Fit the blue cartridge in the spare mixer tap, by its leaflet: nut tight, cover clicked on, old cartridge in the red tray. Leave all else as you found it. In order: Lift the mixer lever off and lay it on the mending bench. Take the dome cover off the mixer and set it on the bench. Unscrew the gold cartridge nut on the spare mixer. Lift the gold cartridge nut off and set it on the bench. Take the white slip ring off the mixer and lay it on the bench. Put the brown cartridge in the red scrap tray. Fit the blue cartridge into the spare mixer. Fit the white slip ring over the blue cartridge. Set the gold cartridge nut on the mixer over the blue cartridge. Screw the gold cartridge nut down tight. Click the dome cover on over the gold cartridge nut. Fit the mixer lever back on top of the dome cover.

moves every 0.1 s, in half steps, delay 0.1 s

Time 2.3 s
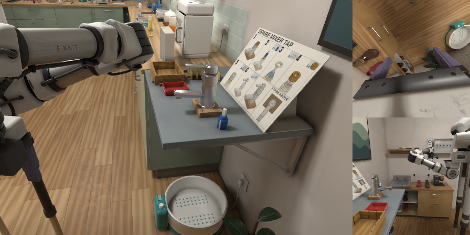C532 R441576302500600500508500600110e474537385

hold
R500496500
R500486500e500486500
R500470500e500470500
R500458500e500458500
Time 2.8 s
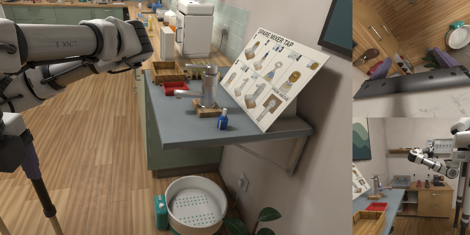C532 R441574302500600500508500600110e474536385

R500450500e499454498
R500450500e499454498
R500454500e499456498
R500458500e500458500
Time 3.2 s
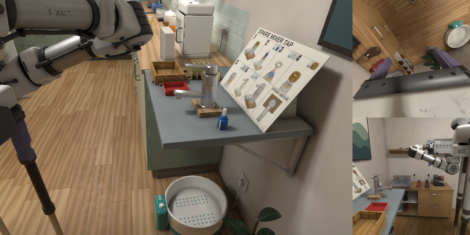C532 R441564302500600500508500600110e474526385

R500458500e500458500
R500458500e500458500
R500458500e500458500
R500460500e500458500
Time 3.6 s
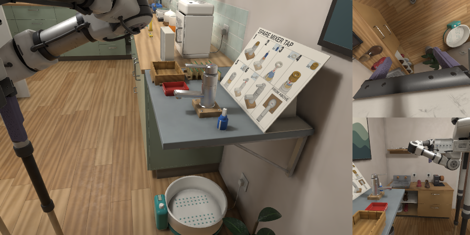C532 R441554302500600500508500600110e474517385

R500460500e500458500
R500466500e501462502
R500478500e503470501
hold
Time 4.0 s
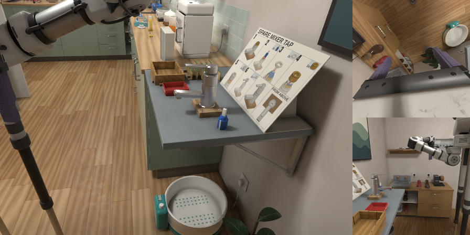C532 R441546302500600500508500600110e474508385

hold
hold
hold
hold
R512500519500484500460
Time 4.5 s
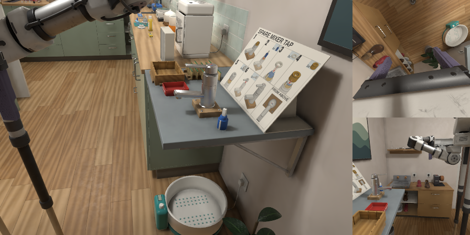C532 R441546302500600500508500600110e474506385

R526500541500466500460
R539500565500450500460
R549498580500436500500
R556500588500430500500
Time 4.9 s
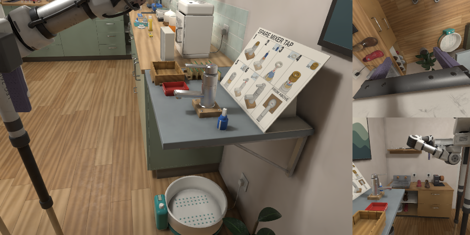C532 R446546310500600499485501599110e472506396

R557500589500428500466
R557500589502426499500
R557500589503426501500
R557500589501428502500
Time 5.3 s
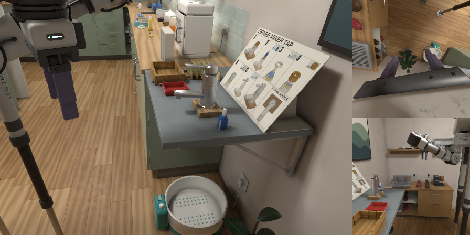C532 R459546329500600499436501577070e462506419

R558500591500428500500
R558502591502428499500
R558504591502430499500
R558506591502432499500
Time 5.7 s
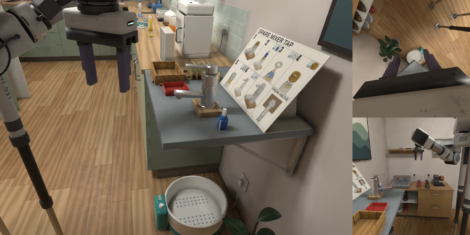C532 R470546347500600499407500538062e448506436

R558506591500432500500
R560508590500434500500e447492532
R560510590502434499500
R560510590502434499500
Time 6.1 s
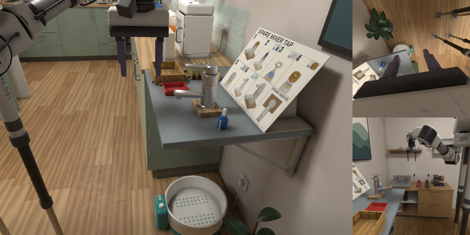C532 R484547370500600499402499480062e436506445

R558508591502436499500
R558510591502436499500
R561510592502434499500
R561510592502434499500
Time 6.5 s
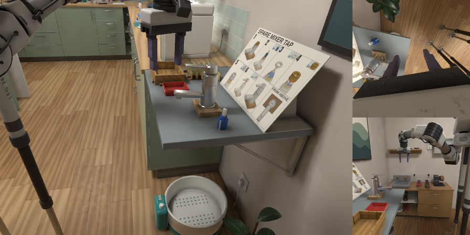C532 R497550390500600500424500435062e429505448

R560510590502436499500
R560510590501436497500
R560510590499434498500
R561510592500434500500
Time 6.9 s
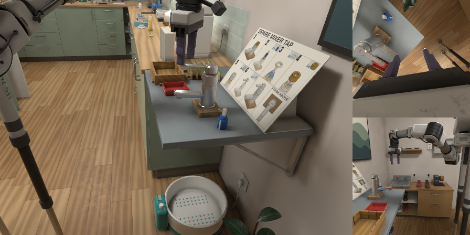C532 R510552410500600500464500407062e429504449

R561510592502438499500
R561510589502446499500
R560508587502458499500
R557508582502478499500
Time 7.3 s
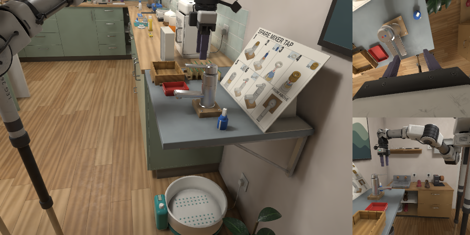C532 R523554430500600500510500401062e434506446

R551508572
R536514548
R522518527
R509514511
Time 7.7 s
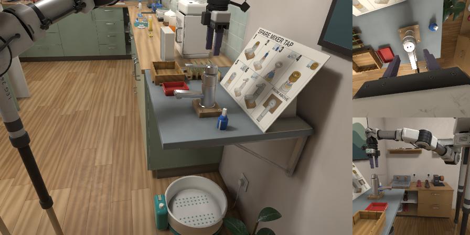C532 R533556446500600500521500402062e444511442

R504506502
hold
hold
hold
hold
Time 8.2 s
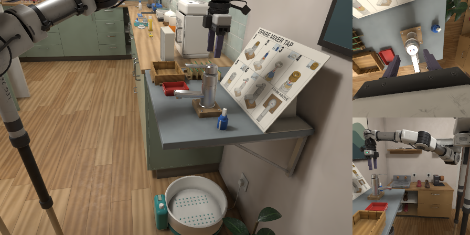C532 R535558447500600500520500402062e445512442

hold
R500524496
R498546494
R499556498
R500550500
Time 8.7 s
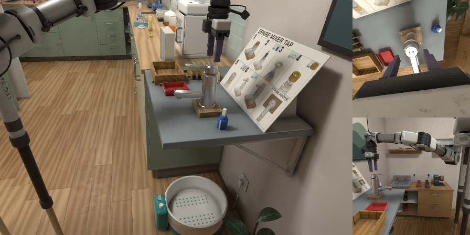C532 R535563447500600501520500402062e444514443

R499540498
R499530498
R500518500
hold
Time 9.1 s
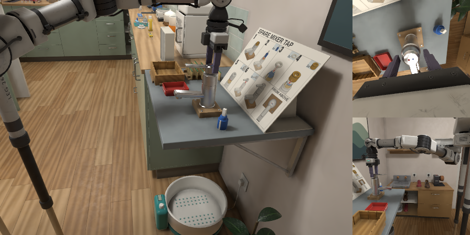C532 R534572447500600500520500402062e443518445

hold
hold
R500498500500500500460
R500498500500500500460
R500500500500500500460
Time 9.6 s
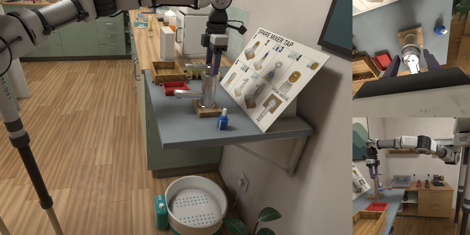C532 R535573447500600500520500402062e443518445

R500500500500500500460
R500500500500500500460
R500500500500500500490
R500494500500500500490
R500484500500500500490
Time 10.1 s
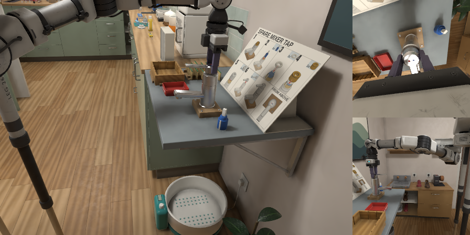C532 R534573447500600501520501402043e443518445

R499468498
R498454497
R489454479
R472464449
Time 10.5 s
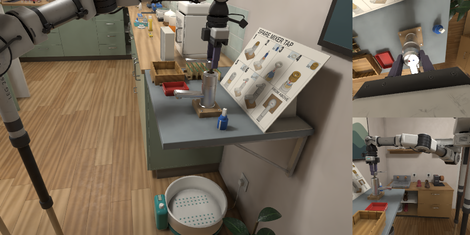C532 R534566446500600501520501402043e443516444

R457478425
R450492413
R450508411
R452526414
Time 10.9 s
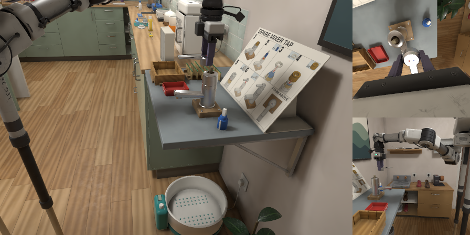C532 R526561432501600501520501402043e436510446

R459548424
R468572442
R479590463
R488596481
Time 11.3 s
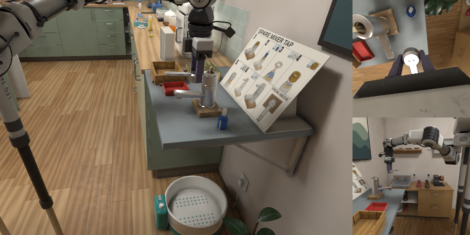C532 R518571416500600501520501402043e433510449

R495596492
R500594496
R502588499
R500582500
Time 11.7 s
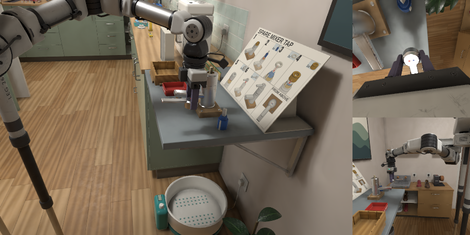C532 R516590414500600501520501402043e434519451

R500568500
R499550498
R500534500
R500526500
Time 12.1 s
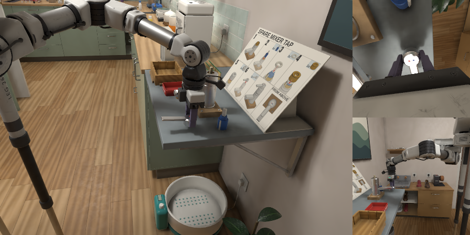C532 R516608414500600501520501402043e437527452

R500518500
hold
hold
hold
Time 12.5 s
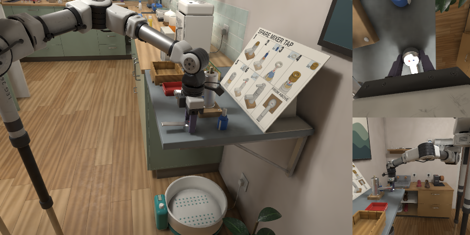C532 R516612414500600501520501402043e437529452

R500500500498500501529
hold
hold
hold
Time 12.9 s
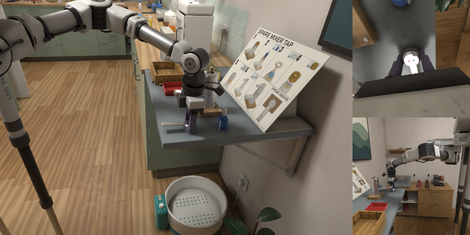C532 R516612414500600500520500402043e437529452

hold
hold
hold
hold
R500486500
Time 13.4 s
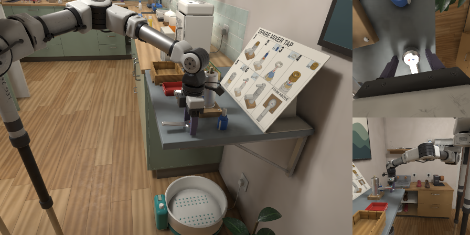C532 R516612414500600500520500402072e437529452

R500462500
R498440501
R498424501
R501416502
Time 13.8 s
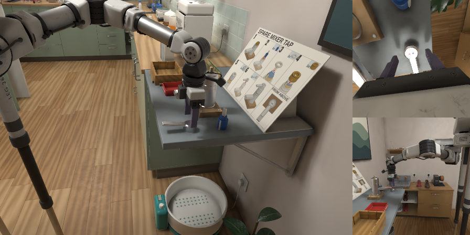C532 R516603414500600500520500402072e436525452

R501412502
R501412502
R502410503
R508410512500500500500
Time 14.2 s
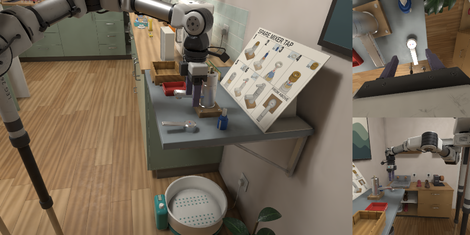C532 R516583414500600500520500402072e433516451

R513412525
R525422546
R537440566
R546462580
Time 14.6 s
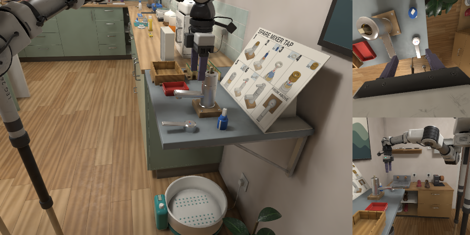C532 R519566419500600500520500402072e433509448

R550484589
R551502591
R549518588
R536542565
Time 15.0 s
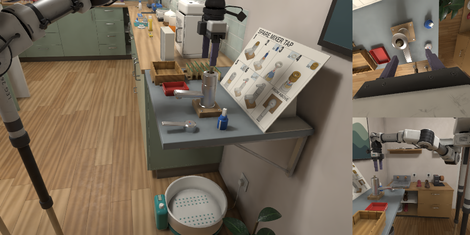C532 R531562440500600499520499402072e439511445

R519570533
R505578508
R501564502
R500546500
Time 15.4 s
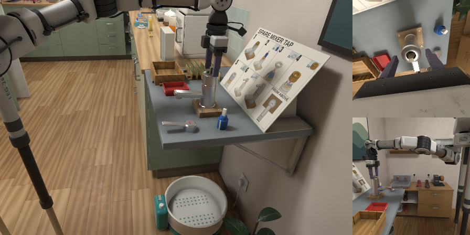C532 R534576447500600500520500402072e444519445

R499536498
R499522498
R500510500
hold
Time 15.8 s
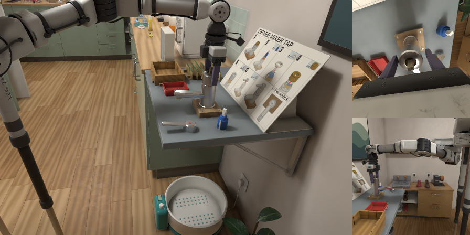C532 R534582447500600500520500402072e443522446

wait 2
R499498498500500500460
R500498500500500500460
R500500500500500500460
R500502500500500500460
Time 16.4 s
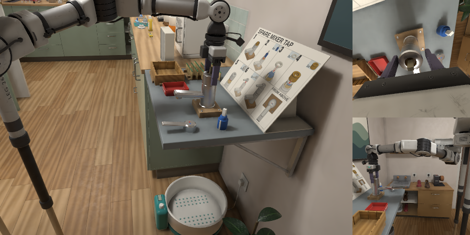C532 R534582447500600500520500402069e443522446

R501502497500500500490
R499502498500500500490
R499496498500500500490
R499484498
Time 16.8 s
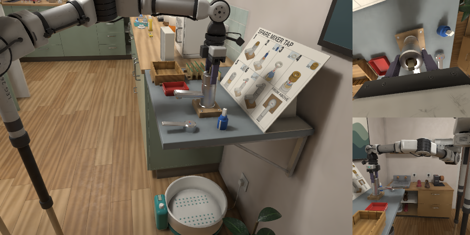C532 R534582447500600500520500402054e443522446

R500468500
R500454500
R501442502
R501436502
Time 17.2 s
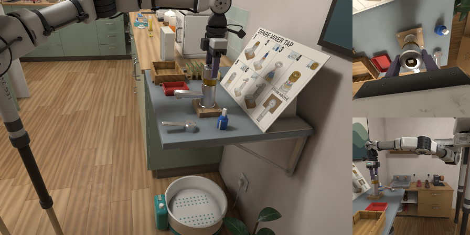C532 R534574447500600500520500402054e443519445

R499438517
R496446545
R491468575
R489498595
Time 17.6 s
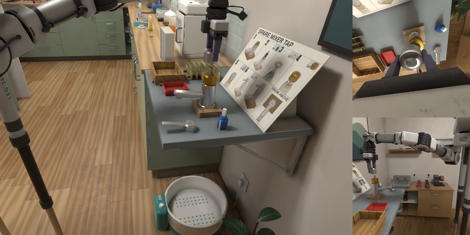C532 R534562453500600500520500402054e444514443

R490532596
R492560584
R494584558
R495598534
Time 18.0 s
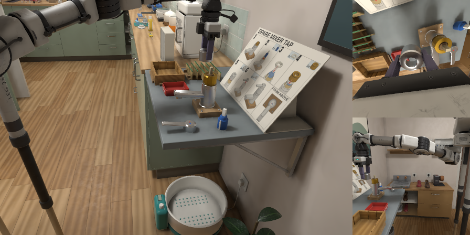C532 R532570472500600500520500402054e446520444

R500602514
R500600504
R500596500
R500590500
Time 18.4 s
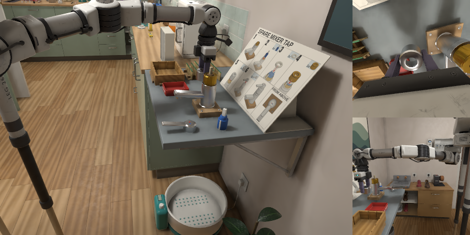C532 R531590475500600500520500402054e445530446

R500576500
R499556498
R499540498
R500530500
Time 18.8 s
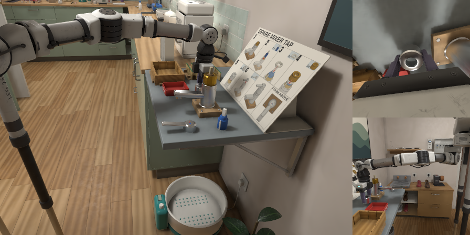C532 R531607475500600500520500402054e445539447

R502520499
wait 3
R500500500500500500518
hold
hold
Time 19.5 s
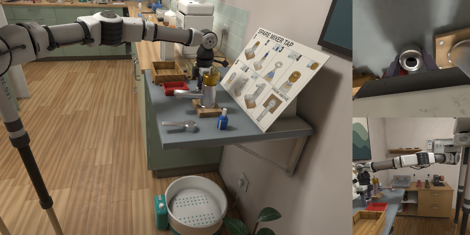C532 R531611475500600500520500402054e446541447

hold
hold
hold
R498488501
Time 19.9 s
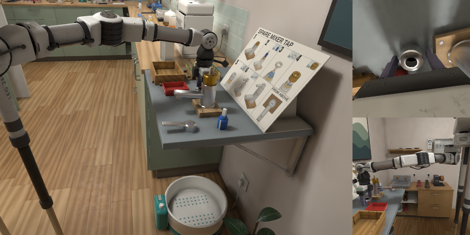C532 R531611475500600500520500402072e446541447

R498466501
R500442500
R500424500
R501416502
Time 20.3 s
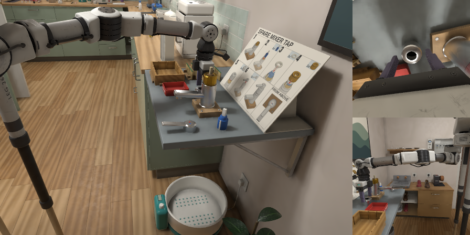C532 R531602475500600500520500402072e445537447

R500416500
R501416497500508500500
R502416499500524500500
R501418497500542500500
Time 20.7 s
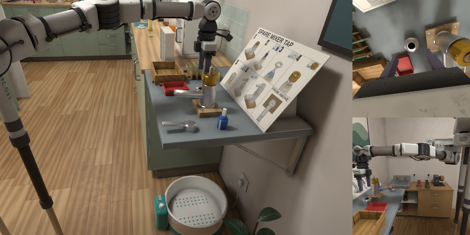C532 R531583475501600501515500401072e445528446

R502424489500556500500
R502432477500566500500
R504444465500568500500
R505456452500568500500
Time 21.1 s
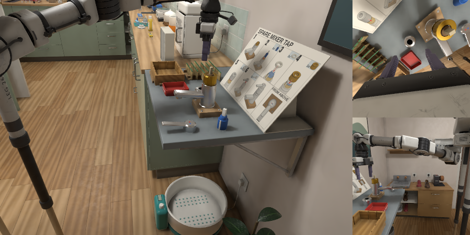C532 R532567471501600500472501404072e445521444

R506470439499568503500
R509482428499568503500
R511492417500568500500
R508512424499568498500
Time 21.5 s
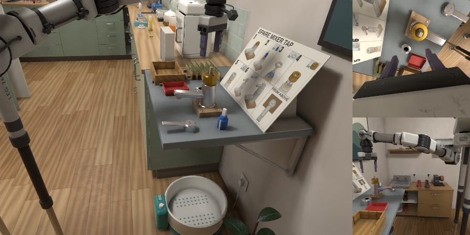C532 R533561457500600500428500431072e445517443

R505536445498566501500
R504558469498564501500
R503570486500560500500
R499566498500546500500
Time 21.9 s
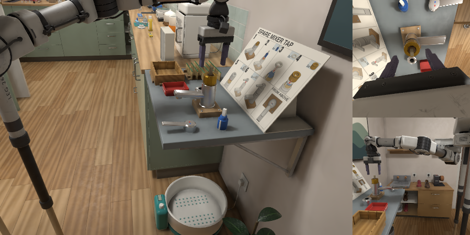C532 R535570447500600500403500474072e444519445

R500552500500528500500
R500538500499514498500
R500530500
R498520501
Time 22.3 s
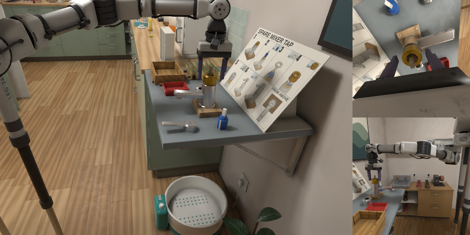C532 R535581447501600500400501493072e443526447

hold
R500502500
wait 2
R500500500498500501460
R500500500500500500460
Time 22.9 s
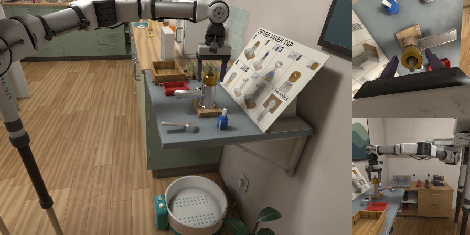C532 R534583447501600500400501493072e443527447

R500500500500500500460
R500500500500500500460
R503500501500500500460
R503500501500500500490
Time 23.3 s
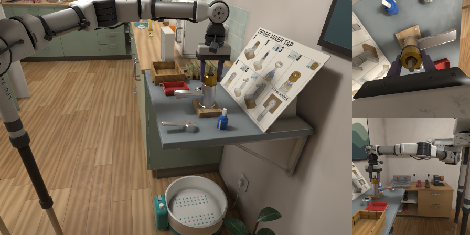C532 R534583447500600500400500493048e443527447

R503500501500476500490
R503500501500432500490
R503500501500402500500
R503500501500392500500
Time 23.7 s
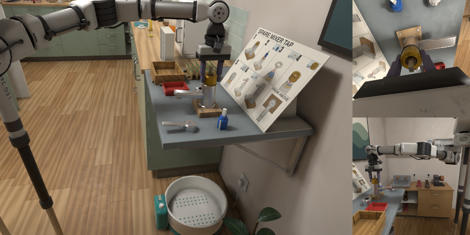C532 R534583447500600500404500470048e443527447

R503500501501392502500
R503500501501392502500
R503500501500390500500
R503500501500390500500
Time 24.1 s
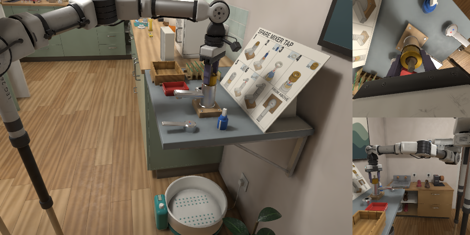C532 R534583447500600500446500416048e443525447

R503500501500390500500
R503500501500392500500
R501502502500392500500
R500502500501390502500
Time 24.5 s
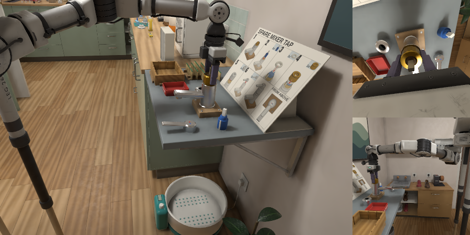C532 R534583447500600500524500403048e443523446

R502502499501390502500
R502502499501392502500
R500502500501392502500
R500502500501392502500
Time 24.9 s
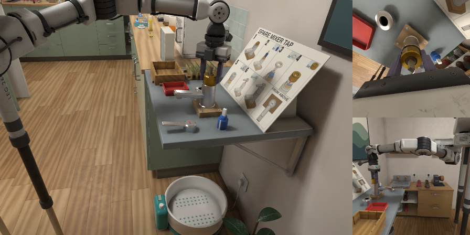C532 R534583447500600500592500461048e443520446

R500502500501392502500
R500502500499392503500
R500502500499394503500
R500504500499394503500
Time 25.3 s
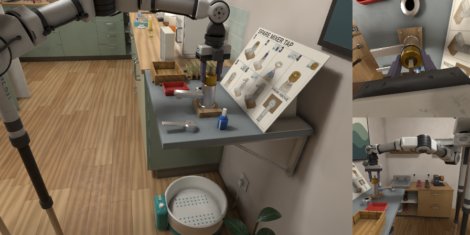C532 R534582447501600500592499540048e443518445

R500504500499416503500
R500504500499458503500
hold
hold
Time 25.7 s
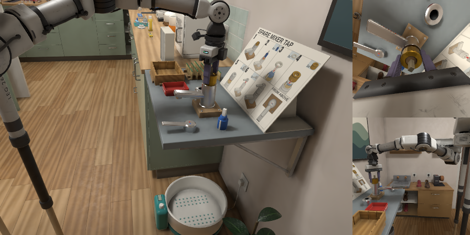C532 R534582447500600500555500584048e444515444

R500504500498502501510
hold
hold
hold
hold
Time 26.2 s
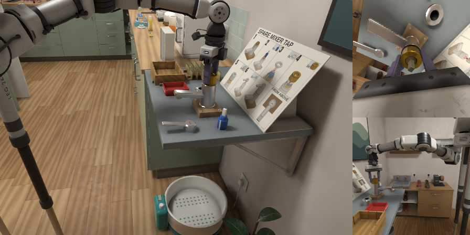C532 R534583447500600500555500584055e444515444

hold
R500498500500502500500
R500498500500516500500
R500498500500536500500
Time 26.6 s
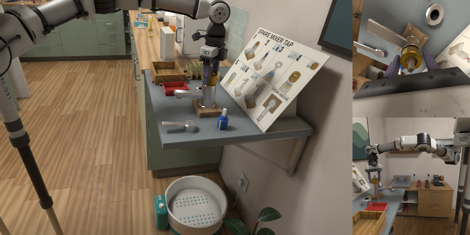C532 R534583447500600500555500583058e444516444

R500500500500566500500
R500500500500592500500
R501500502500602500500
R500498500500604500500
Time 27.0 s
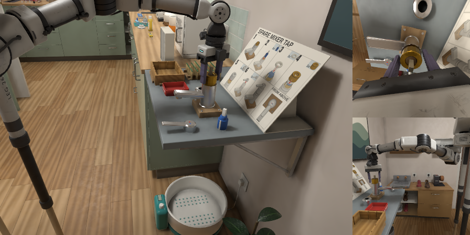C532 R534583447500600500587500550058e444517444

R500500500500606500500
R500500500499606498500
R500500500499604498500
R502500499500604500500
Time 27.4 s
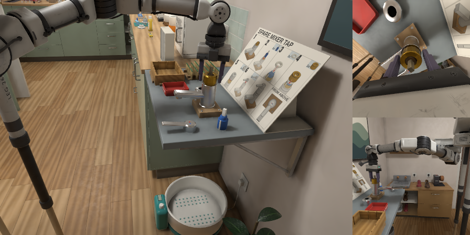C532 R534583447500600500598500482058e443520445

R502500499500606500500
R500500500500606500500
R500500500500606500500
R500500500500604500500
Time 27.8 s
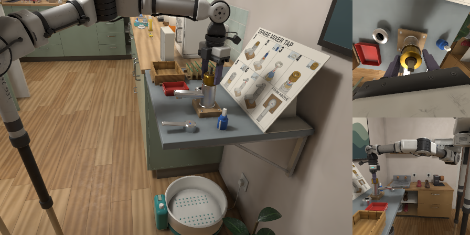C532 R535583447500600500557500417058e443522446

R500500500500604500500
R500500500500606500500
R500500500500606500500
R501500502499604498500
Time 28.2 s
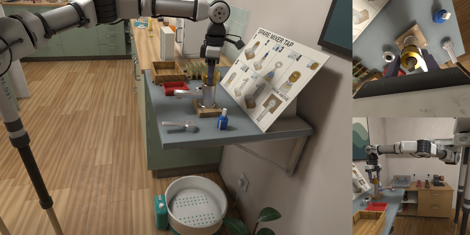C532 R534583447500600501471501404058e443524447

R501500502498604501500
R500500500500606500500
R501500497500606500500
R500500500500604500500
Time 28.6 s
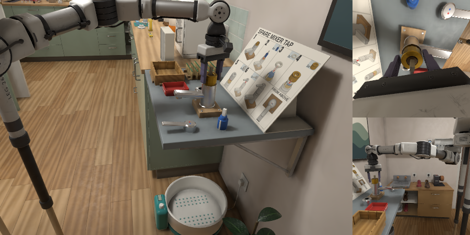C532 R535583447500600500411500454058e443526447

R500500500500604500500
R500500500500606500500
R500500500500606500500
R500500500500606500500
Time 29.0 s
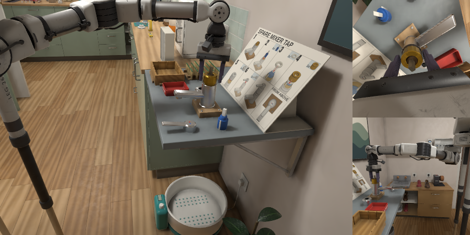C532 R535583447500600500405500531058e443528447

R500500500500606500500
R500500500500598500500
R500500500500560500500
R500500500500520500500
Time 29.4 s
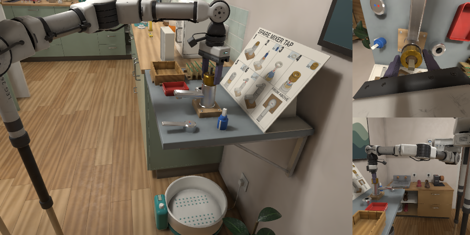C532 R535583447500600500454500589058e443529447

hold
R500500500500500500500
hold
R500500500500500500460
R500500500500500500460
R500500500500500500460
hold
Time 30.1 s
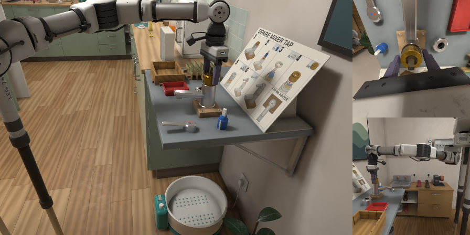C532 R535583447500600500462500593058e444529447

R500500500500500500460
R500500500500500500490
R500500500500492500490
R500500500500454500490
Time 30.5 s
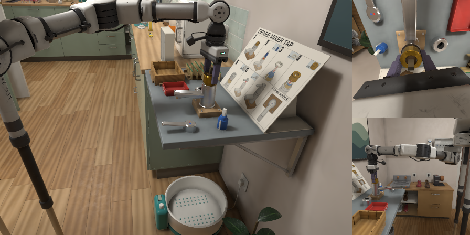C532 R534583447500600500462500592048e443529447

R500500500500414500500
R500500500500396500500
R502500499500392500500
R502500499500392500500
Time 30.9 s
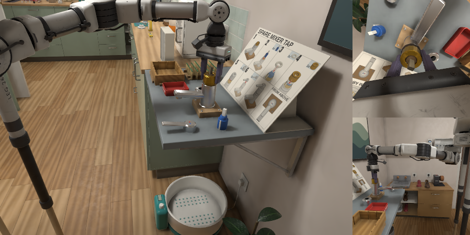C532 R534583447500600500420500560048e443528447

R502500499500392500500
R502500499500392500500
R502500499500392500500
R503500498500392500500
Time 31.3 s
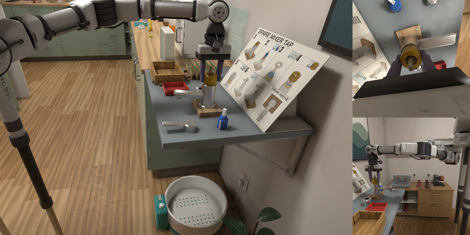C532 R534582447501600500404501473048e443527447

R503502498500392500500
R503502498500392500500
R503502498500392500500
R504502500500390500500
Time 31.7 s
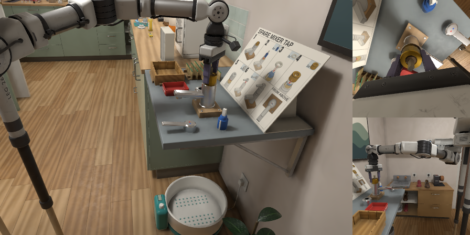C532 R534582447501600500454501411048e443525447

R504502500500390500500
R504502500500392500500
R504502500500392500500
R504502500500392500500
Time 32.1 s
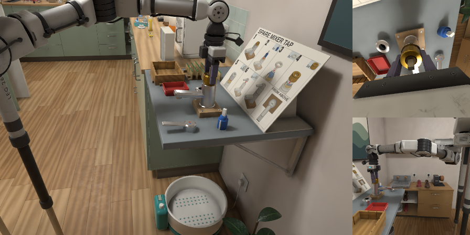C532 R534582447500600501533500406048e443523447

R504502502500392500500
R504502502500392500500
R504504502500392500500
R504504502500390500500
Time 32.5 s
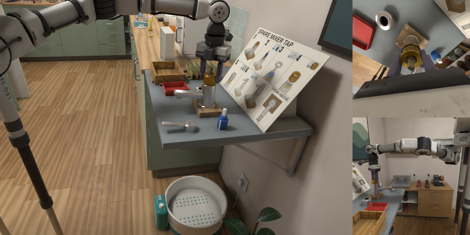C532 R534582447500600501591500459048e443521446

R502504503500390500500
R501504502500392500500
R501504502500392500500
R501504502500392500500
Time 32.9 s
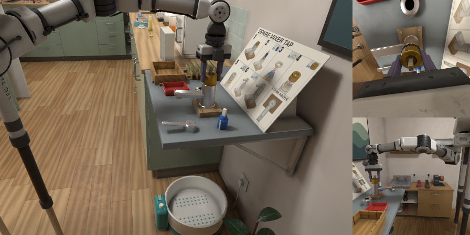C532 R534582447500600500592500539048e444518445

R499504503500398500500
R499504503500436500500
hold
hold
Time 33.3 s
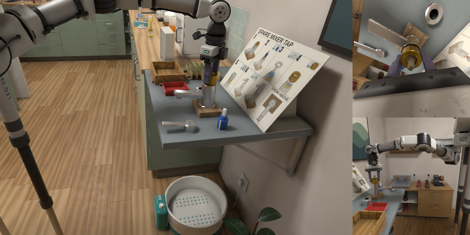C532 R535582447500600500555500583048e444516444

R498504501498500501500
hold
hold
R498504501500500500510
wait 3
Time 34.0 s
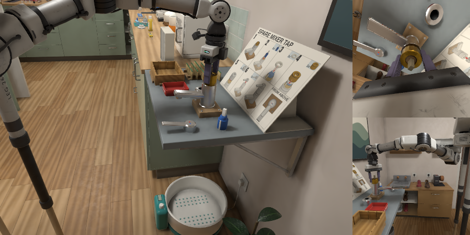C532 R535582447500600500554500584048e444515444

hold
hold
R500500500500504500500
R500500500500516500500
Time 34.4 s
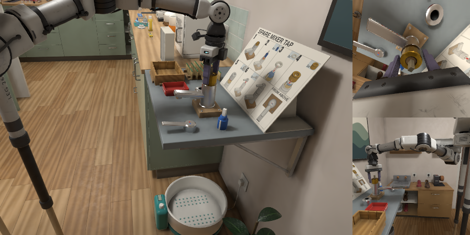C532 R534582447500600500555500584058e444516444

R500498500500536500500
R500498500500566500500
R501500502500592500500
R501500502500602500500
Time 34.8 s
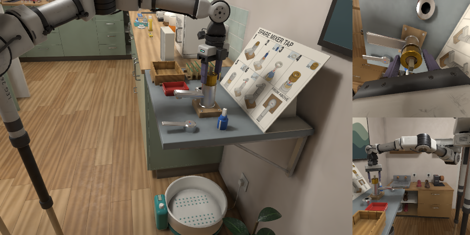C532 R534582447500600500582500558058e444517444

R500498500500604500500
R500500500500606500500
R502500499500606500500
R500500500500604500500
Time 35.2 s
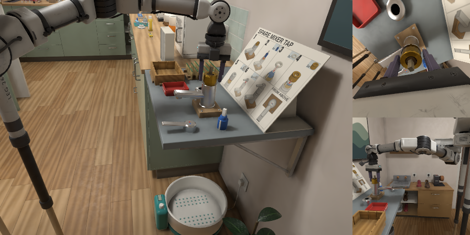C532 R534582447500600500598500483058e444519445

R500500500500604500500
R500500500500606500500
R502500499500606500500
R500500500500606500500
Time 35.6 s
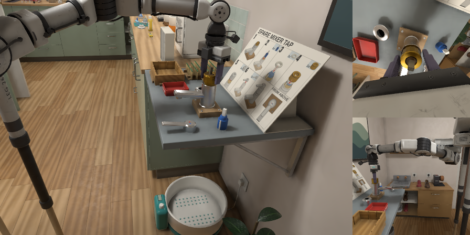C532 R535582447500600501557501418058e443522446

R500500500498604501500
R500500500498604501500
R500500500499606498500
R500500500499606498500
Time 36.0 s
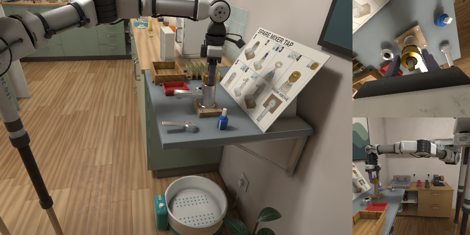C532 R534582447500600500481500402058e444524446

R500500500500604500500
R500500500500604500500
R500500500500606500500
R500500500500606500500
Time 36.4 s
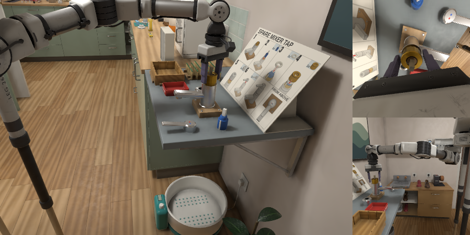C532 R535582447500600500417500445058e443526447

R500500500500606500500
R500500500500604500500
R500500500500604500500
R500500500500606500500
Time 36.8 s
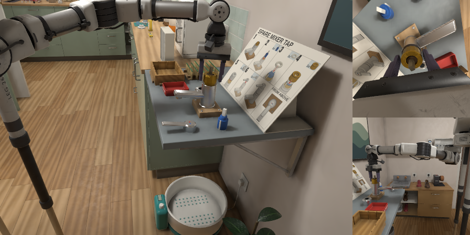C532 R534582447500600500402500521058e443527447

R500500500500606500500
R500500500500604500500
R500500500500598500500
R500500500500562500500
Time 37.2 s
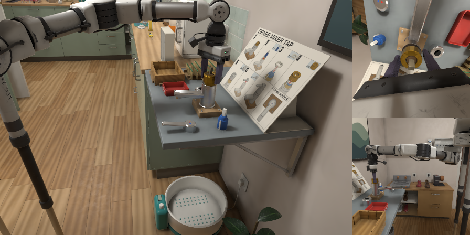C532 R534582447500600500446500584058e443529447

R500500500500522500500
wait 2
R500500500500498500460
R500500500500500500460
R500500500500500500460
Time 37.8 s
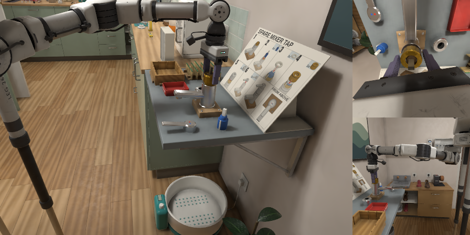C532 R534582447500600500462500593058e443529447

R500500500500500500460
R500500500500500500490
R500500500500500500490
R500500500500492500490
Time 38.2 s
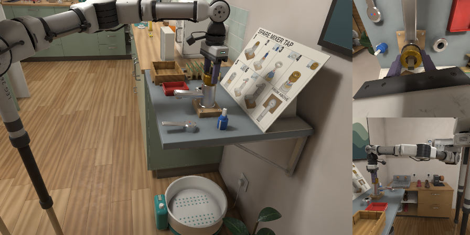C532 R534582447500600500462500593048e443529447

R500500500500454500500
R502500499500414500500
R502500499500396500500
R502500499500392500500
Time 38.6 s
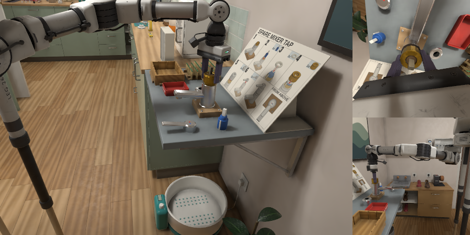C532 R534582447500600500427500568048e443529447

R502500499500392500500
R502502499500392500500
R502502499500392500500
R502502499500392500500
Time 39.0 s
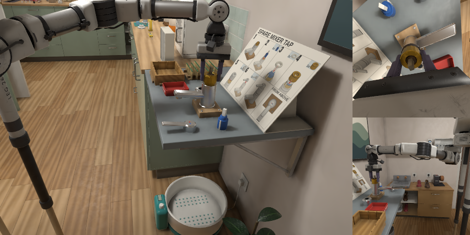C532 R534582447501600500400501493048e443527447

R502502499500392500500
R503502498500392500500
R503502498500392500500
R504502500500392500500
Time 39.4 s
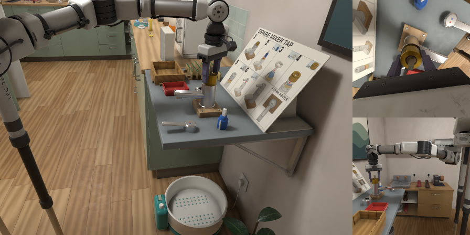C532 R534582447501600500437501423048e443525447

R504502500500390500500
R504502500500390500500
R504502500500392500500
R503502501500392500500
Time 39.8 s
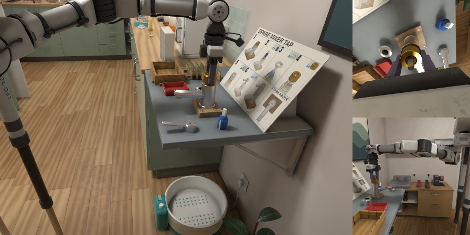C532 R534582447501600501514501401048e443523447

R503504501500392500500
R503504501498392501500
R503504501498392501500
R503504501500392500500
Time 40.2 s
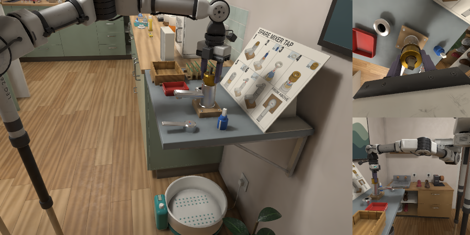C532 R534582447500600501581500442048e443521446

R503504501500390500500
R501504502500390500500
R501504502500392500500
R501504502500392500500
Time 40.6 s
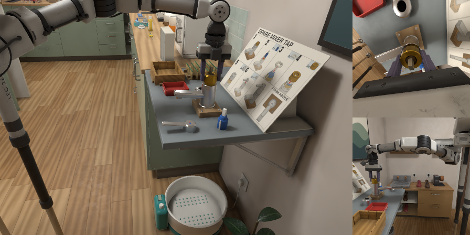C532 R534582447500600500598500520048e443519445

R501506502500392500500
R501506502500398500500
R499506503500436500500
hold
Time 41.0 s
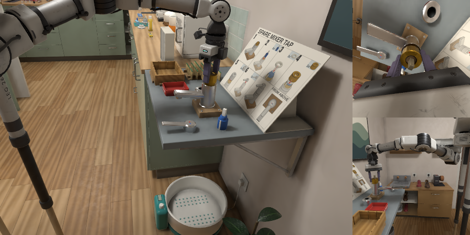C532 R535582447500600500558500582048e444516444

hold
R498506501498500501500
hold
hold
R498506501500500500511
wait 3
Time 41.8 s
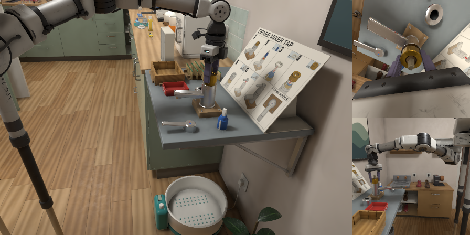C532 R535582447500600500554500584048e444515444

hold
hold
R500498500500504500500
R502498499500518500500
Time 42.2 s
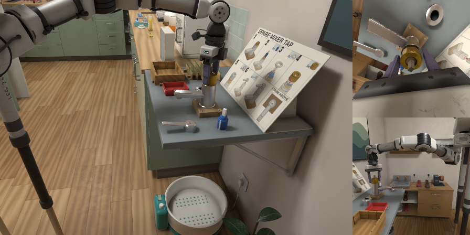C532 R534582447500600500554500584059e444516444

R502498499500536500500
R500498500500564500500
R499500503500590500500
R501500502500604500500
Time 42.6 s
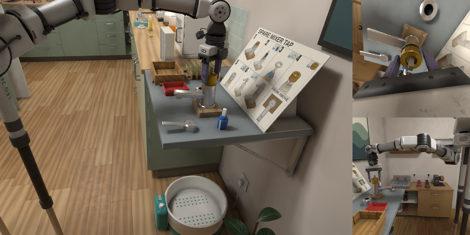C532 R534582447500600500576500565059e444517444

R500500500500606500500
R499500498500604500500
R500500500500604500500
R502500499500606500500
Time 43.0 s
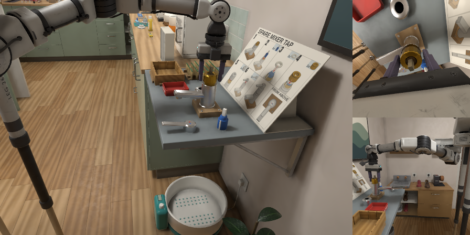C532 R534582447500600500600500493059e443519445

R502500499500606500500
R500500500500606500500
R500500500500606500500
R500500500500604500500
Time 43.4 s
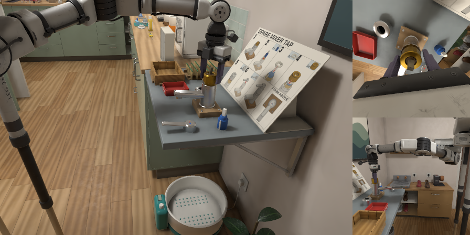C532 R535582447500600501564501424059e443522446

R500500500498604501500
R501500502498606501500
R500500500499606498500
R500500500499604498500
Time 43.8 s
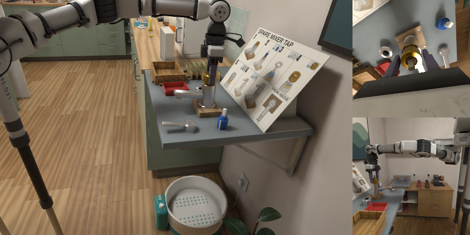C532 R534582447500600500491500400059e444524446

R500500500500604500500
R500500500500606500500
R500500500500606500500
R500500500500604500500
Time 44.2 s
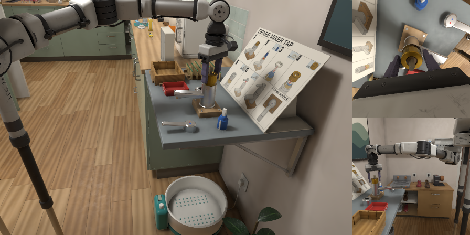C532 R535582447500600500422500437059e443526447

R500500500500604500500
R500500500500606500500
R500500500500606500500
R500500500500606500500
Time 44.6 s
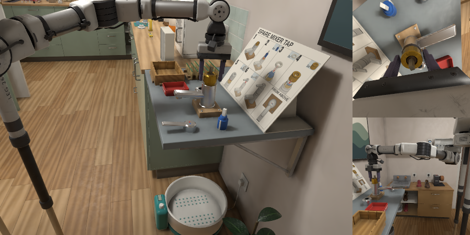C532 R534582447500600500401500511059e443527447

R500500500500604500500
R500500500500604500500
R500500500500598500500
R500500500500562500500
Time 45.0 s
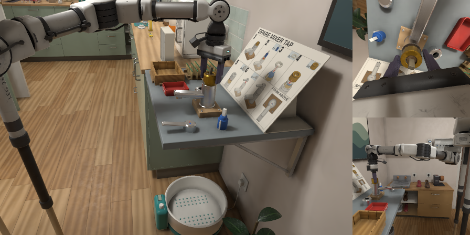C532 R534582447500600500438500579059e443529447

R500500500500522500500
hold
hold
R500500500500500500460
R500500500500500500460
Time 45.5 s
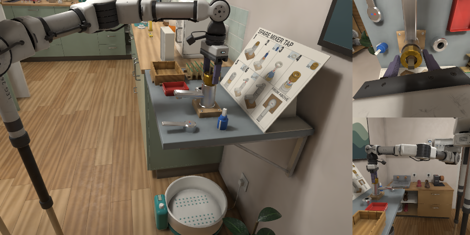C532 R534582447500600500462500593059e443529447

R500500500500500500460
R500500500500500500460
R500500500500500500490
R500500500500500500490
R500500500500496500490
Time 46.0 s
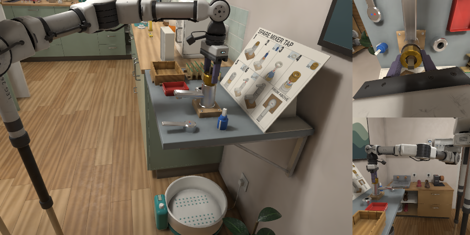C532 R534582447500600500462500593048e443529447

R500496500500484500500
R500490500500464500500
R500490500500434500500
R502490499500406500500
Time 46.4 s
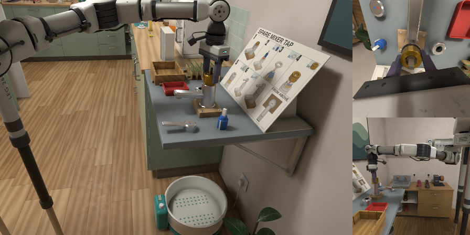C532 R534582447500600500445500583048e443529447

R502490499500394500500
R502490499500392500500
R502490499500392500500
R502490499500392500500
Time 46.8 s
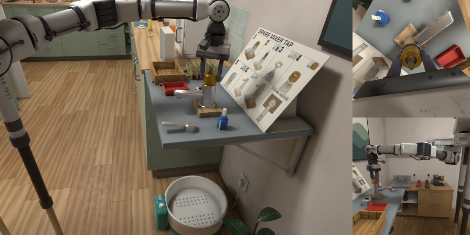C532 R534582447500600500402500519048e443527448

R502490499500390500500
R502490499500390500500
R503492498500392500500
R503492498500392500500
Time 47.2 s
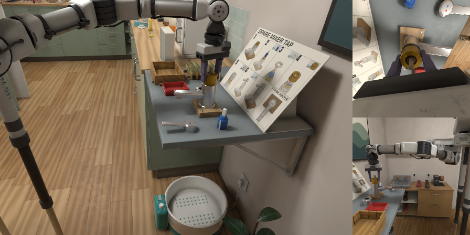C532 R534582447501600500419501441048e443526447

R504492500500392500500
R504492500500392500500
R504492500500390500500
R504492500500390500500
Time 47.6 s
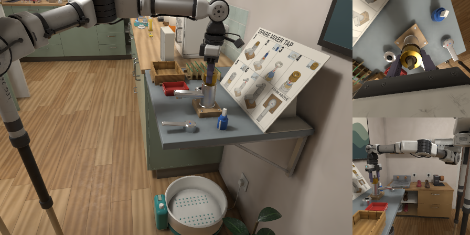C532 R534582447500600500487501401048e443524447

R504492500500392500500
R503492501500392500500
R503492501500390500500
R504494502500390500500
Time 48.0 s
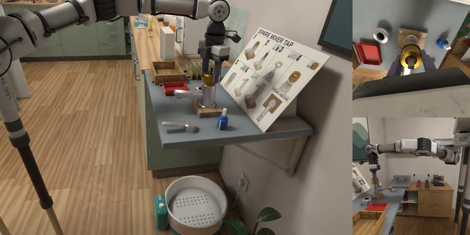C532 R534582447500600500564500423048e443522446

R504494502500392500500
R504494502500392500500
R501494502500392500500
R501494502501398502500
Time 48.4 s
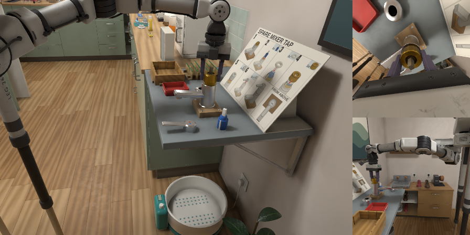C532 R534581447500600500600500494048e443519445

R501498502501436502500
R501502502500478500500
hold
hold
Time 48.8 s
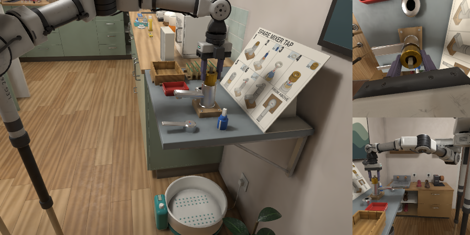C532 R535581447500600500595501532048e444517444

R500488500
R500476500
R500462500500510500500
R500450500500522500500
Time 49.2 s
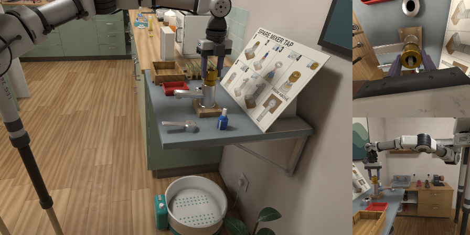C532 R534577447500600500595500531048e444516444

R500440500500536500500
R499438491500548500500
R494452461500560500500
R489472431500566500500
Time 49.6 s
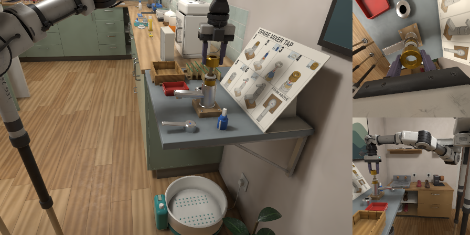C532 R534565445500600500600500501048e444512442

R487492416500570500500
R486504411500572500500
R489522419498570501500
R490536433498570501500
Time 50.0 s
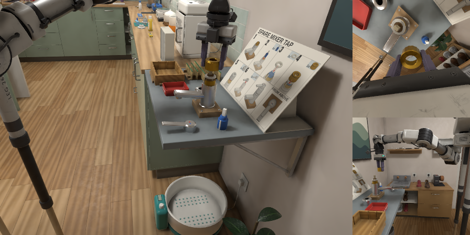C532 R531564427500600501586500450048e442509443

R494552449500570500500
R496566464500570500500
R497582481498570501500
R497592492497566499500
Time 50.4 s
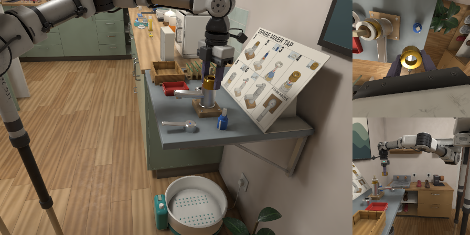C532 R530577417500600501549501413048e443515444

R498594497499548498500
R499592498500526500500
R501588497500510500500
R500582500
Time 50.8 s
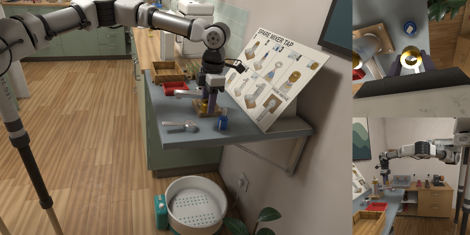C532 R530597416500600500520500402048e444526446

R500564500
R500544500
R500532500
R500524500
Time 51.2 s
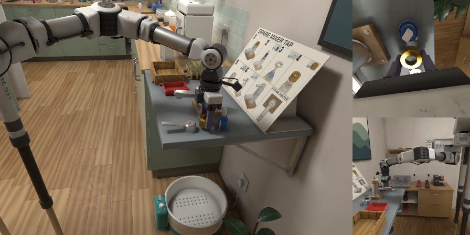C532 R530610416500600500520500402048e446533446

R500512500
hold
R498500501
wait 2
R500500500
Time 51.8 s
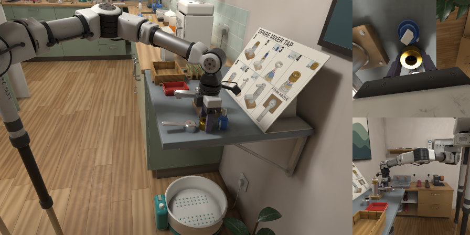C532 R530613417500600500520500402048e446535446

R500500500500500500516
hold
hold
hold
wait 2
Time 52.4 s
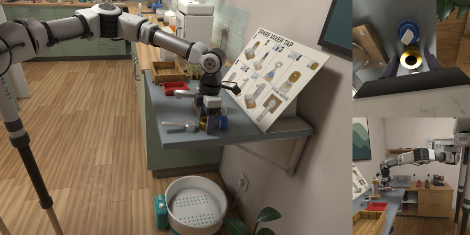C532 R530613417500600500520500402064e446535446

R500488500
R500464500
R500438500
R501422502
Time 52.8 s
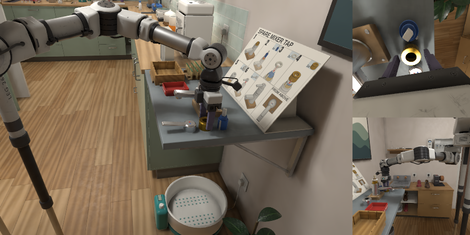C532 R530607417500600500520500402064e445533446

R501414502
R500412500
R501410502
R502410503
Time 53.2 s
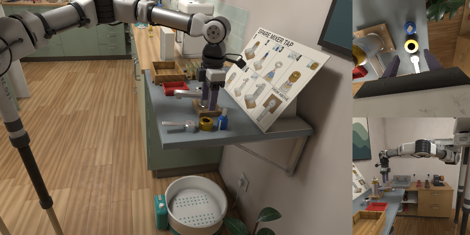C532 R530588417500600500520500402064e444524446

R503410512
R504410528
R506420551
R511440573
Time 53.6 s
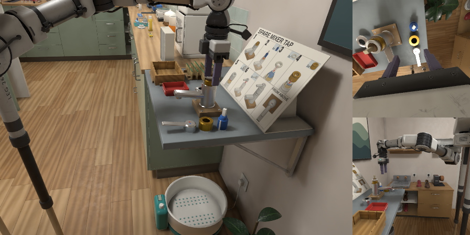C532 R531571420500600500520500402064e443515444

R514462593
R515484602
R514514589
R510550560
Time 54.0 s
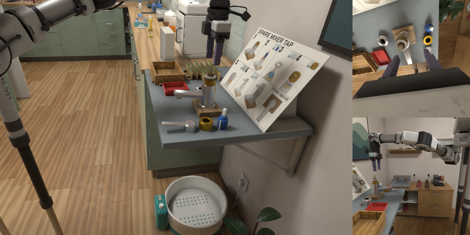C532 R533562441500600500520500402064e443513444

R506566532
R503560512
R501544502
R499534498
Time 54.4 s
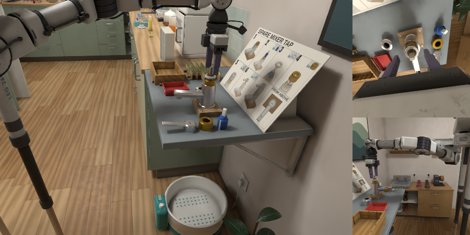C532 R535574447500600500520500402064e444520445

R499522498
R500510500
hold
hold
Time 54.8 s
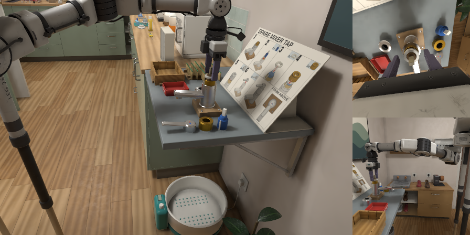C532 R535578447500600500520500402064e443522446

R500500500500500500460
R500500500500500500460
R500500500500500500460
R500500500500500500460
R500500500500500500460
R500500500500500500490
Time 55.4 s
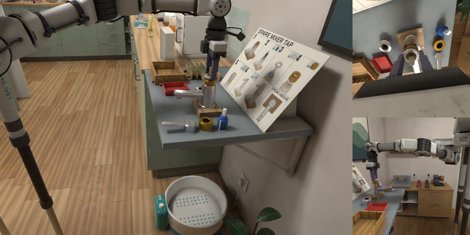C532 R535578447500600500520500402039e443522446

R500498500500500500490
R500490500500500500490
R500478500
R500462500
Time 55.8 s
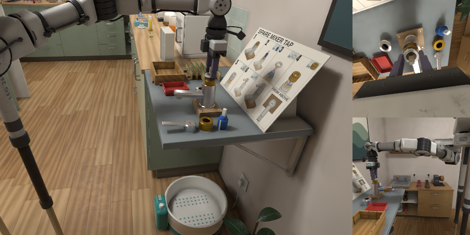C532 R535577447500600500520500402039e443522446

R503450498
R513442487
R528444473
R547466451
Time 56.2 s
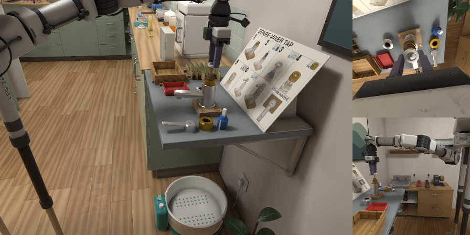C532 R536567446500600500520500402039e445517443

R564492433
R573516428
R570532432
R558554442
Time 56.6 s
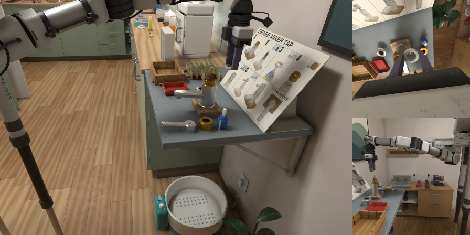C532 R550565431500600500520500402039e458518431

R545576455
R528592473
R513598487
R502598496
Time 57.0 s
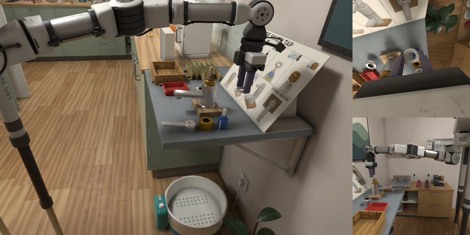C532 R558579423500600500520500402039e467526421

R500596500
R500590500
R499580498
R499562498
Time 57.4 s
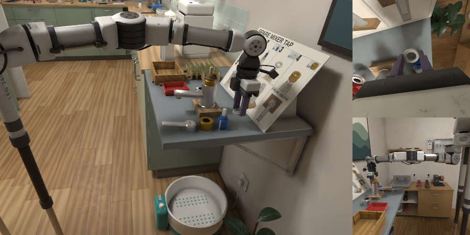C532 R558600422500600500520500402039e468537422

R500544500
R500532500
R500524500
R500512500
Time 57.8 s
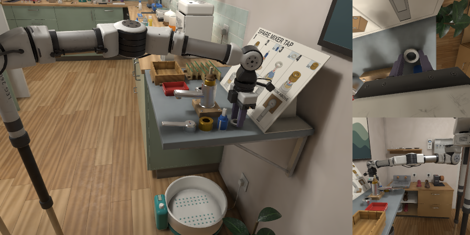C532 R558612422500600500520500402039e468542422

hold
hold
R500500500500500500516
hold
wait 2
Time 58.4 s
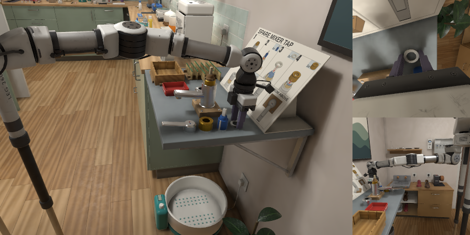C532 R558613422500600500520500402040e468543422

hold
hold
R501486502
R501462502
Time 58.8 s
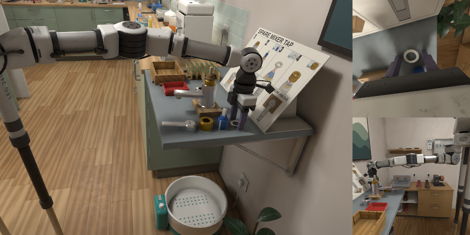C532 R558613422500600500520500402055e468543422

R500438500
R500422500
R500414500
R500412500
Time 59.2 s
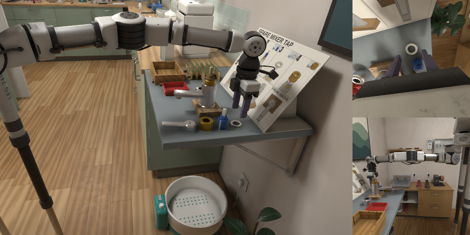C532 R558598422500600500520500402055e468537423

R498410501
R498410501
R492410510
R480410520
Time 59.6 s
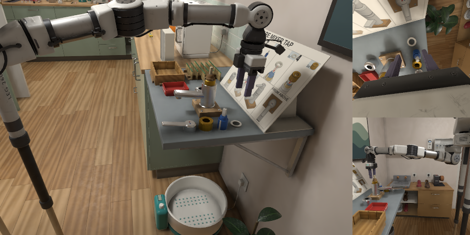C532 R558579423500600500520500402055e467527421

R464420537
R449436554
R434460568
R428482574
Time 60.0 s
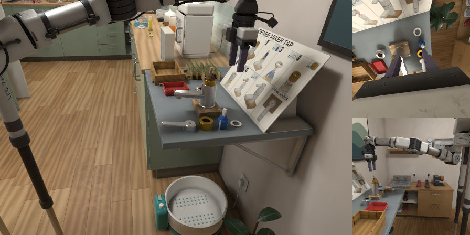C532 R549563432501600500520500402055e461518428

R432504569
R442526558
R461542539
R482548516
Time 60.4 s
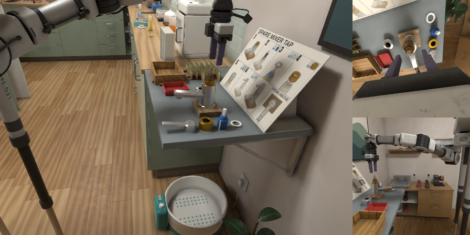C532 R536565446500600500520500402055e446516442

R497546502
R500536500
R500522500
hold
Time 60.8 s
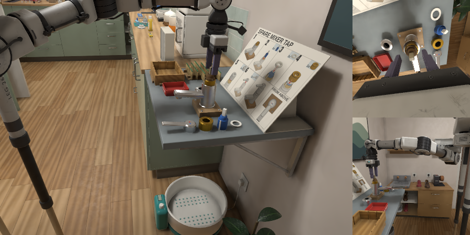C532 R534574447500600500520500402055e443520445

R500502500
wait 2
R500500500500500500460
R500498500500500500460
R500498500500500500460
hold
R500500500500500500460
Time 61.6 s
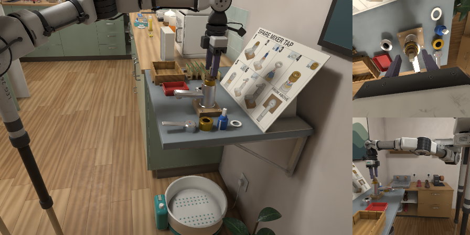C532 R534574447500600500520500402049e443520446

R500500500500500500465
hold
hold
R500494500
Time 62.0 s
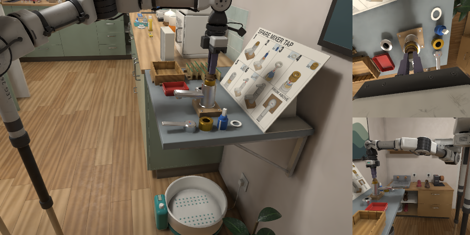C532 R534574447500600500520500402011e443520446

R500484500
R500470500
R500456500
R493448512
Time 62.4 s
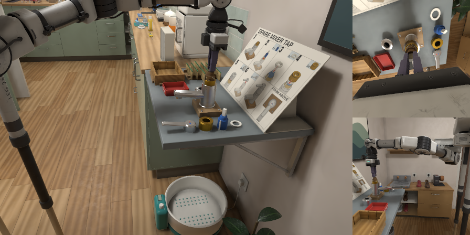C532 R534571447500600500520500402011e443519445

R481446529500496500500
R464458551500492500500
R448480571500488500500
R440496581500488500500
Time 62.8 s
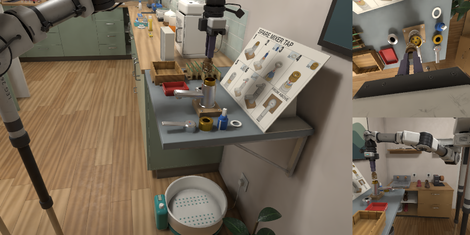C532 R530560453500600500523500403011e440514446

R439502584500488500500
R439508584501486502500
R441518582501484502500
R447538574500484500500
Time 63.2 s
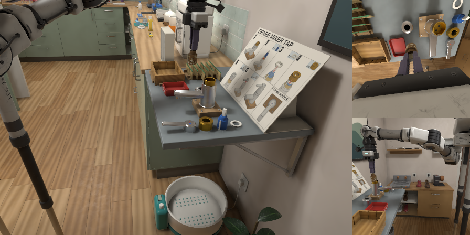C532 R517561471500600500532500405011e429514452

R456562561500482500500
R469582544500482500500
R482596523500486500500
R493594507500488500500
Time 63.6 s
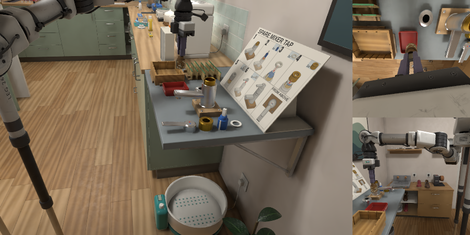C532 R508573485500600500545500410011e421520457

R498586501500488500500
R502570499
R500552500
R500536500
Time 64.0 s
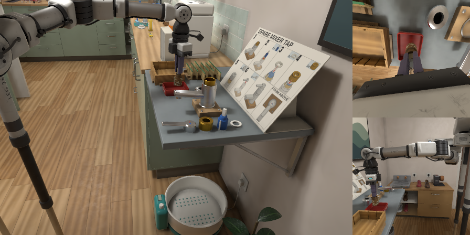C532 R507590486500600500551500414011e420528460

R500528500
R500518500
R500508500500498500500
hold
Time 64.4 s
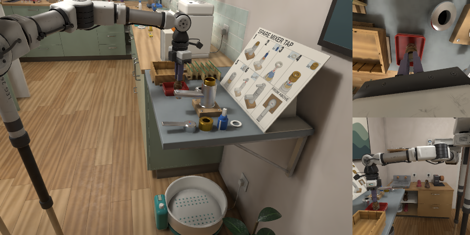C532 R507599486500600500551500414011e420532460

hold
R500500500500500500522
hold
hold
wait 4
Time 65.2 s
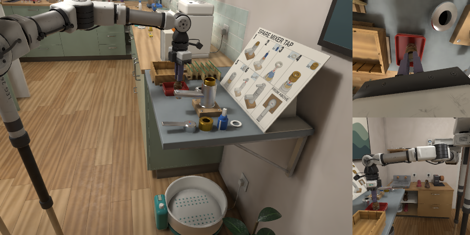C532 R507599486500600500552500415015e420532460

hold
R500496500
R500476500
R500452500
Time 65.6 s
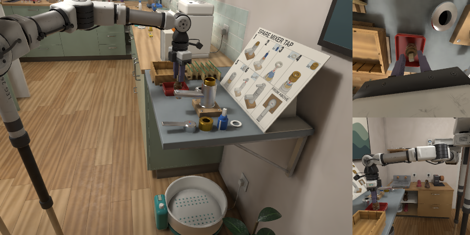C532 R507598486500600500552500415033e420532460

R500434500
R501422497
R505416490500496500500
R512418478500492500500
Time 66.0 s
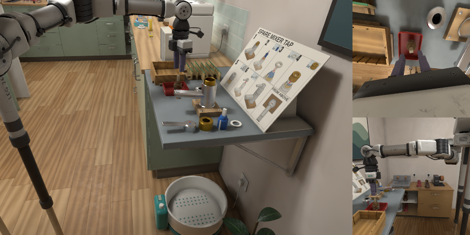C532 R507585486500600500552500415033e420525459

R527442452500490500500
R540470429501490502500
R550490414500490500500
R550496411500490500500
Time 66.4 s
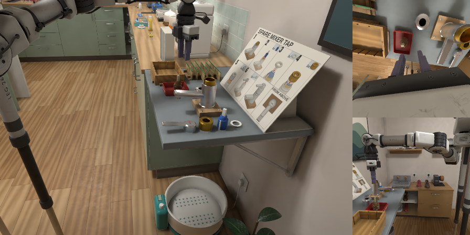C532 R512572476500600501558500418033e423518456

R549498412500490500500
R550500411500490500500
R550502411500490500500
R550502411500490500500
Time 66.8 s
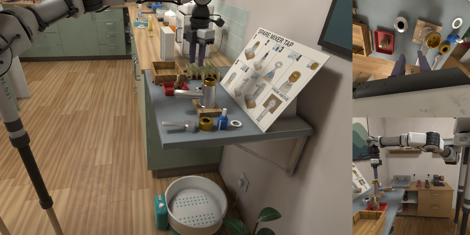C532 R523572457500600501564501423033e432516451

R550500411500490500500
R550500411500492500500
R550502411500492500500
R550506414499490498500
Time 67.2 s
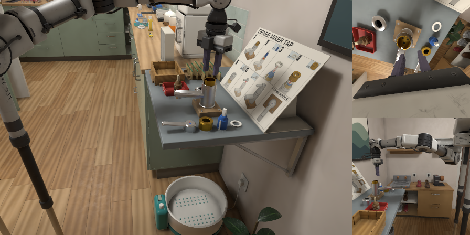C532 R534572437500600501569501428033e443516444

R545524422499488498500
R538546433500488500500
R524560456500490500500
R512562478500492500500
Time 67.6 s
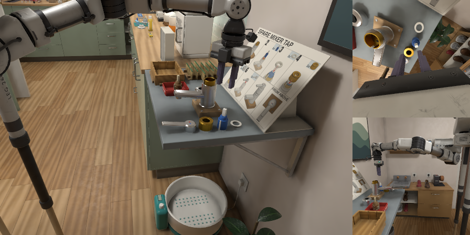C532 R544577420500600501575501434033e454519436

R503550493
R502534499
R500518500499500498500
hold
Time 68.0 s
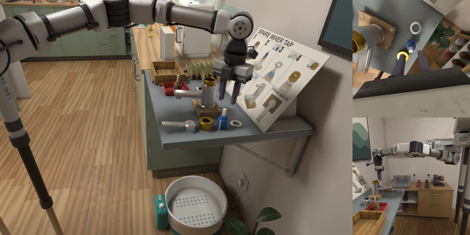C532 R545588417499600501577501437033e457524435

hold
R498518501500498500500
R498536501500494500500
R498540501
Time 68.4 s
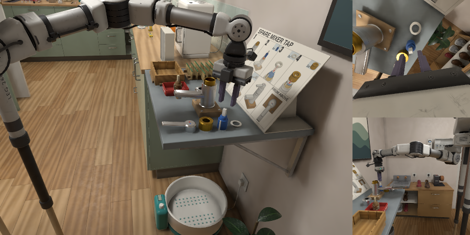C532 R545590417500600500578500437033e456525435

R498536501
R500528500
R500522500
R500514500
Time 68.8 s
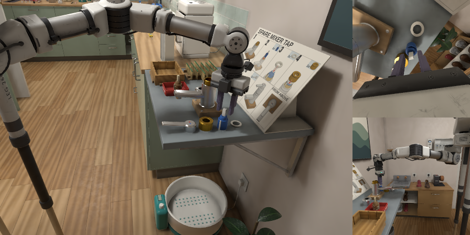C532 R545598417500600500579500439033e456529436

hold
hold
hold
R500498500500500500467
hold
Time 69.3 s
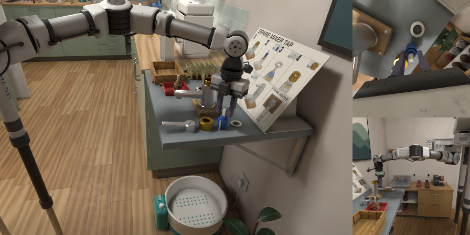C532 R545600417500600500579500439033e457530436

R500500500
hold
hold
hold
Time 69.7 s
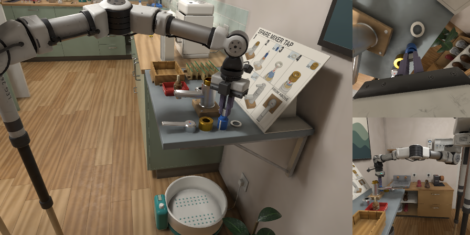C532 R545600417500600500579500439011e456530436

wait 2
R500492500
R500478500
R500458500
R500436500500504500500
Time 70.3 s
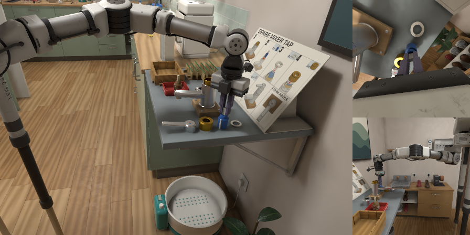C532 R545598417500600500579500439011e456528436

R500420500500510500500
R500414500500520500500
R497410507500530500500
R495408518501538502500
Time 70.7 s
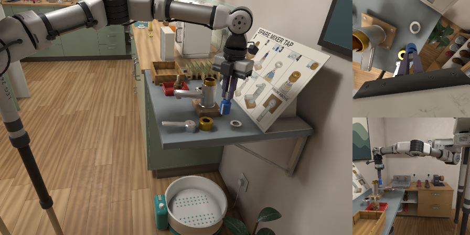C532 R545582417500600500574500433011e455521435

R488414536501542502500
R480428558500544500500
R474448578500544500500
R469472589498542501500
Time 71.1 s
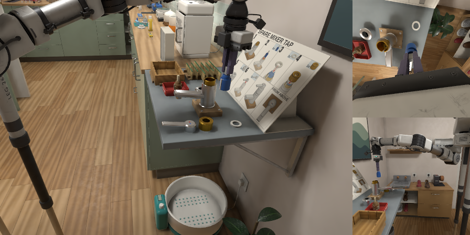C532 R542563425500600501550500413011e452514436

R469494589500536500500
R472510579500528500500
R480520555500520500500
R489526528500510500500
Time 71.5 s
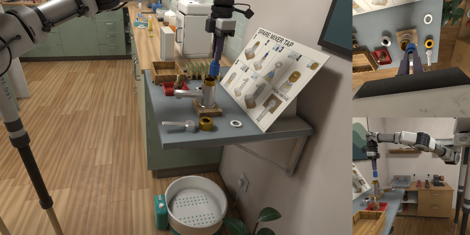C532 R536561443500600500525500403011e445514442

R496524509
hold
hold
hold
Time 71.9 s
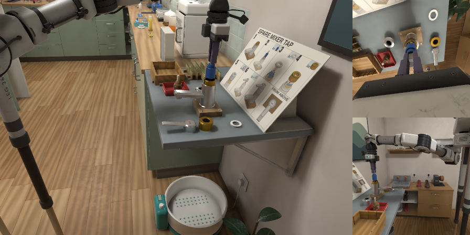C532 R534565447500600500520500402011e444516444

R502508499500502500500
R501516497
R499520498
R500520500
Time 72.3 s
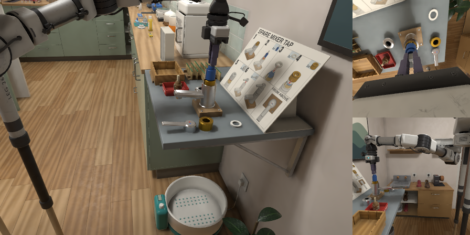C532 R534567447500600500519500402011e444517444

R500524500
R500526500
R500526500
R499522498
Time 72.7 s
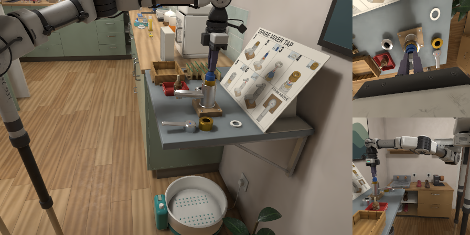C532 R534573447500600500519500402011e443519445

R500514500
R500504500
hold
hold
R500504500500500500540
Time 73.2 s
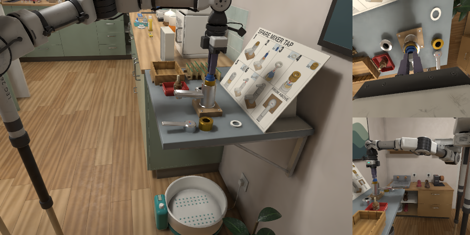C532 R534574447500600500519500402011e443520446

R500504500500500500540
R500504500500500500540
R500504500500498500540
R500500500500498500530
hold
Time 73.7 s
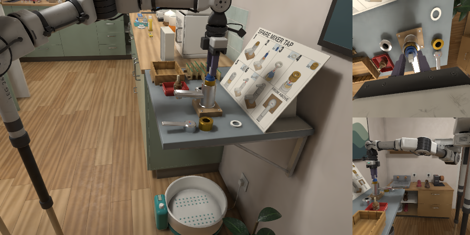C532 R534575447500600500520500402039e443521446

hold
hold
hold
hold
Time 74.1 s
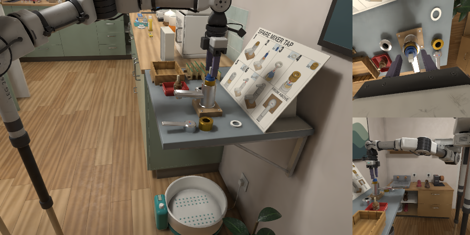C532 R534575447500600500520500402055e443521446

hold
hold
R501488502
R501464502
R507444493
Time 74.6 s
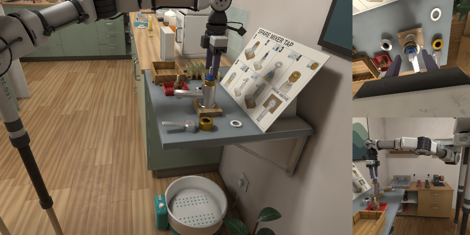C532 R535573447500600500520500402055e443520446

R521436477
R540450458
R560478441
R569506430
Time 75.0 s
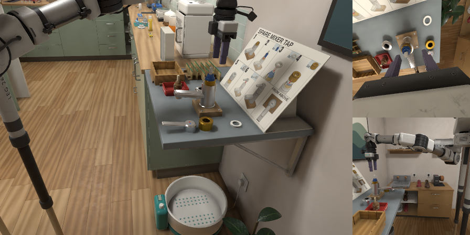C532 R541561440501600500520500402055e449515440

R573524428
R564544436
R549568450
R535588469
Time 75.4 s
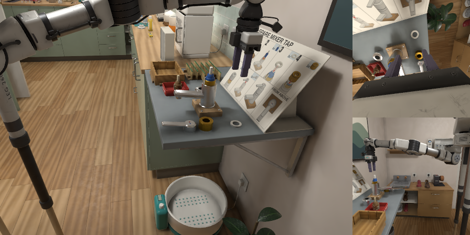C532 R555568425500600500520500402055e463520424

R518596484
R506592491
R502582499
R500564500
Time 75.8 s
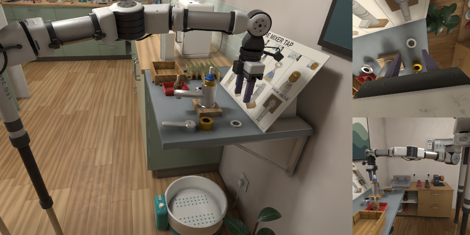C532 R558588422500600500520500402055e467530422

R500546500
R500526500
R500512500
hold
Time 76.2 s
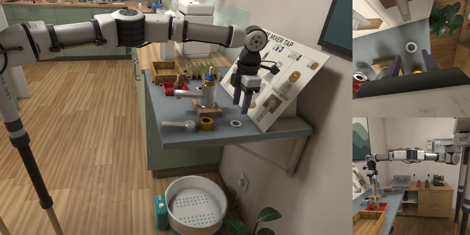C532 R558597422500600500520500402055e467535423

hold
R500516500
R500534500
R500546500
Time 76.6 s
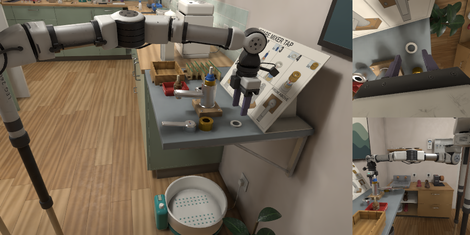C532 R558600422500600500520500402055e467536423

R500548500
R499544498
R499534498
R500526500
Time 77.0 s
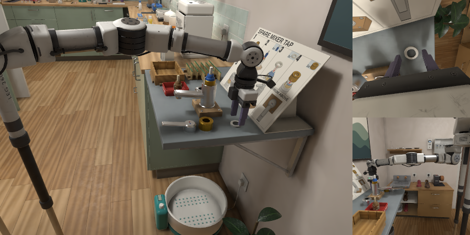C532 R558609422500600500520500402055e468541423

R500520500
hold
hold
R500500500
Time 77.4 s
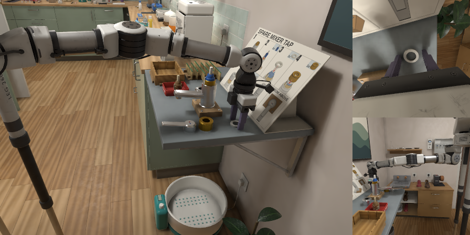C532 R558613422500600500520500402055e468543422

hold
R500500500500500500460
R500500500500500500460
R500500500500500500460
R500500500500500500460
R500500500500500500490
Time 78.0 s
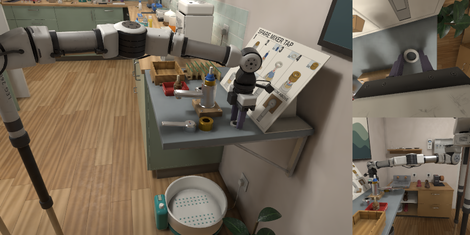C532 R558613422500600500520500402039e468543422

R500500500500500500490
R500498500500500500490
R500484500
R500466500
R500442500
R501424502
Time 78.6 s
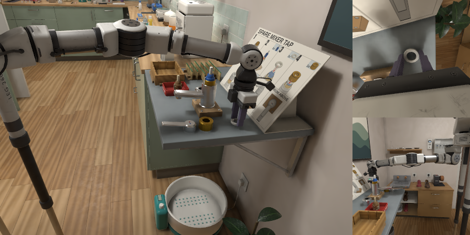C532 R558611422500600500520500402039e468541423

R501414502
R500410500
R498408501
R498408504
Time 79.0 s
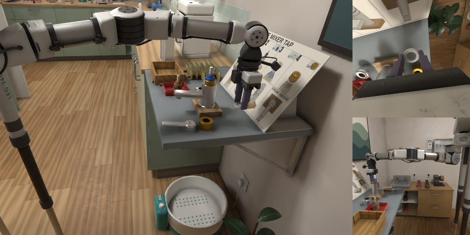C532 R558591422501600500520500402039e467532423

R492406510
R481408519
R463420538
R447436555
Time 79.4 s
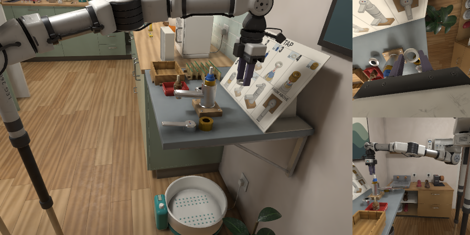C532 R556571424501600500520500402039e465522422

R432460569
R427482572
R431500567
R442514558
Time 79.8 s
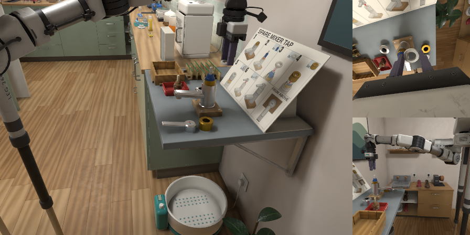C532 R543561438501600500520500402039e452515436

R464524537
R485530517
R496520505
R500508500
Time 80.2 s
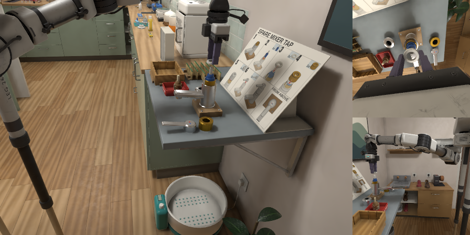C532 R534566447501600500520500402039e444517444

hold
hold
R502514499
R502526499
R500532500
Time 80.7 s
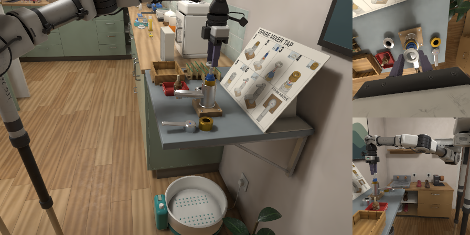C532 R534568447500600500520500402039e444517444

R500532500
R499528498
R500522500
R500520500
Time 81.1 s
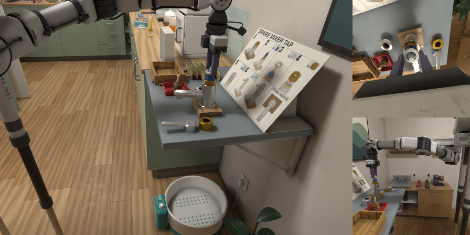C532 R534574447500600500520500402039e443521446

R500518500
R500512500
hold
hold
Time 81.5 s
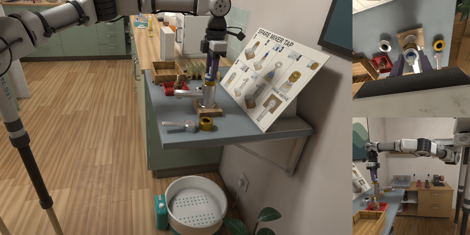C532 R535578447500600500520500402039e443522446

hold
R500500500500500500525
hold
hold
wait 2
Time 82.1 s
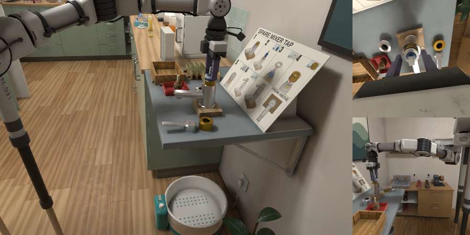C532 R535578447500600500520500402058e443522446

hold
R500488500
R500464500
R500440496
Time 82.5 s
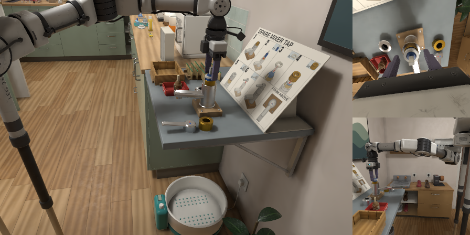C532 R534578447500600500520500402064e443522446

R499422491
R496432467
R488464429
R485496405
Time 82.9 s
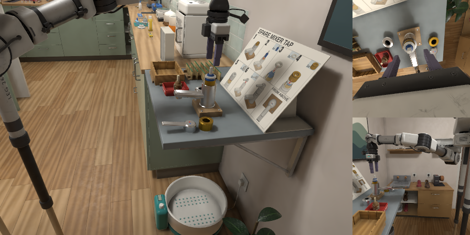C532 R534563443501600500520500402064e443515444

R484520401
R487544413
R491568430
R493586452
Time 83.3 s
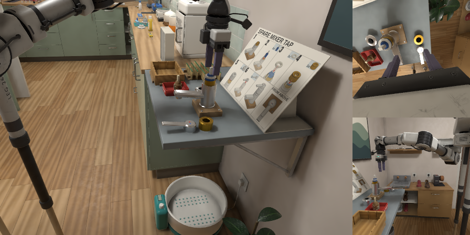C532 R531566423501600501520501402064e442513444

R496596474
R498592489
R500582496
R499564498
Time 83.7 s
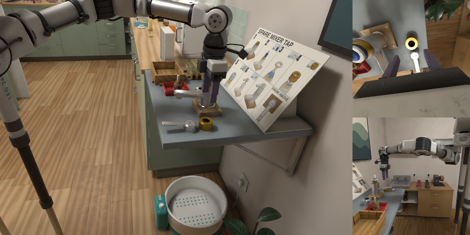C532 R530584417500600501520500402064e444522446

R500546500
R500528500
hold
hold
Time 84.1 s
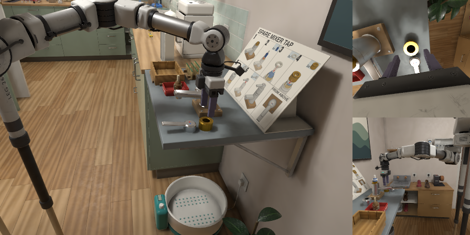C532 R530597416500600500520500402064e444527446

hold
hold
R503516501
R504534502
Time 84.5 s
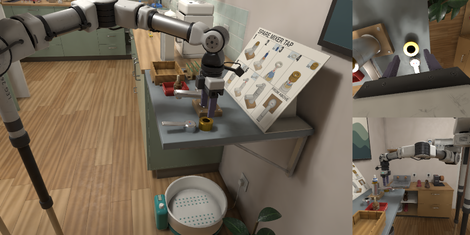C532 R530597416501600500520500402064e444527446

R503546501
R500548500
R500542500
R500534500
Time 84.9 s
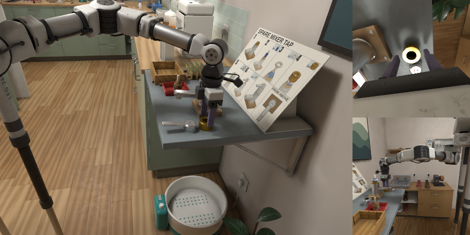C532 R530607417500600501520501402064e445531446

R500526500
R500520500
R500512500
hold
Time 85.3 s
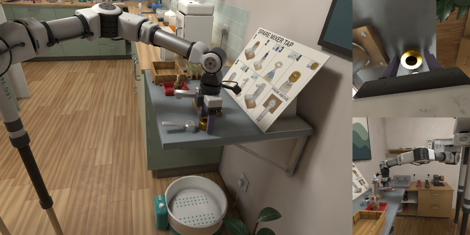C532 R530613417500600501520501402064e446535446

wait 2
R500498500500500500460
R500498500500500500460
R500500500500500500460
hold
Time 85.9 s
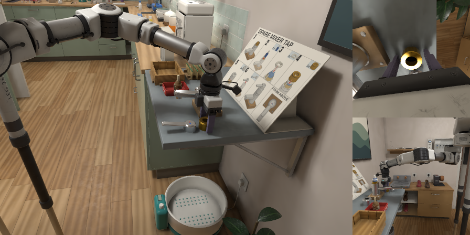C532 R530613417500600501520501402064e446535446

R500500500500500500460
R500500500500500500490
R500492500500500500490
R500480500500500500490
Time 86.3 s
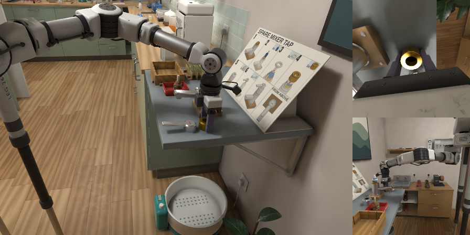C532 R530613417500600501520501402048e446535446

R500458500
R499436503
R501422502
R500418500
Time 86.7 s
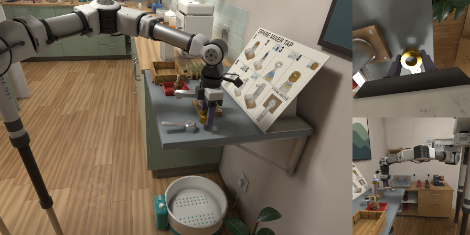C532 R531604417501600501520500402048e445530446

R500418500498490501500
R500418500501470502500e496462493
R500418500501450502500
R501420502500438500500
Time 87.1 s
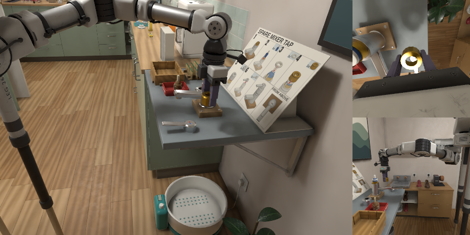C532 R530586417500600500530500405048e444522445

R501426509500432500500
R502434515500432500500
R504444526501432502500
R505456535501432502500
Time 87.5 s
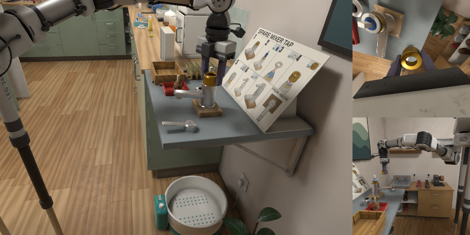C532 R531570418500600500572500430048e443512443

R506468546500432500500
R506476558500432500500
R508486568500432500500
R511494573502432499500
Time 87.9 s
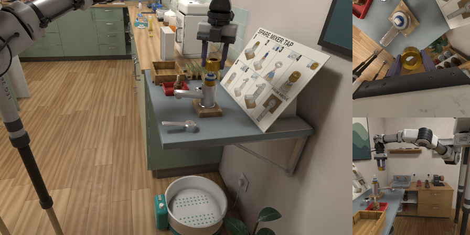C532 R532562428500600500597500475048e442508442

R511502573502436499500
R509512566500444500500
R507520548500460500500
R503526524501480502500
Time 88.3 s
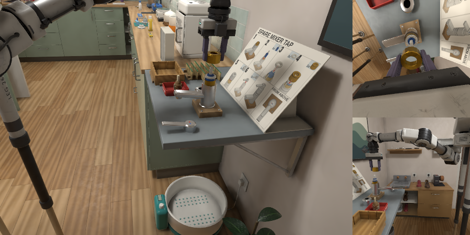C532 R534562444500600500597500523048e443509441

R500524507503494501500
R501512502502498499500
hold
hold
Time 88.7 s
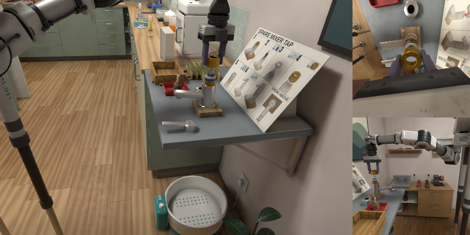C532 R535567447500600501595500532048e444511442

hold
R497514499
R497530499
R498538501
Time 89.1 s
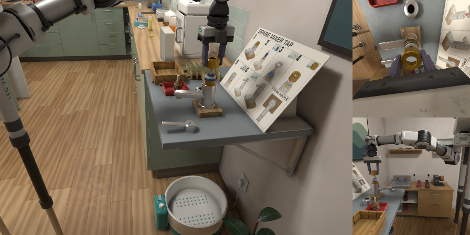C532 R534569447500600500595500532048e444512442

R498536501
R498530501
R500522500
R500520500
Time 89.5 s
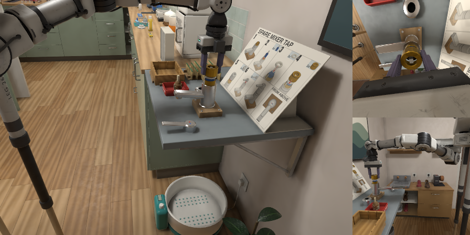C532 R534576447500600500595500532048e443515444

R500524500
R500526500
R500522500
R500512500
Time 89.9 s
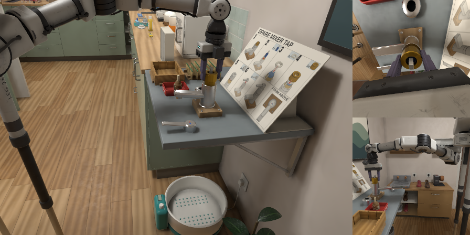C532 R534581447500600500595500532048e444517444

hold
hold
R499504498498544501500
R500504500498588501500
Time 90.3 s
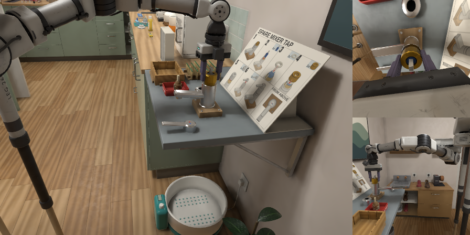C532 R534581447500600501596500529048e443517445

R500504500498604501500
R499504498498604501500
R499504498498604501500
R499504498498606501500
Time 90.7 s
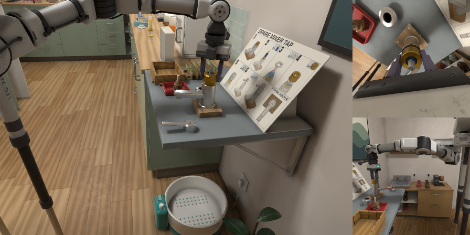C532 R534582447500600501589500455048e443520445

R499504498498606501500
R497504499498604501500
R497504499498604501500
R497504499498606501500
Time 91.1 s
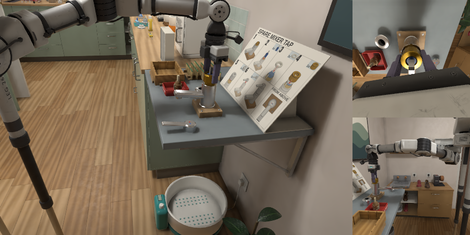C532 R535582447500600501531501405048e443522446

R498502501498606501500
R498502501498604501500
R498502501498604501500
R498502501498604501500
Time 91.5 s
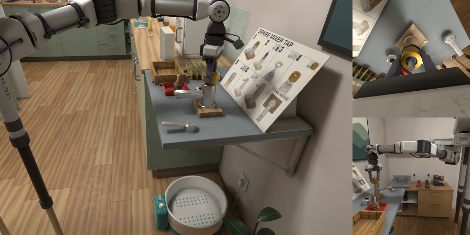C532 R535582447501600500463501407048e443524447

R498502501498604501500
R499502503500604500500
R499502503500604500500
R499502503500604500500
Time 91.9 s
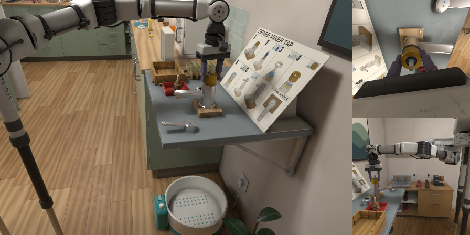C532 R534582447501600500408501460048e443526447

R499502503500604500500
R499502503500602500500
R500502504500602500500
R500502504500604500500
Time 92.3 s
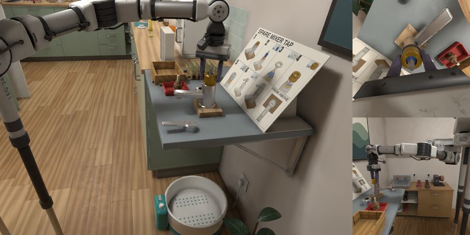C532 R534582447500600500411501545048e443528448

R502500503500604500500
R502500503500596500500
R502500503500560500500
R502500503500522500500
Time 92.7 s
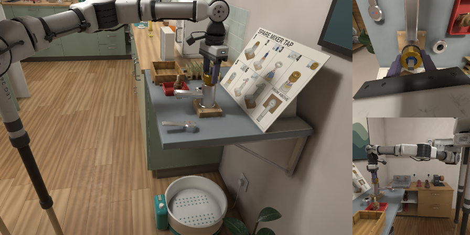C532 R534582447500600499463501593048e443529448

hold
hold
R502500503500498500510
hold
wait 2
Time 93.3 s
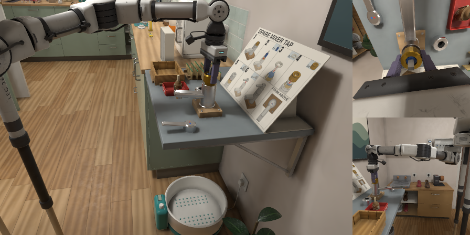C532 R534582447500600499467501595048e443529448

hold
R501500497
R501500497500496500500
R500502500500484500500
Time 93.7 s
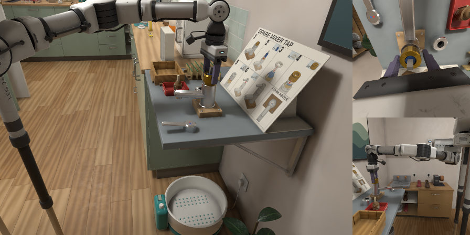C532 R534582447500600499467501594058e443529448

R500502500500464500500
R500500500500434500500
R500500500500406500500
R500500500500394500500
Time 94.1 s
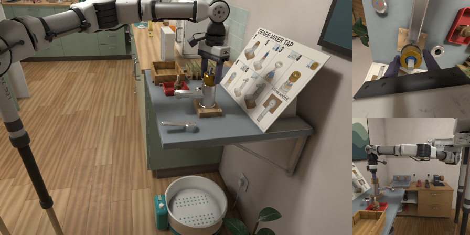C532 R534582447500600500434500575058e443529448

R500500500500392500500
R500500500500392500500
R500500500500390500500
R500500500500390500500
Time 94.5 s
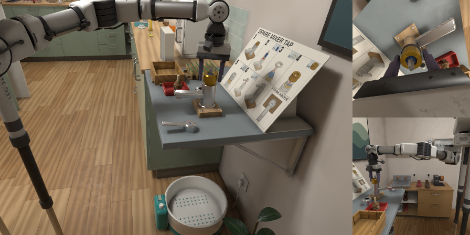C532 R534582447501600500400501504058e443527448

R500500500500392500500
R500500500500392500500
R500500500500392500500
R500500500500392500500
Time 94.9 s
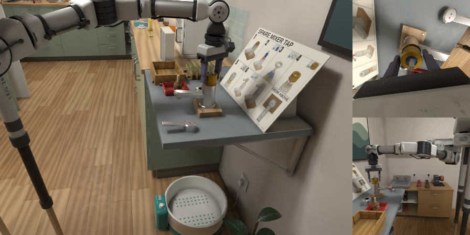C532 R534582447501600500423501437058e443526447

R500500500500390500500
R500500500500390500500
R500500500500392500500
R500500500500392500500
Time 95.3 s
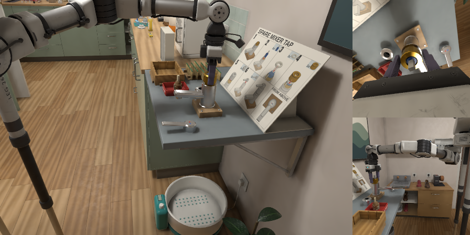C532 R534582447500600500504500400058e443524447

R500500500500392500500
R500500500500392500500
R500500500500392500500
R498500501500390500500
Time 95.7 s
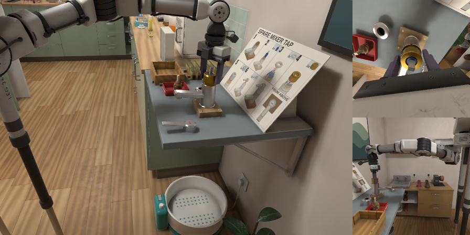C532 R534582447500600500568500427058e443522446

R500500500500390500500
R499500498501392502500
R500502500501392502500
R500500500500392500500
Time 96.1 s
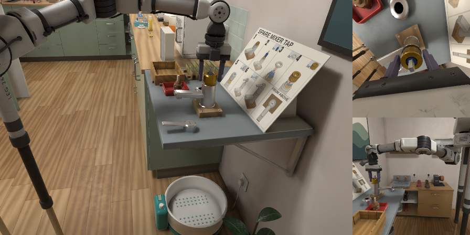C532 R534582447500600500599500511058e443519445

R500500500500392500500
R499500498500392500500
R500500500500398500500
R500500500500436500500
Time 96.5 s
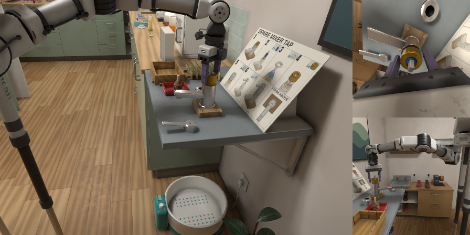C532 R534582447500600500560500580058e444516444

hold
hold
R500500500500500500500
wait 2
R500500500500500500460
R500500500500500500460
R500500500500500500460
hold
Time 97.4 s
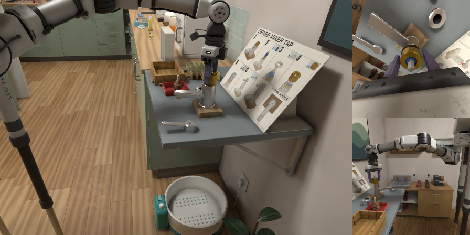C532 R534582447500600500544500590058e444515444

R500500500500500500460
R500500500500500500490
R500500500500508500490
R500500500500544500490
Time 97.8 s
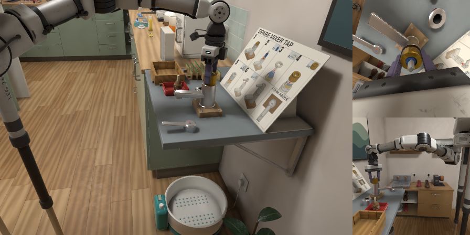C532 R534582447500600500544500590048e444515444

R500500500500582500500
R500500500500600500500
R500500500500604500500
R500500500500604500500
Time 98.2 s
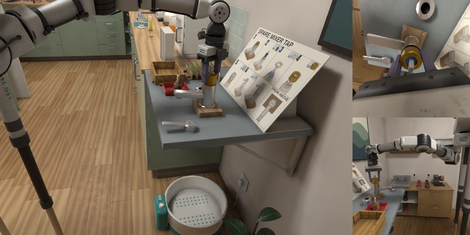C532 R534582447500600500583500556048e443517444

R500498500500604500500
R500498500500604500500
R500498500500602500500
R500498500500602500500
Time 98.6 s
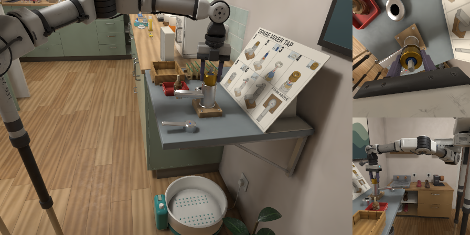C532 R534583447500600501598500481048e443520445

R500498500500604500500
R500498500500604500500
R498498501498604501500
R498498501498604501500
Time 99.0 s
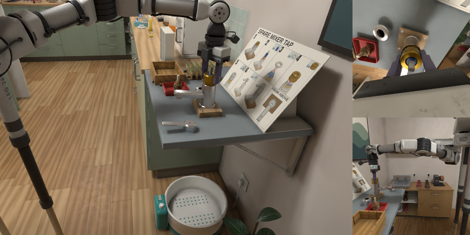C532 R534583447500600501557501418048e443522446

R498498501500604500500
R498496501500604500500
R498496501498604501500
R498496501498604501500
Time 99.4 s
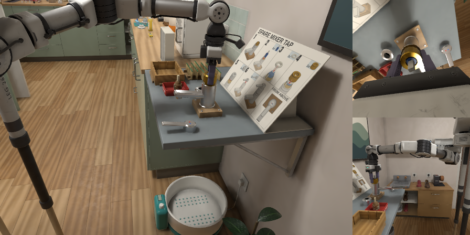C532 R534583447500600501482501402048e443524447

R498496501500602500500
R498496501500602500500
R498496501498604501500
R499496503498604501500
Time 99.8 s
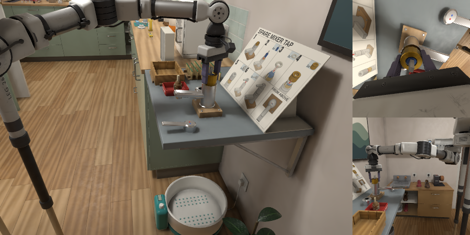C532 R534583447501600500418501443048e443526447

R499496503500604500500
R499496503500604500500
R501496502500604500500
R501496502500604500500
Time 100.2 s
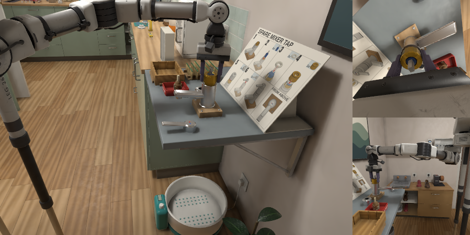C532 R534583447501600500402501518048e443528448

R501496502500602500500
R501496502500602500500
R501494502500596500500
R501494502500560500500
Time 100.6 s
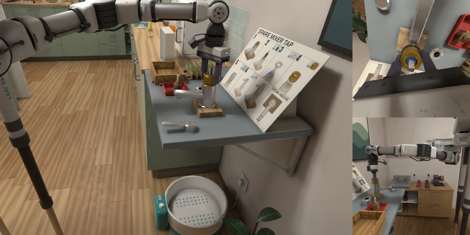C532 R534583447500600500442500582048e443529448

R501494502500522500500
hold
hold
R501494502500498500510
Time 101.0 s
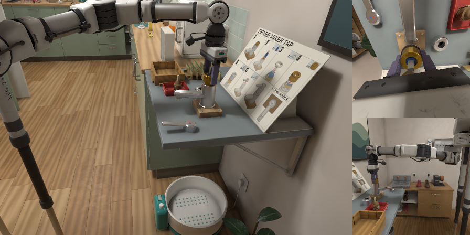C532 R534583447500600500467500594048e443529448

hold
hold
hold
hold
hold
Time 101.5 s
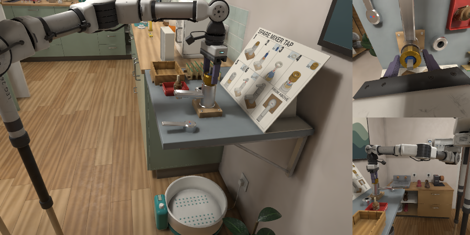C532 R534582447500600500467500594058e443529448

R500502500500498500500
R500502500500484500500
R500504500500464500500
R500502500500434500500
R500500500500406500500
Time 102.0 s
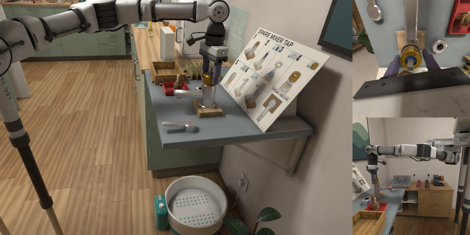C532 R534582447500600500458500591058e443529448

R500500500500394500500
R500500500500392500500
R500500500500392500500
R500500500500392500500
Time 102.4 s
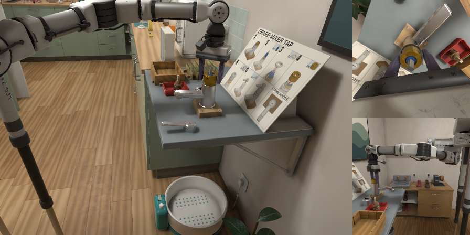C532 R534583447500600500410500543058e443528448

R500500500500390500500
R500500500500390500500
R500500500500392500500
R500500500500392500500
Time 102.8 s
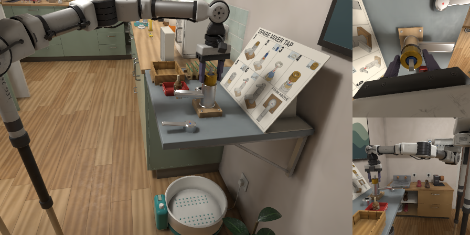C532 R534583447500600500411500454058e443526447

R500498500500392500500
R500500500500392500500
R500500500500390500500
R500500500500390500500
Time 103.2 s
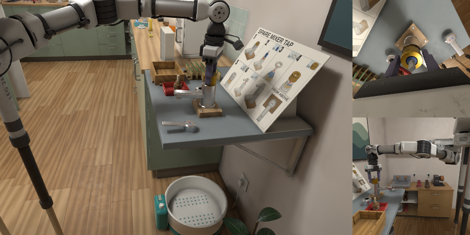C532 R534583447500600500473500404058e443525447

R500500500500392500500
R499500498500392500500
R500500500500392500500
R500500500500392500500
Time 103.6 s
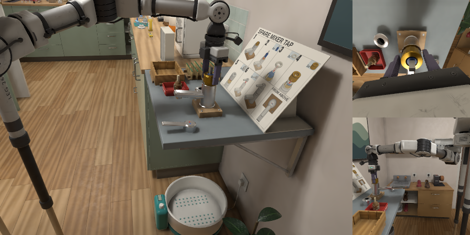C532 R534583447500600500552500415058e443523446

R500500500501392502500
R500500500501392502500
R500500500500390500500
R499500498500390500500
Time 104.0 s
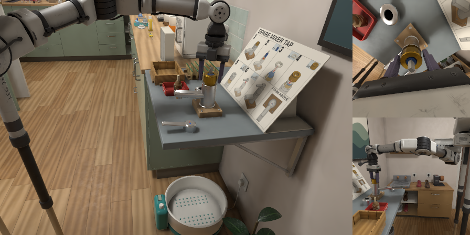C532 R534583447500600500598500480058e444520445

R499500498500392500500
R500500500501392502500
R500500500501392502500
R500500500500398500500
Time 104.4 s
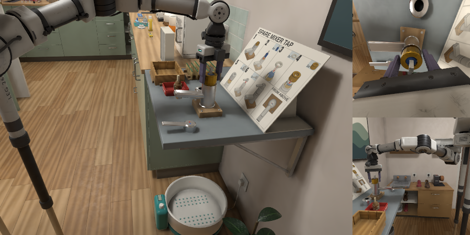C532 R534583447500600500581500558058e444517444

R500500500500436500500
hold
hold
R500500500500500500500
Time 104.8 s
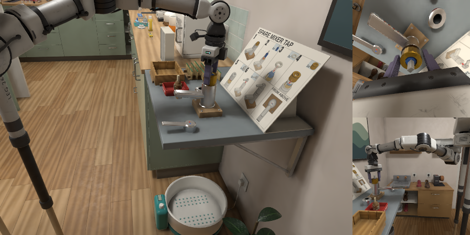C532 R534583447500600500544500590058e444516444

hold
hold
R498500501500500500460
R498500501500500500460
R500500500500500500460
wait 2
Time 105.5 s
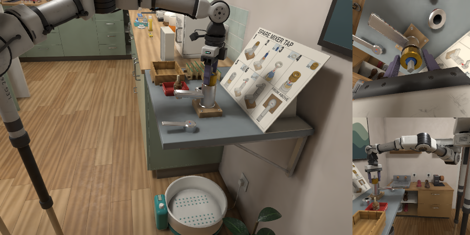C532 R534583447500600500544500590058e444516444

R500500500500500500490
R500500500500508500490
R500500500500544500490
R500500500500582500500
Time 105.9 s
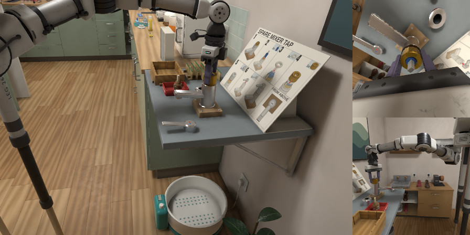C532 R534583447500600500546500589048e444516444

R500500500500600500500
R500500500500604500500
R500500500499604498500
R500500500499604498500
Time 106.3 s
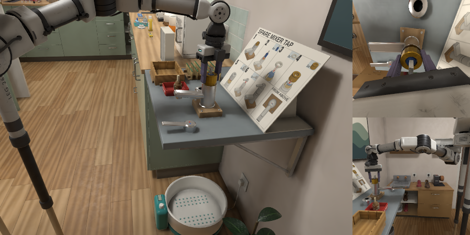C532 R534583447499600500592500539048e444518445

R500500500500604500500
R500500500500604500500
R500500500500604500500
R500498500498604501500
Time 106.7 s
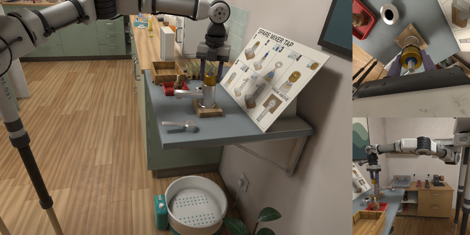C532 R534583447500600501593500463048e443521446

R500498500498602501500
R498498501500602500500
R498498501499604498500
R498498501498604501500
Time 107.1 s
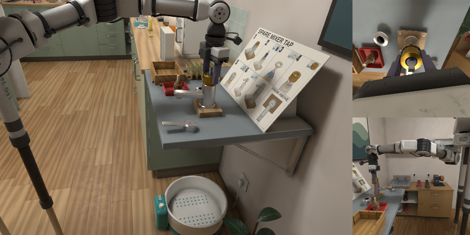C532 R534583447500600501540501408048e443523446

R498498501498604501500
R498498501498604501500
R498498501498604501500
R498498501498602501500
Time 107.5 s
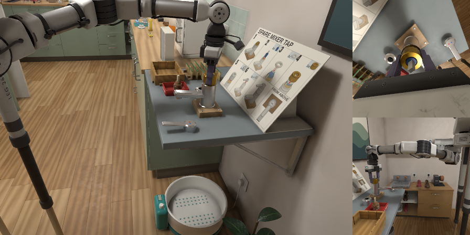C532 R534583447500600501463501407048e443525447

R498498501498602501500
R499498503498604501500
R499496503498604501500
R499496503498604501500
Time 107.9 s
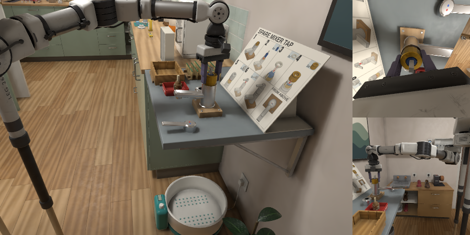C532 R534583447501600501408501460048e443527447

R499496503498604501500
R499496503498604501500
R499496503500602500500
R501496502500602500500
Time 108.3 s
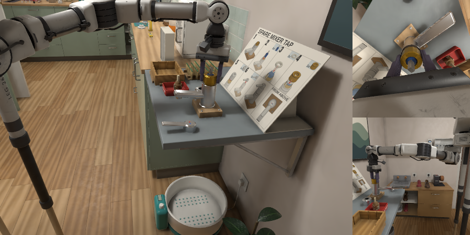C532 R534583447500600500407500537048e443528448

R501496502500604500500
R502496503500596500500
R502496503500560500500
R502496503500522500500
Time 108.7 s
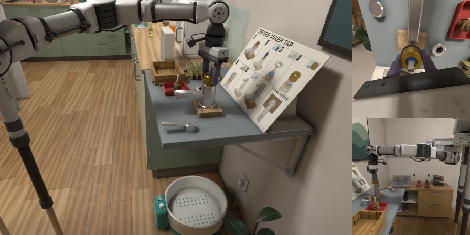C532 R534583447500600500458500591048e443529448

hold
hold
R501496502500498500510
hold
hold
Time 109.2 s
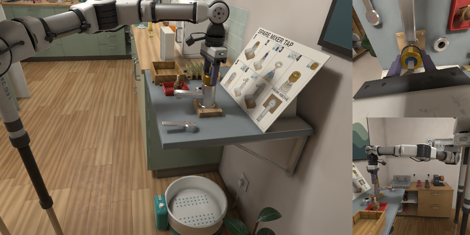C532 R534583447500600500467500594048e443530448

hold
hold
hold
R502500499500496500500
R500502500500484500500
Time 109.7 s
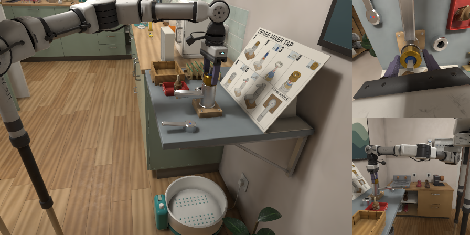C532 R534583447500600500467500594058e443529448

R500502500500466500500
R500502500500434500500
R500500500500406500500
R500500500500394500500
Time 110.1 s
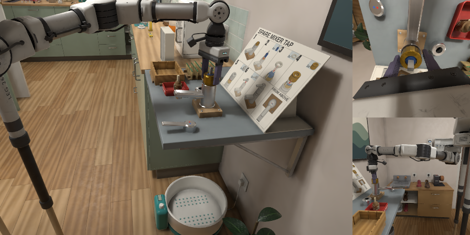C532 R534583447500600500442500581058e443529448

R500500500500390500500
R500500500500390500500
R500500500500392500500
R500500500500392500500
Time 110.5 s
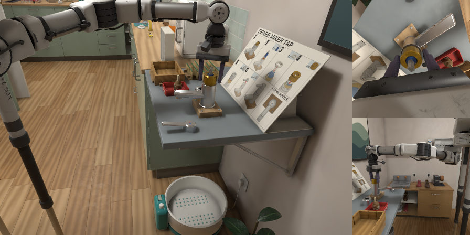C532 R534583447500600500401500513058e443528448

R500500500500392500500
R500500500500392500500
R500500500500390500500
R500500500500390500500
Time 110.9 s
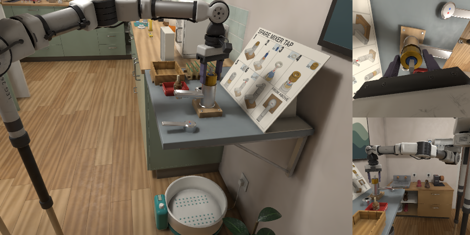C532 R534583447500600500422500437058e443526447

R500500500500392500500
R500500500500392500500
R500500500500392500500
R500500500500392500500
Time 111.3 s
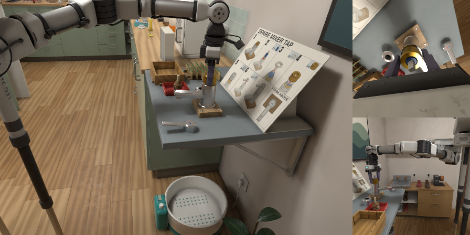C532 R534583447500600500494500400058e443524447

R500500500500390500500
R498500501501390502500
R500500500500392500500
R500500500500392500500
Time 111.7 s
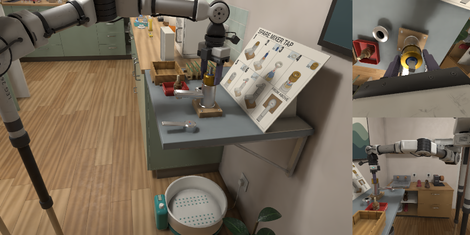C532 R534583447500600500569500428058e443522446

R500500500500392500500
R500500500501392502500
R499500498501392502500
R499500498500392500500
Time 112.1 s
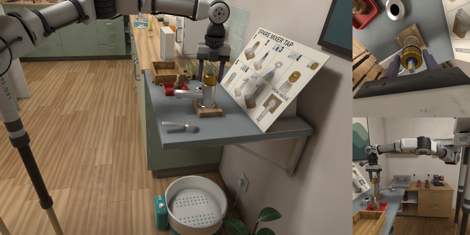C532 R534583447500600500600500490058e443520445

R500500500500390500500
R500500500500390500500e499494498
R500500500500400500500
R500500500500438500500
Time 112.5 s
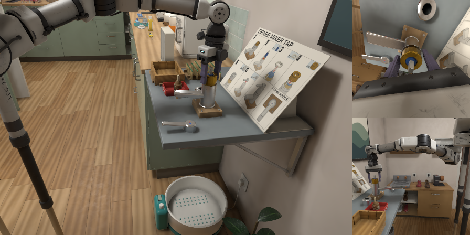C532 R534583447500600500567500574058e444517445

R500500500500478500500
hold
hold
R500500500500500500460
R500500500500500500460
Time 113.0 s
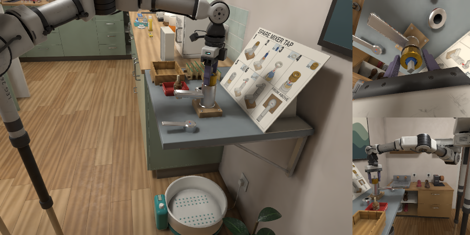C532 R534583447500600500544500590058e443517444

R500500500500500500460
hold
R500500500501500502460
R500500500500500500490
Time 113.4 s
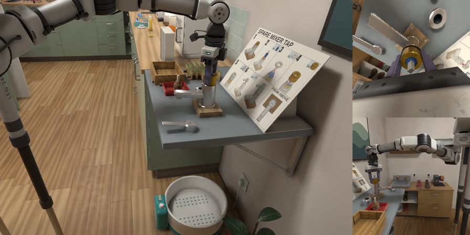C532 R534583447500600500544500590048e443517444

R500500500500508500490
R500500500500542500490
R500500500500580500500
R500500500500598500500
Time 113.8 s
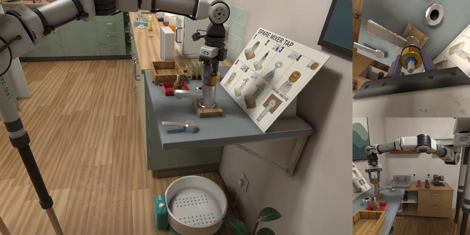C532 R534583447500600500563500578048e443517444

R500498500500600500500
R500498500500600500500
R500498500500602500500
R500498500500602500500
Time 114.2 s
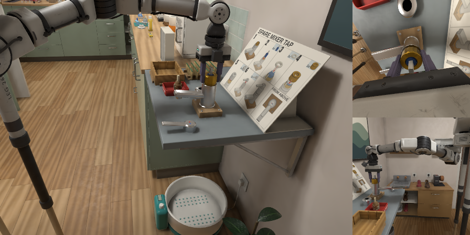C532 R534583447500600501599500514048e443520445

R500498500498600501500
R500498500498600501500
R500498500500602500500
R500498500500602500500
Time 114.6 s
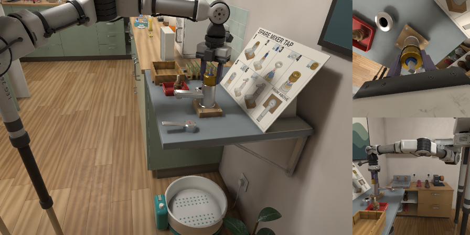C532 R534583447500600501586500449048e443522446

R498498501498600501500
R498498501498600501500
R498496501500600500500
R498496501500600500500
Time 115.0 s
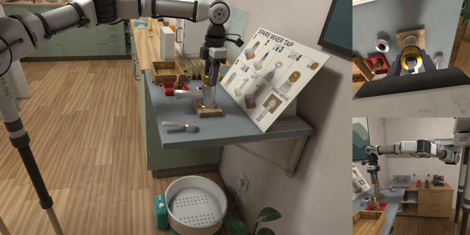C532 R534583447500600501518501402048e443524447

R498496501500602500500
R498496501500602500500
R498496501498598501500
R498496501498586501500
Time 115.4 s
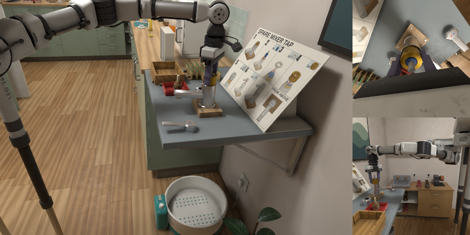C532 R534583447500600501445501416048e443526447

R499496503500574500500
R499496503500570500500
R501496502500568500500
R501496502500570500500
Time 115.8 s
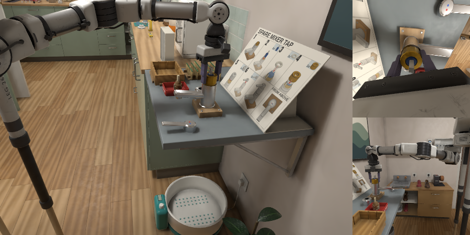C532 R534583447500600500413500451048e443527447

R500498500500568500500
R502498499499544498500
R500498500500518500500
R500498500
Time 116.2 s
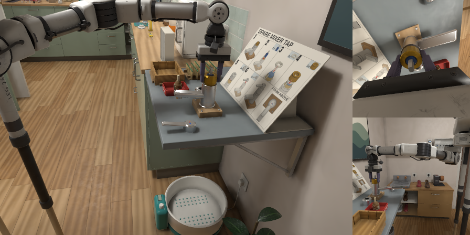C532 R534583447500600500400500492048e443528448

R500498500500502500500
R500498500500502500524
hold
hold
hold
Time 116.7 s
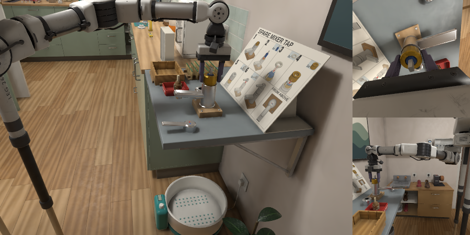C532 R534583447500600500400500492060e443528448

hold
hold
R500498500500498500500
R500480500500492500500
R500458500500482500500
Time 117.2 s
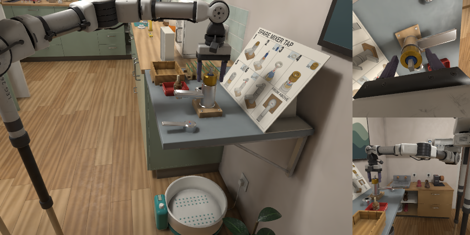C532 R534583447500600500400500492072e443528448

R500436500500466500500
R501424502500450500500
R499426510500440500500
R497438525500436500500
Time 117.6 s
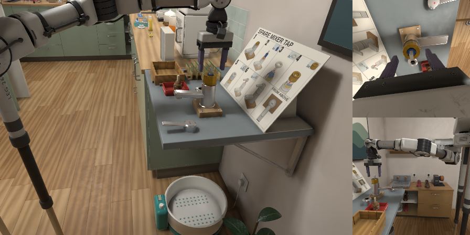C532 R534570447500600500405500468072e443521446

R494462554500434500500
R492490576500434500500
R492508584501434502500
R493520575501434502500
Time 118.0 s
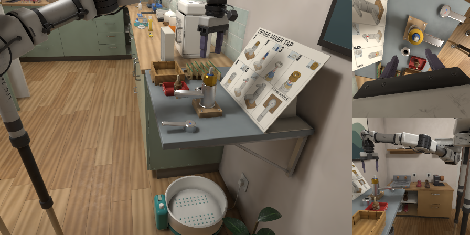C532 R533561458501600500432500427072e444517444

R494532561500434500500
R493544549502434499500
R495560537502434499500
R499570524502436499500
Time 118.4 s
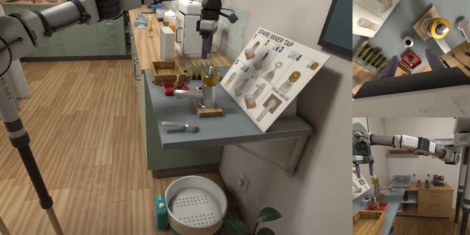C532 R531568472500600500476500403072e446521444

R500580512500446500500
R499584503500458500500
R498578501500478500500
R500568500500494500500
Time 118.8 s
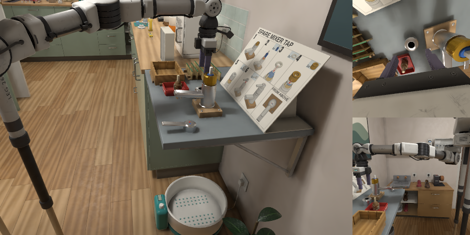C532 R531585475500600500517500401072e445529446

R502550499
R502534499
R500518500
hold
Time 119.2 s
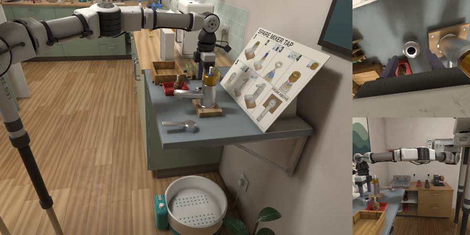C532 R531596475500600500520500402072e445534447

hold
hold
R500520500
R500542500
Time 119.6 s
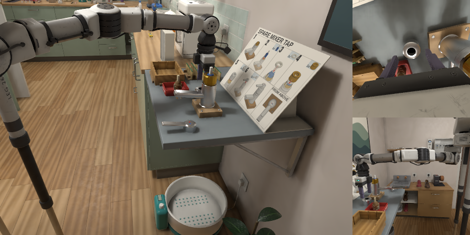C532 R531598475500600500520500402072e445535447

R500552500
R500548500
R500538500
R500528500
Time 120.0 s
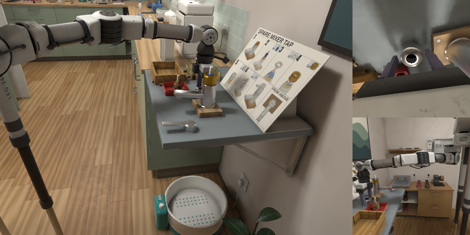C532 R531608475500600500520500402072e445540447

R500516500
hold
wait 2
R500498500500500500460
R500500500500500500460
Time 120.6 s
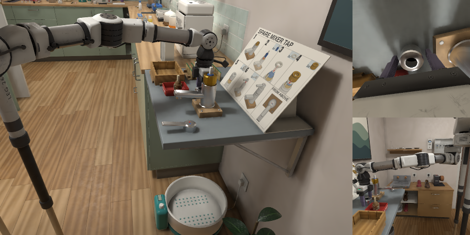C532 R531611475500600500520500402072e446542447

R500500500500500500460
hold
R500500500500500500460
R500500500500500500490
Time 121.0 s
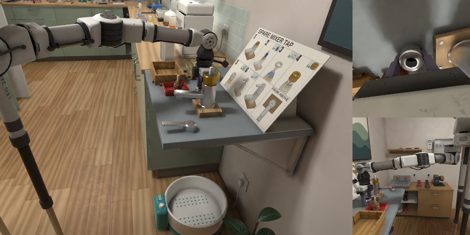C532 R531611475500600500520500402054e446542447

R500492500500500500490
R500478500500500500490
R498458501
R498438501
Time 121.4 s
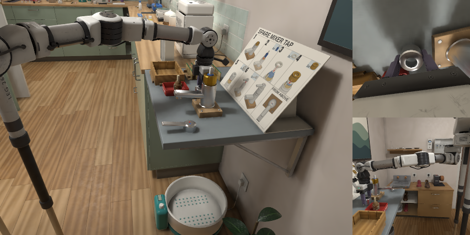C532 R531608475500600500520500402054e445541447

R500424500
R502416499
R500414500
R500414500
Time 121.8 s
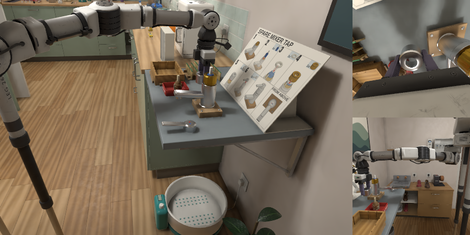C532 R531591475500600500520500402054e445533447

R501414497
R502410489
R503412475
R504420455
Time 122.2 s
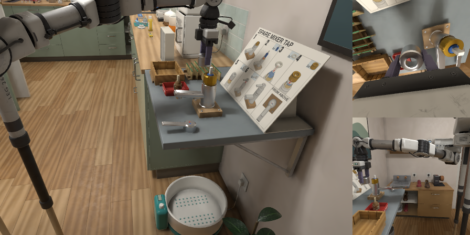C532 R531572473500600500520500402054e446524445

R508438431
R511460413
R510482411
R508504419
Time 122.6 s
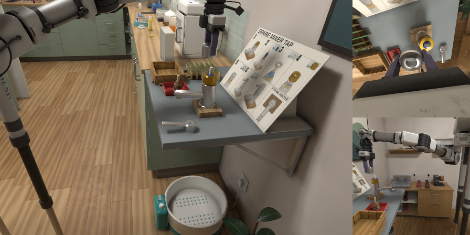C532 R533560457500600500520500402054e445516443

R506518442
R502528470
R501524490
hold
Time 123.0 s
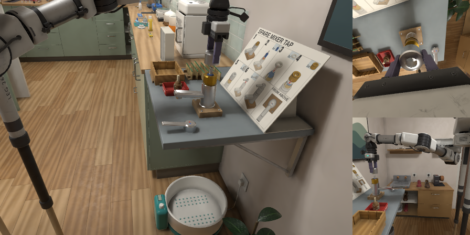C532 R534563447500600500520500402054e444515444

R500502500
hold
hold
R500516500
R502532499
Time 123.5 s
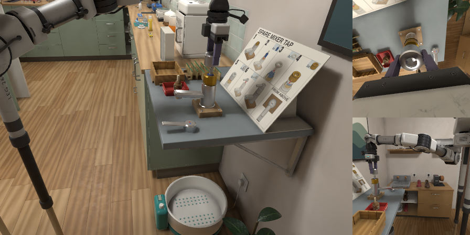C532 R534565447500600500520500402054e444516444

R502538499
R500534500
R499528498
R499522498
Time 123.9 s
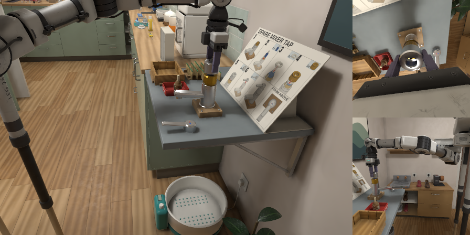C532 R534571447500600500520500402054e444519445

R500524500
R501530502
R500532500
R500532500
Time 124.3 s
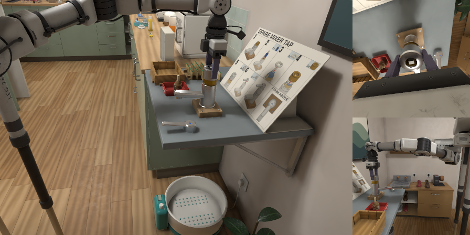C532 R534578447500600500520500402054e443522446

R500530500
R500526500
R500524500
R500526500
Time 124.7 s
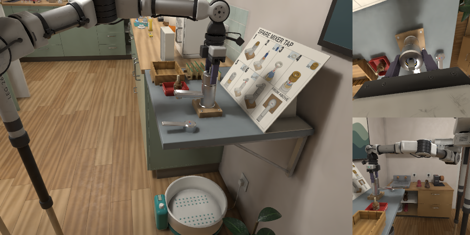C532 R534582447501600500520500402054e443524447

hold
hold
R500514500
R500504500
R500496500
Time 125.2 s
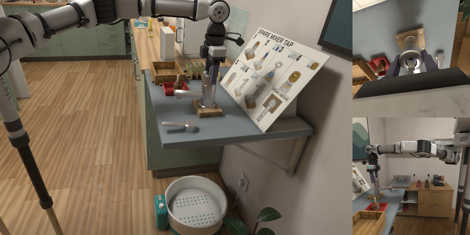C532 R534582447500600500520500402054e443524447

R500492500
R500490500
hold
hold
R500490500500500500517
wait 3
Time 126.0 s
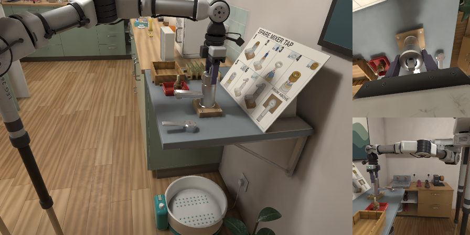C532 R534582447500600500520500402054e443524447

hold
hold
hold
hold
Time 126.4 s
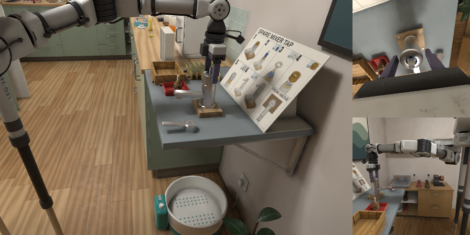C532 R535581447501600500520500402071e443523446

R497488499
R499466498
R500442500
R500426500
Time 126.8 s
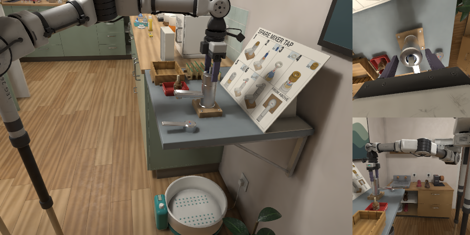C532 R534577447500600500520500402071e443522446

R490426485
R474444452
R461468428
R454488416
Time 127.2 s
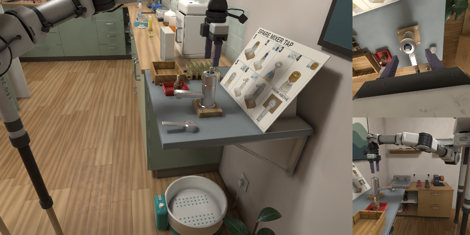C532 R532563442501600500520500402071e441514445

R450508411
R451524412
R458546423
R466570439
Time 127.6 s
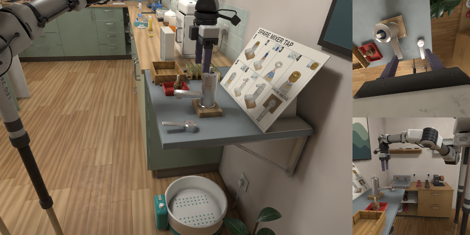C532 R522564424501600501520501402071e434510448

R478588457
R488596477
R495592489
R498582497
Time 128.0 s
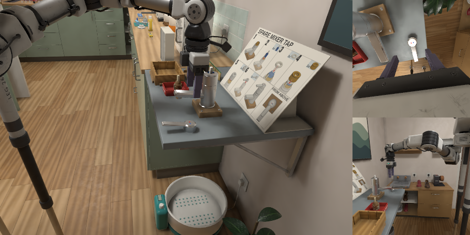C532 R516581414500600501520500402071e433516451

R500564500
R500546500
R499526498
R499510498
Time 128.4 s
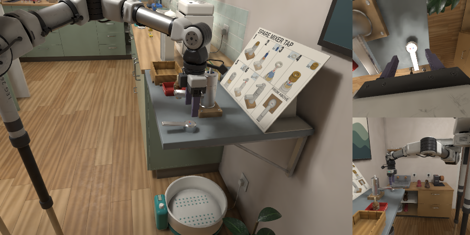C532 R516596414500600500520500402071e435523452

R500502500
hold
hold
R500516500500502500491
R500532500
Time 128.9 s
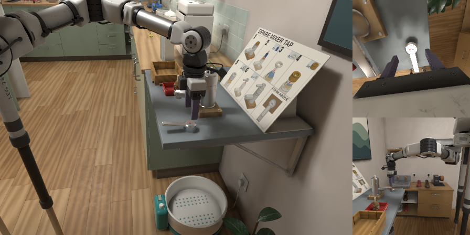C532 R516597414500600500520500402071e435524452

R500544500
R502548499
R500542500
R500532500
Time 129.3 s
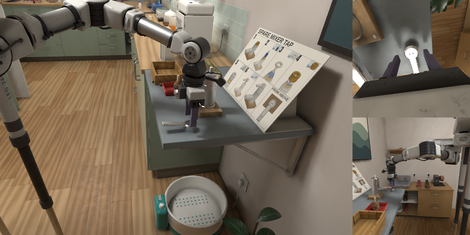C532 R516606414500600500519500402062e436528452

R500524500
R500520500
hold
R500504500
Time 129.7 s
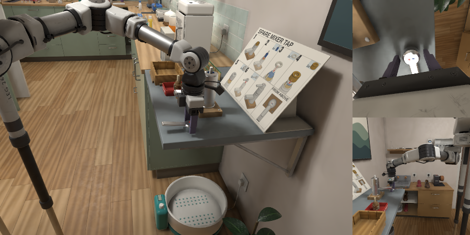C532 R516612414500600500519500402062e437531452

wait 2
R500500500500500500460
R500500500500500500460
R500500500500500500460
hold
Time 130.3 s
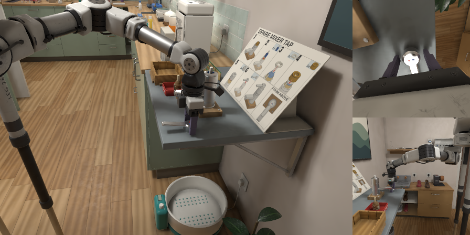C532 R516613414500600500519500402057e437531452

R500500500500500500460
R500498500500500500490
R500496500500500500490
R500486500500500500490
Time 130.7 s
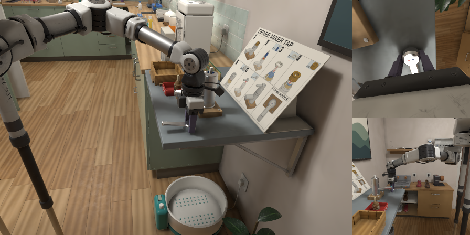C532 R516612414500600500519500402043e437531452

R501470502
R501448502
R498430501
R498420501
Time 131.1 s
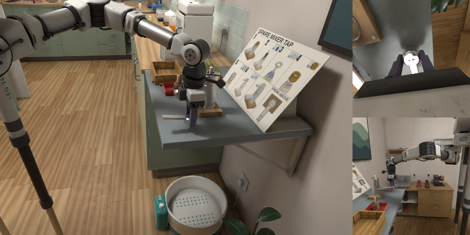C532 R516606414500600500519500402043e436528452

R500418500
R500418500
R501416502
R503412505
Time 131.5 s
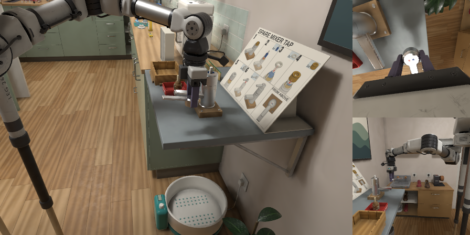C532 R516586414500600500519500402043e434519451

R508412512
R517418530
R526426548
R535444566
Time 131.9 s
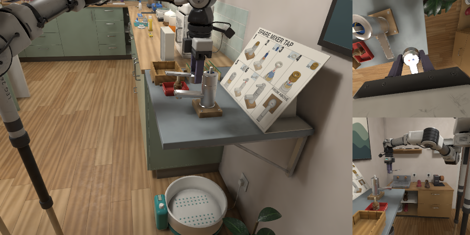C532 R519567418500600500519500402043e433511449

R543464579
R548484586
R548498586
R542510577
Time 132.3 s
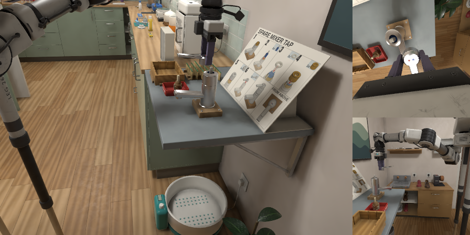C532 R528560435500600499519499402043e437510446

R534518564
R520524539
R510528515
R504518502
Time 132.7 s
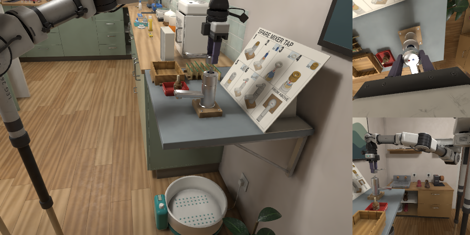C532 R534564447500600500519500402043e443515444

R500506500
hold
hold
R500508500
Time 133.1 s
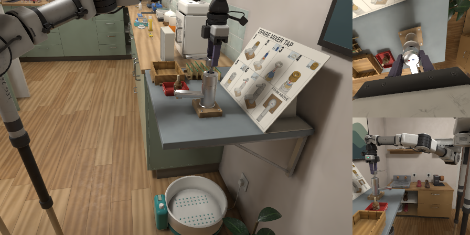C532 R534566447500600500519500402043e443516444

R502516499
R502520499
R500520500
R500522500
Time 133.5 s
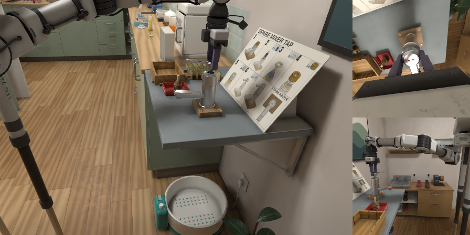C532 R534569447500600500519500402043e443517445

R500522500
hold
R500504500
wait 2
R500506500500500500540
R500506500500500500540
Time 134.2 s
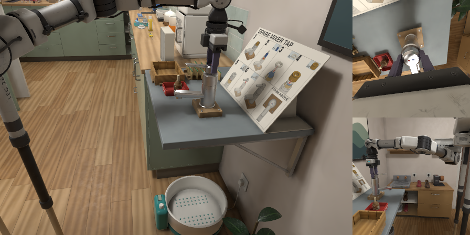C532 R534572447501600500519500402043e443519445

R500506500501500502540
R500506500501500502540
R500500500500500500531
hold
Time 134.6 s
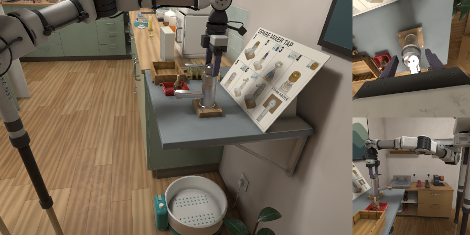C532 R534573447500600501519501402071e443519445

hold
hold
R500490500
R500470500
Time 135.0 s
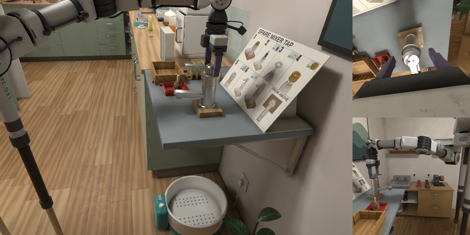C532 R534573447500600501519501402088e443519445

R500448500
R500432500
R492426498
R476430496
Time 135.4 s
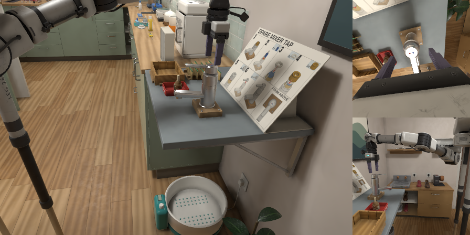C532 R534561447500600501519500402088e444515443

R457444492
R439462486
R432476486
R433484488
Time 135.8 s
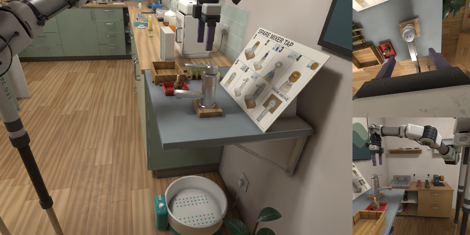C532 R524550445501600501519501402088e435507446

R443488489
R459492491
R475496494
hold
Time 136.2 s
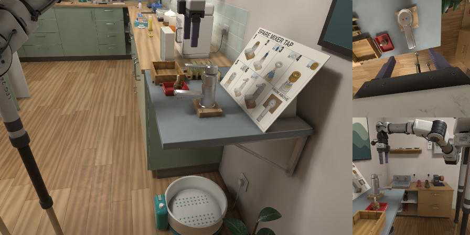C532 R513548442501600501519501402088e424504450

hold
hold
hold
hold
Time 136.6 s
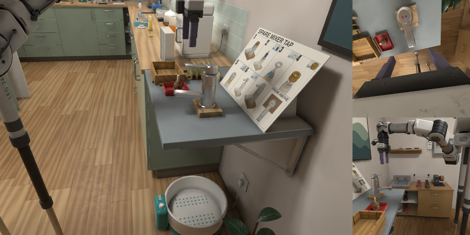C532 R512548442500600501519500402088e422503451

hold
hold
hold
hold
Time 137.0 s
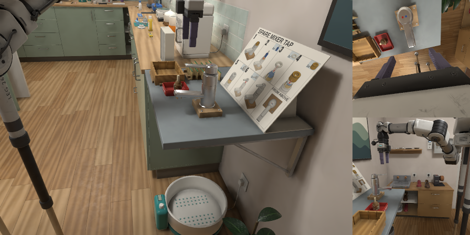C532 R512548442500600501519500402088e423503451

hold
hold
hold
hold
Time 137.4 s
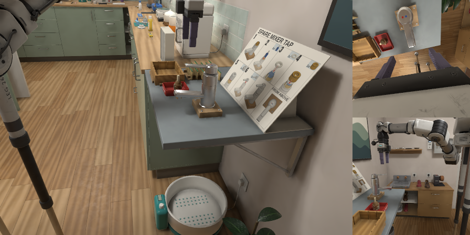C532 R512548442500600501519500402088e423503451

done
